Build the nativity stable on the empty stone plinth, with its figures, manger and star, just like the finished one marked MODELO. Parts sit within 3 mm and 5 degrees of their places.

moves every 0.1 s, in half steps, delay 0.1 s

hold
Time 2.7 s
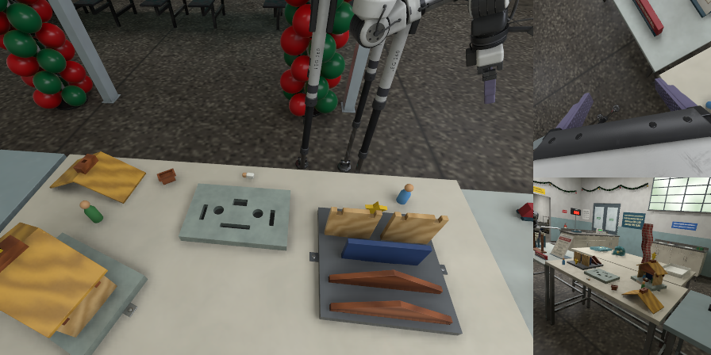C549 R647596413546588490461511409110e667548496

Re503510496
Re511528491
hold
Re507518495
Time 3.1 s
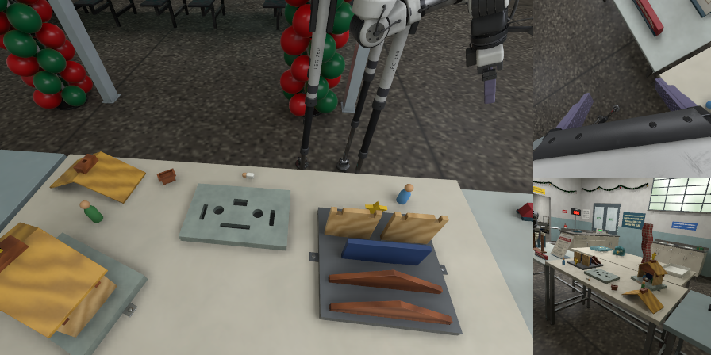C549 R647597413546588490461510409110e669552495

hold
hold
hold
B500499500
B503494500
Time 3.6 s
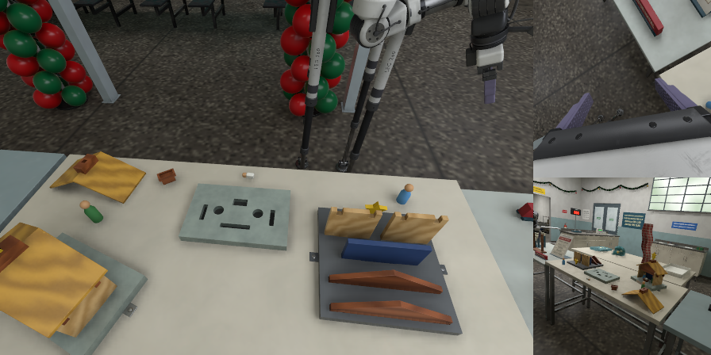C549 R647597413546588490461511409110e669553495

B506486500
B511477500
B514469500
B517464500
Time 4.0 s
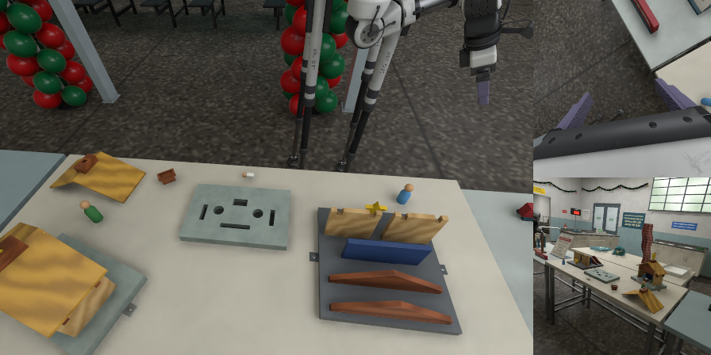C549 R639596410546588490461510409110e661553492

B518461500
B518460500
B517462500
B515466500
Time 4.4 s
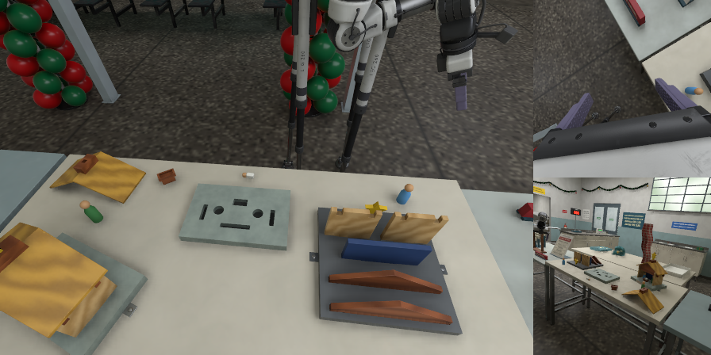C549 R622596405546588490461511409110e644553487

B512473500
B509481500
B505490500
hold
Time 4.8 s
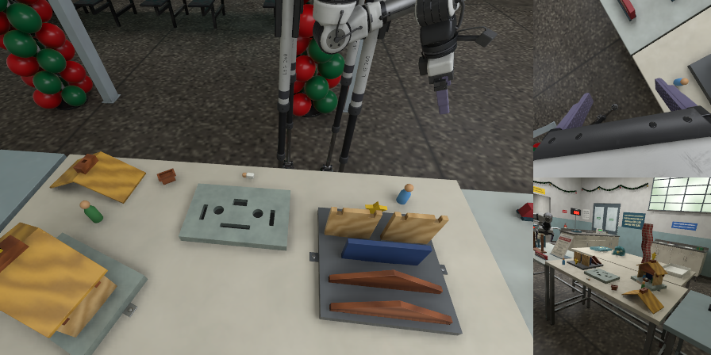C549 R613596402546588490461511409110e635553484

hold
hold
hold
hold
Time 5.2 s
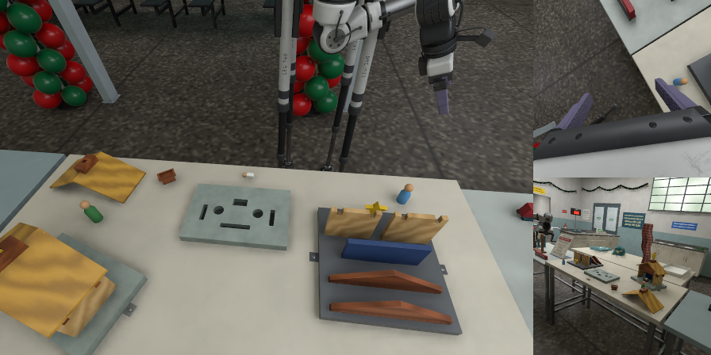C549 R613596402546588490461511409110e635553484

R489516479498510502492
R477534459498520502479
R464552438497528504500
R459560427497534504473
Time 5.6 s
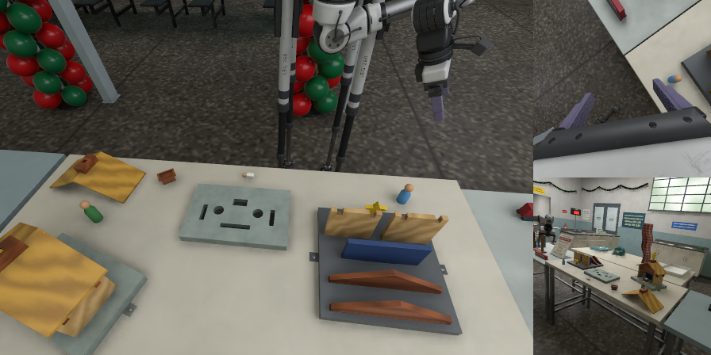C549 R609602395543589484450509414089e636556478

R456564421495538507500
R456566419495538507488
R454566421497538506500
R454566421497538506491
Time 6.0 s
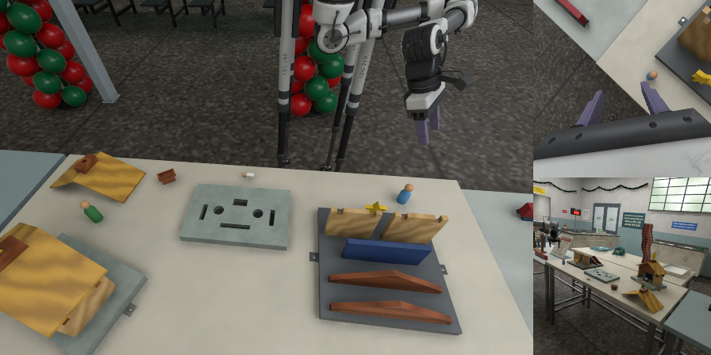C549 R600616379534590472430504429064e637565467

R457566427497536506500
R462568436497530506497
R475562459499520504500
R487554479498510502500
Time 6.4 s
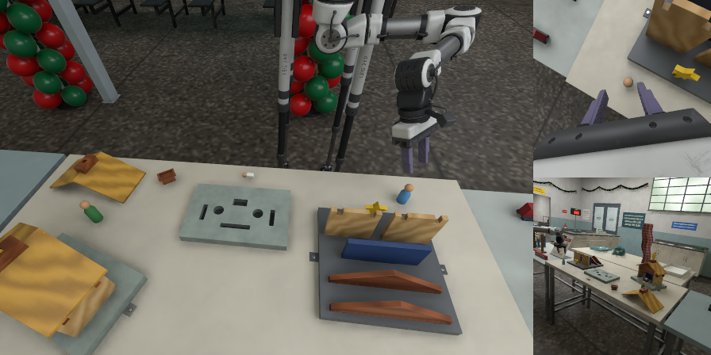C549 R593629367524591465416501445052e636573457

R495532495498504502500
R498514498
hold
hold
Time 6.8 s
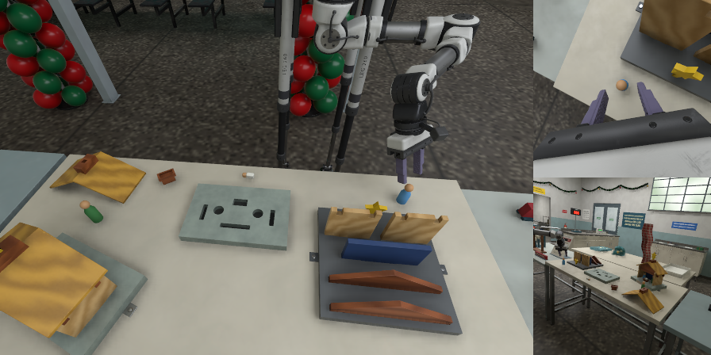C549 R592633366522591464415500447052e636576457

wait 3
R503522496
R507544491
R509566489
R508572487
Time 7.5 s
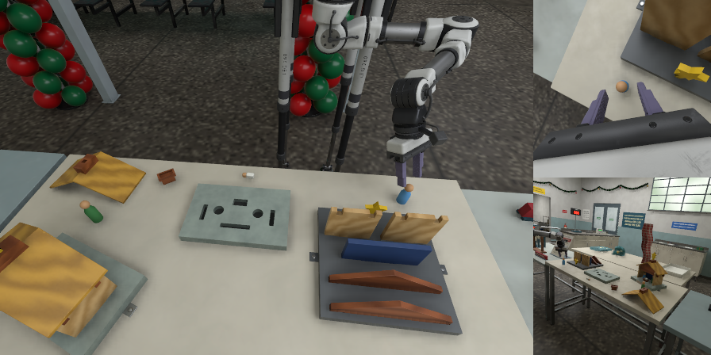C549 R593639365522591464415500447052e636580456

R505566491
R501550496
R502526498
hold
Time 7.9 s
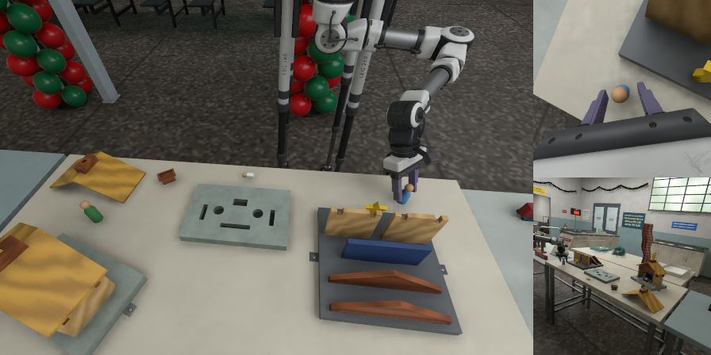C549 R594651363522591464415500447052e636586455

R500500500
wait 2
R500500500500500500460
R500500500500500500460
R500500500500500500460
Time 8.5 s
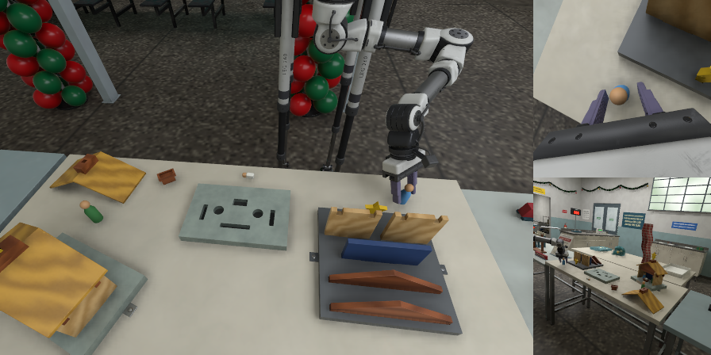C549 R594652363522591464415500447052e636586455

hold
R500498500500500500460
R500498500500500500472
hold
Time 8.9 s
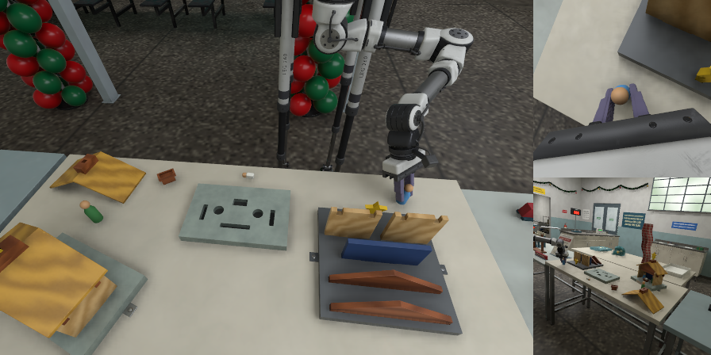C549 R594651363522591464415500447026e636586455

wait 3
R496476500
R488452498500502500500
R457442493500510500500
R426454489500516500500
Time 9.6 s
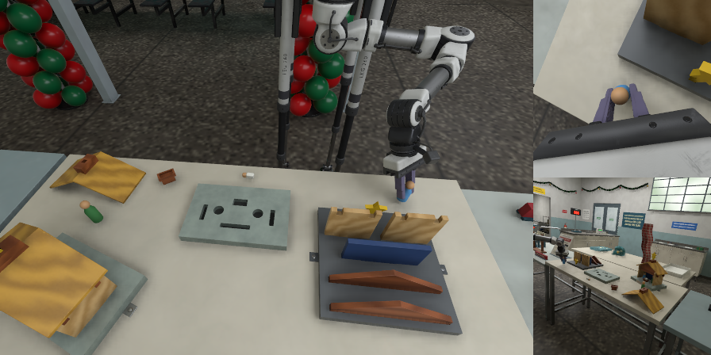C549 R592645363522591464415500448026e636582454

R400470486500522500500
R387484484500524500500
R383490482500524500500
R383492482500524500500
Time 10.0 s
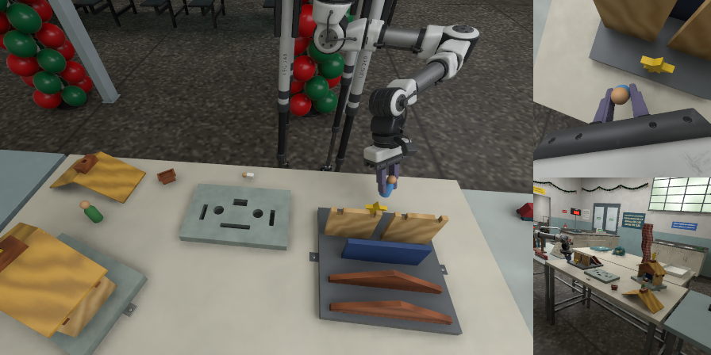C549 R572640360516591461408500461026e630580440

R383494482500526500500
R383494484500526502500
R383492484498526502500
R383490484498524502500
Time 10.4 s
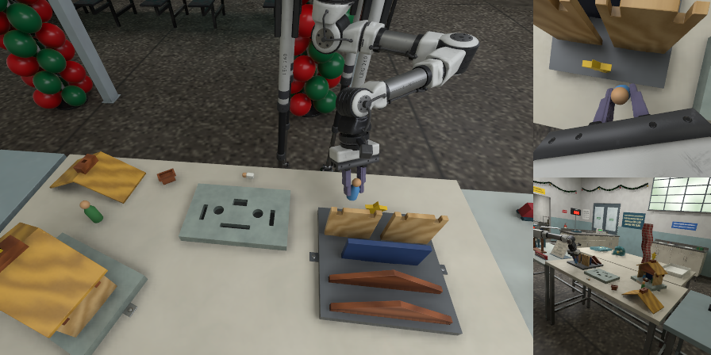C549 R548638357509591459403500478026e620579425

R383492482500526500500
R383492482500526500500
R383492484498526500500
R383490484498524502500
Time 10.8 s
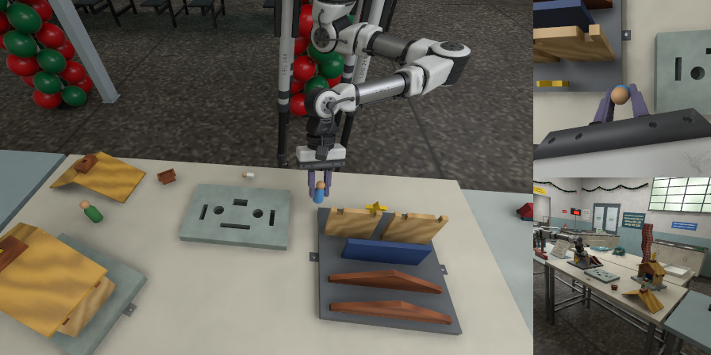C549 R524637353502591458400500495026e606579411

R385490484500524502500
R385494484500524502500
R389504486500524500500
R402516488498522500500
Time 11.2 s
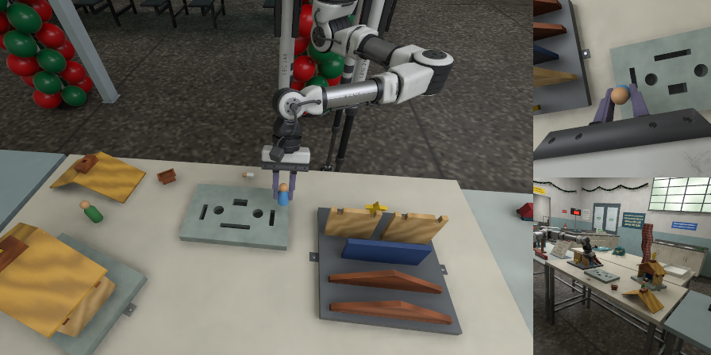C549 R501635350494591458401499512026e589579401

R435532492498514502500
R467542496500508502500
R490534497
hold
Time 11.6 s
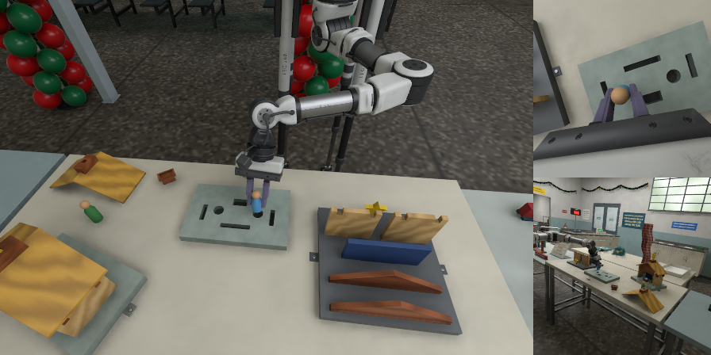C549 R489642349490591459402499521026e582583398

hold
hold
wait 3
R502506502
R506512503500502498500
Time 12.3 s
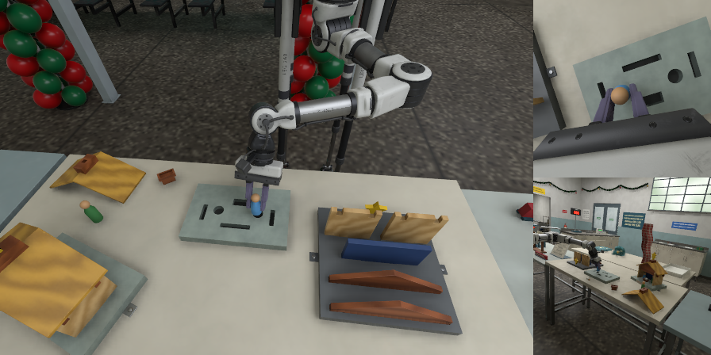C549 R489643349490591459402499522026e583583398

R506518503
R502518502
R500518500
R500516500
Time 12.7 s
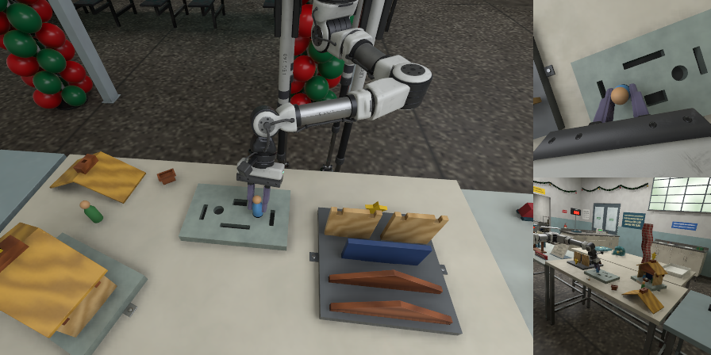C549 R490646350490591459403499523026e583585398

R500516500
R500516500
hold
R500504500
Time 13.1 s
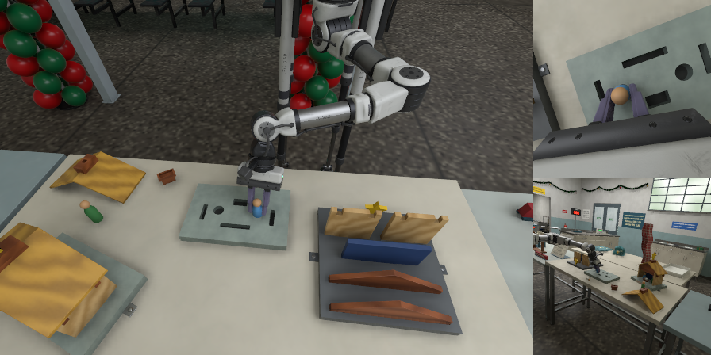C549 R490649350490591459403499522026e583586398

hold
hold
R500502500500500500516
hold
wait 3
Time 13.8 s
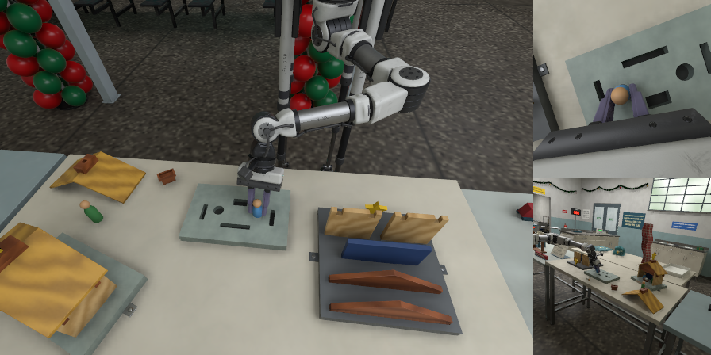C549 R490649350490591459403500523039e583586398

hold
hold
hold
R500476500
R500450500
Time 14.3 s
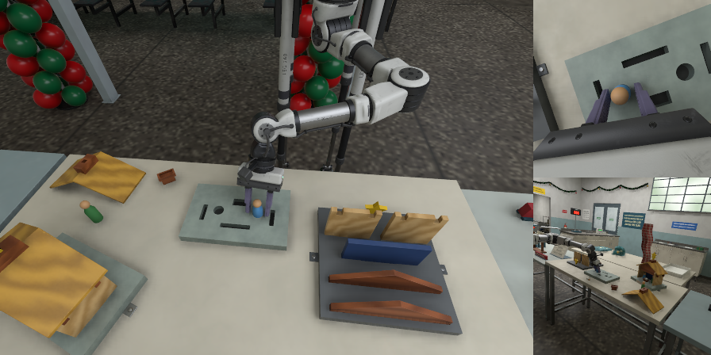C549 R490648350490591459403499522042e583586398

R500426500
R498418502
R483418508500506500500
R464428519500512500500
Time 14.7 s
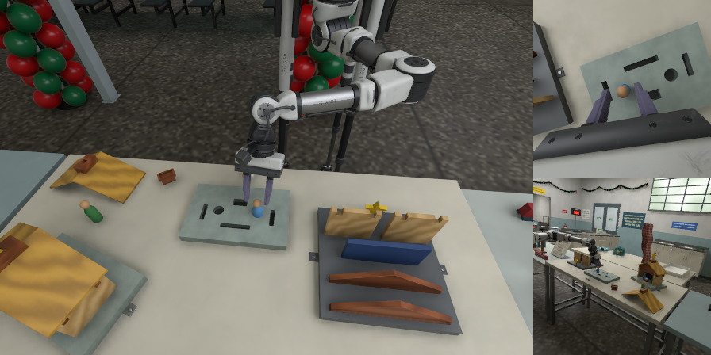C549 R489633350489590459403499524042e583578398

R435458532502522498500
R412490541504528498500
R401510547504532498500
R401514549502534500500
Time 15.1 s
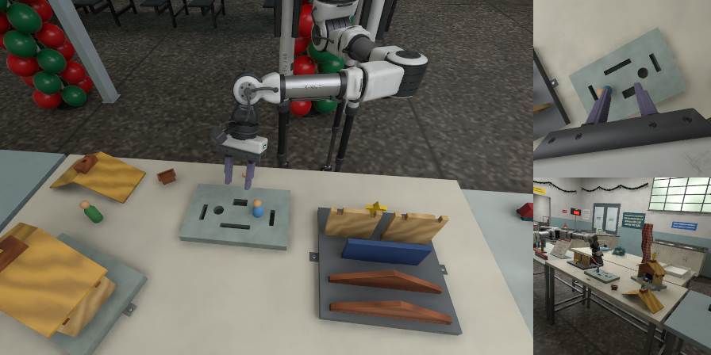C549 R473628358484591463409500540042e572576395

R401514549502534500500
R401514549504532500500
R401516549504532498500
R401514549502534498500
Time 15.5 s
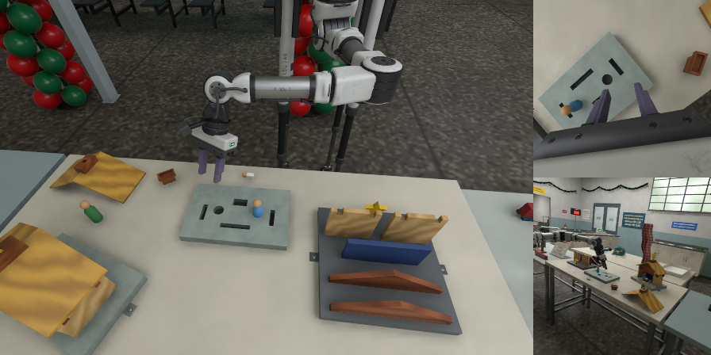C549 R453631368477592469420500560042e558577392

R401514551502534500500
R401514551502534500500
R403514550502532498500
R405516548502532498500
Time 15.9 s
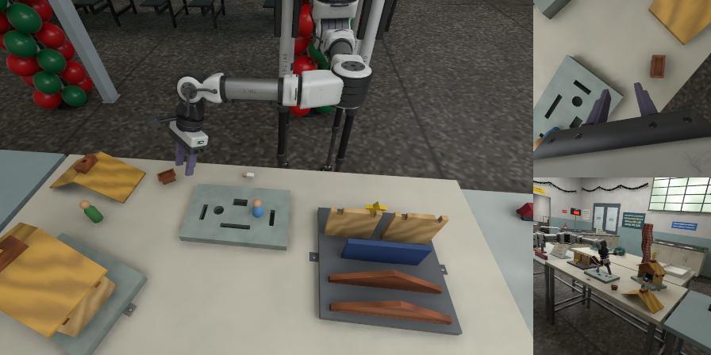C549 R433634378472593477437500577042e541579392

R413526545502530498500
R426538537502526500500
R451546524500516500500
R477546511500508500500
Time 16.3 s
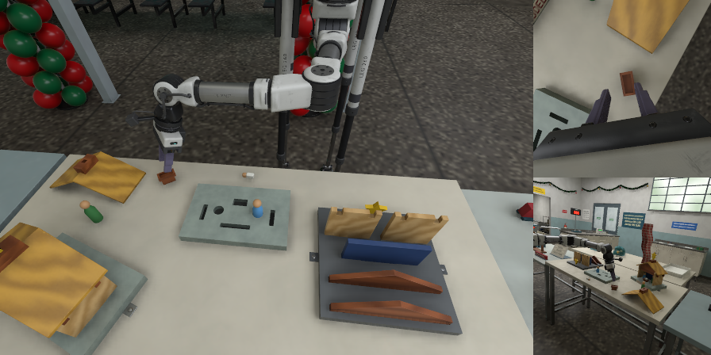C549 R419641386470594483451500587042e527583395

R494532503
hold
hold
R500500500
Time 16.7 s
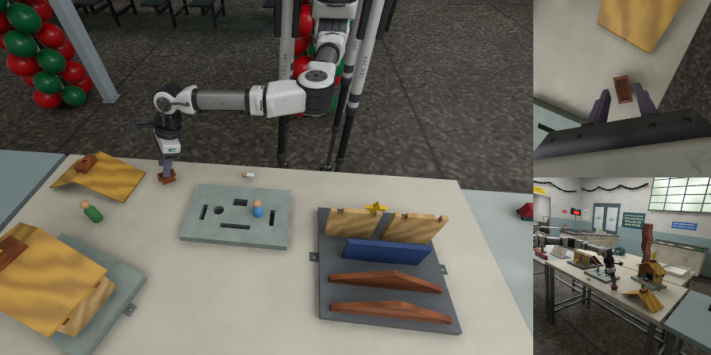C549 R418645386469594483452500588042e527585395

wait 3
R496514499
R494528497500502500500
R494536499
R498530498
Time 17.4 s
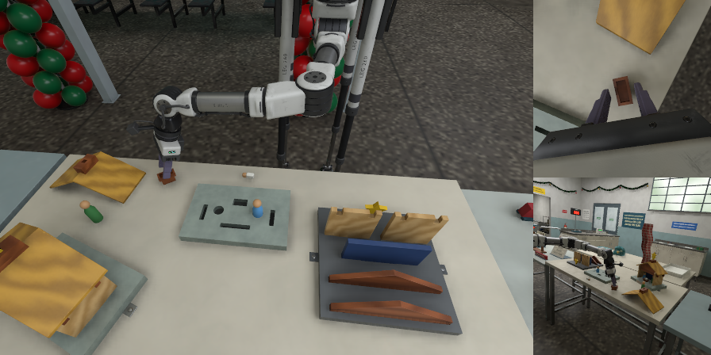C549 R417649386469594484453500588042e526588395

R500516500
hold
R500500500
hold
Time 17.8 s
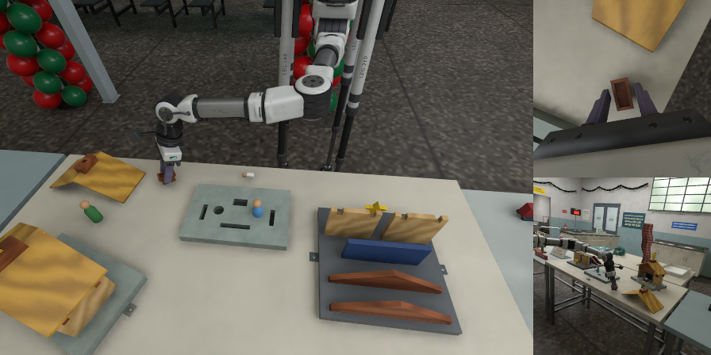C549 R417652386469594484453500588042e526589395

hold
R500500500500500500460
R500500500500500500460
R500500500500500500460
hold
R500500500500500500462
hold
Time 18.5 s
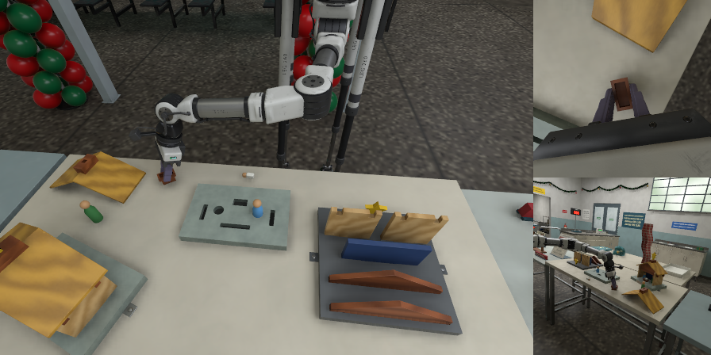C549 R417652386469594484453500588027e526589395

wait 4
R504476500
R512452497500502500500
R534440484500510500500e543480491
R561448472500518500500
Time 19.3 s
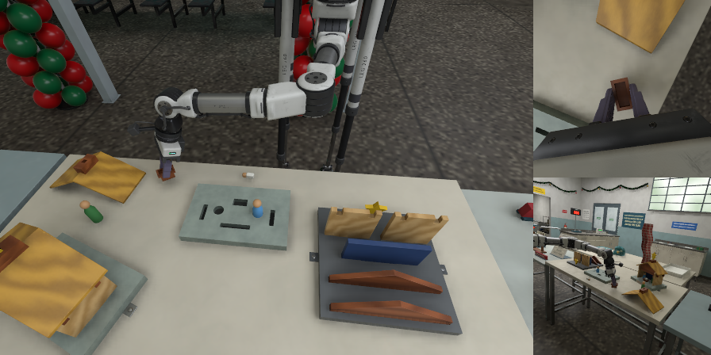C549 R420644385469594484455500590027e529586394

R584466461500524500500
R596482460500528500500
R601486455502530500500
R601486455502530498500
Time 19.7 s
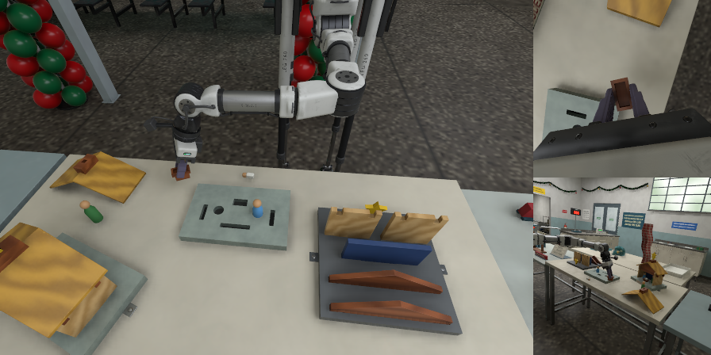C549 R438639376466594491473500596027e548585392

R601486455500530498500
R599488457500530498500
R601488457500528500500
R599490457502528500500e574514513
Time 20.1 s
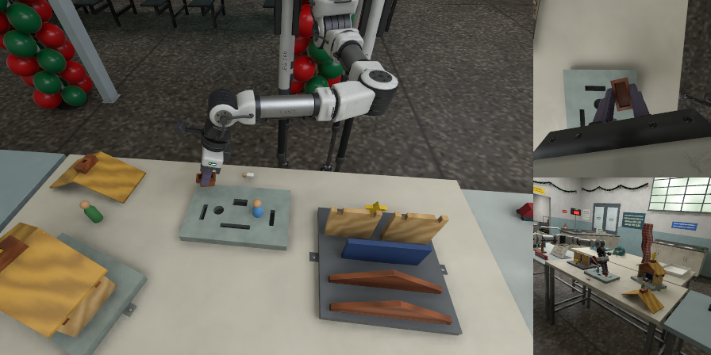C549 R458636367465594498493500600027e566585394

R596500458502528498500
R586514463500526498500
R557528475500516498500
R529542488500508500500
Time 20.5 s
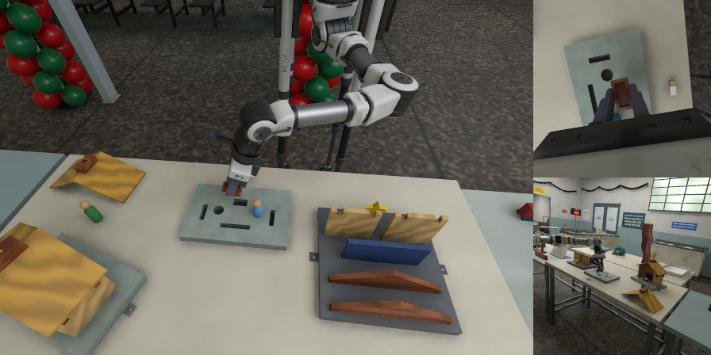C549 R475638360466594504510499600027e577589396

R507534495
R502516498
R500502500
hold
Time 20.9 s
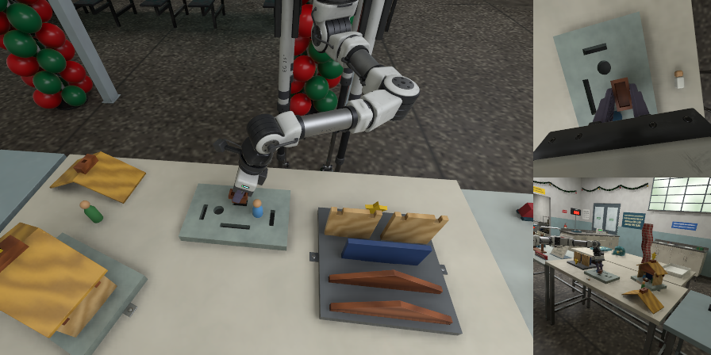C549 R476642360466594505511499599027e578591397

hold
hold
R500500500
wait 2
R500506502
R500512504502500500500
R500516502
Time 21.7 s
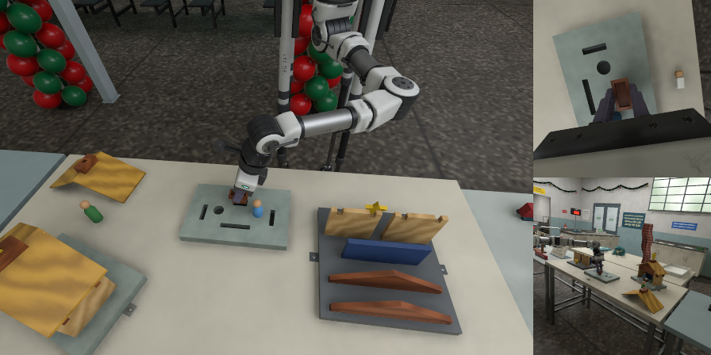C549 R476644360466594505511499599027e578592397

R500516500
R500514500
R500512500
R500508500
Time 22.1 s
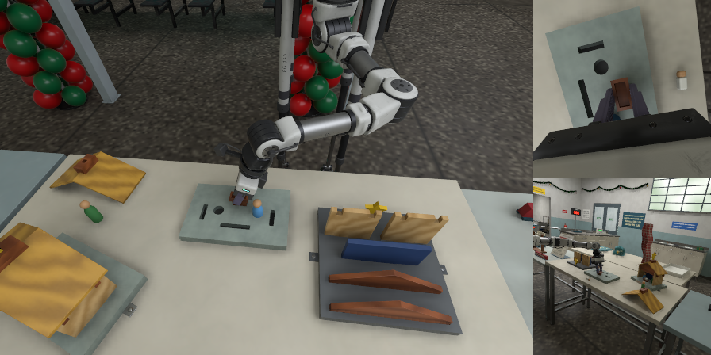C549 R476647360466594505511498599027e578593397

hold
hold
hold
R500510500
R500518500
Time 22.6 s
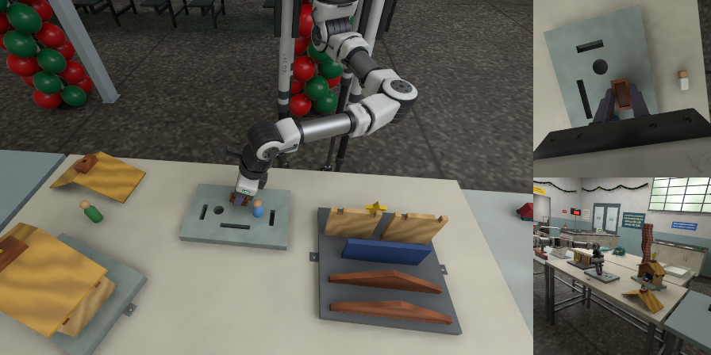C549 R476648360466594505511498599027e578594397

R500516500
hold
R500504500
hold
hold
R500504500500500500515
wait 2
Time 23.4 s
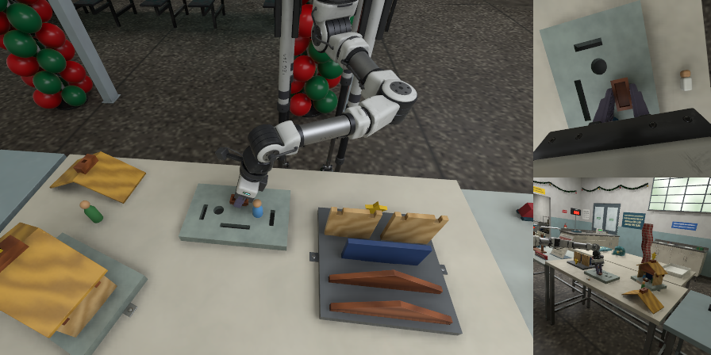C549 R476649360465594505511499599027e578595397

hold
hold
hold
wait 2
R500476500
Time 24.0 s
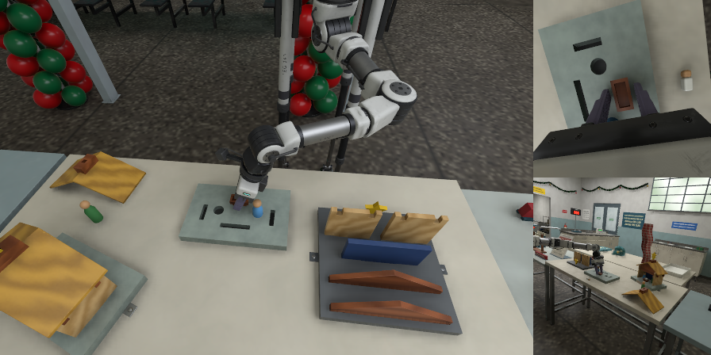C549 R476650360466594505511498599042e578595397

R503452506500500498500
R506444533499502488500
R512458567497504476497
R518478595494506468500
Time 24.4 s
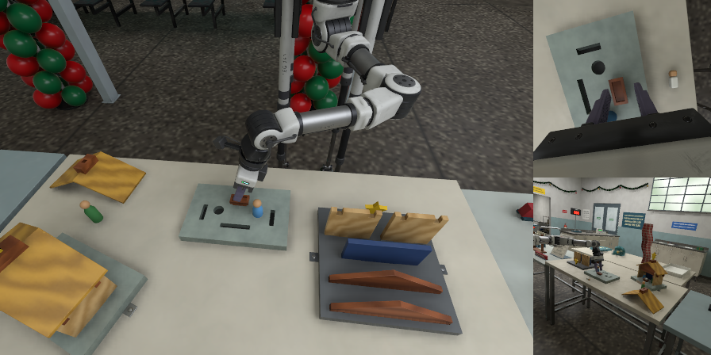C549 R477640366473596504512499599042e578587397

R521496604494508465500
R520518598496506464500
R516538583496506470500e471486492
R511550553498504480500
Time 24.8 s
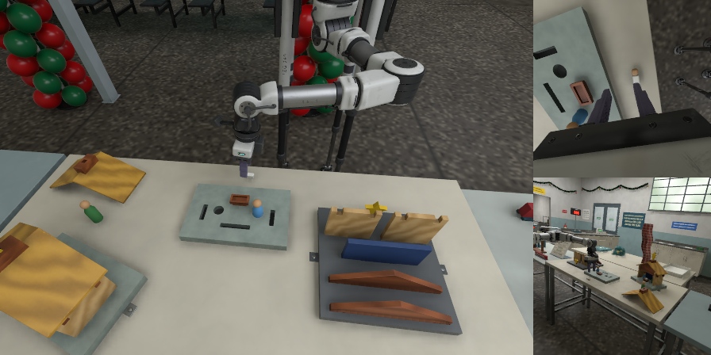C549 R481643385496600501516500599039e574579395

R505552528
R501536510
hold
hold
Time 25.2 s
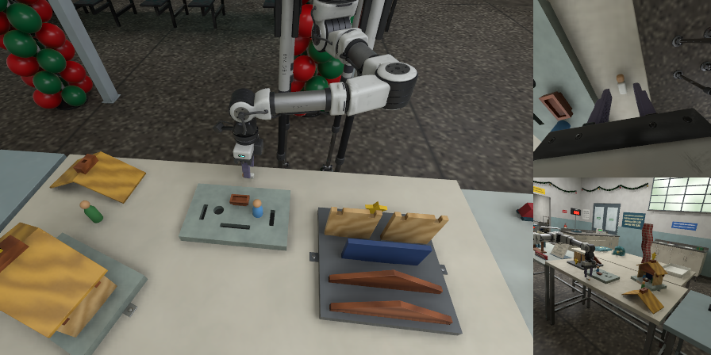C549 R482650389499600500517500599039e573582395

R500500498
hold
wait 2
R500510500
R500520500500502500500
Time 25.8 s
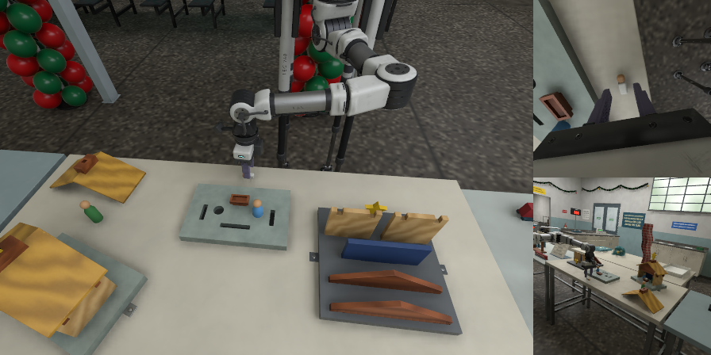C549 R482650389499600500517500599039e573582395

R500526500
R500524500
R500514500
hold
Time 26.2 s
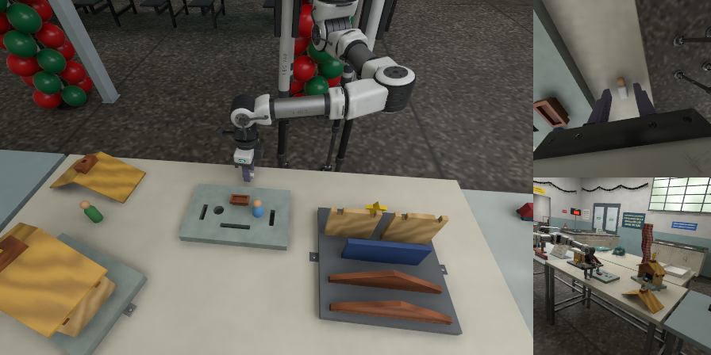C549 R482655389500600500518500598039e572584395

hold
R500500500500500500461
hold
hold
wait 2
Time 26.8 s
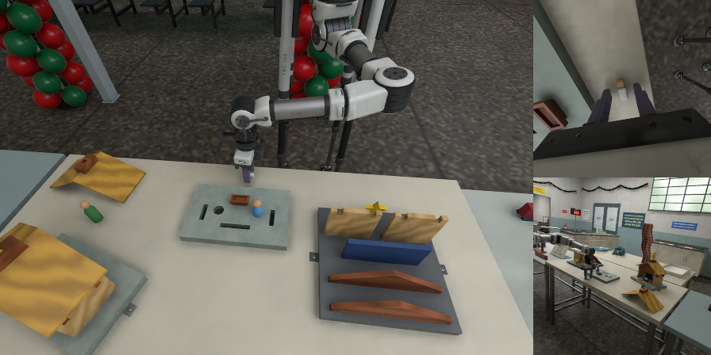C549 R482655389499600500518500598025e572584395

hold
hold
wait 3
R500478498500494500500
R500456496500486500500
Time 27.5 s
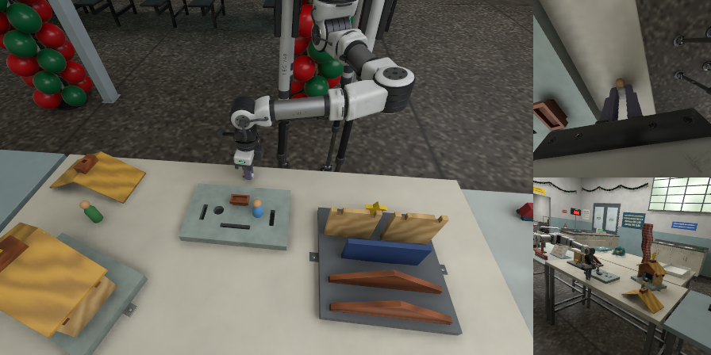C549 R482655389499600500518500598014e572584395

R499452492500474500500
R499464488500464500500
R496474486500460500500
R496480486500458500500
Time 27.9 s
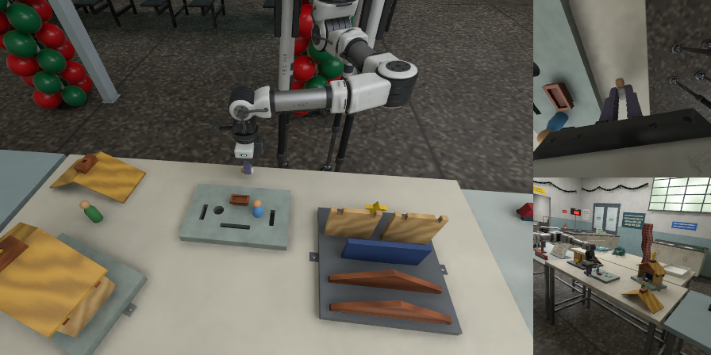C549 R482646387499600500498500600014e572580395

R497484488500458500500
R497488488500458500500
R496490486500460500500
R498490486500460500500
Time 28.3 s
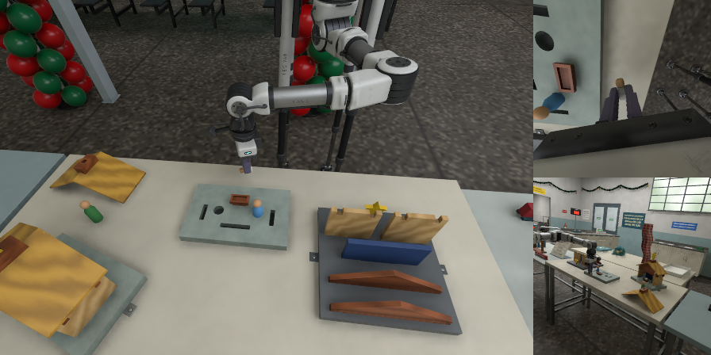C549 R481643384500600500469500595014e571578395

R499492488500460500500
R497494488500458500500e496506499
R496494486500458500500e496506499
R496496486500460500500e494500499
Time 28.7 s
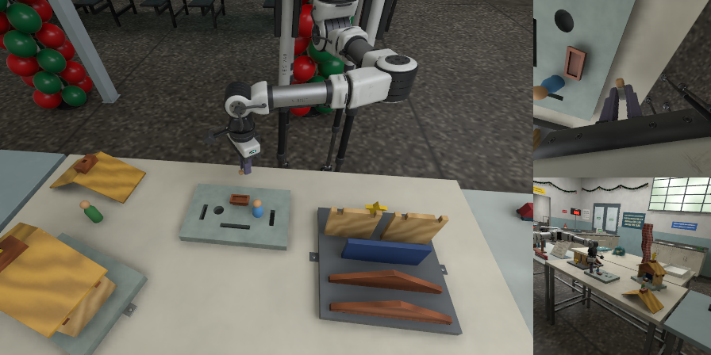C549 R480642382500600500443500582014e570578394

R496494486500460500500
R497496488500458502500
R497496488500458502500
R499498488500460500500
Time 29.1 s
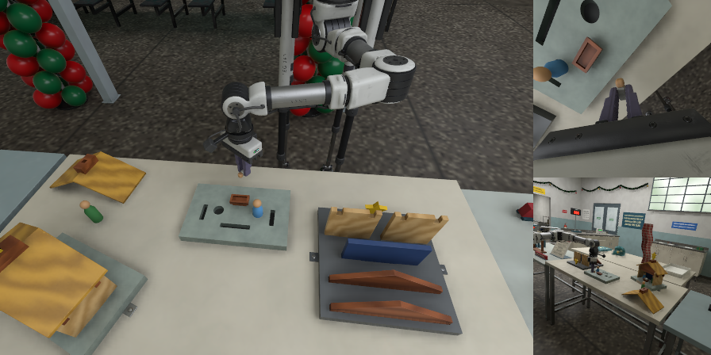C549 R480641379499600499422500562014e570577394

R496496486500460500500
R496496486500458500500
R496496486500458500500
R499498488500460500500
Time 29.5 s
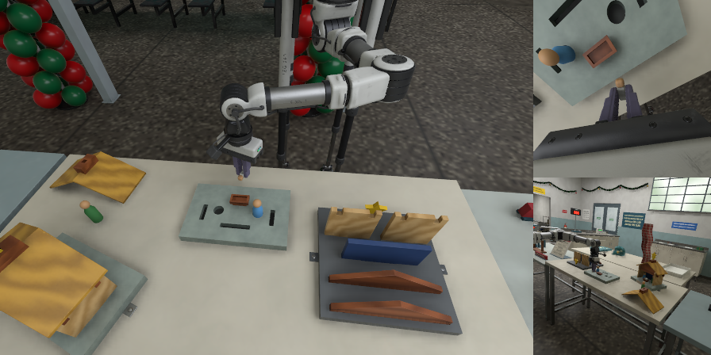C549 R479640376500600499407500537014e568576394

R499498488500460500500
R497496488500458500500
R496496486500458500500
R496496486500460500500
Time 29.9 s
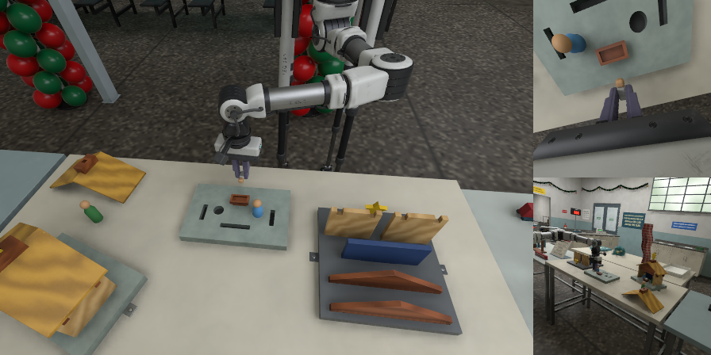C549 R478639374500600499400500509014e567575394

R498498486500460500500
R499498488500458500500
R499498488500458500500
R497496488500460502500
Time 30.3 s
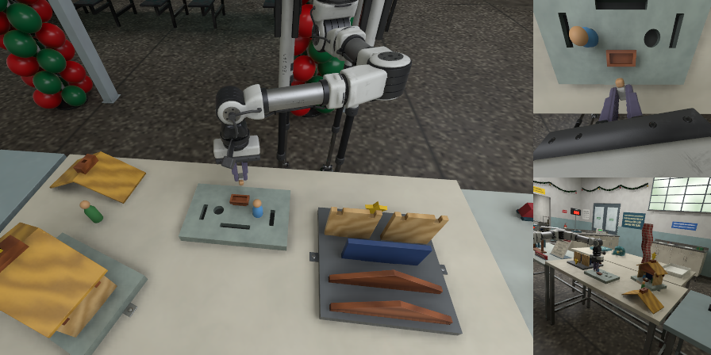C549 R478639371500600499402500480014e566574394

R497496488500460500500
R496496486500458500500
R496498486500458500500
R496498486500460500500
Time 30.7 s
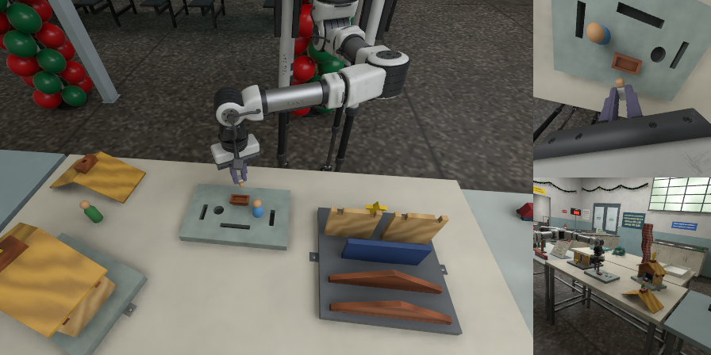C549 R477638369501600499412500453014e564574394

R499496488500460500500
R499496488500458500500e496506499
R497496488500458500500e494504499
R496498486500460500500
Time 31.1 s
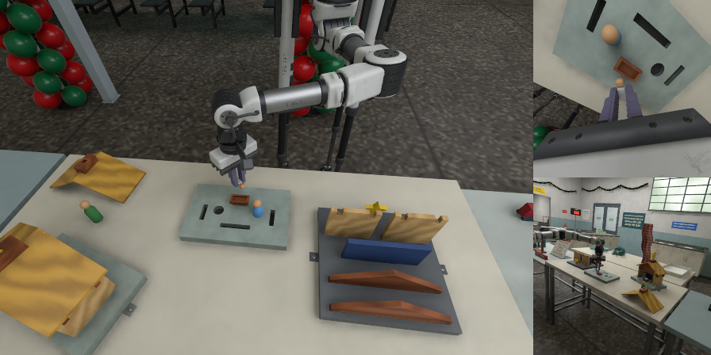C549 R477637366501600499429500429014e563574393

R496498486500460500500
R496496486500460500500
R497498488500458500500
R497500488500458500500
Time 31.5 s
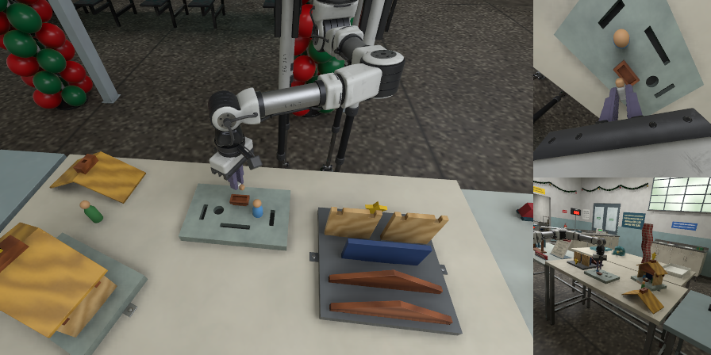C549 R476637363501600499452500412014e561573393

R497504488500458500500
R498508486502460500500
R499518488502466502500
R497526490500472502500
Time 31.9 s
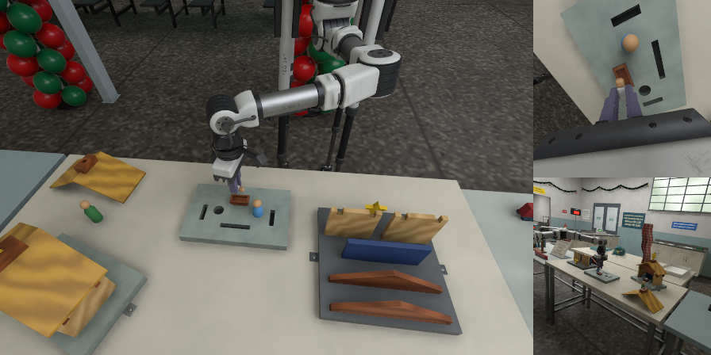C549 R476638361501600500479501402014e560574393

R498522496498484500500
hold
hold
hold
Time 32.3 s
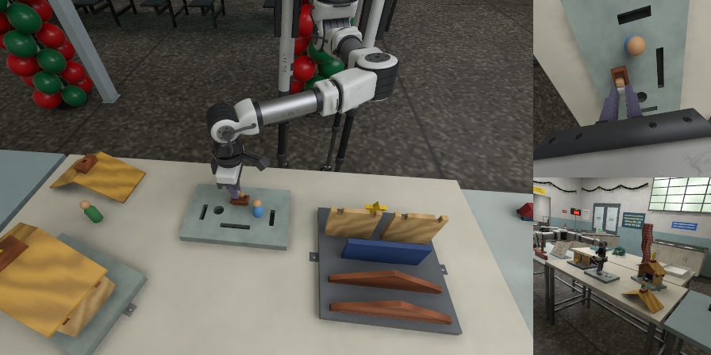C549 R475641360501600500489500401014e559575393

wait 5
R506506497502498500500
R508512497
R508518497
R502518500
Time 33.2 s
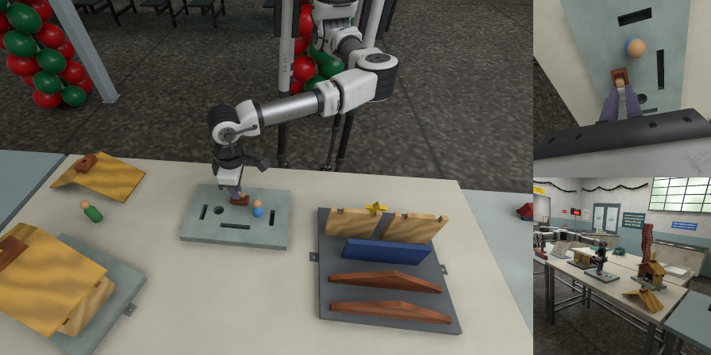C549 R476643360501600501490501401014e560576393

R500516500
R500514500
hold
R500504500
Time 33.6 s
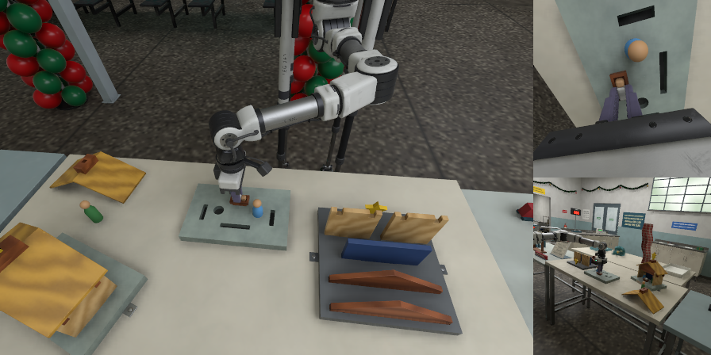C549 R476646360501600501490501401014e560577393

hold
hold
R500502500500500500515
hold
hold
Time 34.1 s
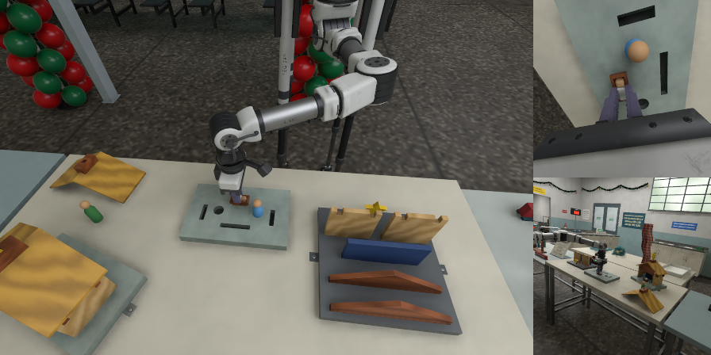C549 R477646360501600500490501401015e560577393

R500500500
hold
hold
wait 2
R500484500
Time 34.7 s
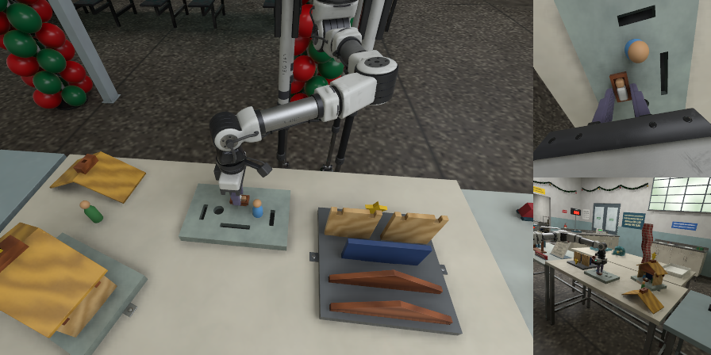C549 R477646360501600500490501401029e560577393

R500464500
R500446500
R500442500
R500446500
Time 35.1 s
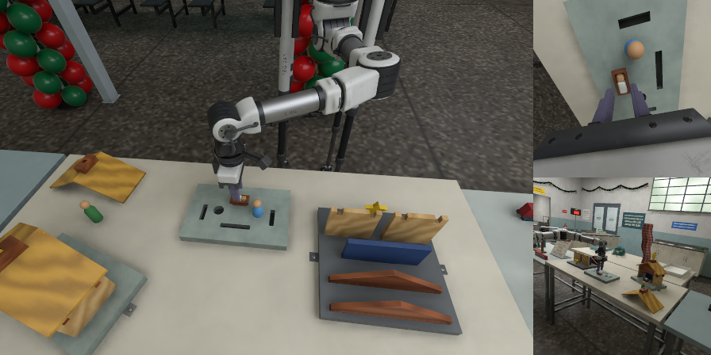C549 R476637360501600500490501401029e560572393

R502458500
R500478500
R500492500
hold
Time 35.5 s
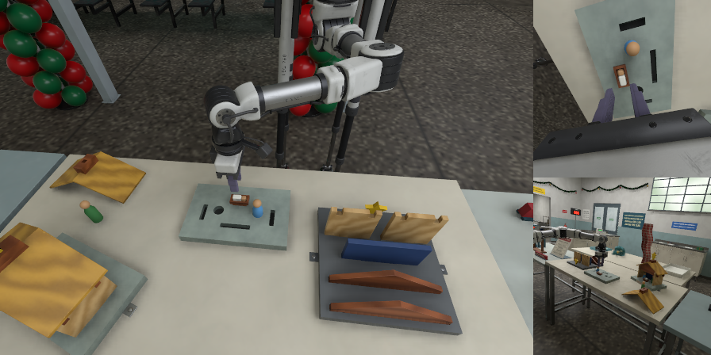C549 R477631360501600501490501401029e560570394

hold
B503499500
B514495500
B529489500
B543483500
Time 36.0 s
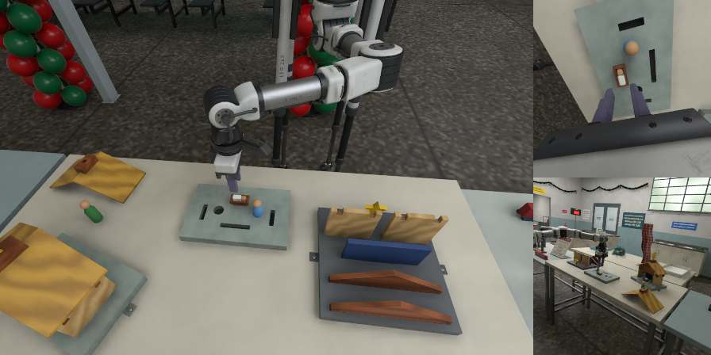C549 R475631357501600500490500401029e558570389

B552479499
B555478499
B553479499
B545483500
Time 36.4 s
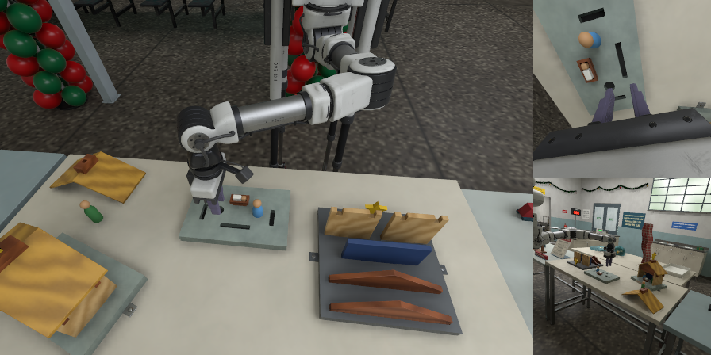C549 R464632337501600501490501401029e546570369

B532487500
B516494500
hold
hold
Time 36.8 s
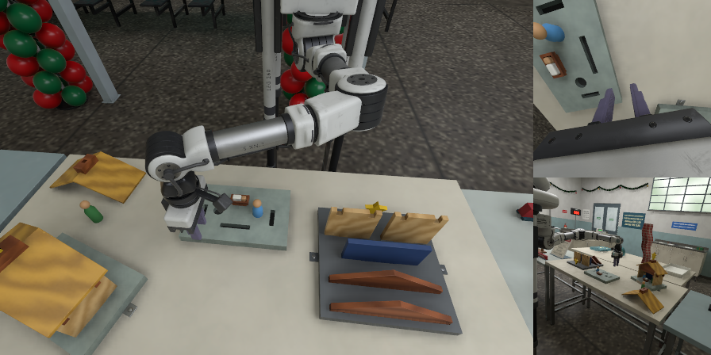C549 R458632326501600501490501401029e542570360

hold
hold
hold
hold
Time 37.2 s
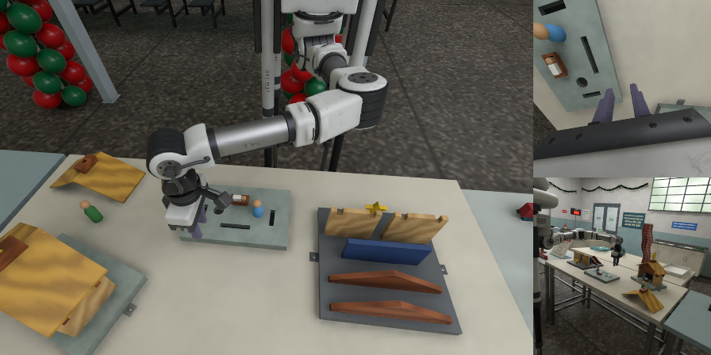C549 R459632327501600501490501401029e542570361

R496472502500502500500
R490448503500508498503
R475434509499520496500
R462442515499530494504
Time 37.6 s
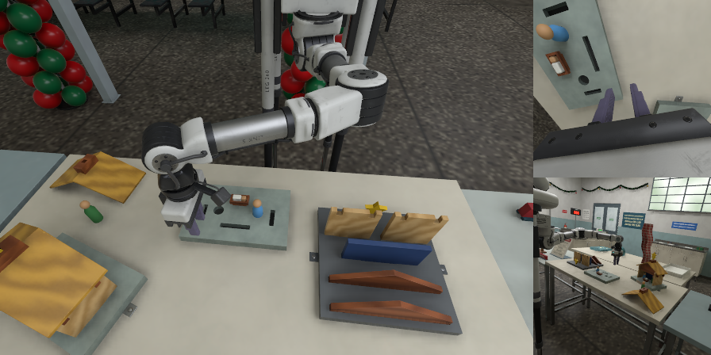C549 R457625327502600500486501401029e539565361

R452460516497536492500
R450478516497538490500
R448490517497540490500
R448494517497540492503
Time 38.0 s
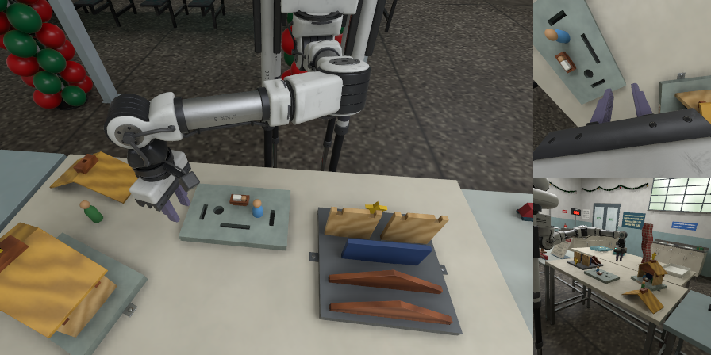C549 R448617330507600498462501408033e528562361

R450498516495540493500
R450498516493538495500
R448498517493538495500
R447498515493540495503
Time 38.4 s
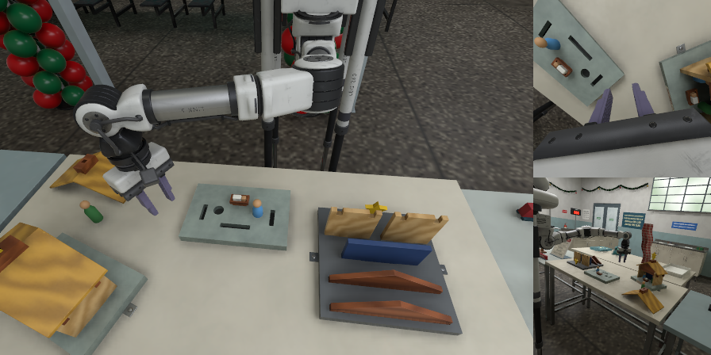C549 R437617334511599492438500422036e517561363

R445498515493540493500
R447498515493538495500
R446498517493538495500
R447498515494540497503
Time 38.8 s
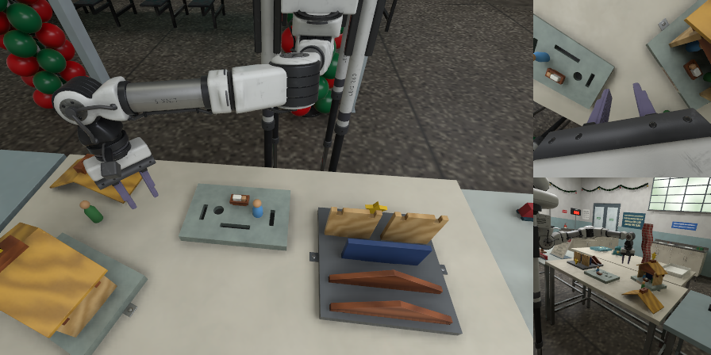C549 R427616337512598485419501442039e507561365

R445498515492540497500
R445498515492538497500
R446496517492538497500
R446496517492540497503
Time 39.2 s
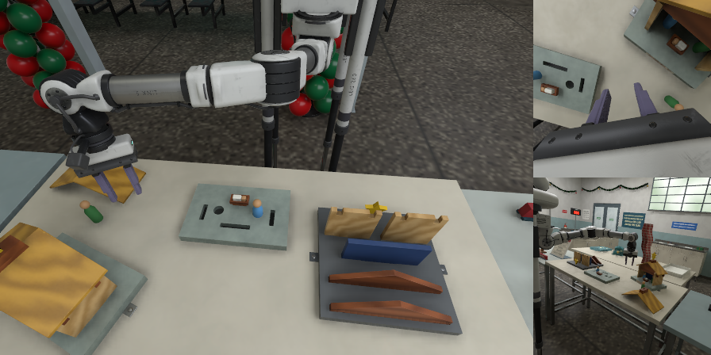C549 R416616340509597477406501466042e499561368

R445496515490540499500
R443498515490540499500
R443498515492538501500
R444498517492538501503
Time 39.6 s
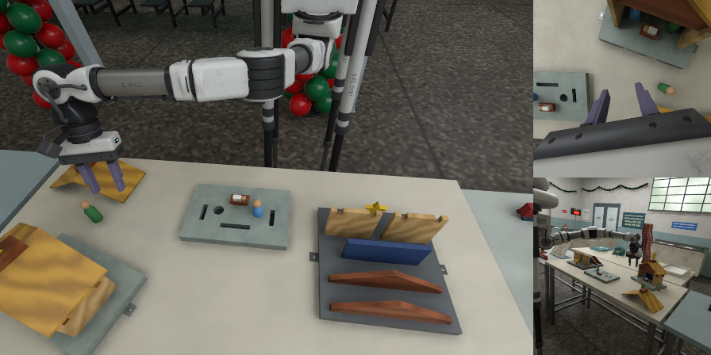C549 R404615343503595469400501494045e492561371

R443498515492540501500
R444498517490540501500
R444502517490540503500
R442508517492538503500
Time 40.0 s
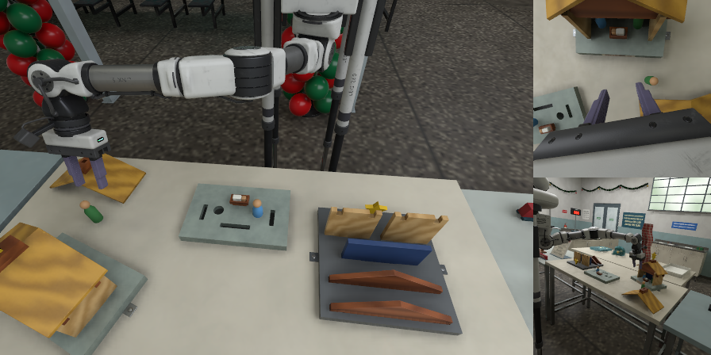C549 R393615347493593464402501521048e487561374

R441518515492538503500
R444530517493538505504
R452548516493534505500
R461564513495526505500
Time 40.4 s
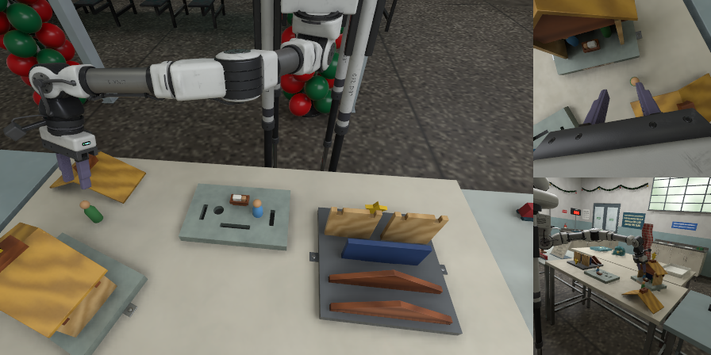C549 R381619350481591463411500546050e483565375

R475568507496516502500
R488558503498508502500
R498534500
hold
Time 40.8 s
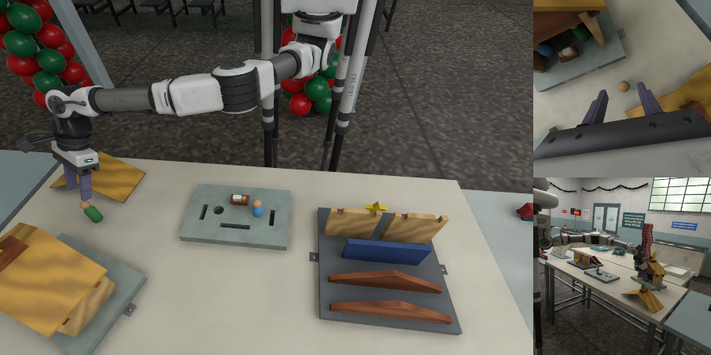C549 R377632352476590463417500555052e482571375

R500502500
R500500500
hold
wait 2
R497520492
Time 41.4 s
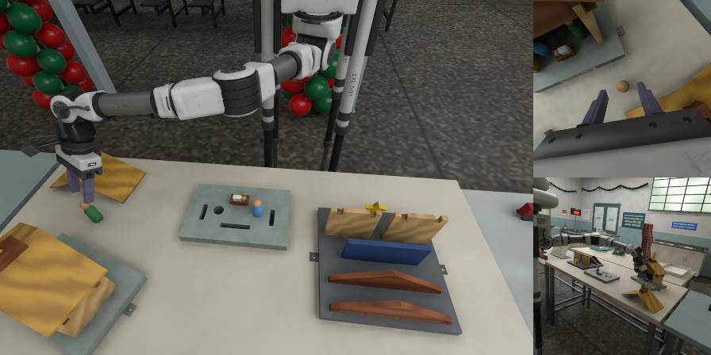C549 R377633352475590463417500555052e482572375

R492542487
R492564485
R493570489
R495562493
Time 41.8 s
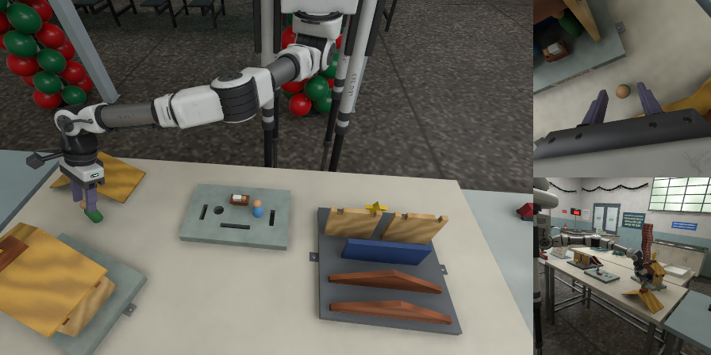C549 R376643349476590463417500555052e480578375

R495548495500500500500
R498526498
hold
hold
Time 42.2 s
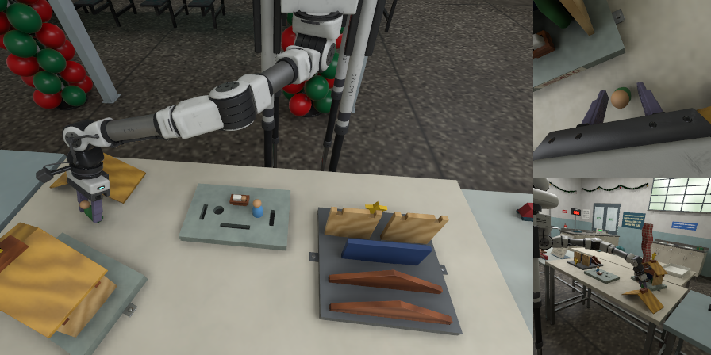C549 R375650349476590463417500555052e479581376

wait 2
R500500500500500500460
R500500500500500500460
R500500500500500500460
hold
R500500500500500500460
R500500500500500500470
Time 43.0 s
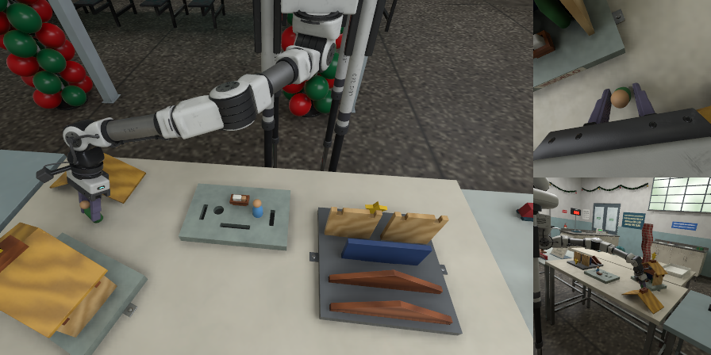C549 R375650349476590463417500555027e479581376

hold
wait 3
R504476499
R512452500
R538440501
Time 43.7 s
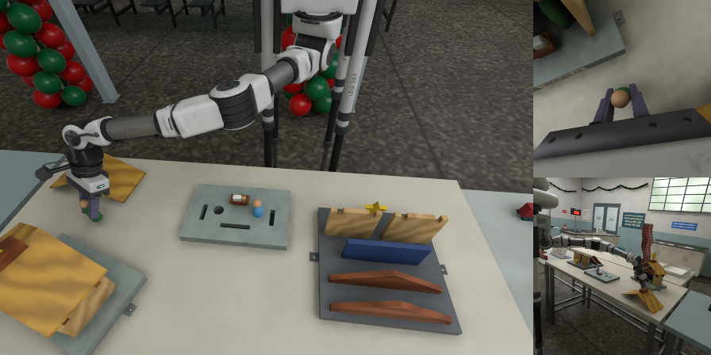C549 R376645348476590463417500555026e480579375

R567450506
R593466502500502500500
R605482503
R611492504
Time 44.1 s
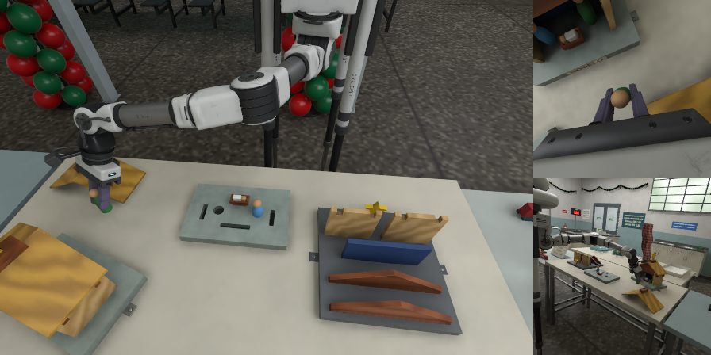C549 R393638349475589463417500556026e497571367

R610492506
R612492506502502498500
R611492504
R611492504
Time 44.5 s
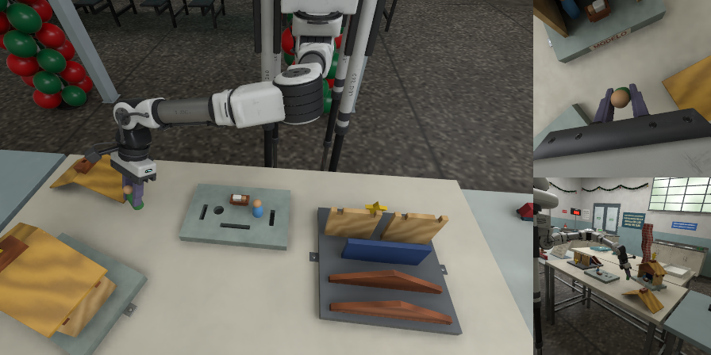C549 R415636350475590464418500557026e519566361

R611492504500500498500
R611492504500502498500
R611494504
R611492504
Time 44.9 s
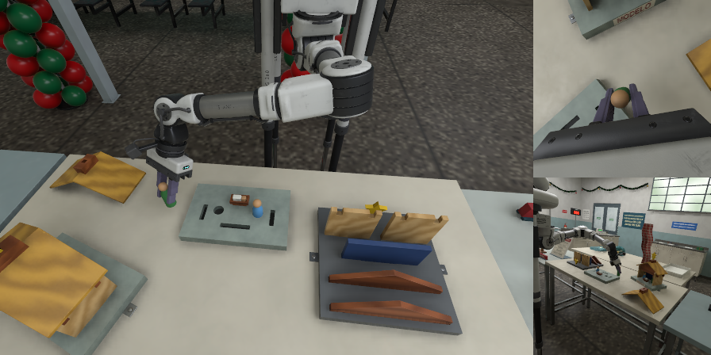C549 R437634351475590464418500558026e540563362

R609494504
R603504505
R591518503500502498500
R561536502
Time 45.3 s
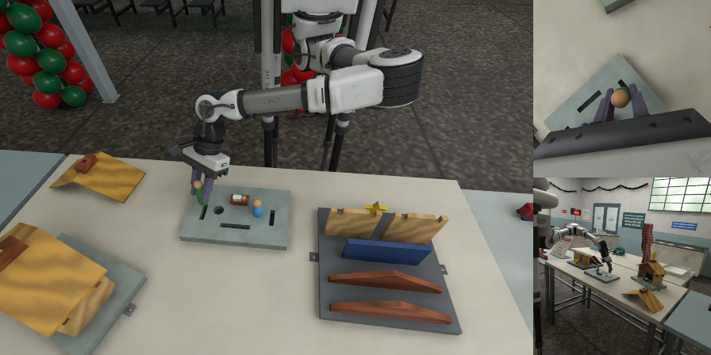C549 R458635352475590464419500558026e561561366

R531544502
R508534501
hold
hold
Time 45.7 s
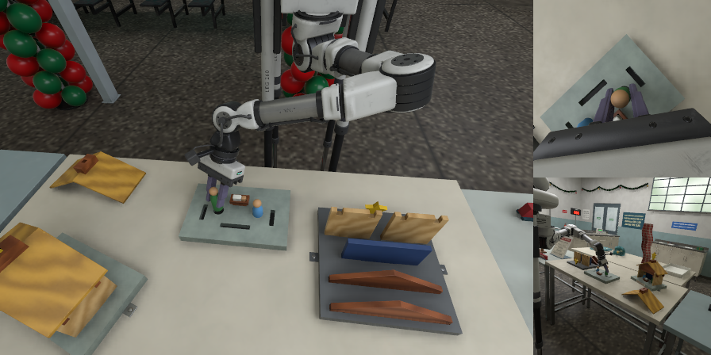C549 R462641352475590464419501558026e564564367

R500500500
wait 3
R500506500502500502500
R500512498502498504500
R502516498
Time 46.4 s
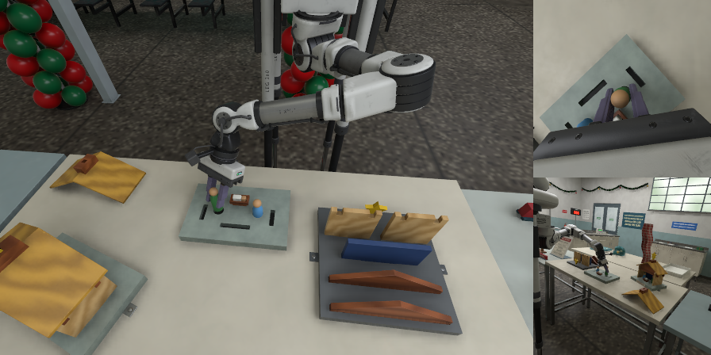C549 R462642352474590465419500558026e565566367

R502516498
R500516500
R498516500
R500518500
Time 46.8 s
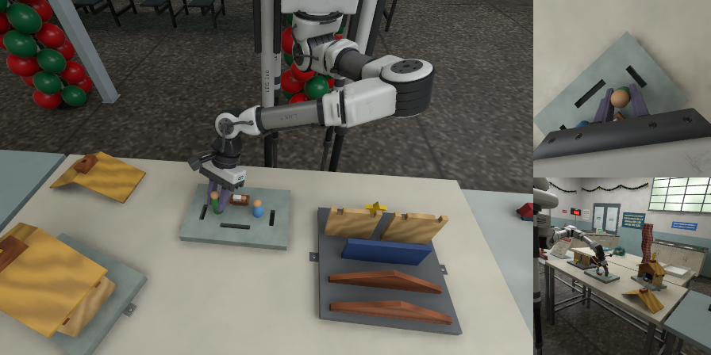C549 R462645352474590465418499558026e564568366

R500516500
R500510500
hold
hold
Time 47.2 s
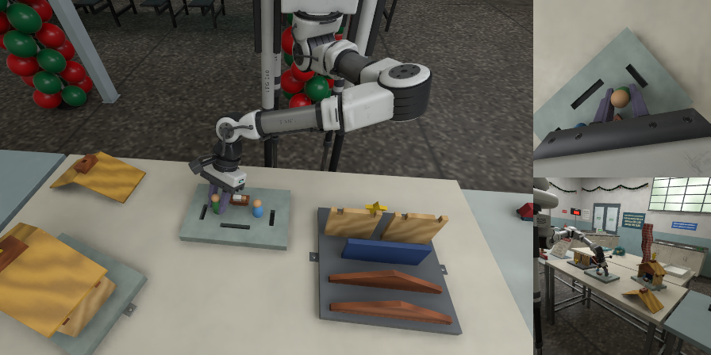C549 R462647352474590465418499558026e564569366

R500504500500500500516
hold
hold
hold
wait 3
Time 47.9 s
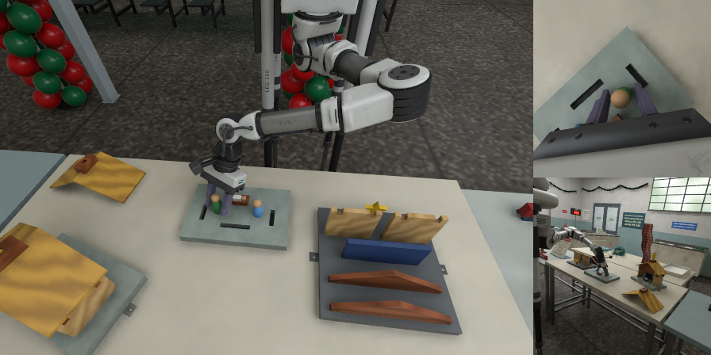C549 R462648352474590465418499558042e564569366

hold
R500472500
R500444500e505460509
R500420500
R504412499500502500500
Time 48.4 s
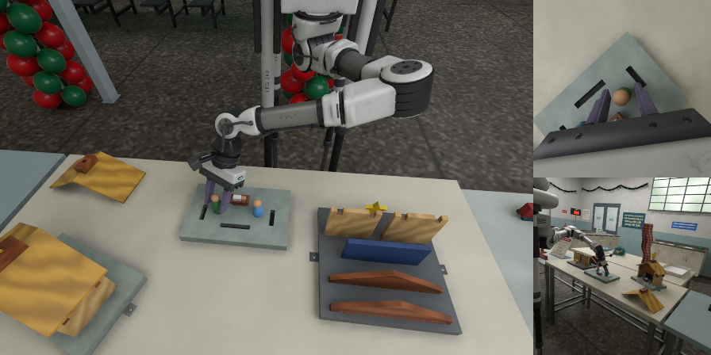C549 R462641352474590465418499558042e565563367

R520412495502508498500
R543420489505514495500
R572446477507522493500
R595474468509528491497
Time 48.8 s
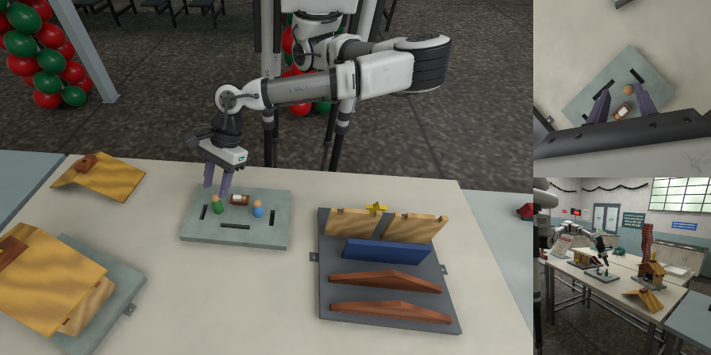C549 R467624350473591468422499563042e575556375

R606490464511532491500
R610492464511532489500
R611494466508534487500
R610494464506534487500
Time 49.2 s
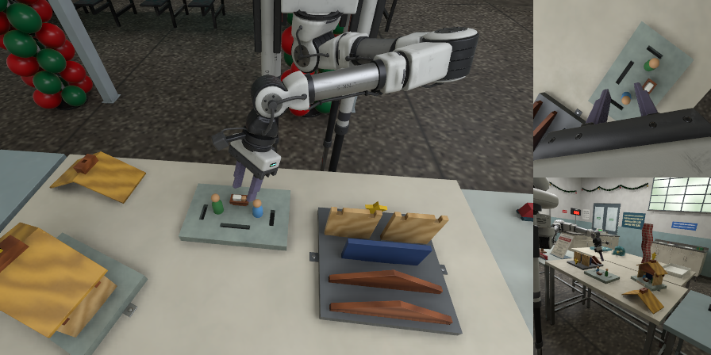C549 R489621343474595481438499578039e591559385

R610492464506534487500
R610492464506534487500
R610492464506534485500
R610494464506534485500
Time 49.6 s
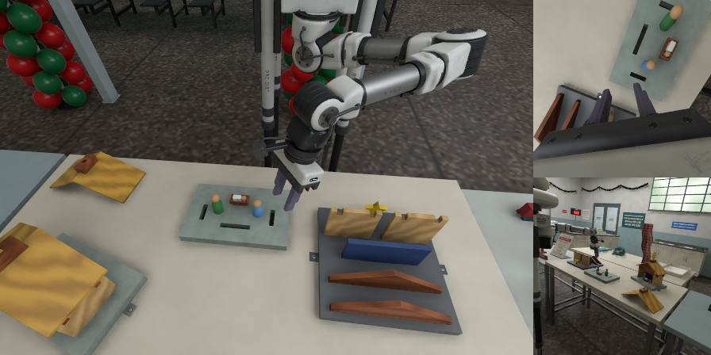C549 R511619336478597491458499591039e600562393

R610492464504534485500
R612492462504532485497
R612492462502532484500
R612492462502534484500
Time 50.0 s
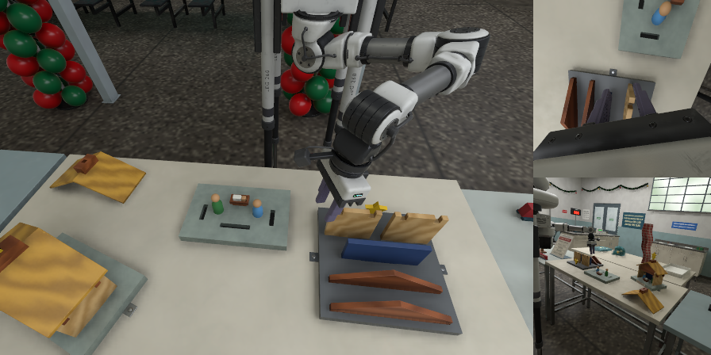C549 R534618328486599498480499598039e603563397

R610494462500534484500
R606502462500532486500
R591524468498526488500
R569546475499520490500
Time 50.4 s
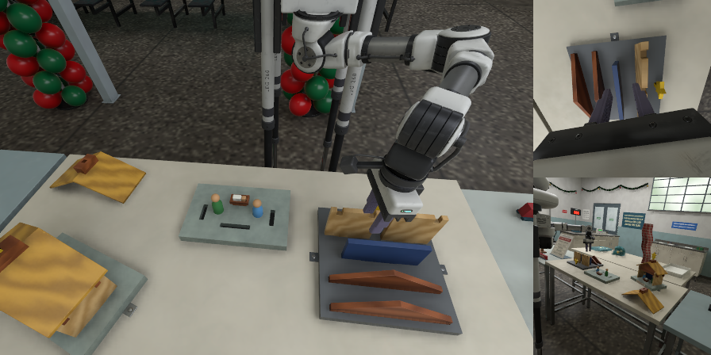C549 R556617320496600501503500600036e604564398

R540558485499512492500
R517556492499506496500
R504538498
hold
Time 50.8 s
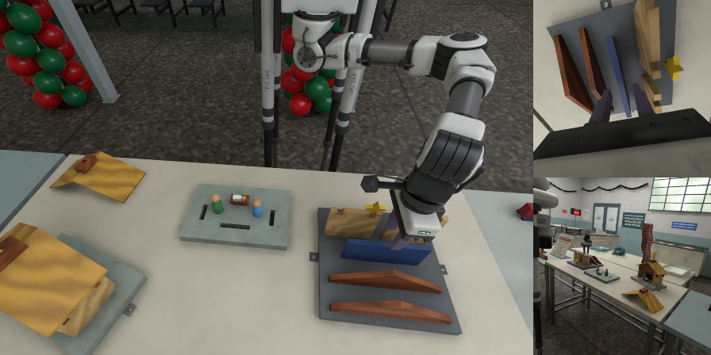C549 R563628318500600501511499599036e605569398

R500502500
hold
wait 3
R500522498
R499542496
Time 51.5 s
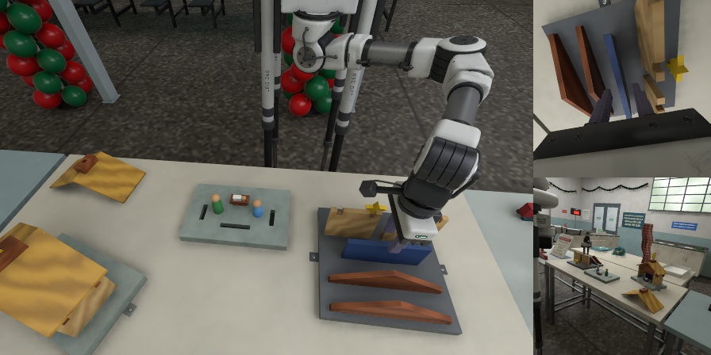C549 R563629318500600500510500599036e605569398

R498550496
R498540498
R500524500
hold
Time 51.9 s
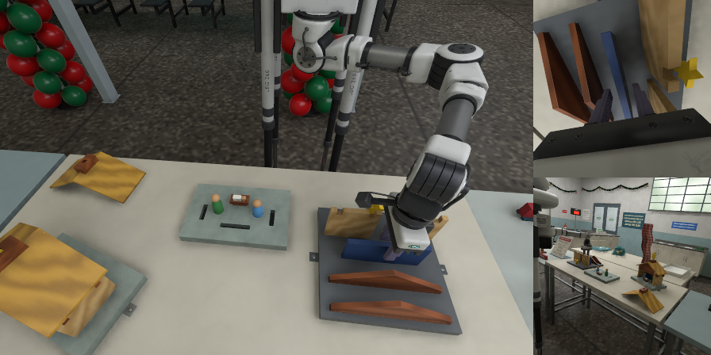C549 R563638317500600500511500599036e605573397

hold
R500500500500502500464
hold
hold
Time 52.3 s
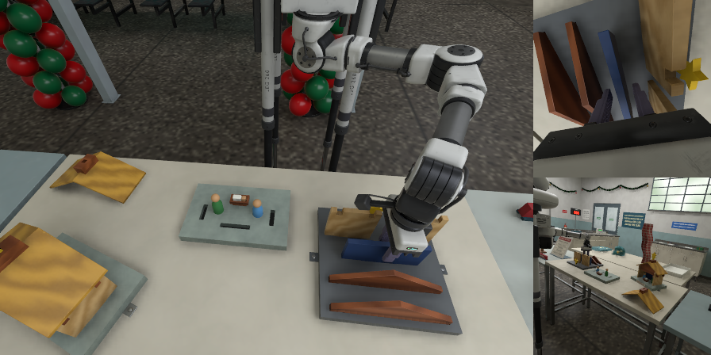C549 R563639317500600500511500599036e605573397

hold
hold
hold
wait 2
R500476500
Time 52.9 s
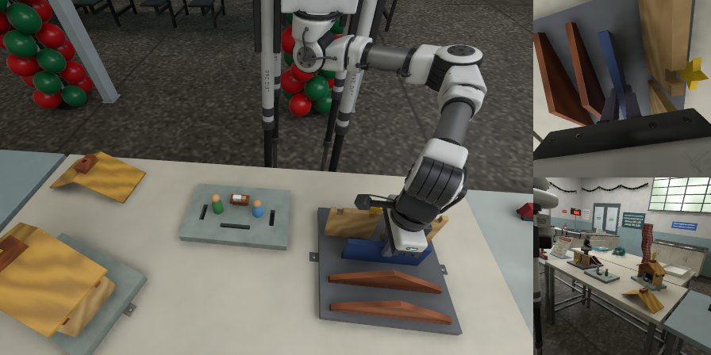C549 R563639317500600500511500599011e605574397

R498450500
R496424502
R488418503
R475414507
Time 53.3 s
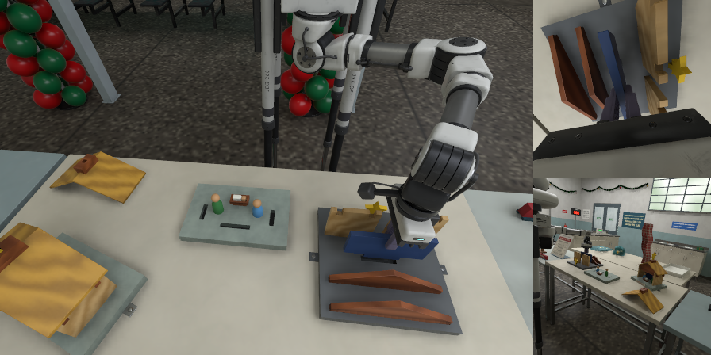C549 R562626317500600500511500599011e605567398

R457418511
R438432516
R420448520
R402468524
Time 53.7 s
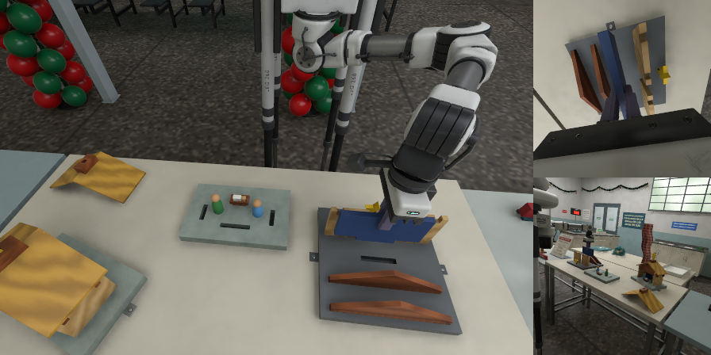C549 R550612320500600500511500599011e601559396

R395482527500500500500
R391492528
R391496528
R391496528
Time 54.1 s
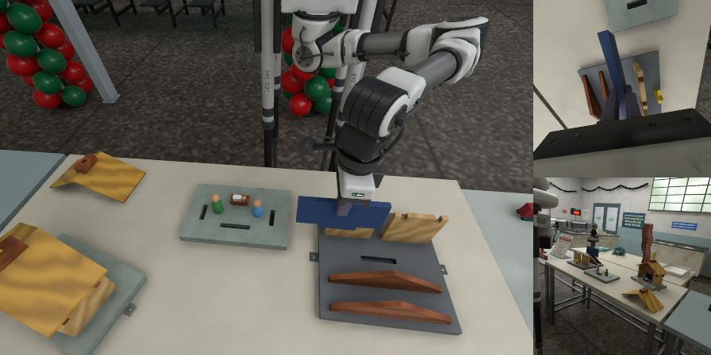C549 R529609326500600500511500599011e594556389

R391496528
R391496528
R391498528
R391498528
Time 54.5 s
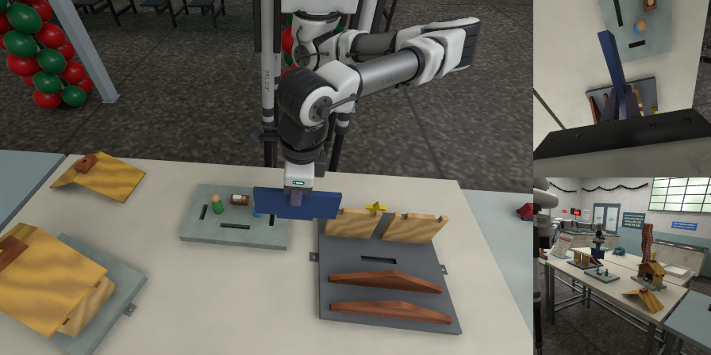C549 R507609332500600500511500599011e583553381

R391500528
R397508527
R404522524
R420542520
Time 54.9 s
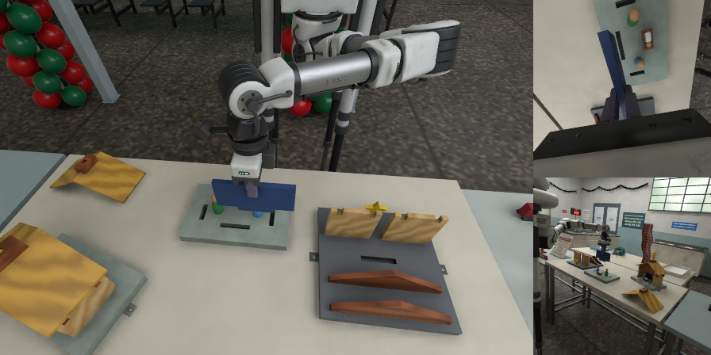C549 R486611337501600500511500599011e569552373

R435556514
R457566510
R470570506
R486568504
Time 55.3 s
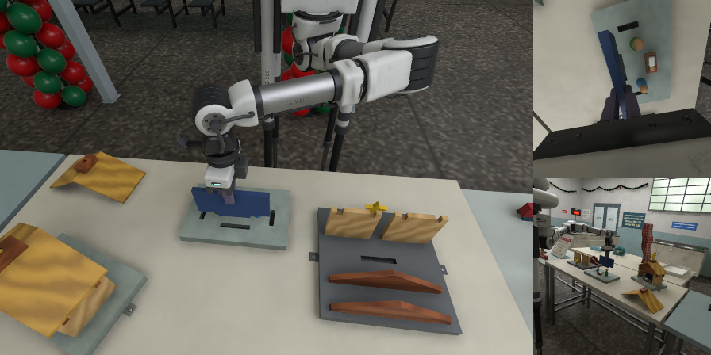C549 R475623340501600500511500599011e561558368

R492558503
R498534500
R500512500
hold
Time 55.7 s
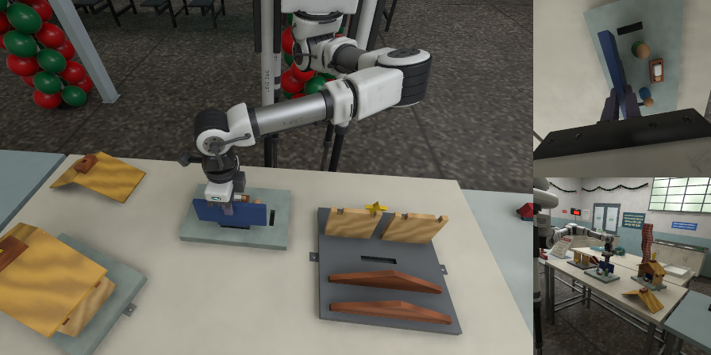C549 R474631340500600500511500599011e561561366

hold
R500500500
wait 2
R502504502
R502510502
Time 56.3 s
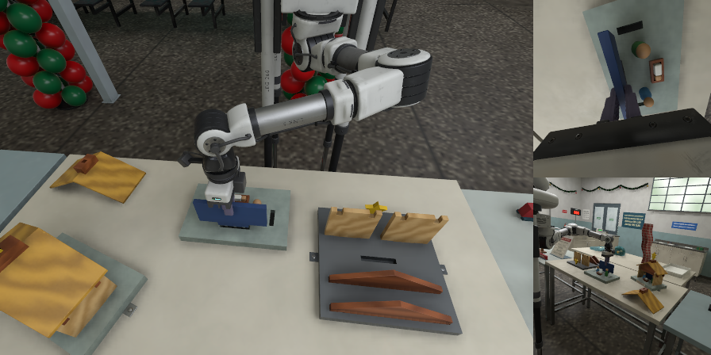C549 R475632340500600500511500599011e561562366

R502514502
R500514500
R500514500
R500512500
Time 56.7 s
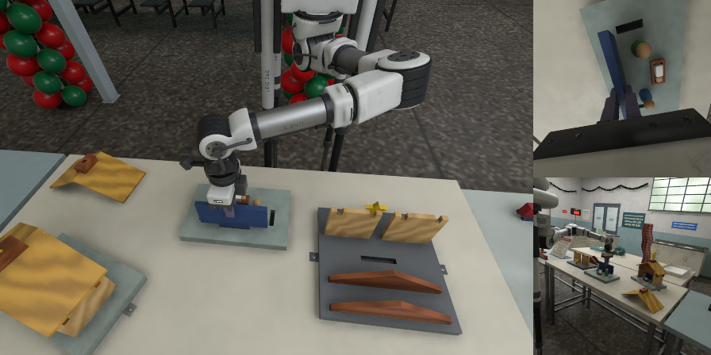C549 R475635340500600500511500599011e561563366

hold
hold
hold
R500508500
R500516500
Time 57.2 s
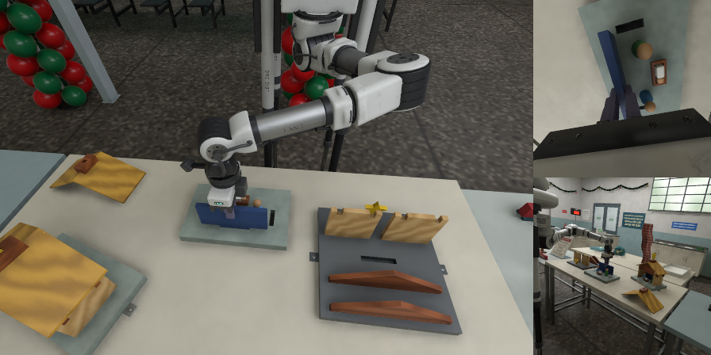C549 R475636340500600500511500599011e561564366

R500516500
hold
hold
R500504500502500500515
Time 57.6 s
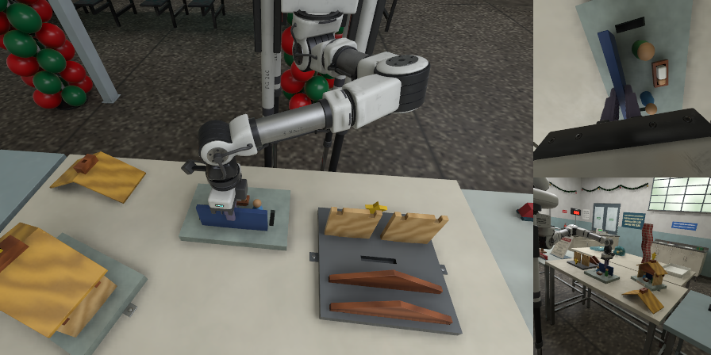C549 R475638340500600500511500599011e561564366

hold
hold
hold
hold
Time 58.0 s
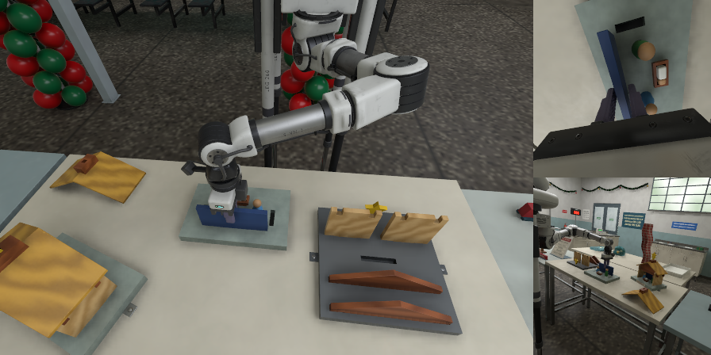C549 R475638340501600500511499599026e561565365

hold
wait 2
R500476500
R502452500
R508428499498500502500
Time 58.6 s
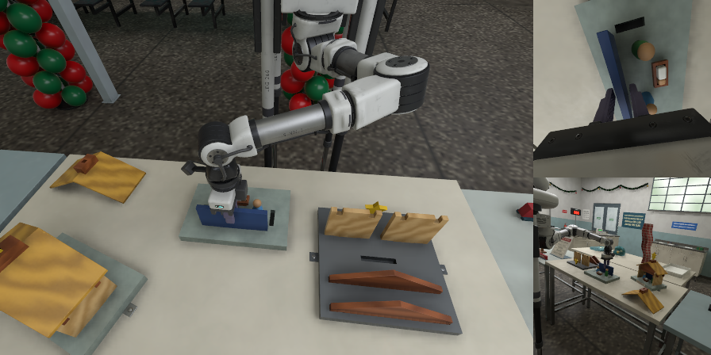C549 R475635340500600500511500599026e561563366

R520422499501500504500
R548434496501500508500e556482529
R576454494502500512503e584500540
R596474492502500514500
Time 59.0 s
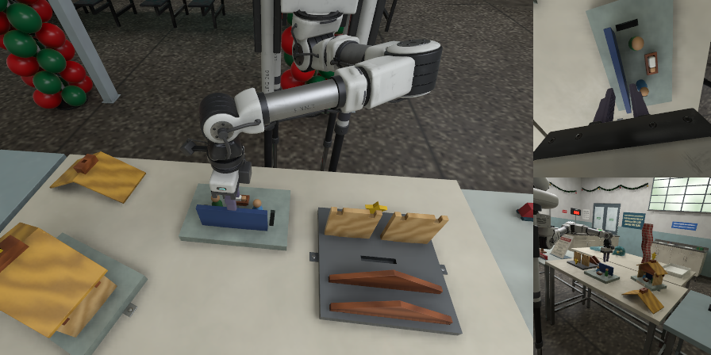C549 R481621340496600500511500599026e571559372

R602484491502500516504
R602488491502500516500
R602488491502500516505
R602486491502500516500
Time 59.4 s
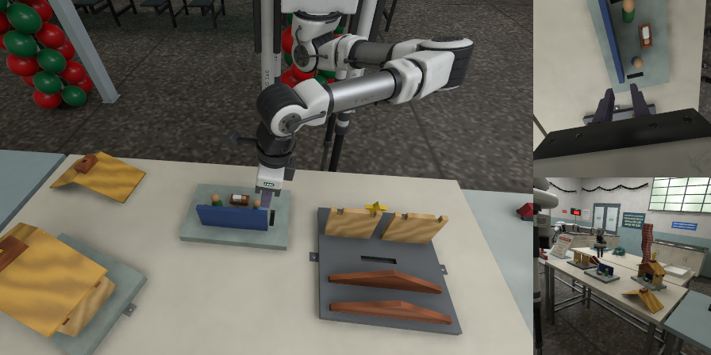C549 R502618338485599502511500599031e591563384

R604488493502500516500
R604486493502500516500
R604488491502500516503
R602486491502500516500
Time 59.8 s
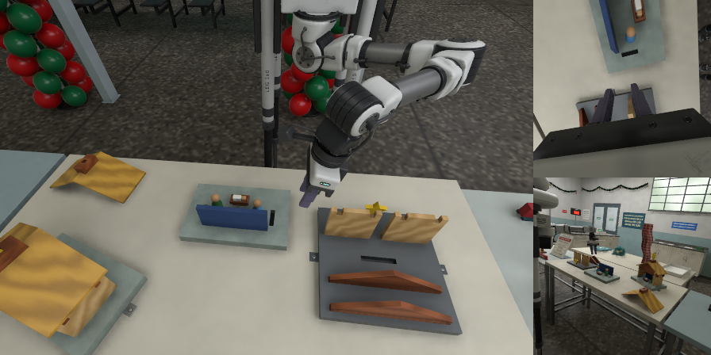C549 R522615336474596503511500599034e605570398

R602490491502500516500
R596500492502500514500
R584514493502500514500
R556532495
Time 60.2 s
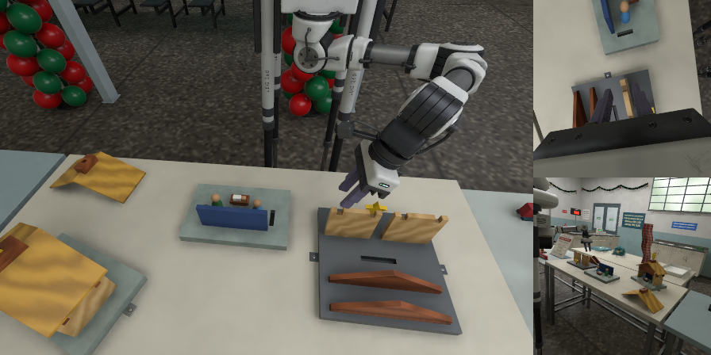C549 R542614334463593504511501599034e613577409

R528540496
R506532499500500500500
hold
R500504500
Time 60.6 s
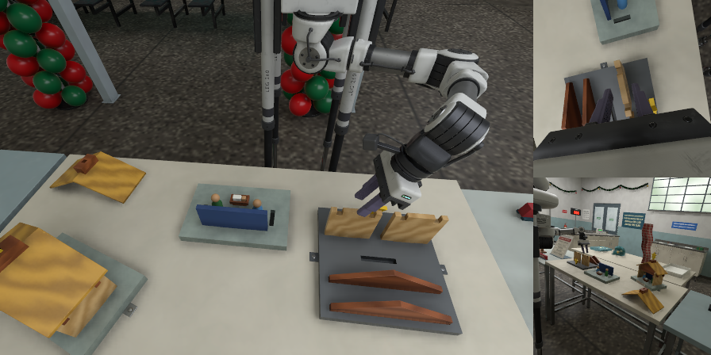C549 R548620334460592504511500599034e614581410

hold
hold
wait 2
R496512501
R492528499
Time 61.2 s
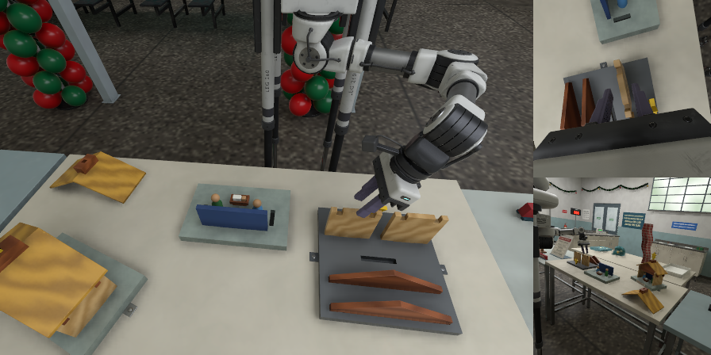C549 R548621334460592504511500599034e614581410

R488542500
R490546499
R494542501
R496532501
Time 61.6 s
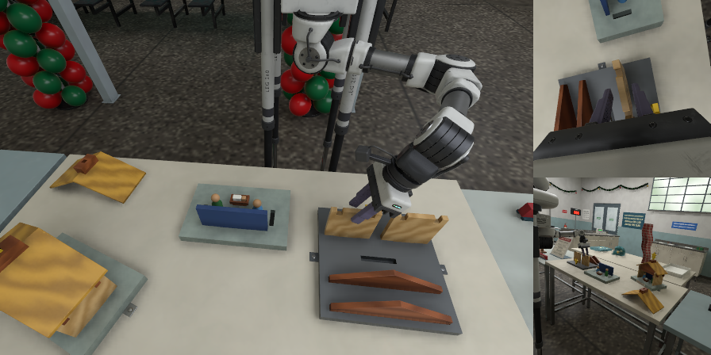C549 R546629334460592504511500599034e613586410

R500518500
R500506500
hold
R500498500500500500466
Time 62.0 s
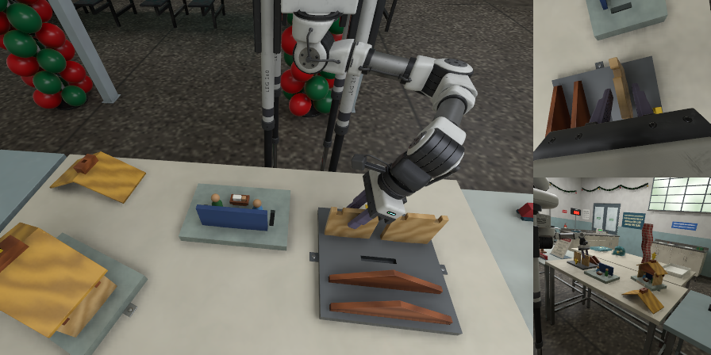C549 R545632334460592504511500599034e613587410

hold
hold
hold
hold
hold
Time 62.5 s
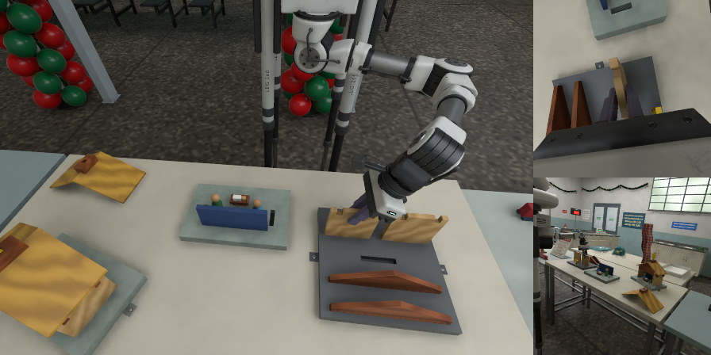C549 R545632334460592504511500599012e613587410

hold
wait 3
R500476500
R498452500500498500500
R490428501500494500500
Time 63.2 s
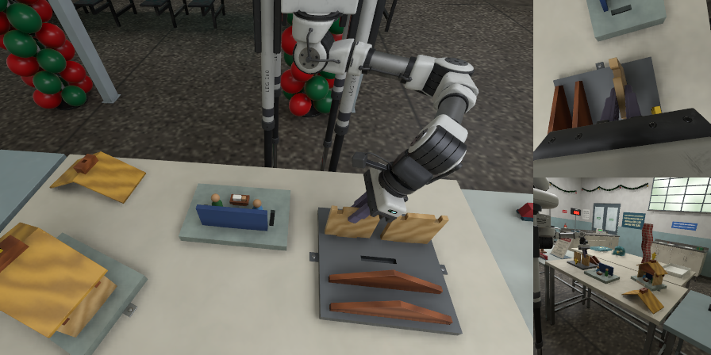C549 R545627334460592504511500599012e613584410

R476420503500490500500
R455422508500480500500
R433434511500472500500
R421452514500464502500
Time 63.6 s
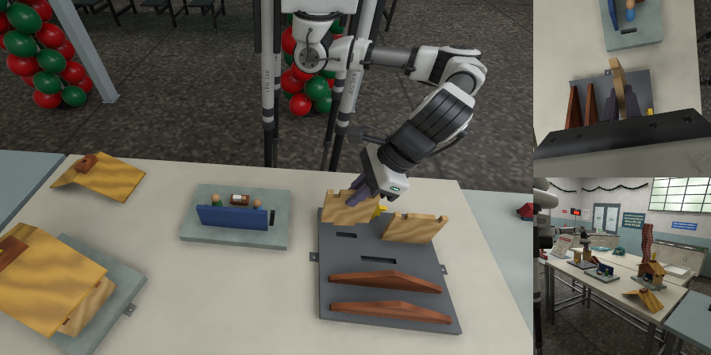C549 R537612335461592499498500600012e612575408

R415466513500462502500
R415474513500460502500
R413476513498460500500
R415476513498460500500
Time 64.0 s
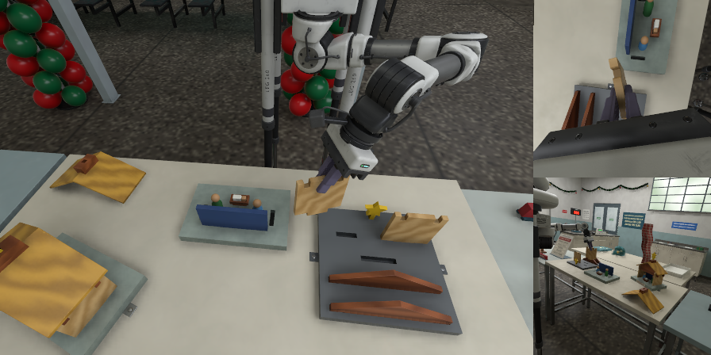C549 R520606338462592488470501596012e609566405

R415476515500460500500
R417476515500460502500
R417476515500460500500e453448462
R417476513500460500500e448462452
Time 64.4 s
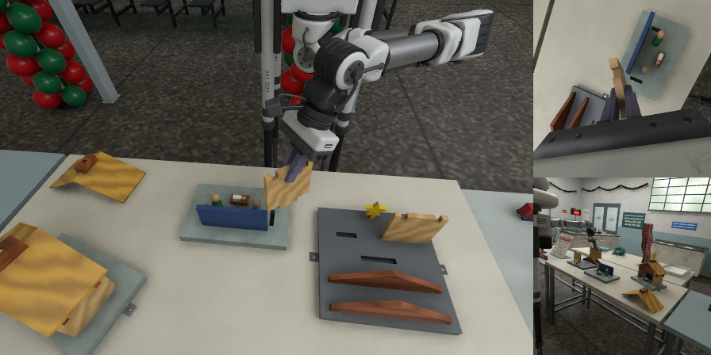C549 R503601341468592478445501584012e601554399

R415476513500460500500e440474443
R417476513498460502500e436486438
R417474515498462502500e429496432
R417474515500460502500e418504428
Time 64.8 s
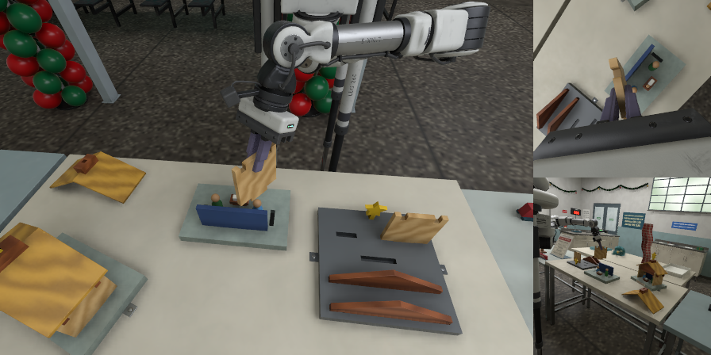C549 R486596343475592469425501566012e588550386

R417476515500460500500e406504429
R417476515500460500500e399508432
R417476515500460500500e393506439
R417486515500460500500e391492453
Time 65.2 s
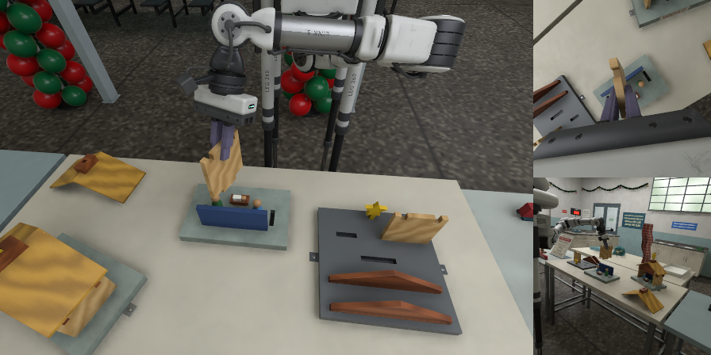C549 R469592346484592464409501542012e568551373

R419500516500460500500e393478469
R427522515500464500500
R437544512500470500500
R455562508500478500500
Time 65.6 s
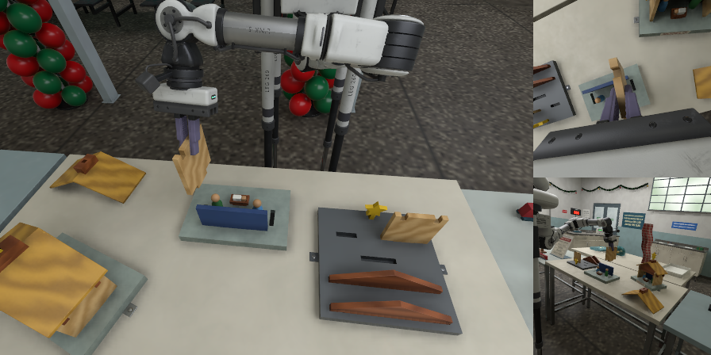C549 R454595349495592461402502518012e548548367

R470570506500486502500
R486572504
R496570501500498500500
R498570500
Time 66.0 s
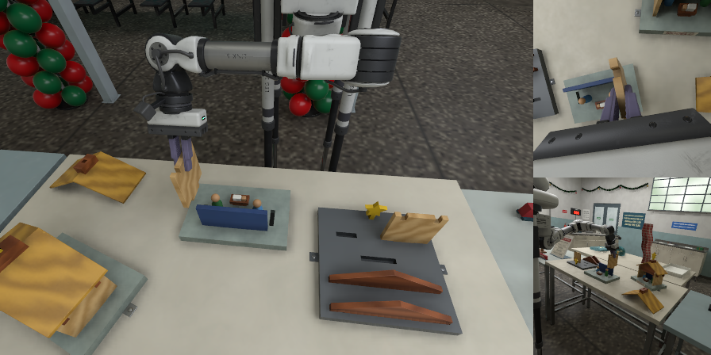C549 R450610350497592461401502511012e543553365

R500568500
R500564500
R500554500
R500534502
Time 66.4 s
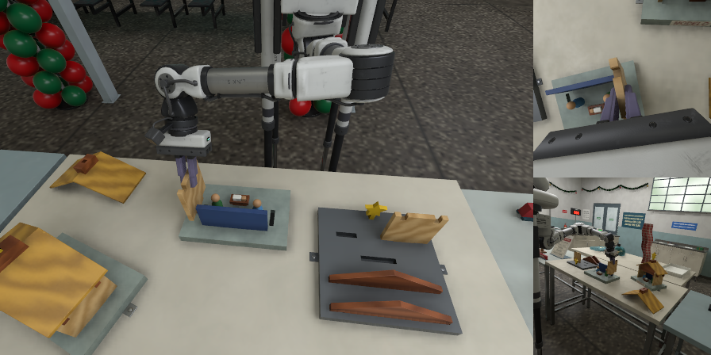C549 R450623350497592461401502511012e542559363

hold
R500500500
hold
R500500500
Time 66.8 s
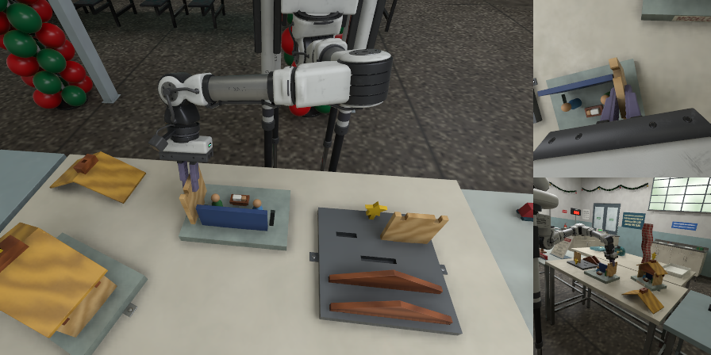C549 R450625350497592461401502511012e541559363

hold
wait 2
R508504499500500502500
R514508498
R514512498500498502500
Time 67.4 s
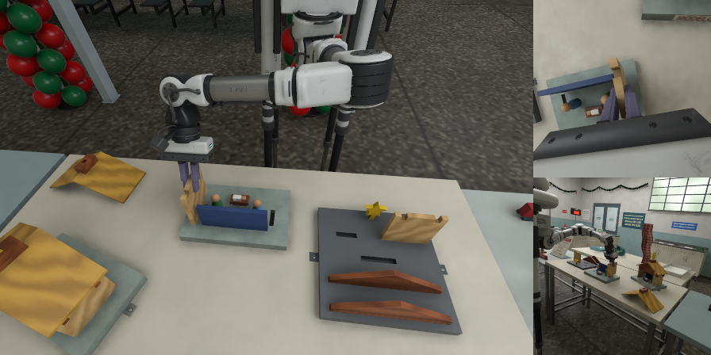C549 R452626350497592461401501511012e543560363

R506514499
R500514500
R498512500
hold
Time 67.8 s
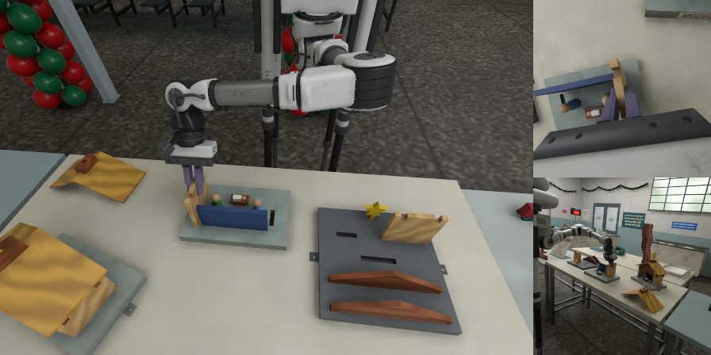C549 R452628350497592461401501511012e544561362

hold
hold
R500508500
R500516500
R500516500
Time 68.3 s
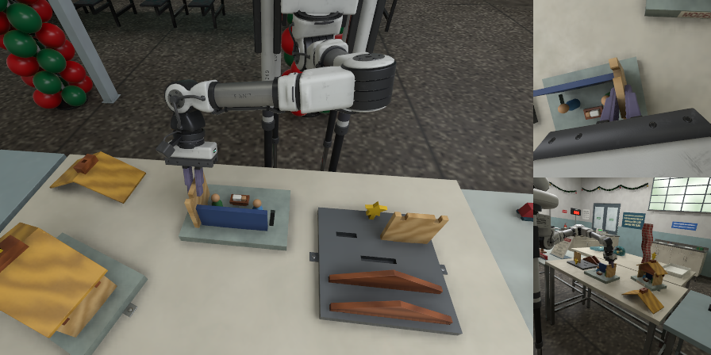C549 R452630350497592461401501511012e544562362

hold
hold
R502502500500500500514
hold
hold
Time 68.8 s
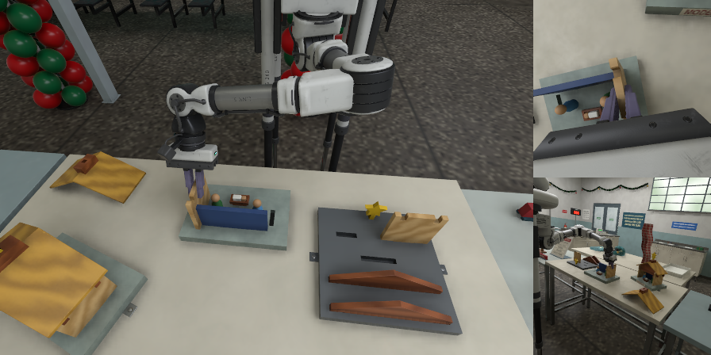C549 R452631350496592461401501511012e544562362

hold
hold
hold
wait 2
R500474500
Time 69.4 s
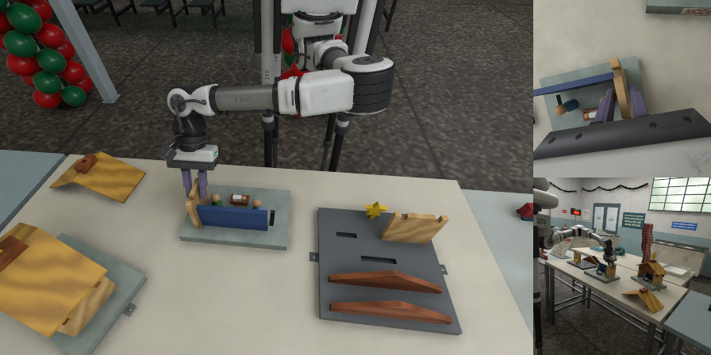C549 R453631350497592461401501511026e544563362

R500448500
R508422499500498500500
R520418497500494500500
R553434491500482500500
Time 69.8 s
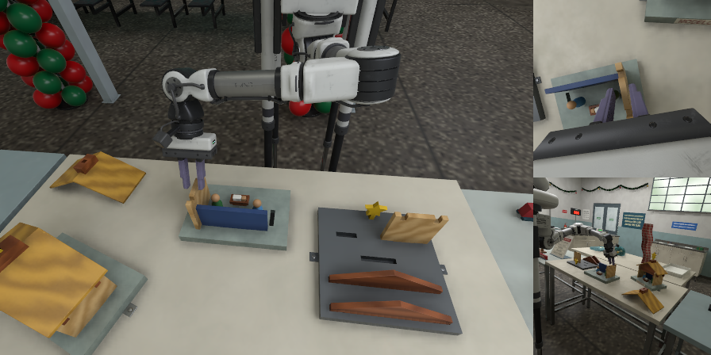C549 R454618350497592461400501509026e546556364

R587460485500470500503
R609484482500462500500
R614494479500460500500e584496528
R617500481500460500500
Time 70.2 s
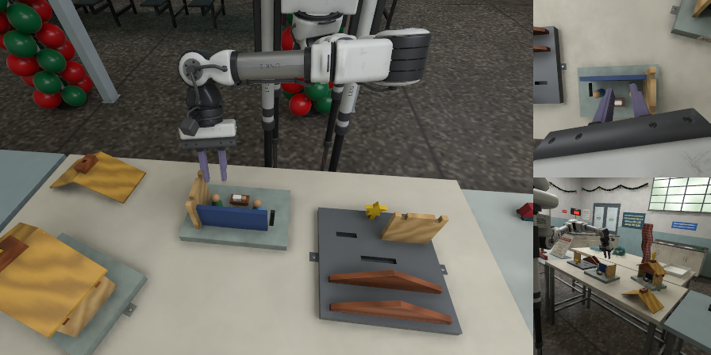C549 R474612346506592461401500485029e561552369

R617500481502460500500
R617500481500458498500
R617500481500458498500
R615500481500460500503
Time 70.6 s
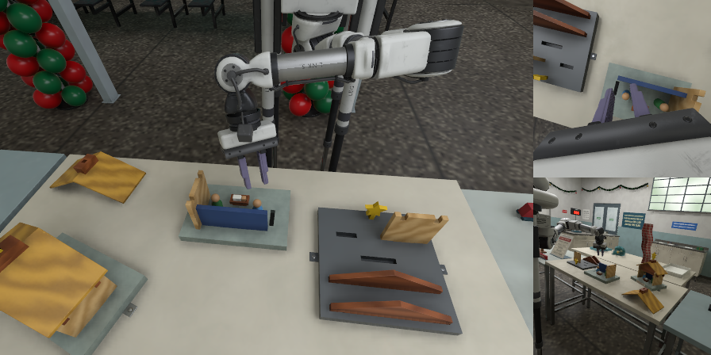C549 R497612342517592464409500458029e577552377

R617500483500460500500
R615500483500460500500
R615500483500460498504
R615500483500460500500
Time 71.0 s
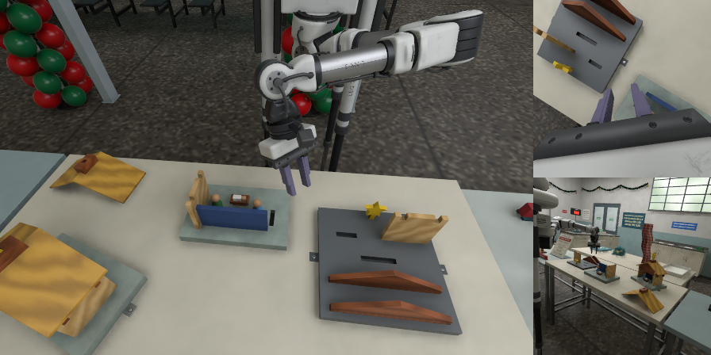C549 R521612339526592470424500435033e591552388

R615500483500460500500e551508550
R615498483500458500500
R615498483500458498500
R615498483500460498500
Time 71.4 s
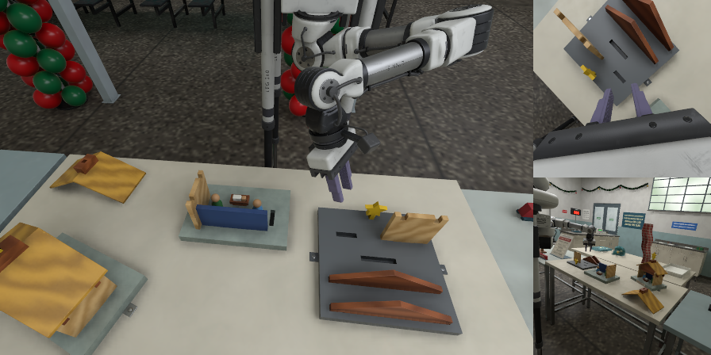C549 R544612335533592479446500416033e600553398

R613500484500460500503
R613500484500460500500
R613502484500460500500
R607510484500462498500
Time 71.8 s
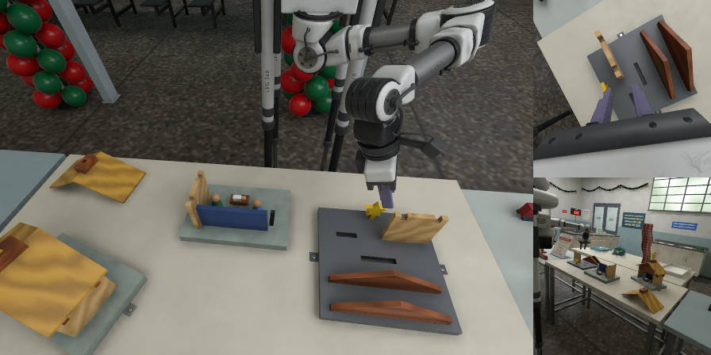C549 R567612332538592489472500404036e606553406

R593520488500466498500
R562536492500478498500
R531546494498490500500
R510536497
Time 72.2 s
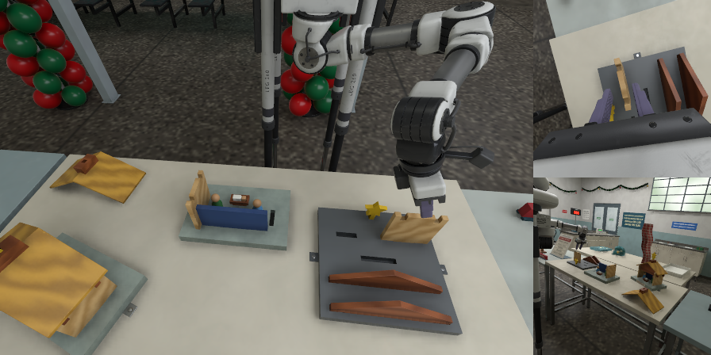C549 R581618330539592495489500401036e608557408

R502516500500500500500
hold
hold
hold
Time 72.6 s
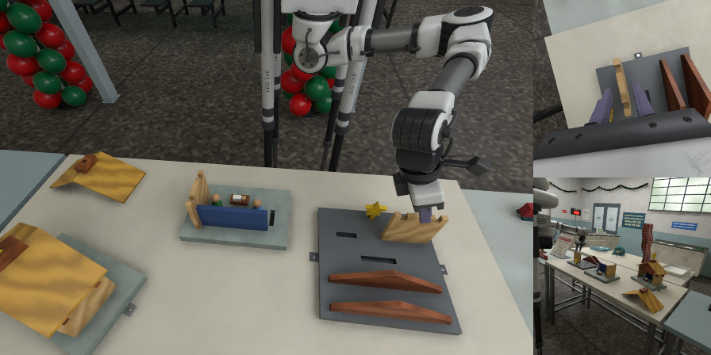C549 R581621330539592495489500401036e608558408

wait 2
R506512499
R512526498
R514542498
R510546499
R506540499
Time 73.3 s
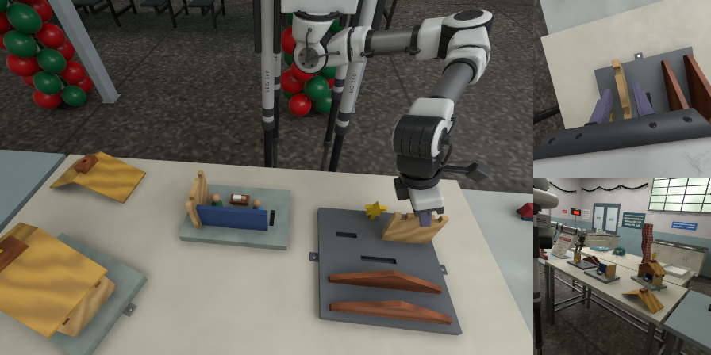C549 R583626330539592496489500401036e609561408

R502530500
R500516500
hold
hold
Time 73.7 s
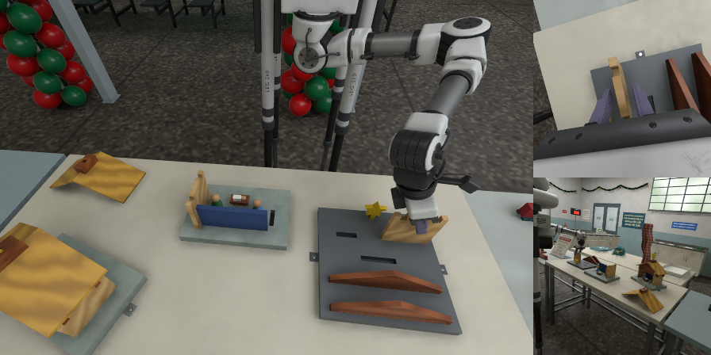C549 R584632330539592495488500401036e610563407

R500500500500498500465
hold
R500500500500500500500
hold
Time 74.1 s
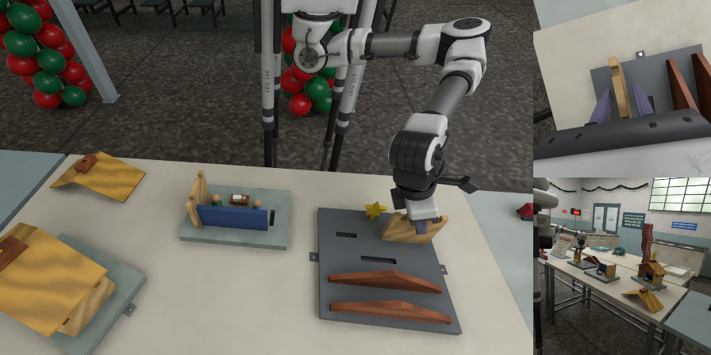C549 R584632330540592496489500401036e610563407

hold
hold
hold
hold
hold
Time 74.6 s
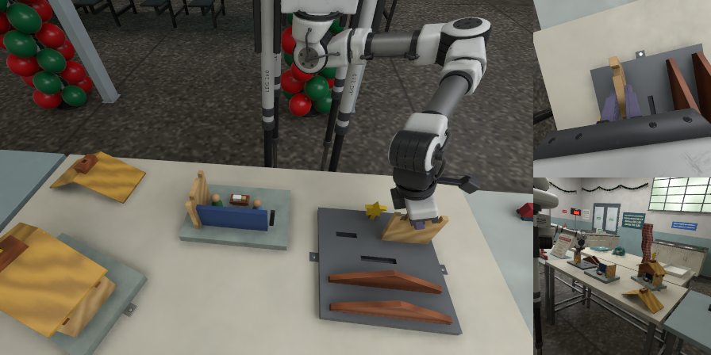C549 R584632330540592496489500401012e610563407

hold
R500474500e501494504
R496450501500502500500
R480432503500512500500
R459436507500524500500
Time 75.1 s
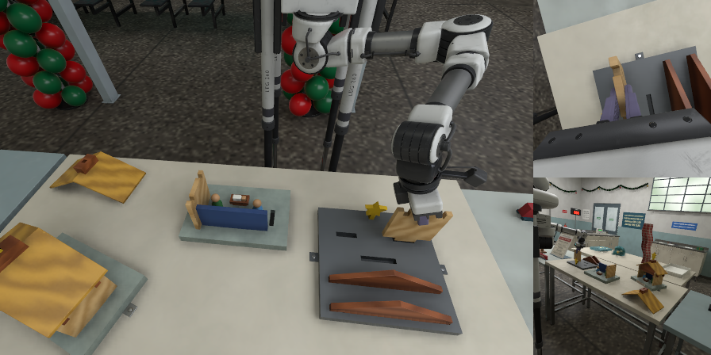C549 R582624330539592495486500401012e609560408

R441456510500532498500
R433480511500538498500
R427494511500540500500
R427496513500540502500
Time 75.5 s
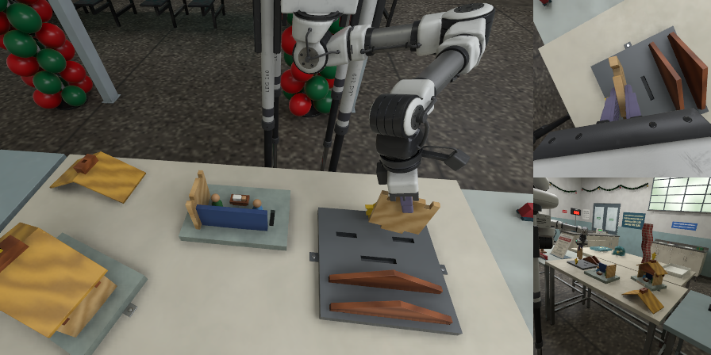C549 R569618332537592485462500408012e608556408

R425496514500540500500
R427498511500542500500
R425498512500542500500
R425498514502540502500
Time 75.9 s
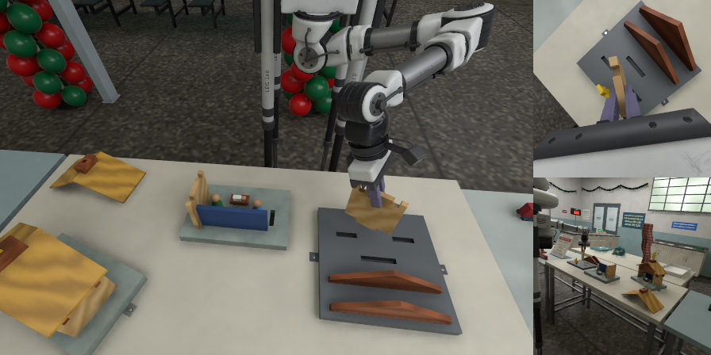C549 R554617334531592475437500422012e607556406

R425496514502540500500
R427498513500540500500
R425498512500542500500
R425498514500542500500
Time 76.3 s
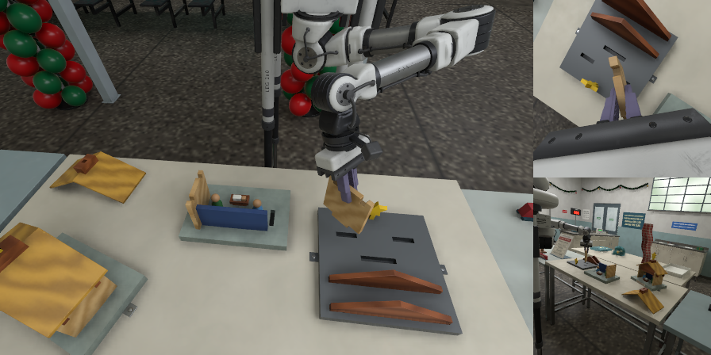C549 R539617337523592467418500443012e604555402

R425496514500540500500
R425498516500540500500
R423498514500540500500
R423498514500540500500
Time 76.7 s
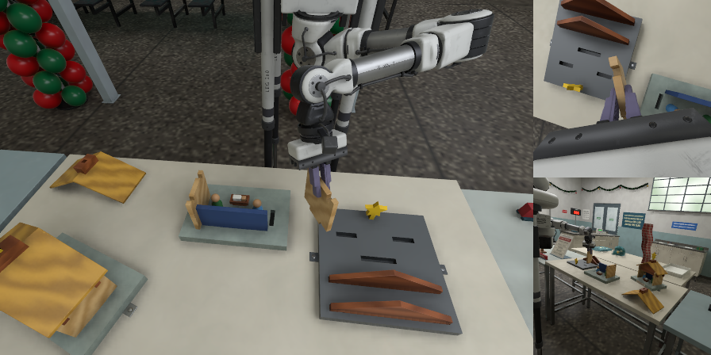C549 R524616340513592462405501469012e600556396

R425496514502540500500e478510467
R425498516502542502500
R425508516500542502500
R429520515500538500500
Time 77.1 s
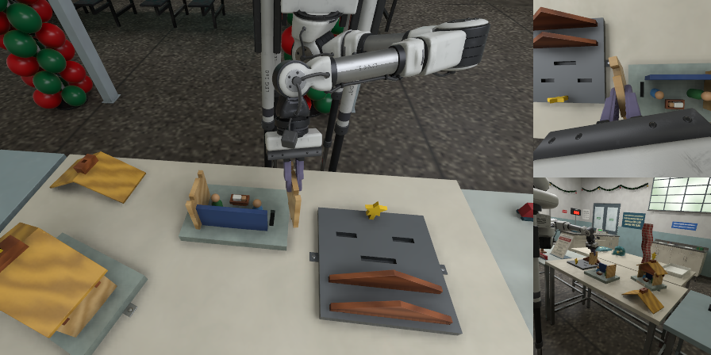C549 R508616343501592461400500497012e595558390

R449536511500526500500
R472544506500514500500
R490532503500506502500
R496514501
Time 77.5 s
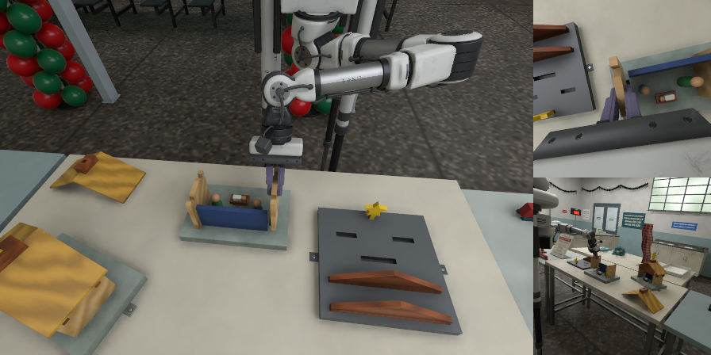C549 R501624345496592461401500511012e592562385

R500502500
hold
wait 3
R494506501
R490512503
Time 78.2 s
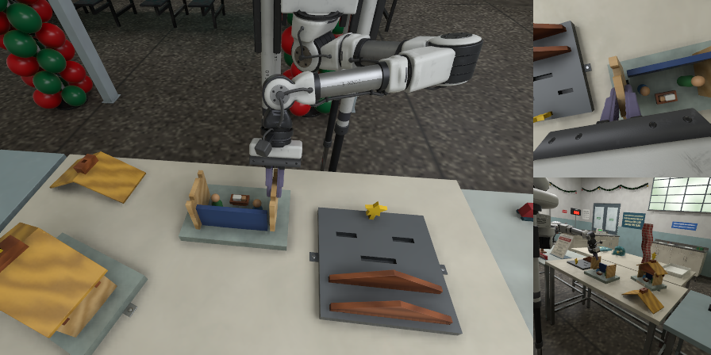C549 R501624345496592461401500510012e592562385

R490516503
R496516502
R500514500
R500512500
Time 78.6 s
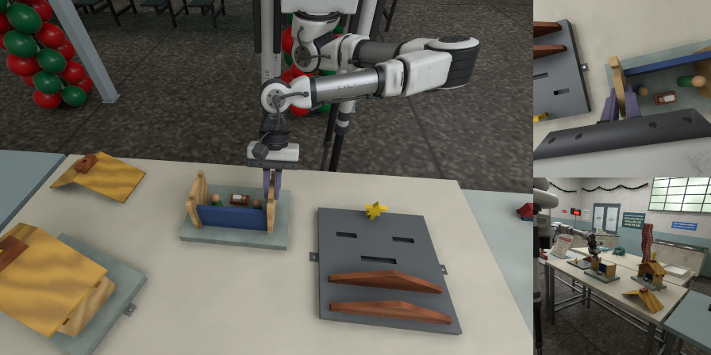C549 R500627345496592461401500510012e591563384

hold
hold
R500500500
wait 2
R500508500
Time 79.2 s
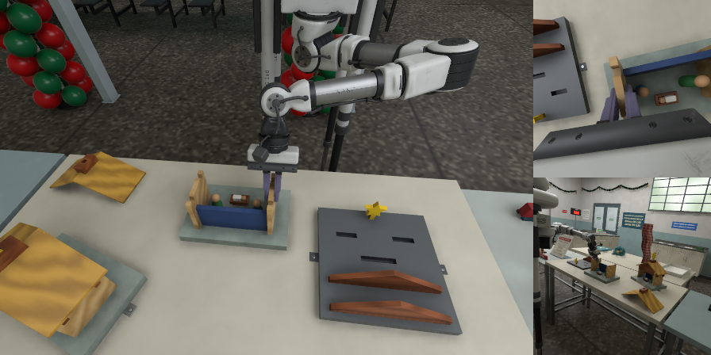C549 R500628345496592461401500511012e591564383

R500516500
R500514500
hold
hold
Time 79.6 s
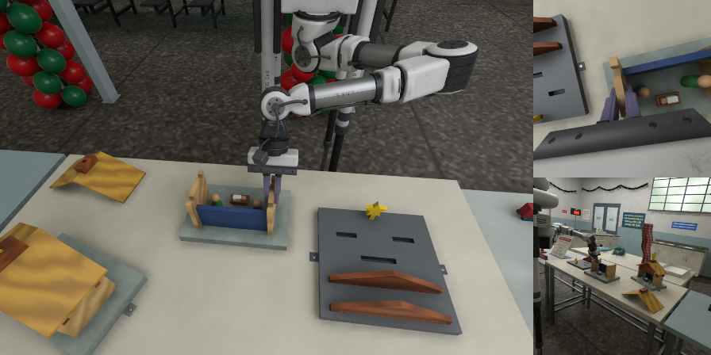C549 R500631345496592461401500511012e591565383

R500502500500500500514
hold
hold
hold
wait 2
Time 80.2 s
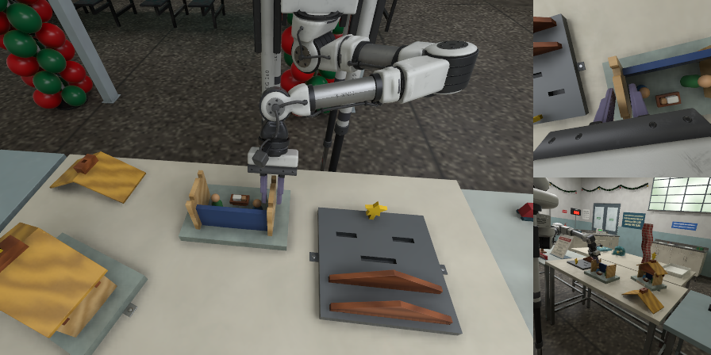C549 R500631345496592461401500511026e591565383

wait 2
R502476500
R502450500500502500500
R506424497500504500500
R511420493500510500500
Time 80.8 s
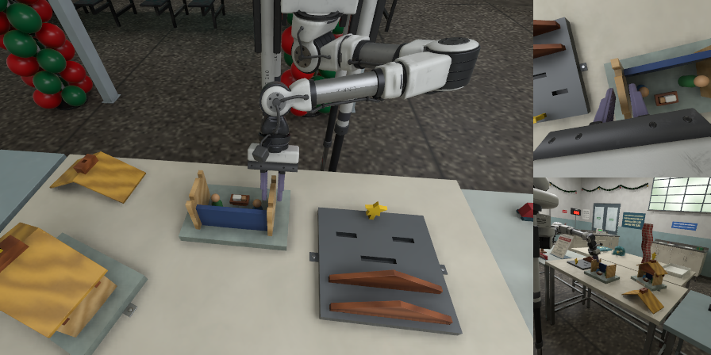C549 R500624345496592461401500511026e592561385

R527438478500520498500
R542464466500532498503
R552488461500538500500
R554502461500538500500
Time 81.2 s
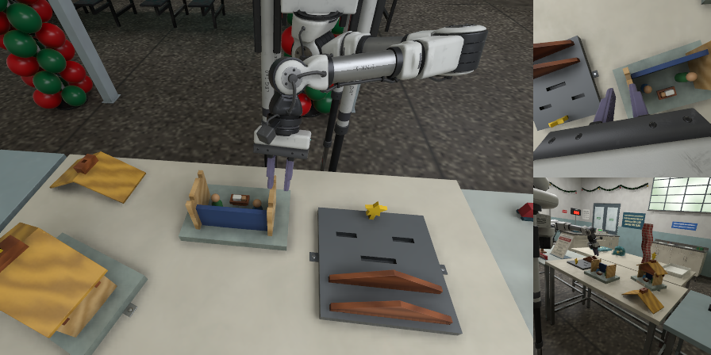C549 R506613340490592462404501527026e599562393

R554508461500538500500
R554508461500540500500
R554506461500540500500
R554506463500540500500
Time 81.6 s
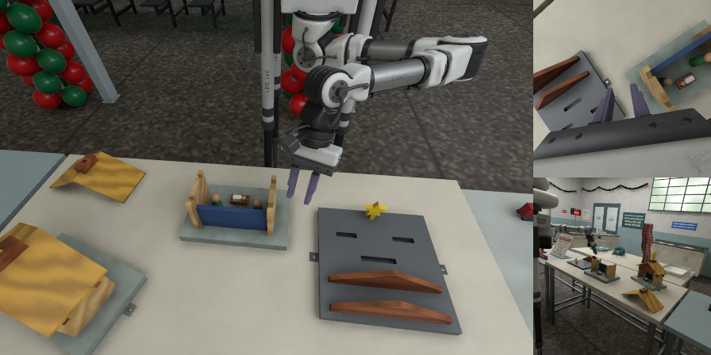C549 R517615333480592467415500552029e607570400

R556508463500540498500
R556508463500540498503
R554508463500540500500
R554506463500540500504
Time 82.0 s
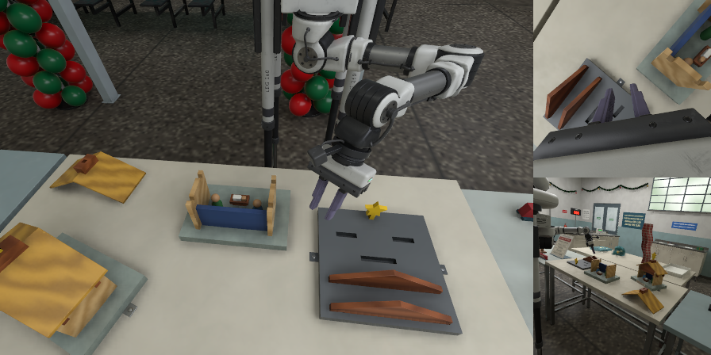C549 R528616325472592474433500574029e609577403

R554506461500538500500
R554506463500538498505
R554508463500540498500
R556508463500540498500
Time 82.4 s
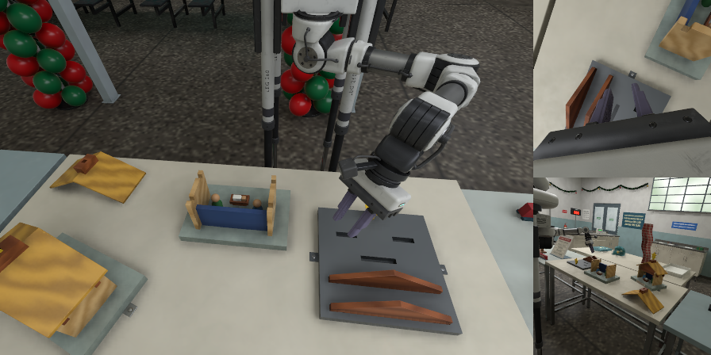C549 R539618317466592483455500589034e608581401

R556508463500540500500
R556508465500540500500
R556508465500540498500
R556510465498538498503
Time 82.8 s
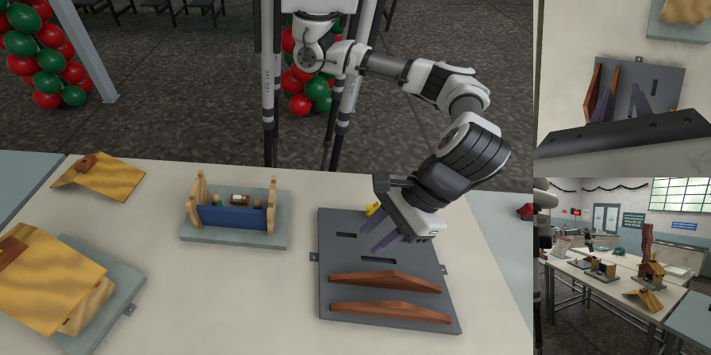C549 R550619310462592493482499598034e605583396

R556520463498538498500
R552532465500536500500
R535544475500526500500
R519548488500514498500
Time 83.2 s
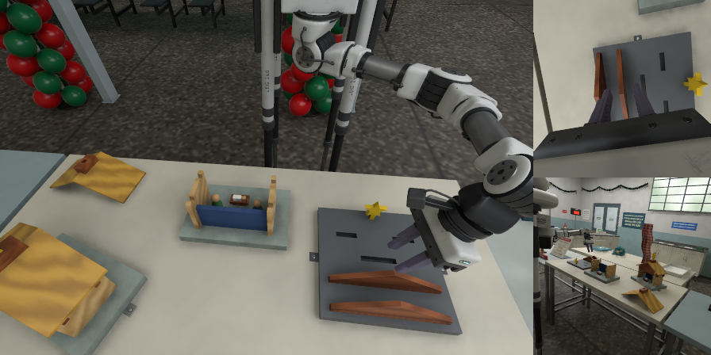C549 R561624303461592503508500600037e599584389

R507534495
R502514498
hold
hold
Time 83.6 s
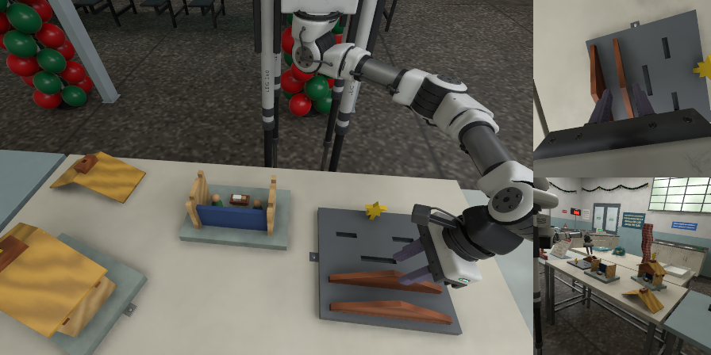C549 R562630302462593504511500599037e599586388

hold
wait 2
R494514501
R488530502
R486548502
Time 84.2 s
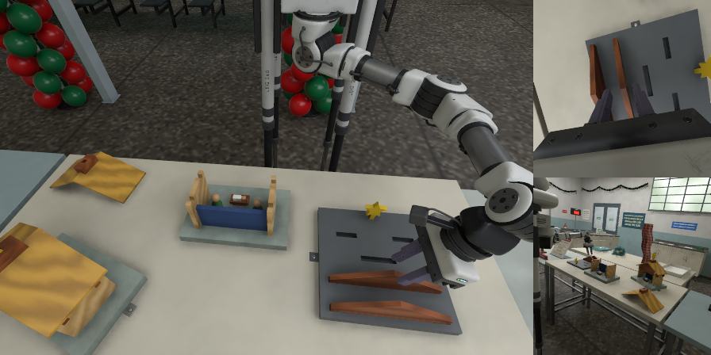C549 R561632302462593504511500599037e599588389

R490552501
R494546501
R498534500
R500518500
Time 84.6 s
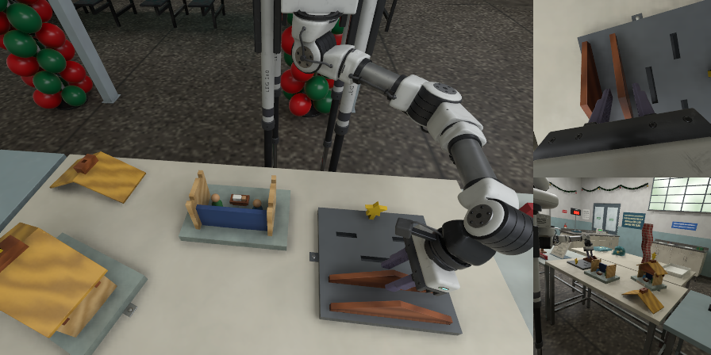C549 R560641302462593504511500599037e599592389

R500506500
hold
R500500500500500500464
hold
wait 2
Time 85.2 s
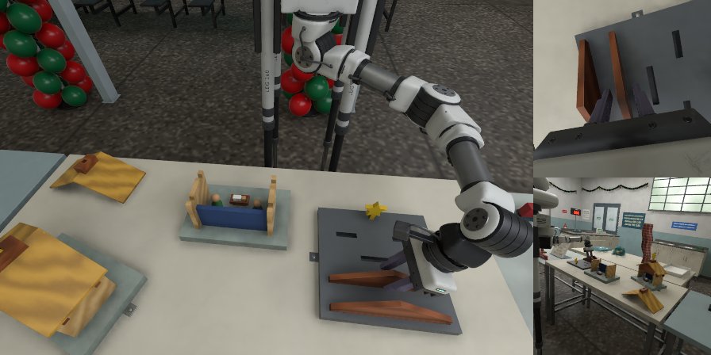C549 R560642302462593504511500599029e599593389

hold
hold
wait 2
R500476500
R498452500
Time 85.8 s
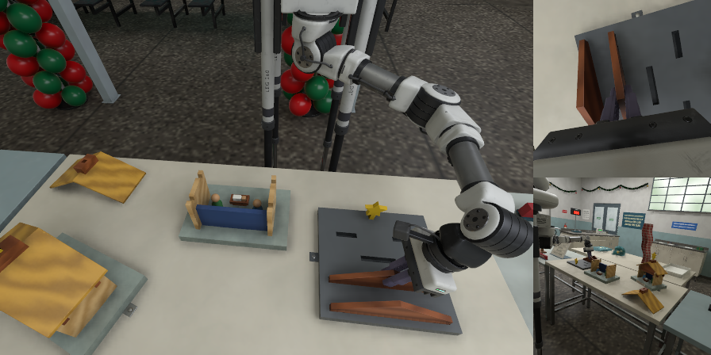C549 R560642302462593505511500599011e599592389

R487428506
R471422514
R447430525
R424444534
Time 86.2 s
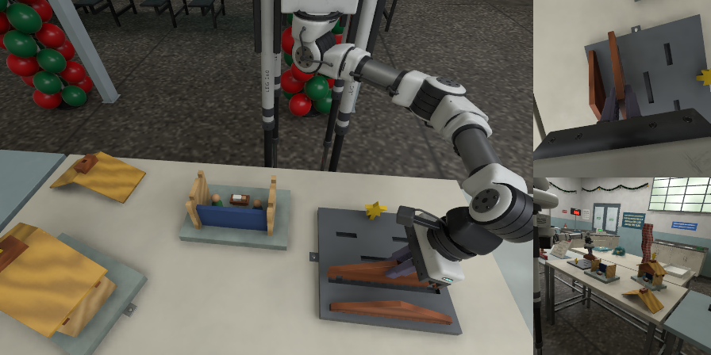C549 R556628304463593504511500599011e600585389

R410456540
R406460540
R404462540
R404462540
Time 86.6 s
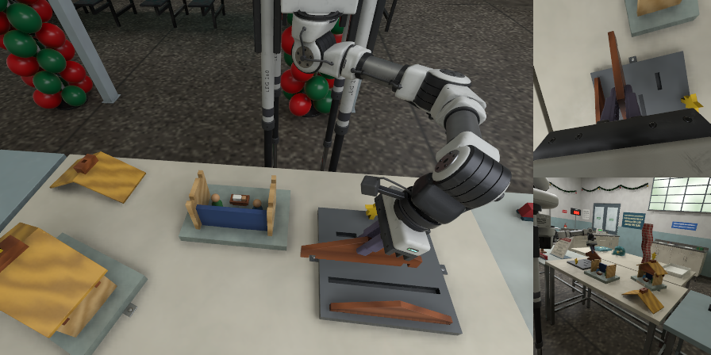C549 R538619312463593504511500599011e599582389

R405462542
R405462542
R405462542
R404460540
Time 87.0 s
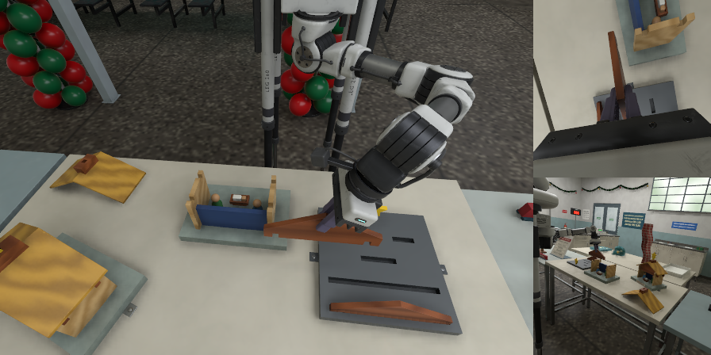C549 R519612320462593504511500599011e596578386

R404460540
R405462542e462476469
R405464542e458476467
R404462540500502500500e453476466
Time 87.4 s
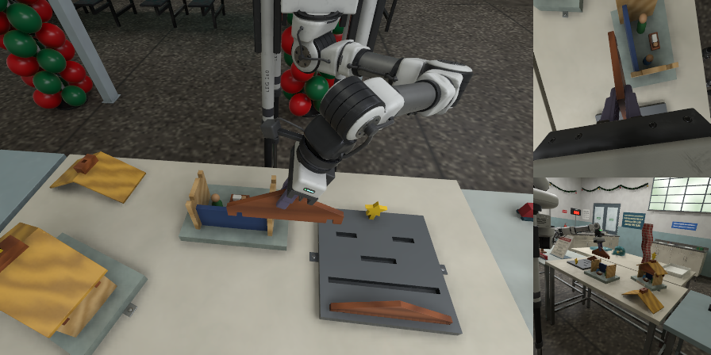C549 R499604329463593504511500599011e589573380

R404462540e449470466
R408472540e450472470
R420498536
R435528528
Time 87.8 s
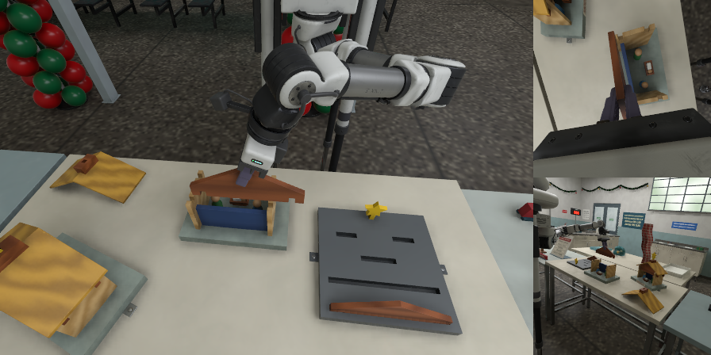C549 R480597337463593504512500599011e579567374

R460546517
R483550506
R496532501
R500514500
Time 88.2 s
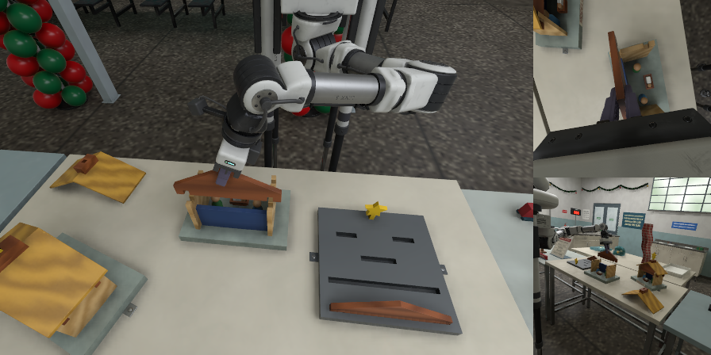C549 R473606340463593504512500599011e577571372

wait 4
R500500500
hold
hold
R500506500502498500500
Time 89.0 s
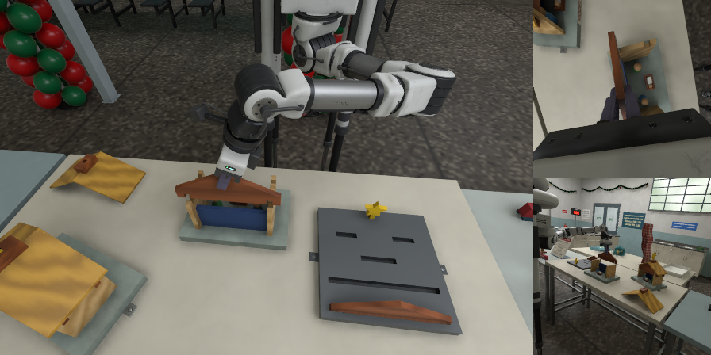C549 R473607340463593504512500599011e577571372

R502512502
R502520502
R500524500
R500522500
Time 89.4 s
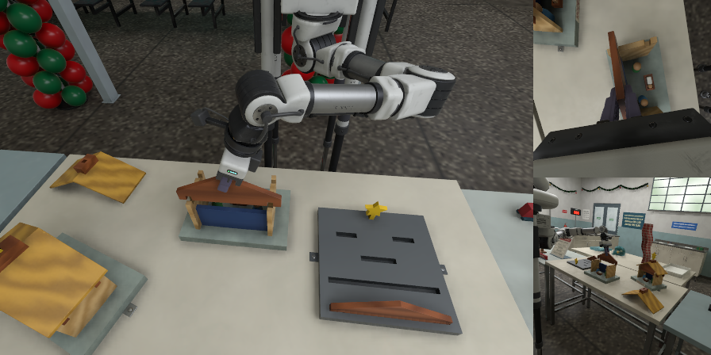C549 R473611340463593505511499599011e578573372

R500520500
R500516500
R500512500
R500506500
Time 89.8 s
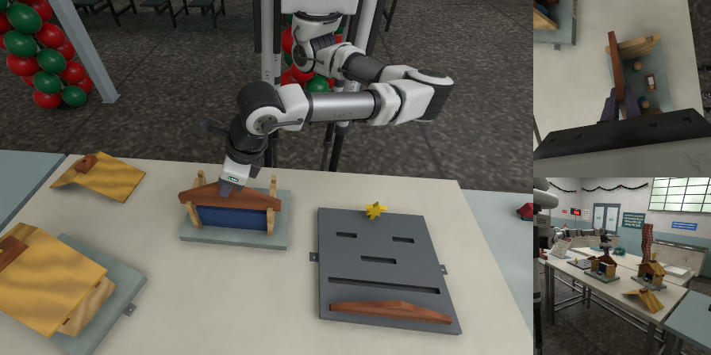C549 R473614340463593505511499599011e578574372

hold
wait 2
R500510500
R500520500
R500518500
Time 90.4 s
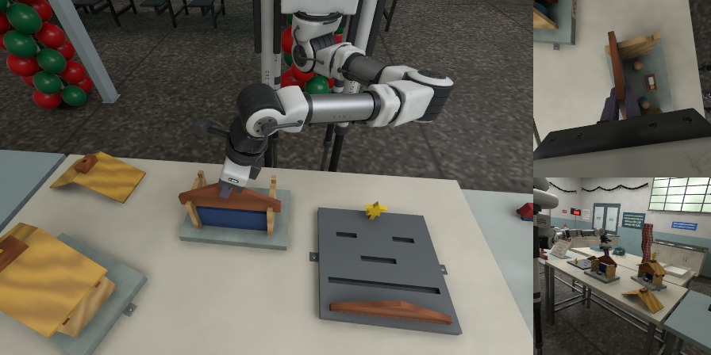C549 R473616340463593505511499599011e578576372

hold
hold
R500504500502500500515
hold
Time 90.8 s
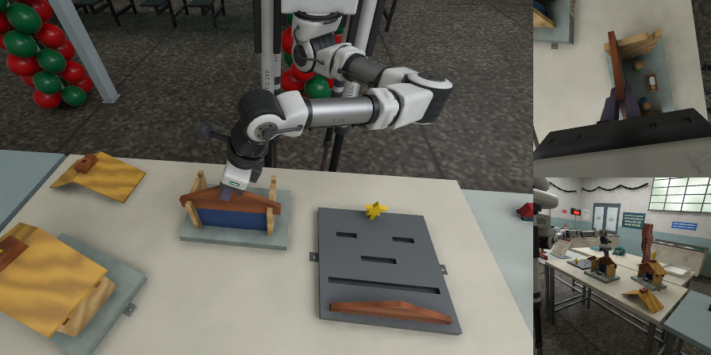C549 R473617340463593505511499599011e578576372

hold
hold
hold
hold
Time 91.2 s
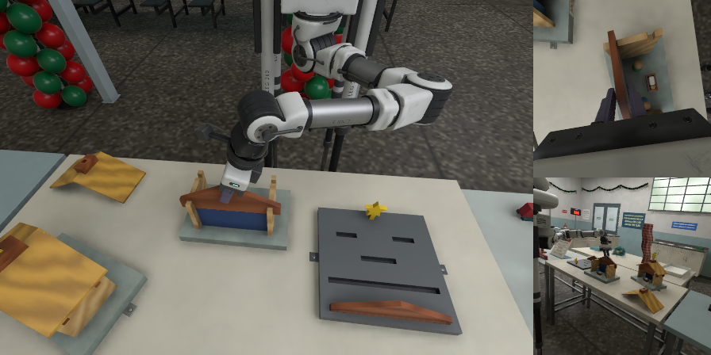C549 R473618340463593505511499599026e578576372

hold
hold
R500474500
R502446500
R506420497
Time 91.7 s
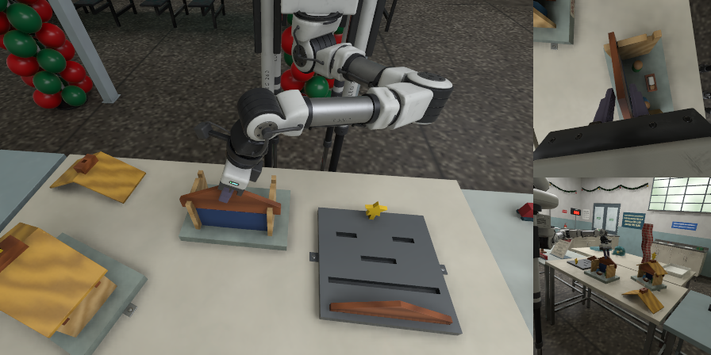C549 R473613340463593505511499599026e578574372

R513418492
R541440475
R571474457500500500503
R592504444
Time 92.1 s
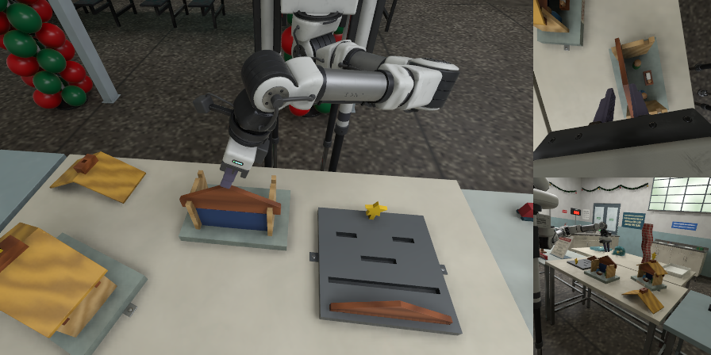C549 R481601335463593505511499599026e580569374

R595518442
R595526442498500500500
R595526442
R597526441
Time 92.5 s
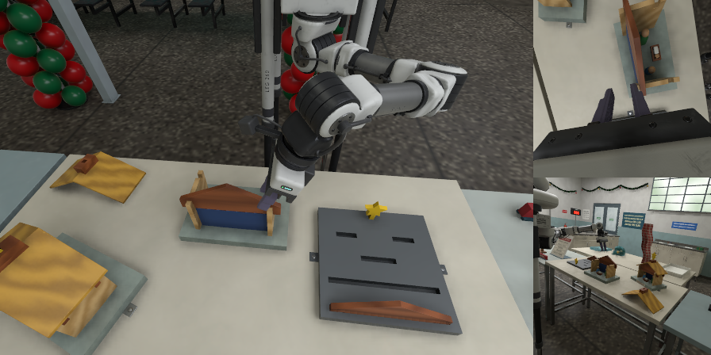C549 R500605324462592505511499599029e588574379

R597526441
R596526444500500498503
R596526444
R595524442
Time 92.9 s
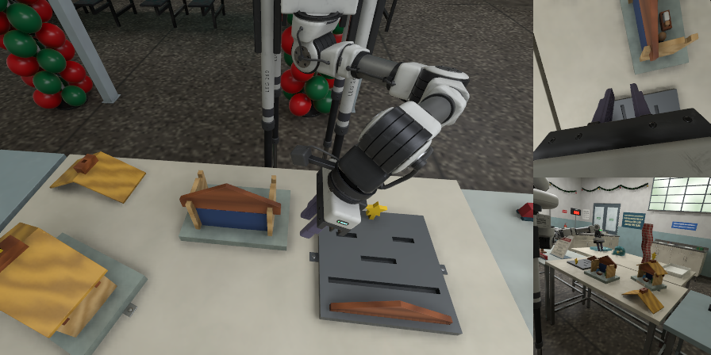C549 R520610312462593505511499599029e592577382

R595526442500500500505
R595526442
R595526442
R595526442
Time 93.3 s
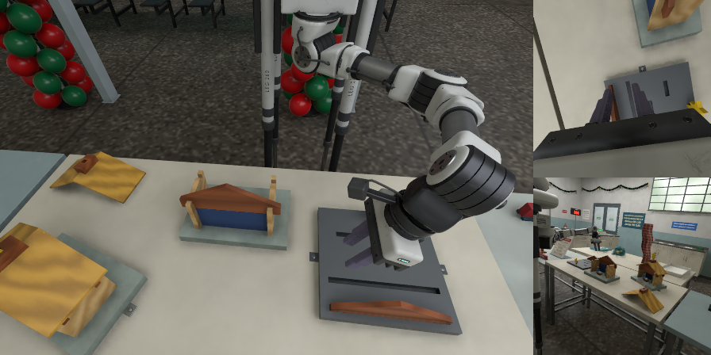C549 R539615300462592505511499599034e591579381

R593528442498500500500
R586536445
R573544452
R549552470
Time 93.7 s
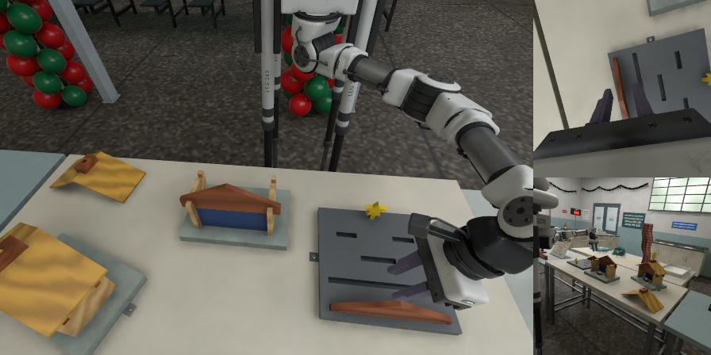C549 R557622289461592505512500599034e585581376

R524552483
R507536493
hold
R500502500
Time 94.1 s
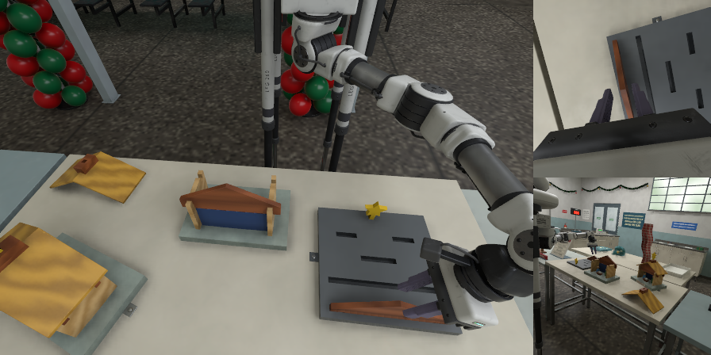C549 R560630287462592505512500599034e583584375

hold
hold
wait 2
R496514501
R492530501
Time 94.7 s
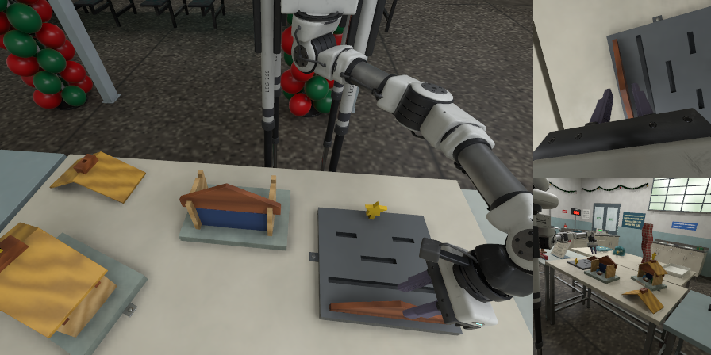C549 R560630287462592504511500599034e584584375

R490548501
R492552499
R496544499
R496532501
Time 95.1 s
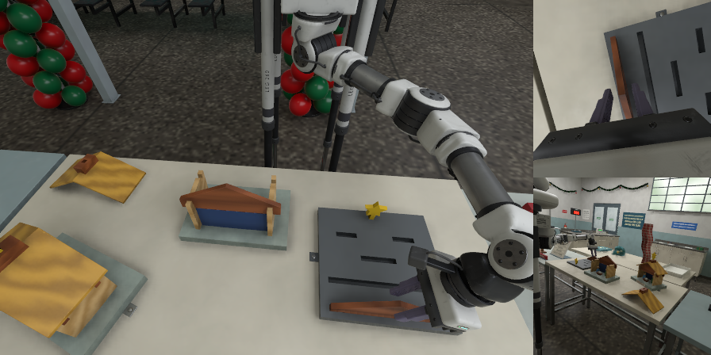C549 R558639287462592504512500599034e584589375

R498516500
R500506500
hold
R500500500500498500466
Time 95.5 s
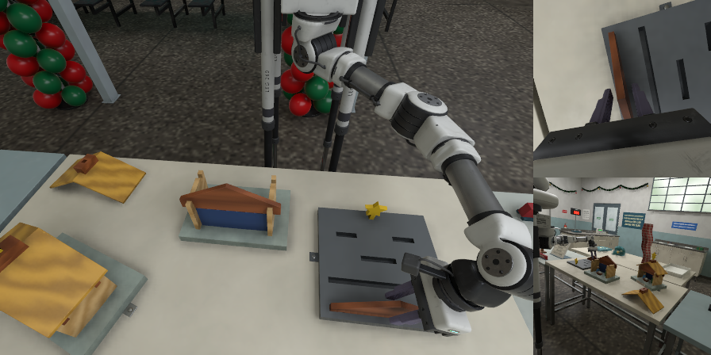C549 R558642287462592504512500599034e584590375

hold
hold
hold
hold
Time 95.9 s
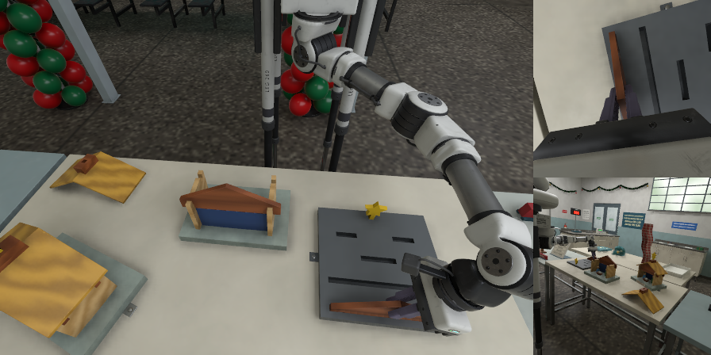C549 R558642287462592504511500599012e584590376

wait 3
R500476500
R500448500
R500424500
R498414502
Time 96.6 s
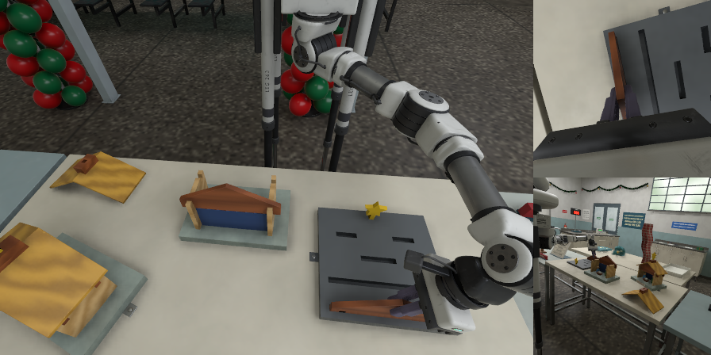C549 R558636287462593504511500599011e584586375

R493410507
R486410514500502500500
R473412524
R462418533
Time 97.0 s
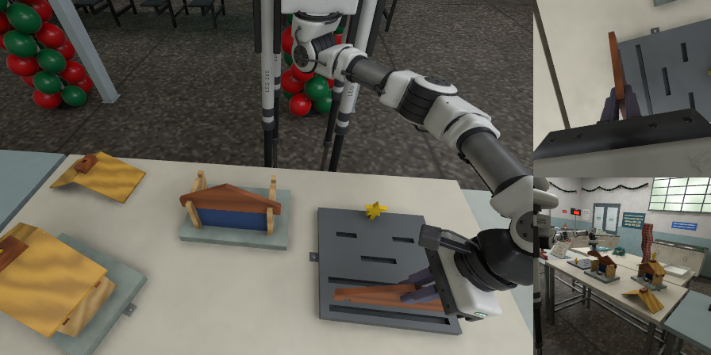C549 R556618289462593504511500599011e585577376

R447428547
R437438556
R425450564
R418460569
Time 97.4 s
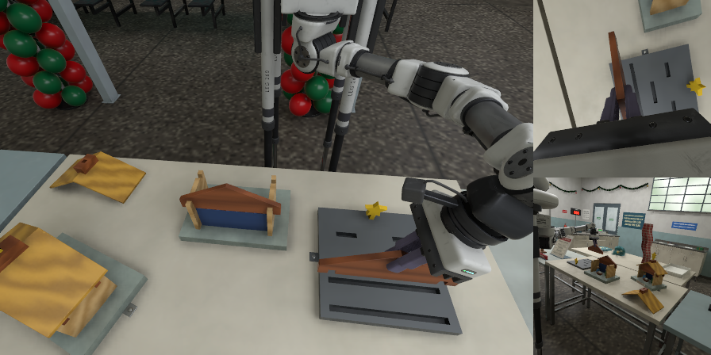C549 R545604299462593504511500599011e591573382

R414468571
R414470571
R414470571502500500500
R415470573
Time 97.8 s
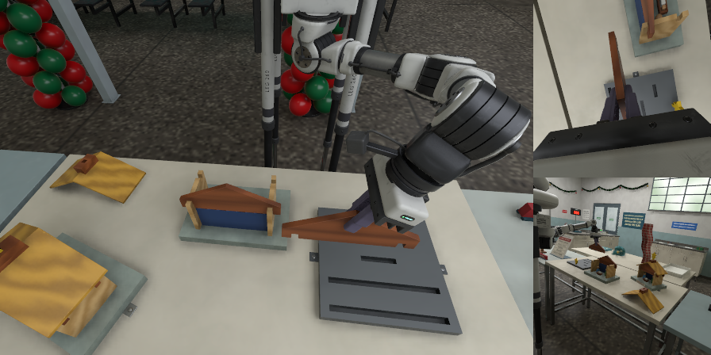C549 R528597313462593504511500599011e594570385

R415470573
R415470573
R414470571
R412470572
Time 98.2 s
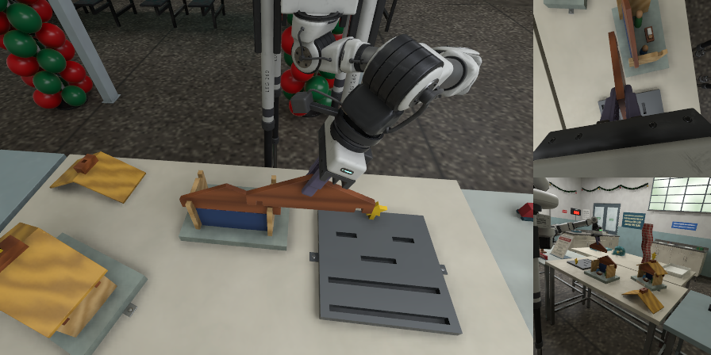C549 R511591328463593504511500599011e593566385

R414470571
R414470571
R414474571
R418482569
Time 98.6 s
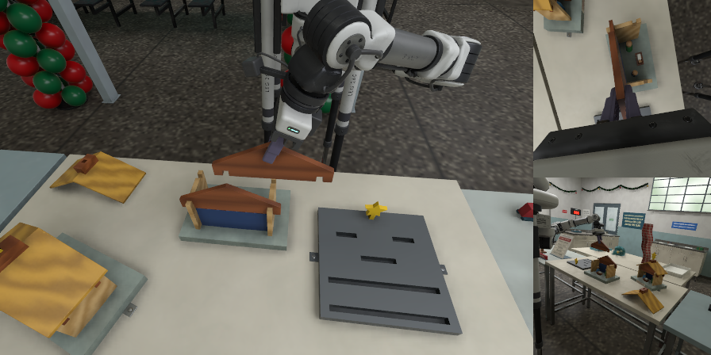C549 R494585342463593504511500599011e589560383

R423502564
R433524557
R447548543
R464564531
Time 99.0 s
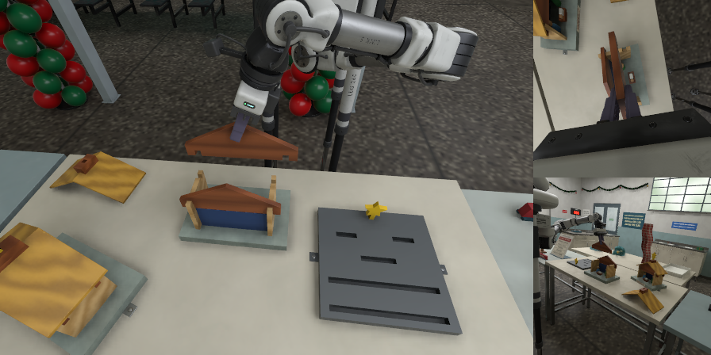C549 R479587355463593504511500599011e583558379

R480572517
R491572507
R498564502
R500554500
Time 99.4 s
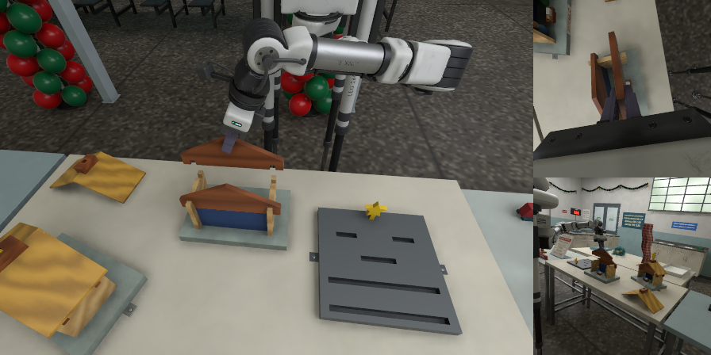C549 R475601358462593505511500599011e584564378

R500532500
R500512498
hold
R502500500
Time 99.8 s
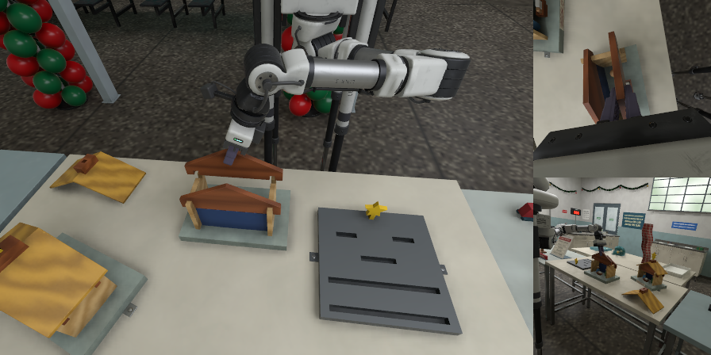C549 R475607358462593505511500599011e584566377

hold
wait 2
R500504500500500502500
R502510500
R502520500
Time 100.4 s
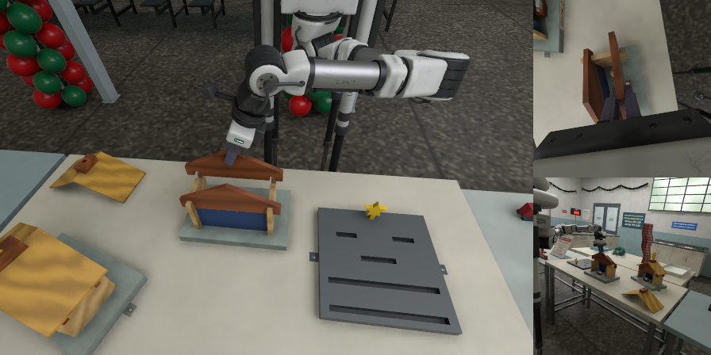C549 R475608358462592505511500599011e585567378

R502524500
R500522500
R500518500
R500514500
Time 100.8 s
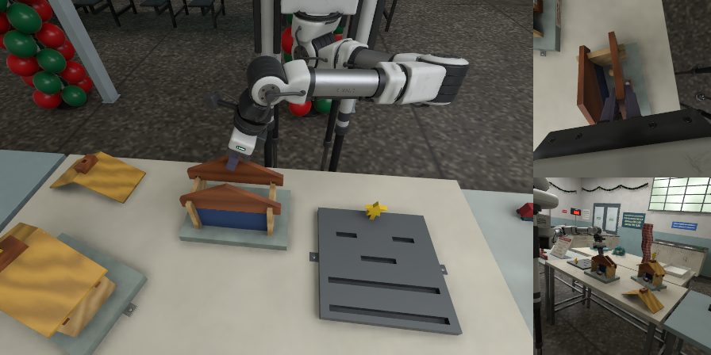C549 R475612358462592505511500599011e585569378

R500512500
hold
hold
R500500500
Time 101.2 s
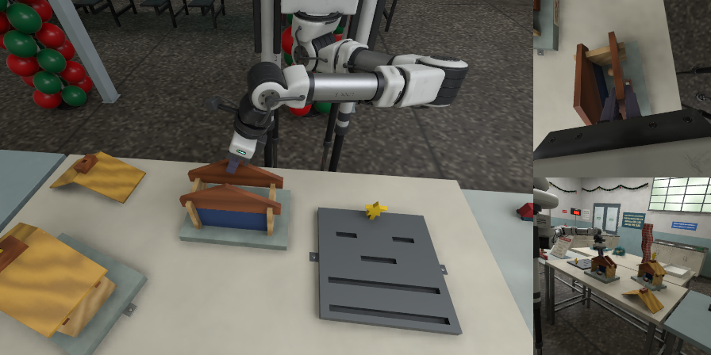C549 R475614358462592505511500599011e585570377

hold
hold
R500510500
R500520500
R500518500
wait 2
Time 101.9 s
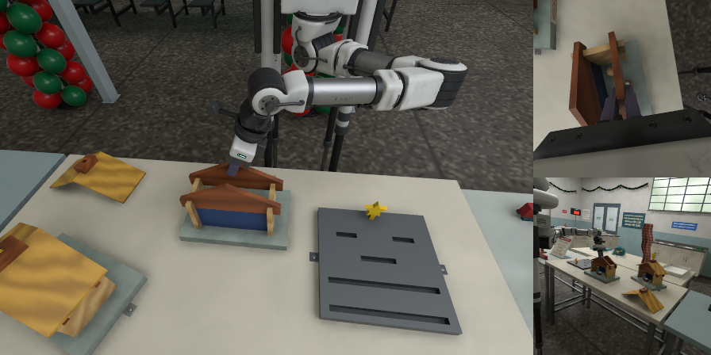C549 R475617358462592505511500599011e585571377

R500502500500500500515
hold
hold
hold
hold
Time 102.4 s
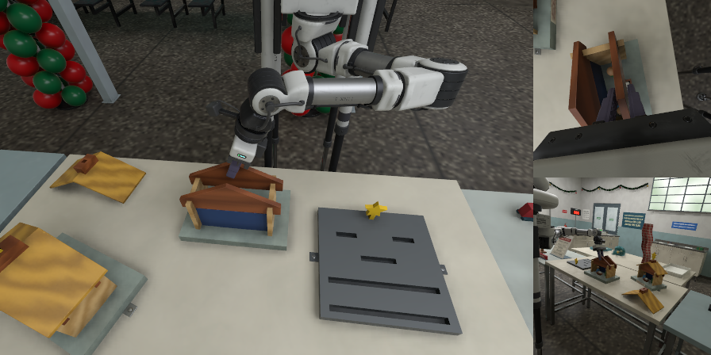C549 R475617358462592505511500599026e585571377

hold
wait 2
R500476500
R500450500
R496426502500498500500
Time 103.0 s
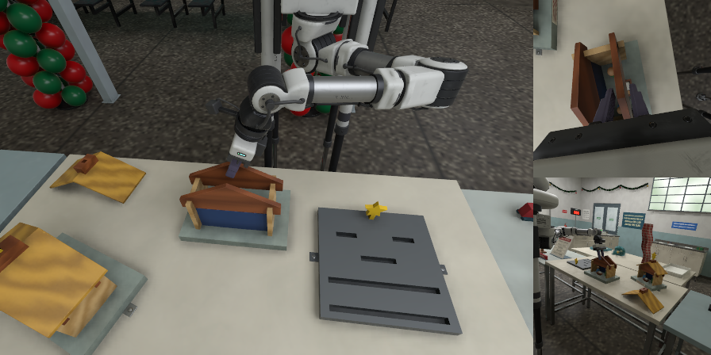C549 R475612358462592505511500599026e585569378

R487420506500494500503
R455438512500484502500
R424468518500474502504
R400498523500466502500
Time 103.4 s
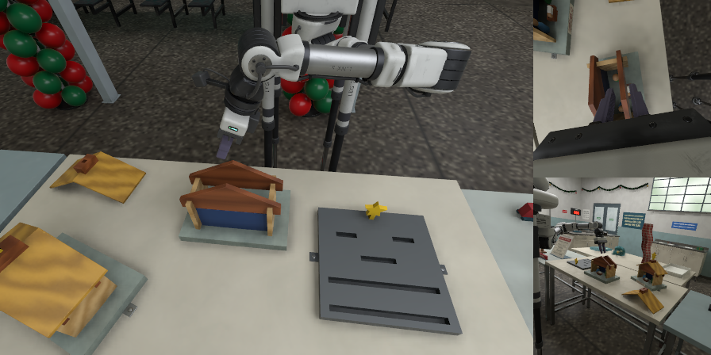C549 R467600360461592501501500600030e579559376

R394514524500462502503
R394522526500462502500e405472464
R394522526500462502500e396490461
R394522524498462502500e388510460
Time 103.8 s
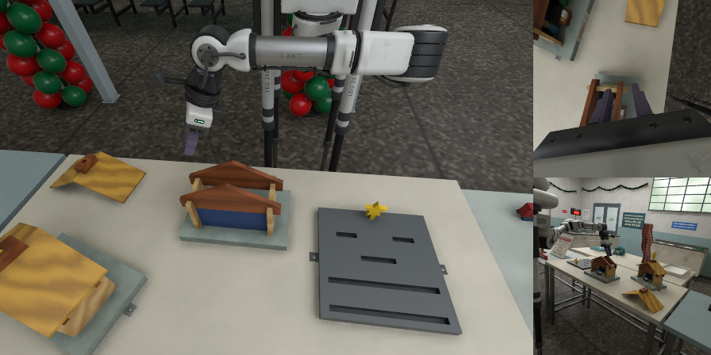C549 R446604365462592491475499597033e559553369

R394524524498462502505e383508468
R394524525499462504500e378502479
R394522526498462502500e374494490
R396522523498462502500e370512494
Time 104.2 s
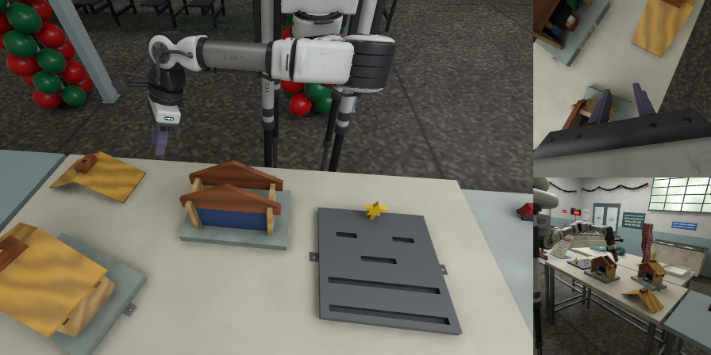C549 R425608370465591480450500587038e534553364

R396522523500462502505e369522500
R396524523500462502500e371518512
R394524526498462502500
R397524527498462502500
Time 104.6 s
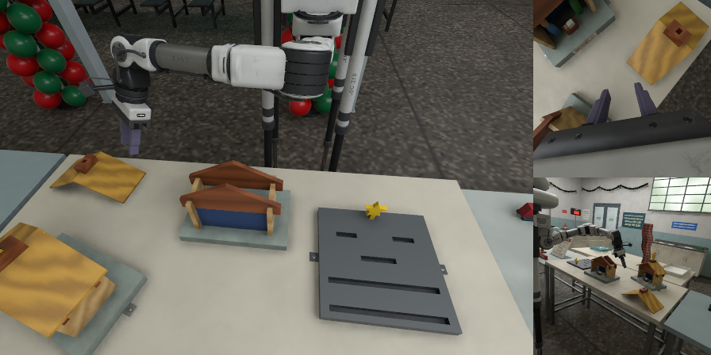C549 R404613376471591471429500571043e508556366

R396522525498462500504
R396524525498462500500
R396524525498462500503
R398524525498462502500
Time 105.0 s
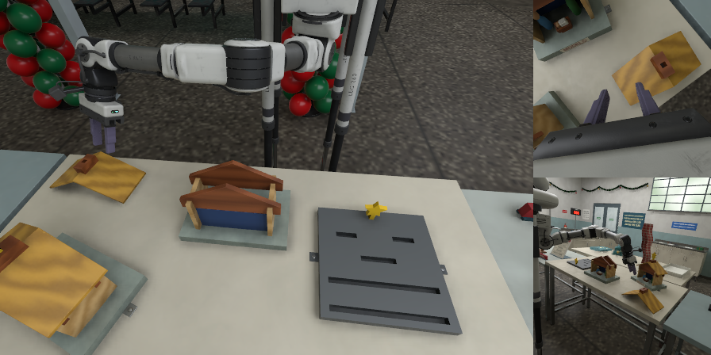C549 R383617381479591463413500550050e482559378

R400526525498462502500
R408536524498466500500
R422546520500472500500
R449554512500482500500
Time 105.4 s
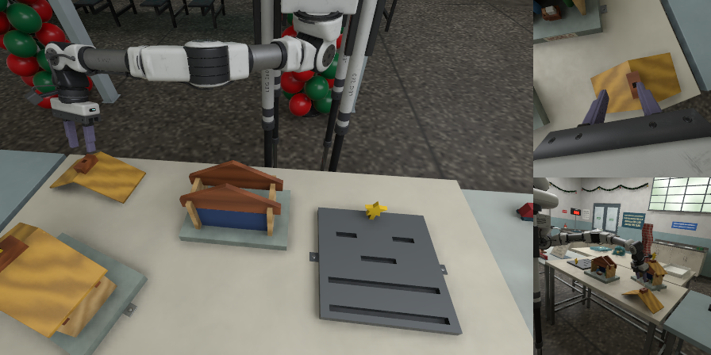C549 R364624386488590459404500528050e461567396

R474552505498490500503
R492538499498496500500
hold
hold
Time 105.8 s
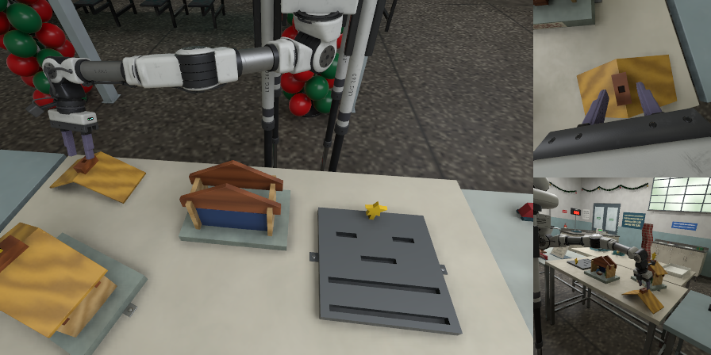C549 R361631387490590457403500523053e457572401

hold
hold
R500502500
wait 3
R499516494
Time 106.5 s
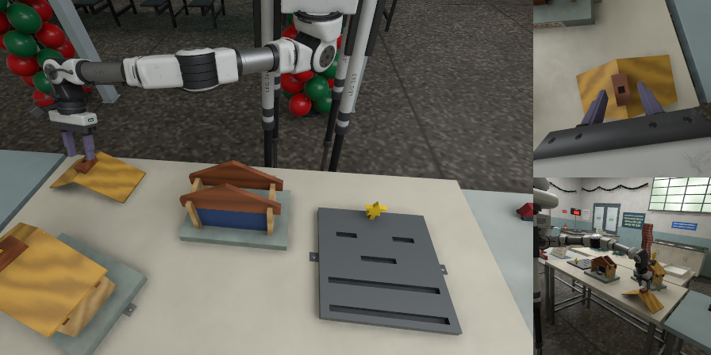C549 R361631387490590457403500523053e457572400

R499532490500502500500
R499542490
R499536494
R500522498
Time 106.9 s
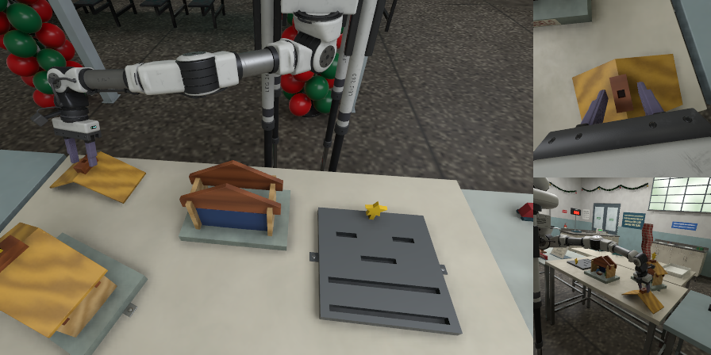C549 R361638385490590458403500524053e457575400

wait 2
R500500500500500500460
R500500500500500500460
R500500500500500500460
hold
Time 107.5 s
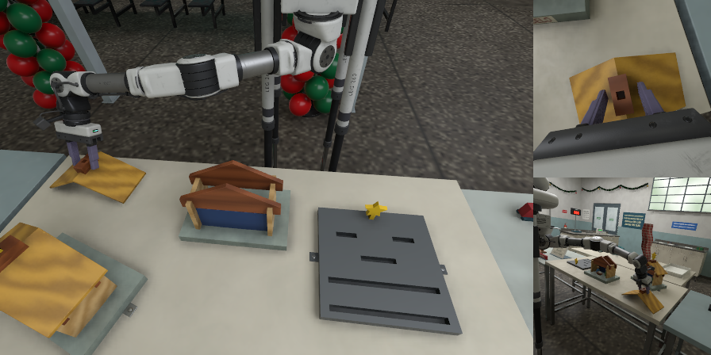C549 R361639385490590457403500524053e457576400

hold
R500500500500500500460
hold
hold
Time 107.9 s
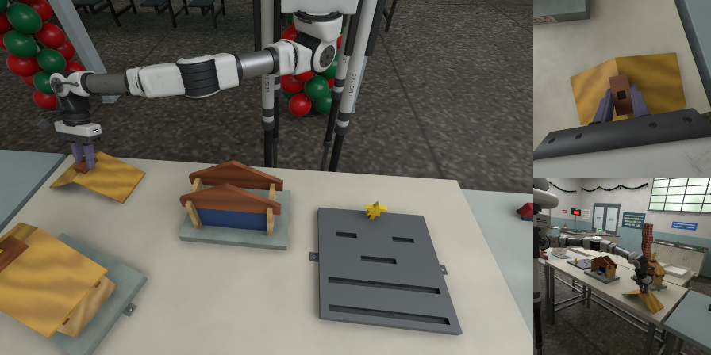C549 R361639385490590457403500524028e457576400

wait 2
R502474500
R506446499
R514420496
R525414493
R542414485500498500500
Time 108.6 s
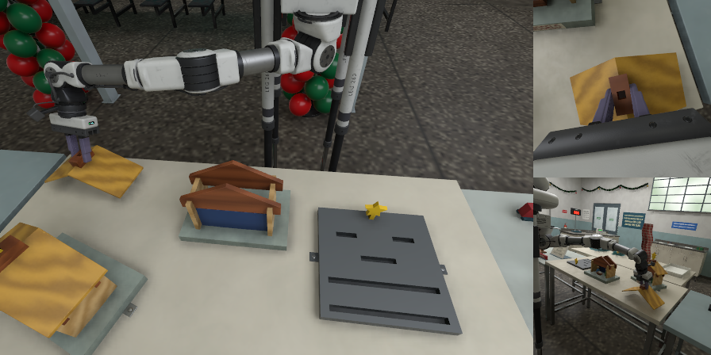C549 R363628385489590457403500524028e460568397

R560420480
R580432476500496500500
R591444472
R599454469500496500500
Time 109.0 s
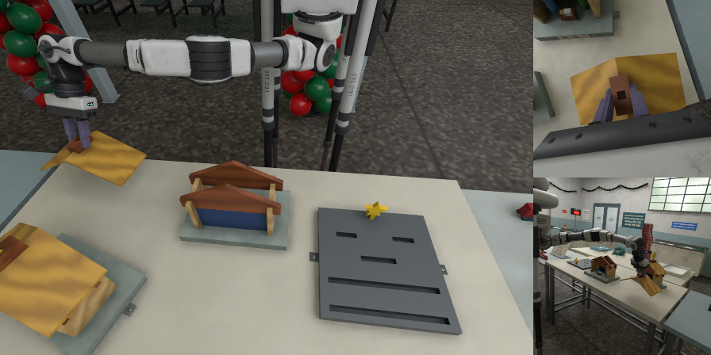C549 R375613380490590457403500522028e473558386

R603456467500496498500
R603458467500496498500
R603458467
R603460467502496500500e593494454
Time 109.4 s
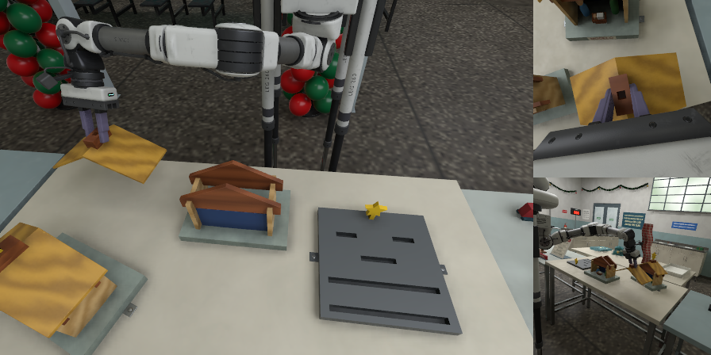C549 R396604374491590457402500521028e492550376

R605458467502496500500e593502458
R603460467500496500500e595494468
R603458467500496498500
R603458469500496498500
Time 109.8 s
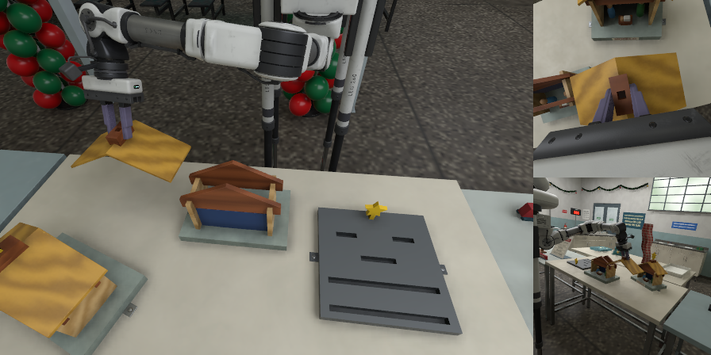C549 R416596367491590457402499518028e511548369

R603458467500496500500
R603458467500496500500
R603458467
R603458467500496498500
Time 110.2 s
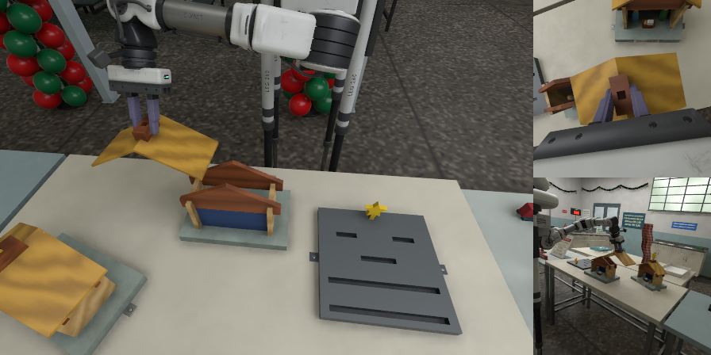C549 R437587361493590457401500516028e532544368

R603458467500494500500
R603462467e596502512
R601470469500496500500e592512512
R595490470500496498500
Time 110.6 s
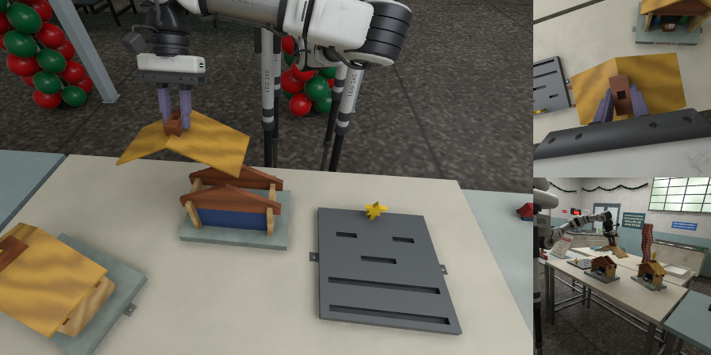C549 R457579354493590457401499514028e552544370

R587512473
R568538477
R546560484500498500500
R523572491
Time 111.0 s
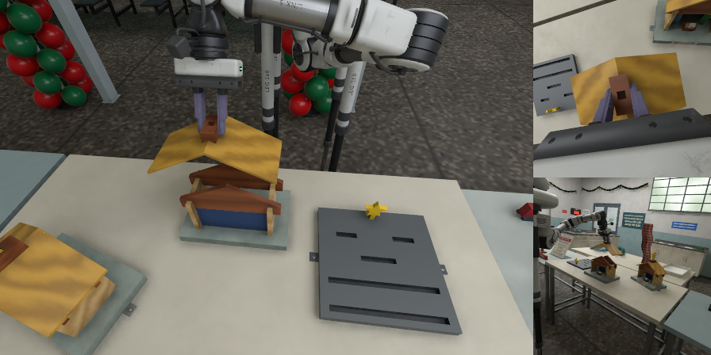C549 R473584349495590457401500512028e566550372

R510572497
R504562499
R502552500
R500532500
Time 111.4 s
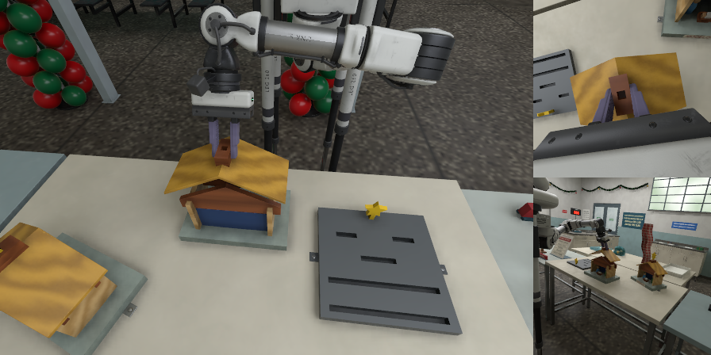C549 R476597348495590457401500511028e569556371

hold
hold
R500498500
hold
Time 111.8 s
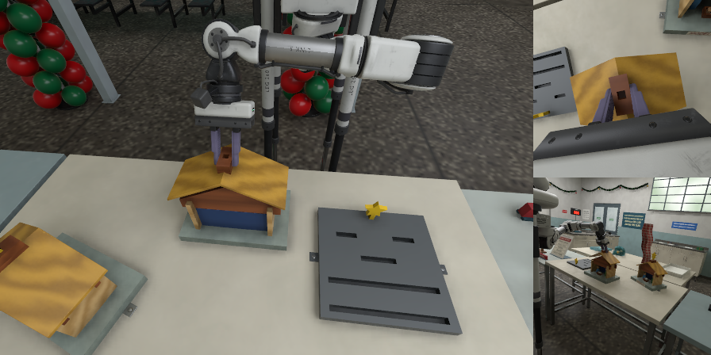C549 R475600348495590457401500511028e569557371

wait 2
R502504500502500500500
R502512500
R502520500
R500526500
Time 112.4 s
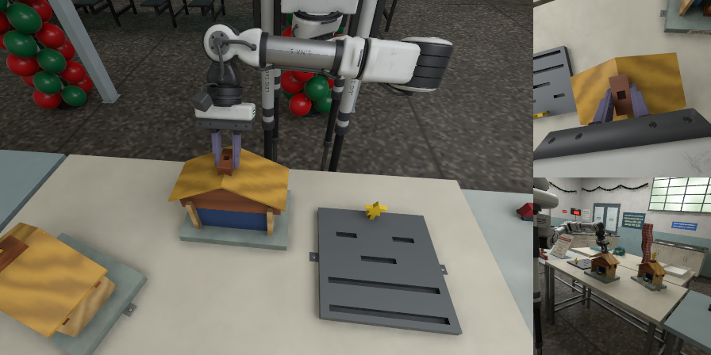C549 R476603348495590458401500511028e569558371

R500526500
R500522500
R500512500
hold
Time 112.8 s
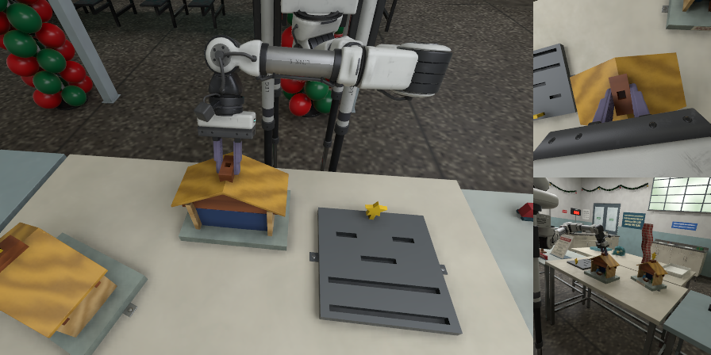C549 R476607348495590458401500511028e569560370

R500502500
hold
hold
R500502500500500500514
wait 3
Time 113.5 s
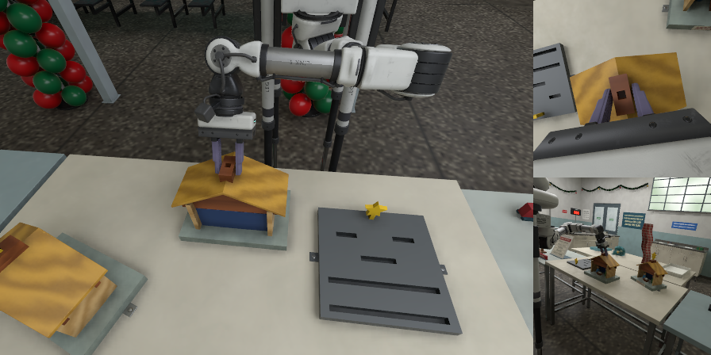C549 R476607348495590458401500511042e569560370

hold
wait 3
R500476500
R502452500
R514432500502506500500e516482512
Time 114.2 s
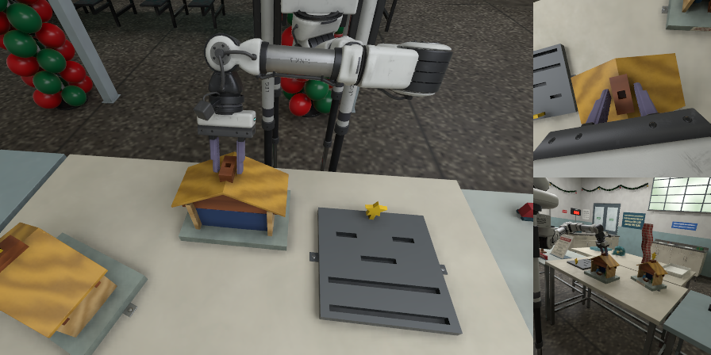C549 R476603348495590457401500511042e569558371

R532434500502514500500e535494520
R552462497502526500500
R568496497500534498500
R576520498502538498500
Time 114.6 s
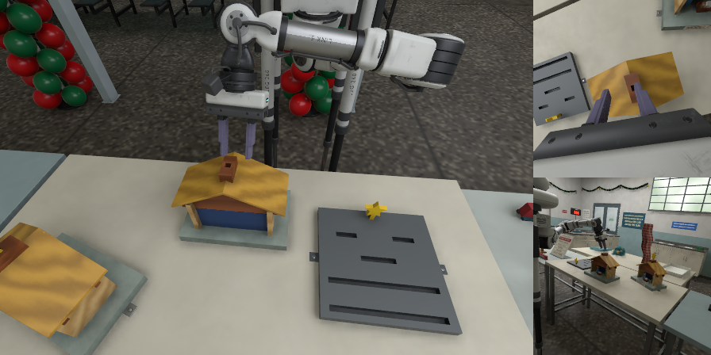C549 R485595347489591460404500527042e580560376

R578526498502540500500
R576526498502540500500
R578526498502538498500
R577528500502538498500
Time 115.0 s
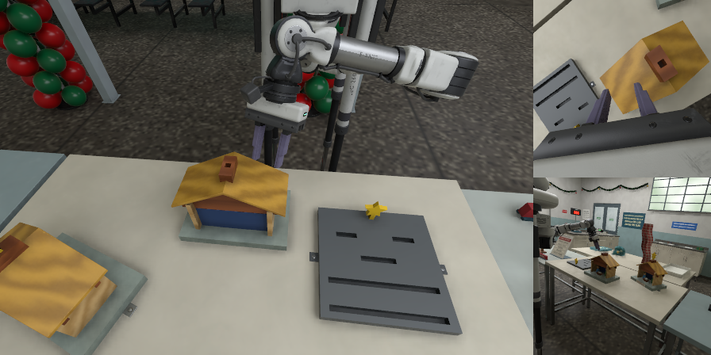C549 R501600347479591465415500552042e598573388

R579528500502538498497
R578526498502540498500
R578526498502540498500
R579526500501538496500
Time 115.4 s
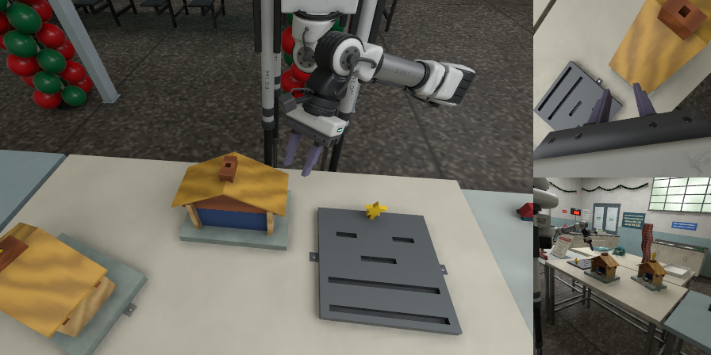C549 R516605347471592473432500574039e608586401

R579528502501538496500
R579526500501540496500
R579528500502540498500e518546548
R581526500502538498500e513542543
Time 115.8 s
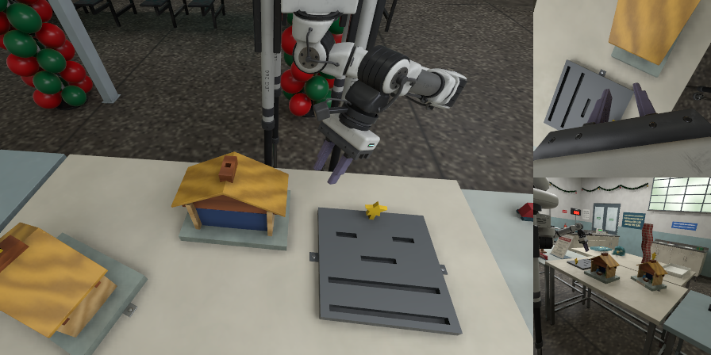C549 R532611347466592483455500589039e613595412

R581526500502538498500
R581526500499540496500
R579528500499540496497e512502535
R579526500499540496500e517476536
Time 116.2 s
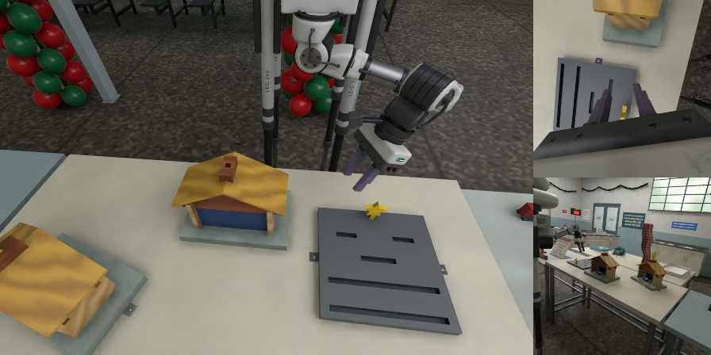C549 R549616347464593493481500598039e616600420

R579526500501538496500e516470532
R577536500500536498500e512480529
R568548499500532498500e509484525
R546554500500522498500e507492521
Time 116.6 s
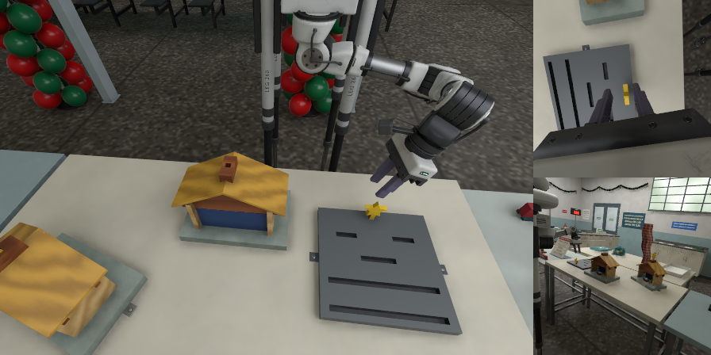C549 R564624347464593502506500600036e618596426

R522550499500512498500e501508510
R506534499
hold
R502502500
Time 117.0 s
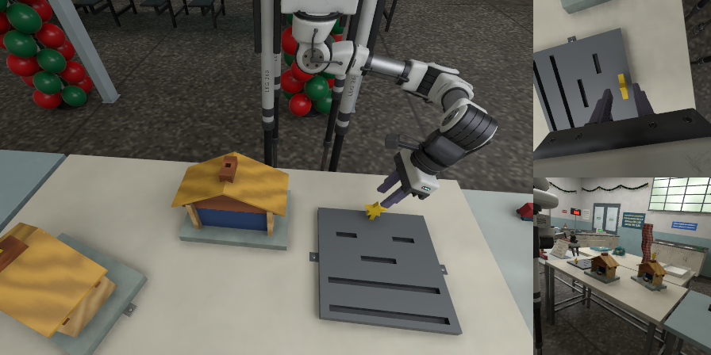C549 R567631347465594504511500599036e619597427

hold
hold
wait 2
R494516501
R488534500
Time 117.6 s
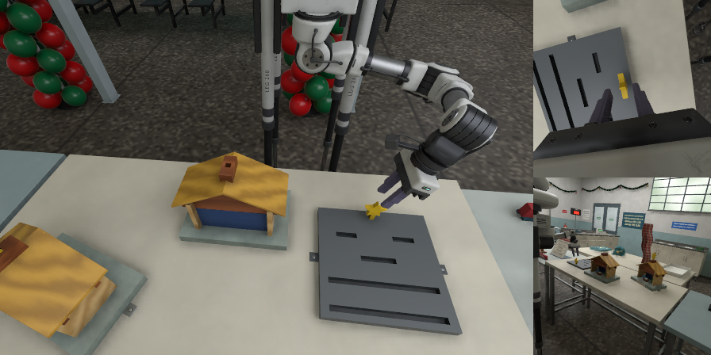C549 R567632347465594504511500599036e619598427

R486552500
R490556499500502500500
R494550501
R496538501
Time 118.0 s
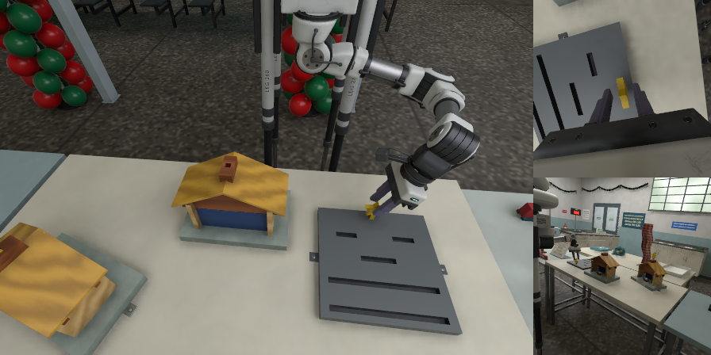C549 R565642347465594504512500599036e618603428

R498522500
hold
hold
R500498500500500500464
hold
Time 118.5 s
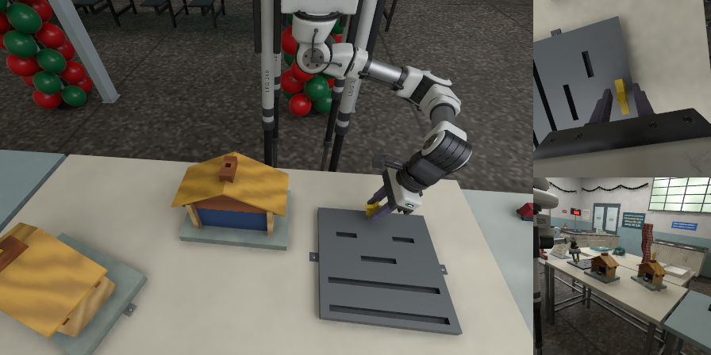C549 R564645347465594504512500599036e617604428

R500500500
hold
hold
hold
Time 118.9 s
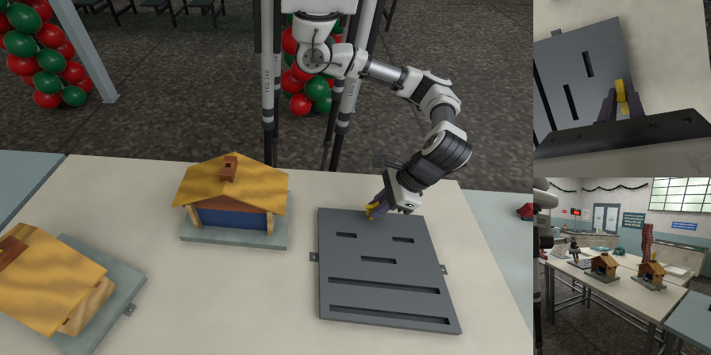C549 R564645347465594504512500599012e617604428

hold
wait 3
R500476500
R498452500
R488430500
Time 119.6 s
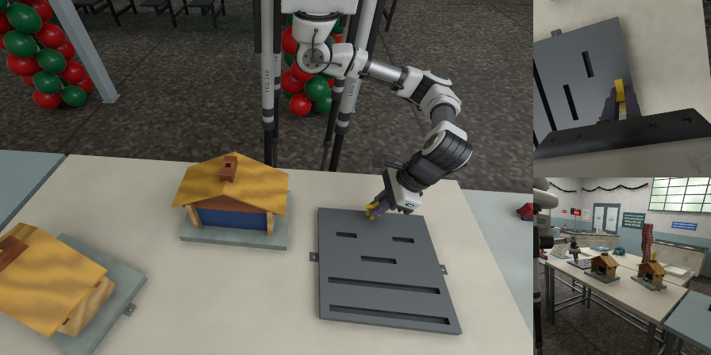C549 R564642347465594504512500599012e618602428

R474422501
R450424500
R426434501
R409442501500500500500
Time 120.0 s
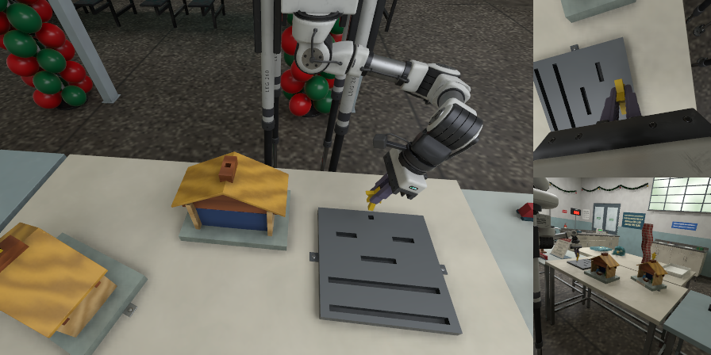C549 R557627347465594504512500599012e617594422

R405446502
R405446502
R404446502
R404446502
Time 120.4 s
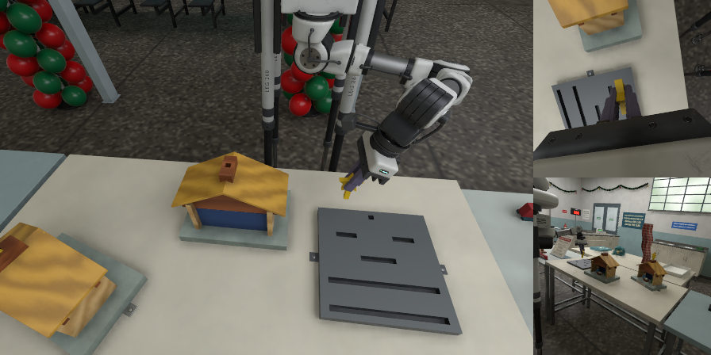C549 R538616347466594504511500599012e613586410

R404448502
R404448502
R404446502
R404446502
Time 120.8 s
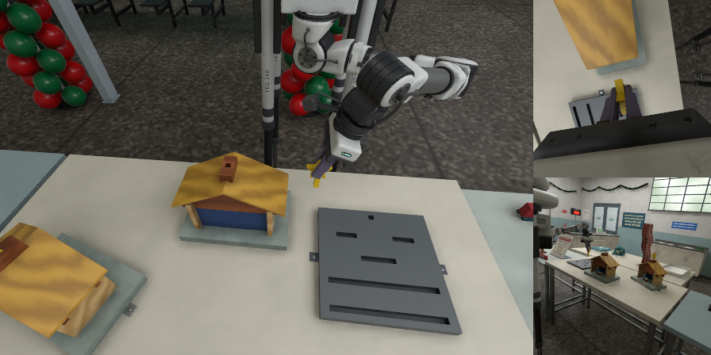C549 R519605348466594504511500599012e606577397

R404446502
R403446500
R405446500
R405446502
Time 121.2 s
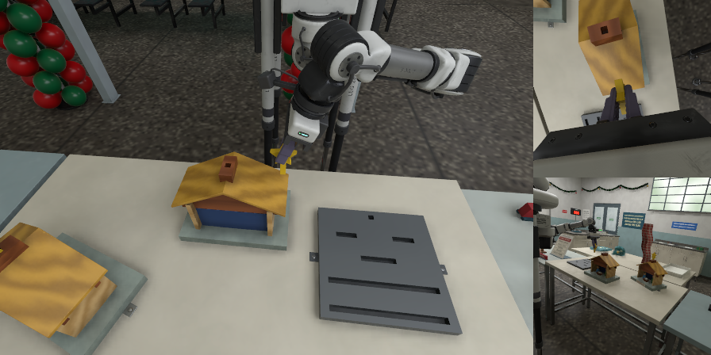C549 R499594348466594504511500599012e593567385

R405448502
R405458502
R411472501
R438502502
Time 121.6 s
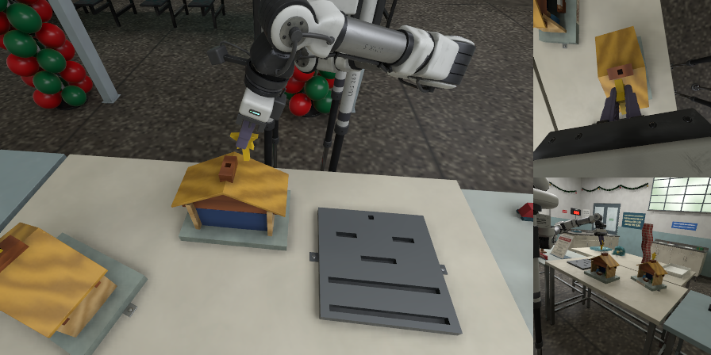C549 R480584349466594504511500599012e579558376

R468528500
R490530499
R498516498
hold
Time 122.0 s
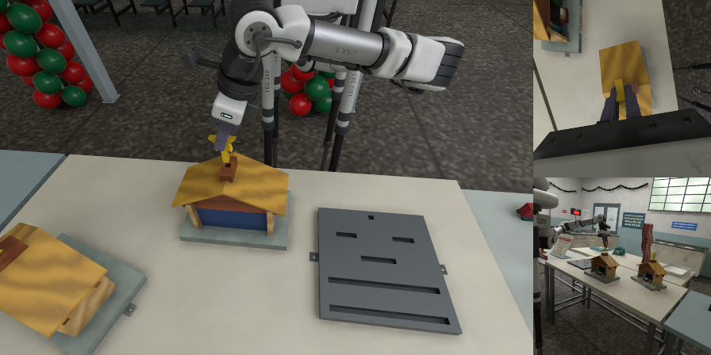C549 R474588349466594504511500599012e576559374

hold
hold
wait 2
R502506502
R504512501
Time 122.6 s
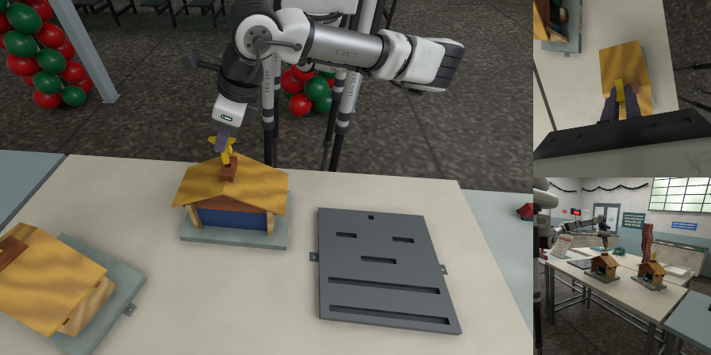C549 R474588349466594504511500599012e577560374

R504514501
R502514500
R500514500500498500500
R500512500
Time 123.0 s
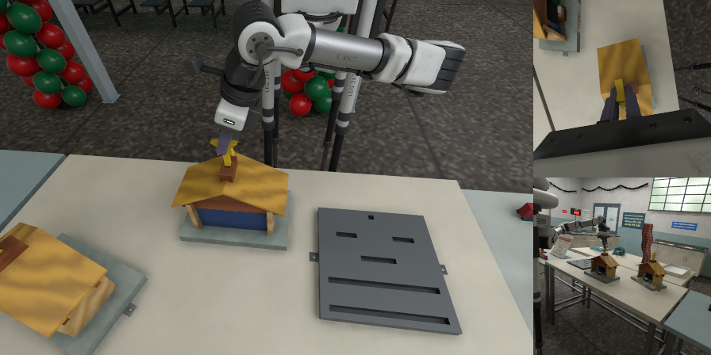C549 R474591349466594504511500599012e578561374

hold
R500502500
hold
hold
R500512500
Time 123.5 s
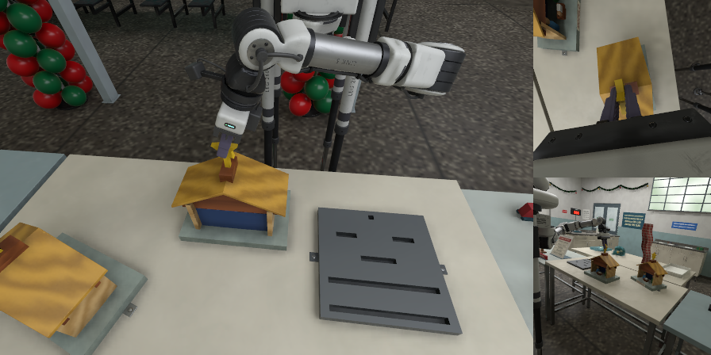C549 R474592349466594503510500599012e578561374

R500520500
R500518500
hold
hold
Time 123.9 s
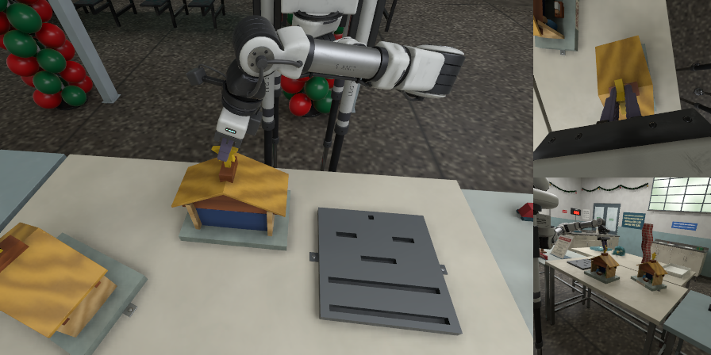C549 R474595349465594503510501599012e578563374

R500504500500500500514
hold
hold
hold
hold
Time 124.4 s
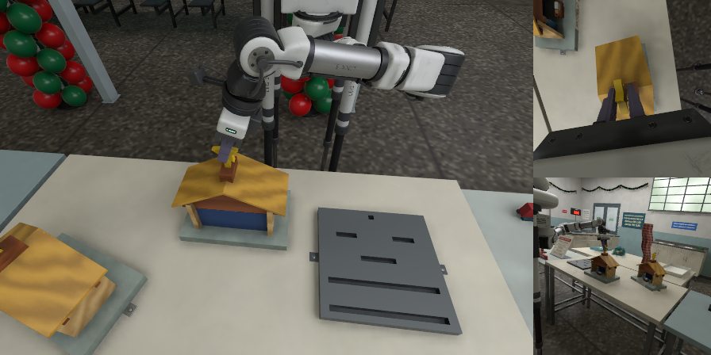C549 R474595349465594503510501599026e578563374

hold
R500496500500500500504
R500474500
R502446500500500500510
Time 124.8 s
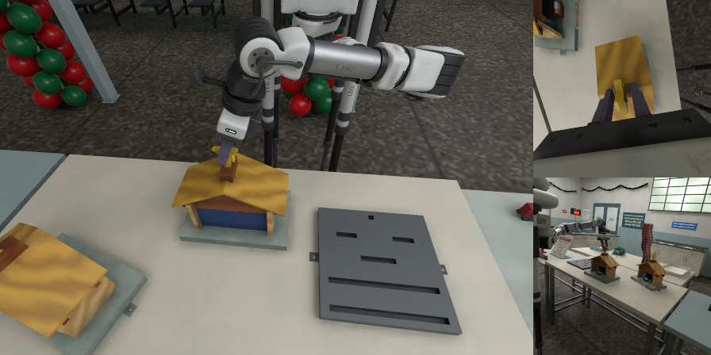C549 R474594349465594503510500599030e578562374

R505418507498500500500
R508406519496500501515
R524418545489500505500
R537442572483500508517
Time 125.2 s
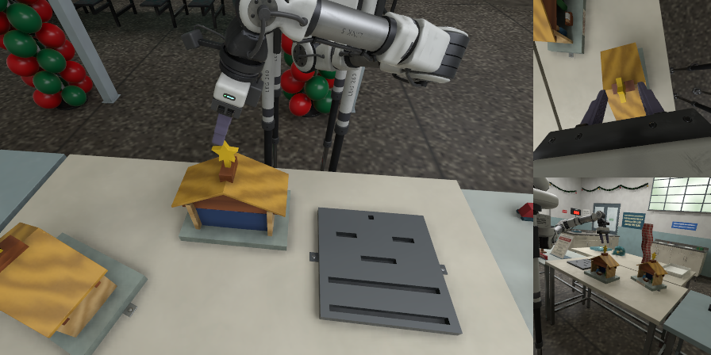C549 R476577353464593500510504599055e579554378

R549460586477500511500
R548468589477502513511e572512555
R540476576481502510500e558518545
R532482558487500508500e541514535
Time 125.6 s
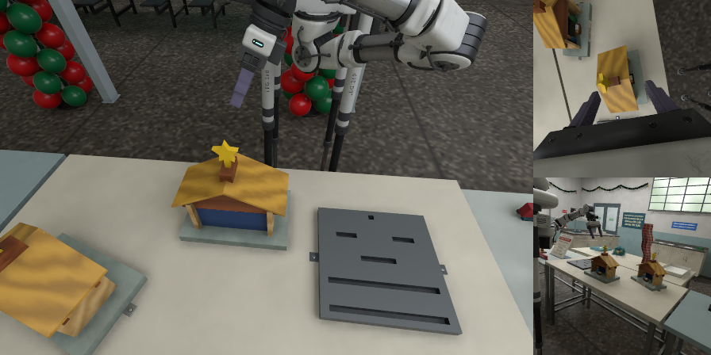C549 R486569370457589486510520597080e593555388

R518490532e523506521
hold
hold
hold
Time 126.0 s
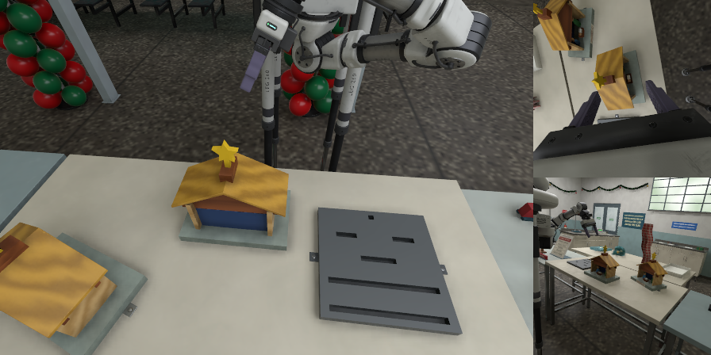C549 R488568374455588483509523597080e596556391

hold
hold
hold
hold
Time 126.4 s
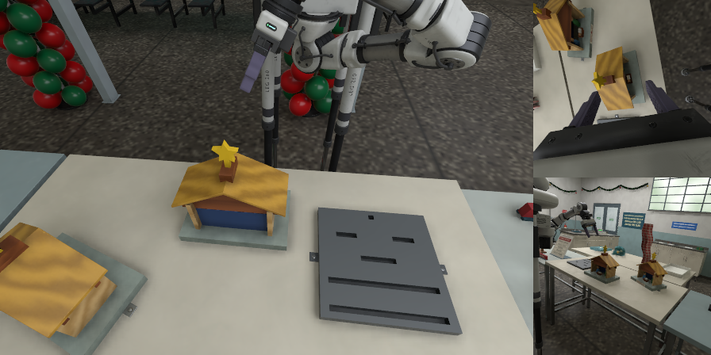C549 R488568374455588484509523597080e596556391

hold
hold
hold
hold
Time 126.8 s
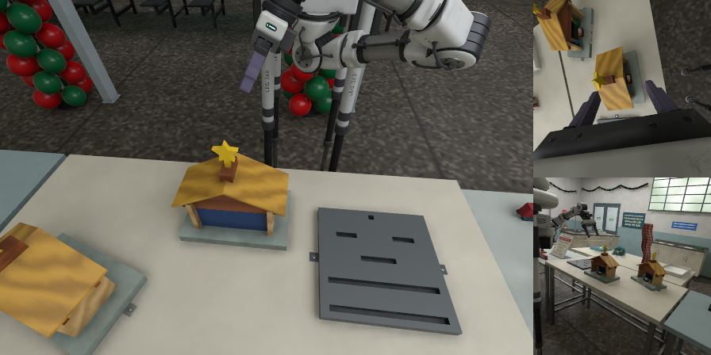C549 R488568374455588484509523597080e596556391

done
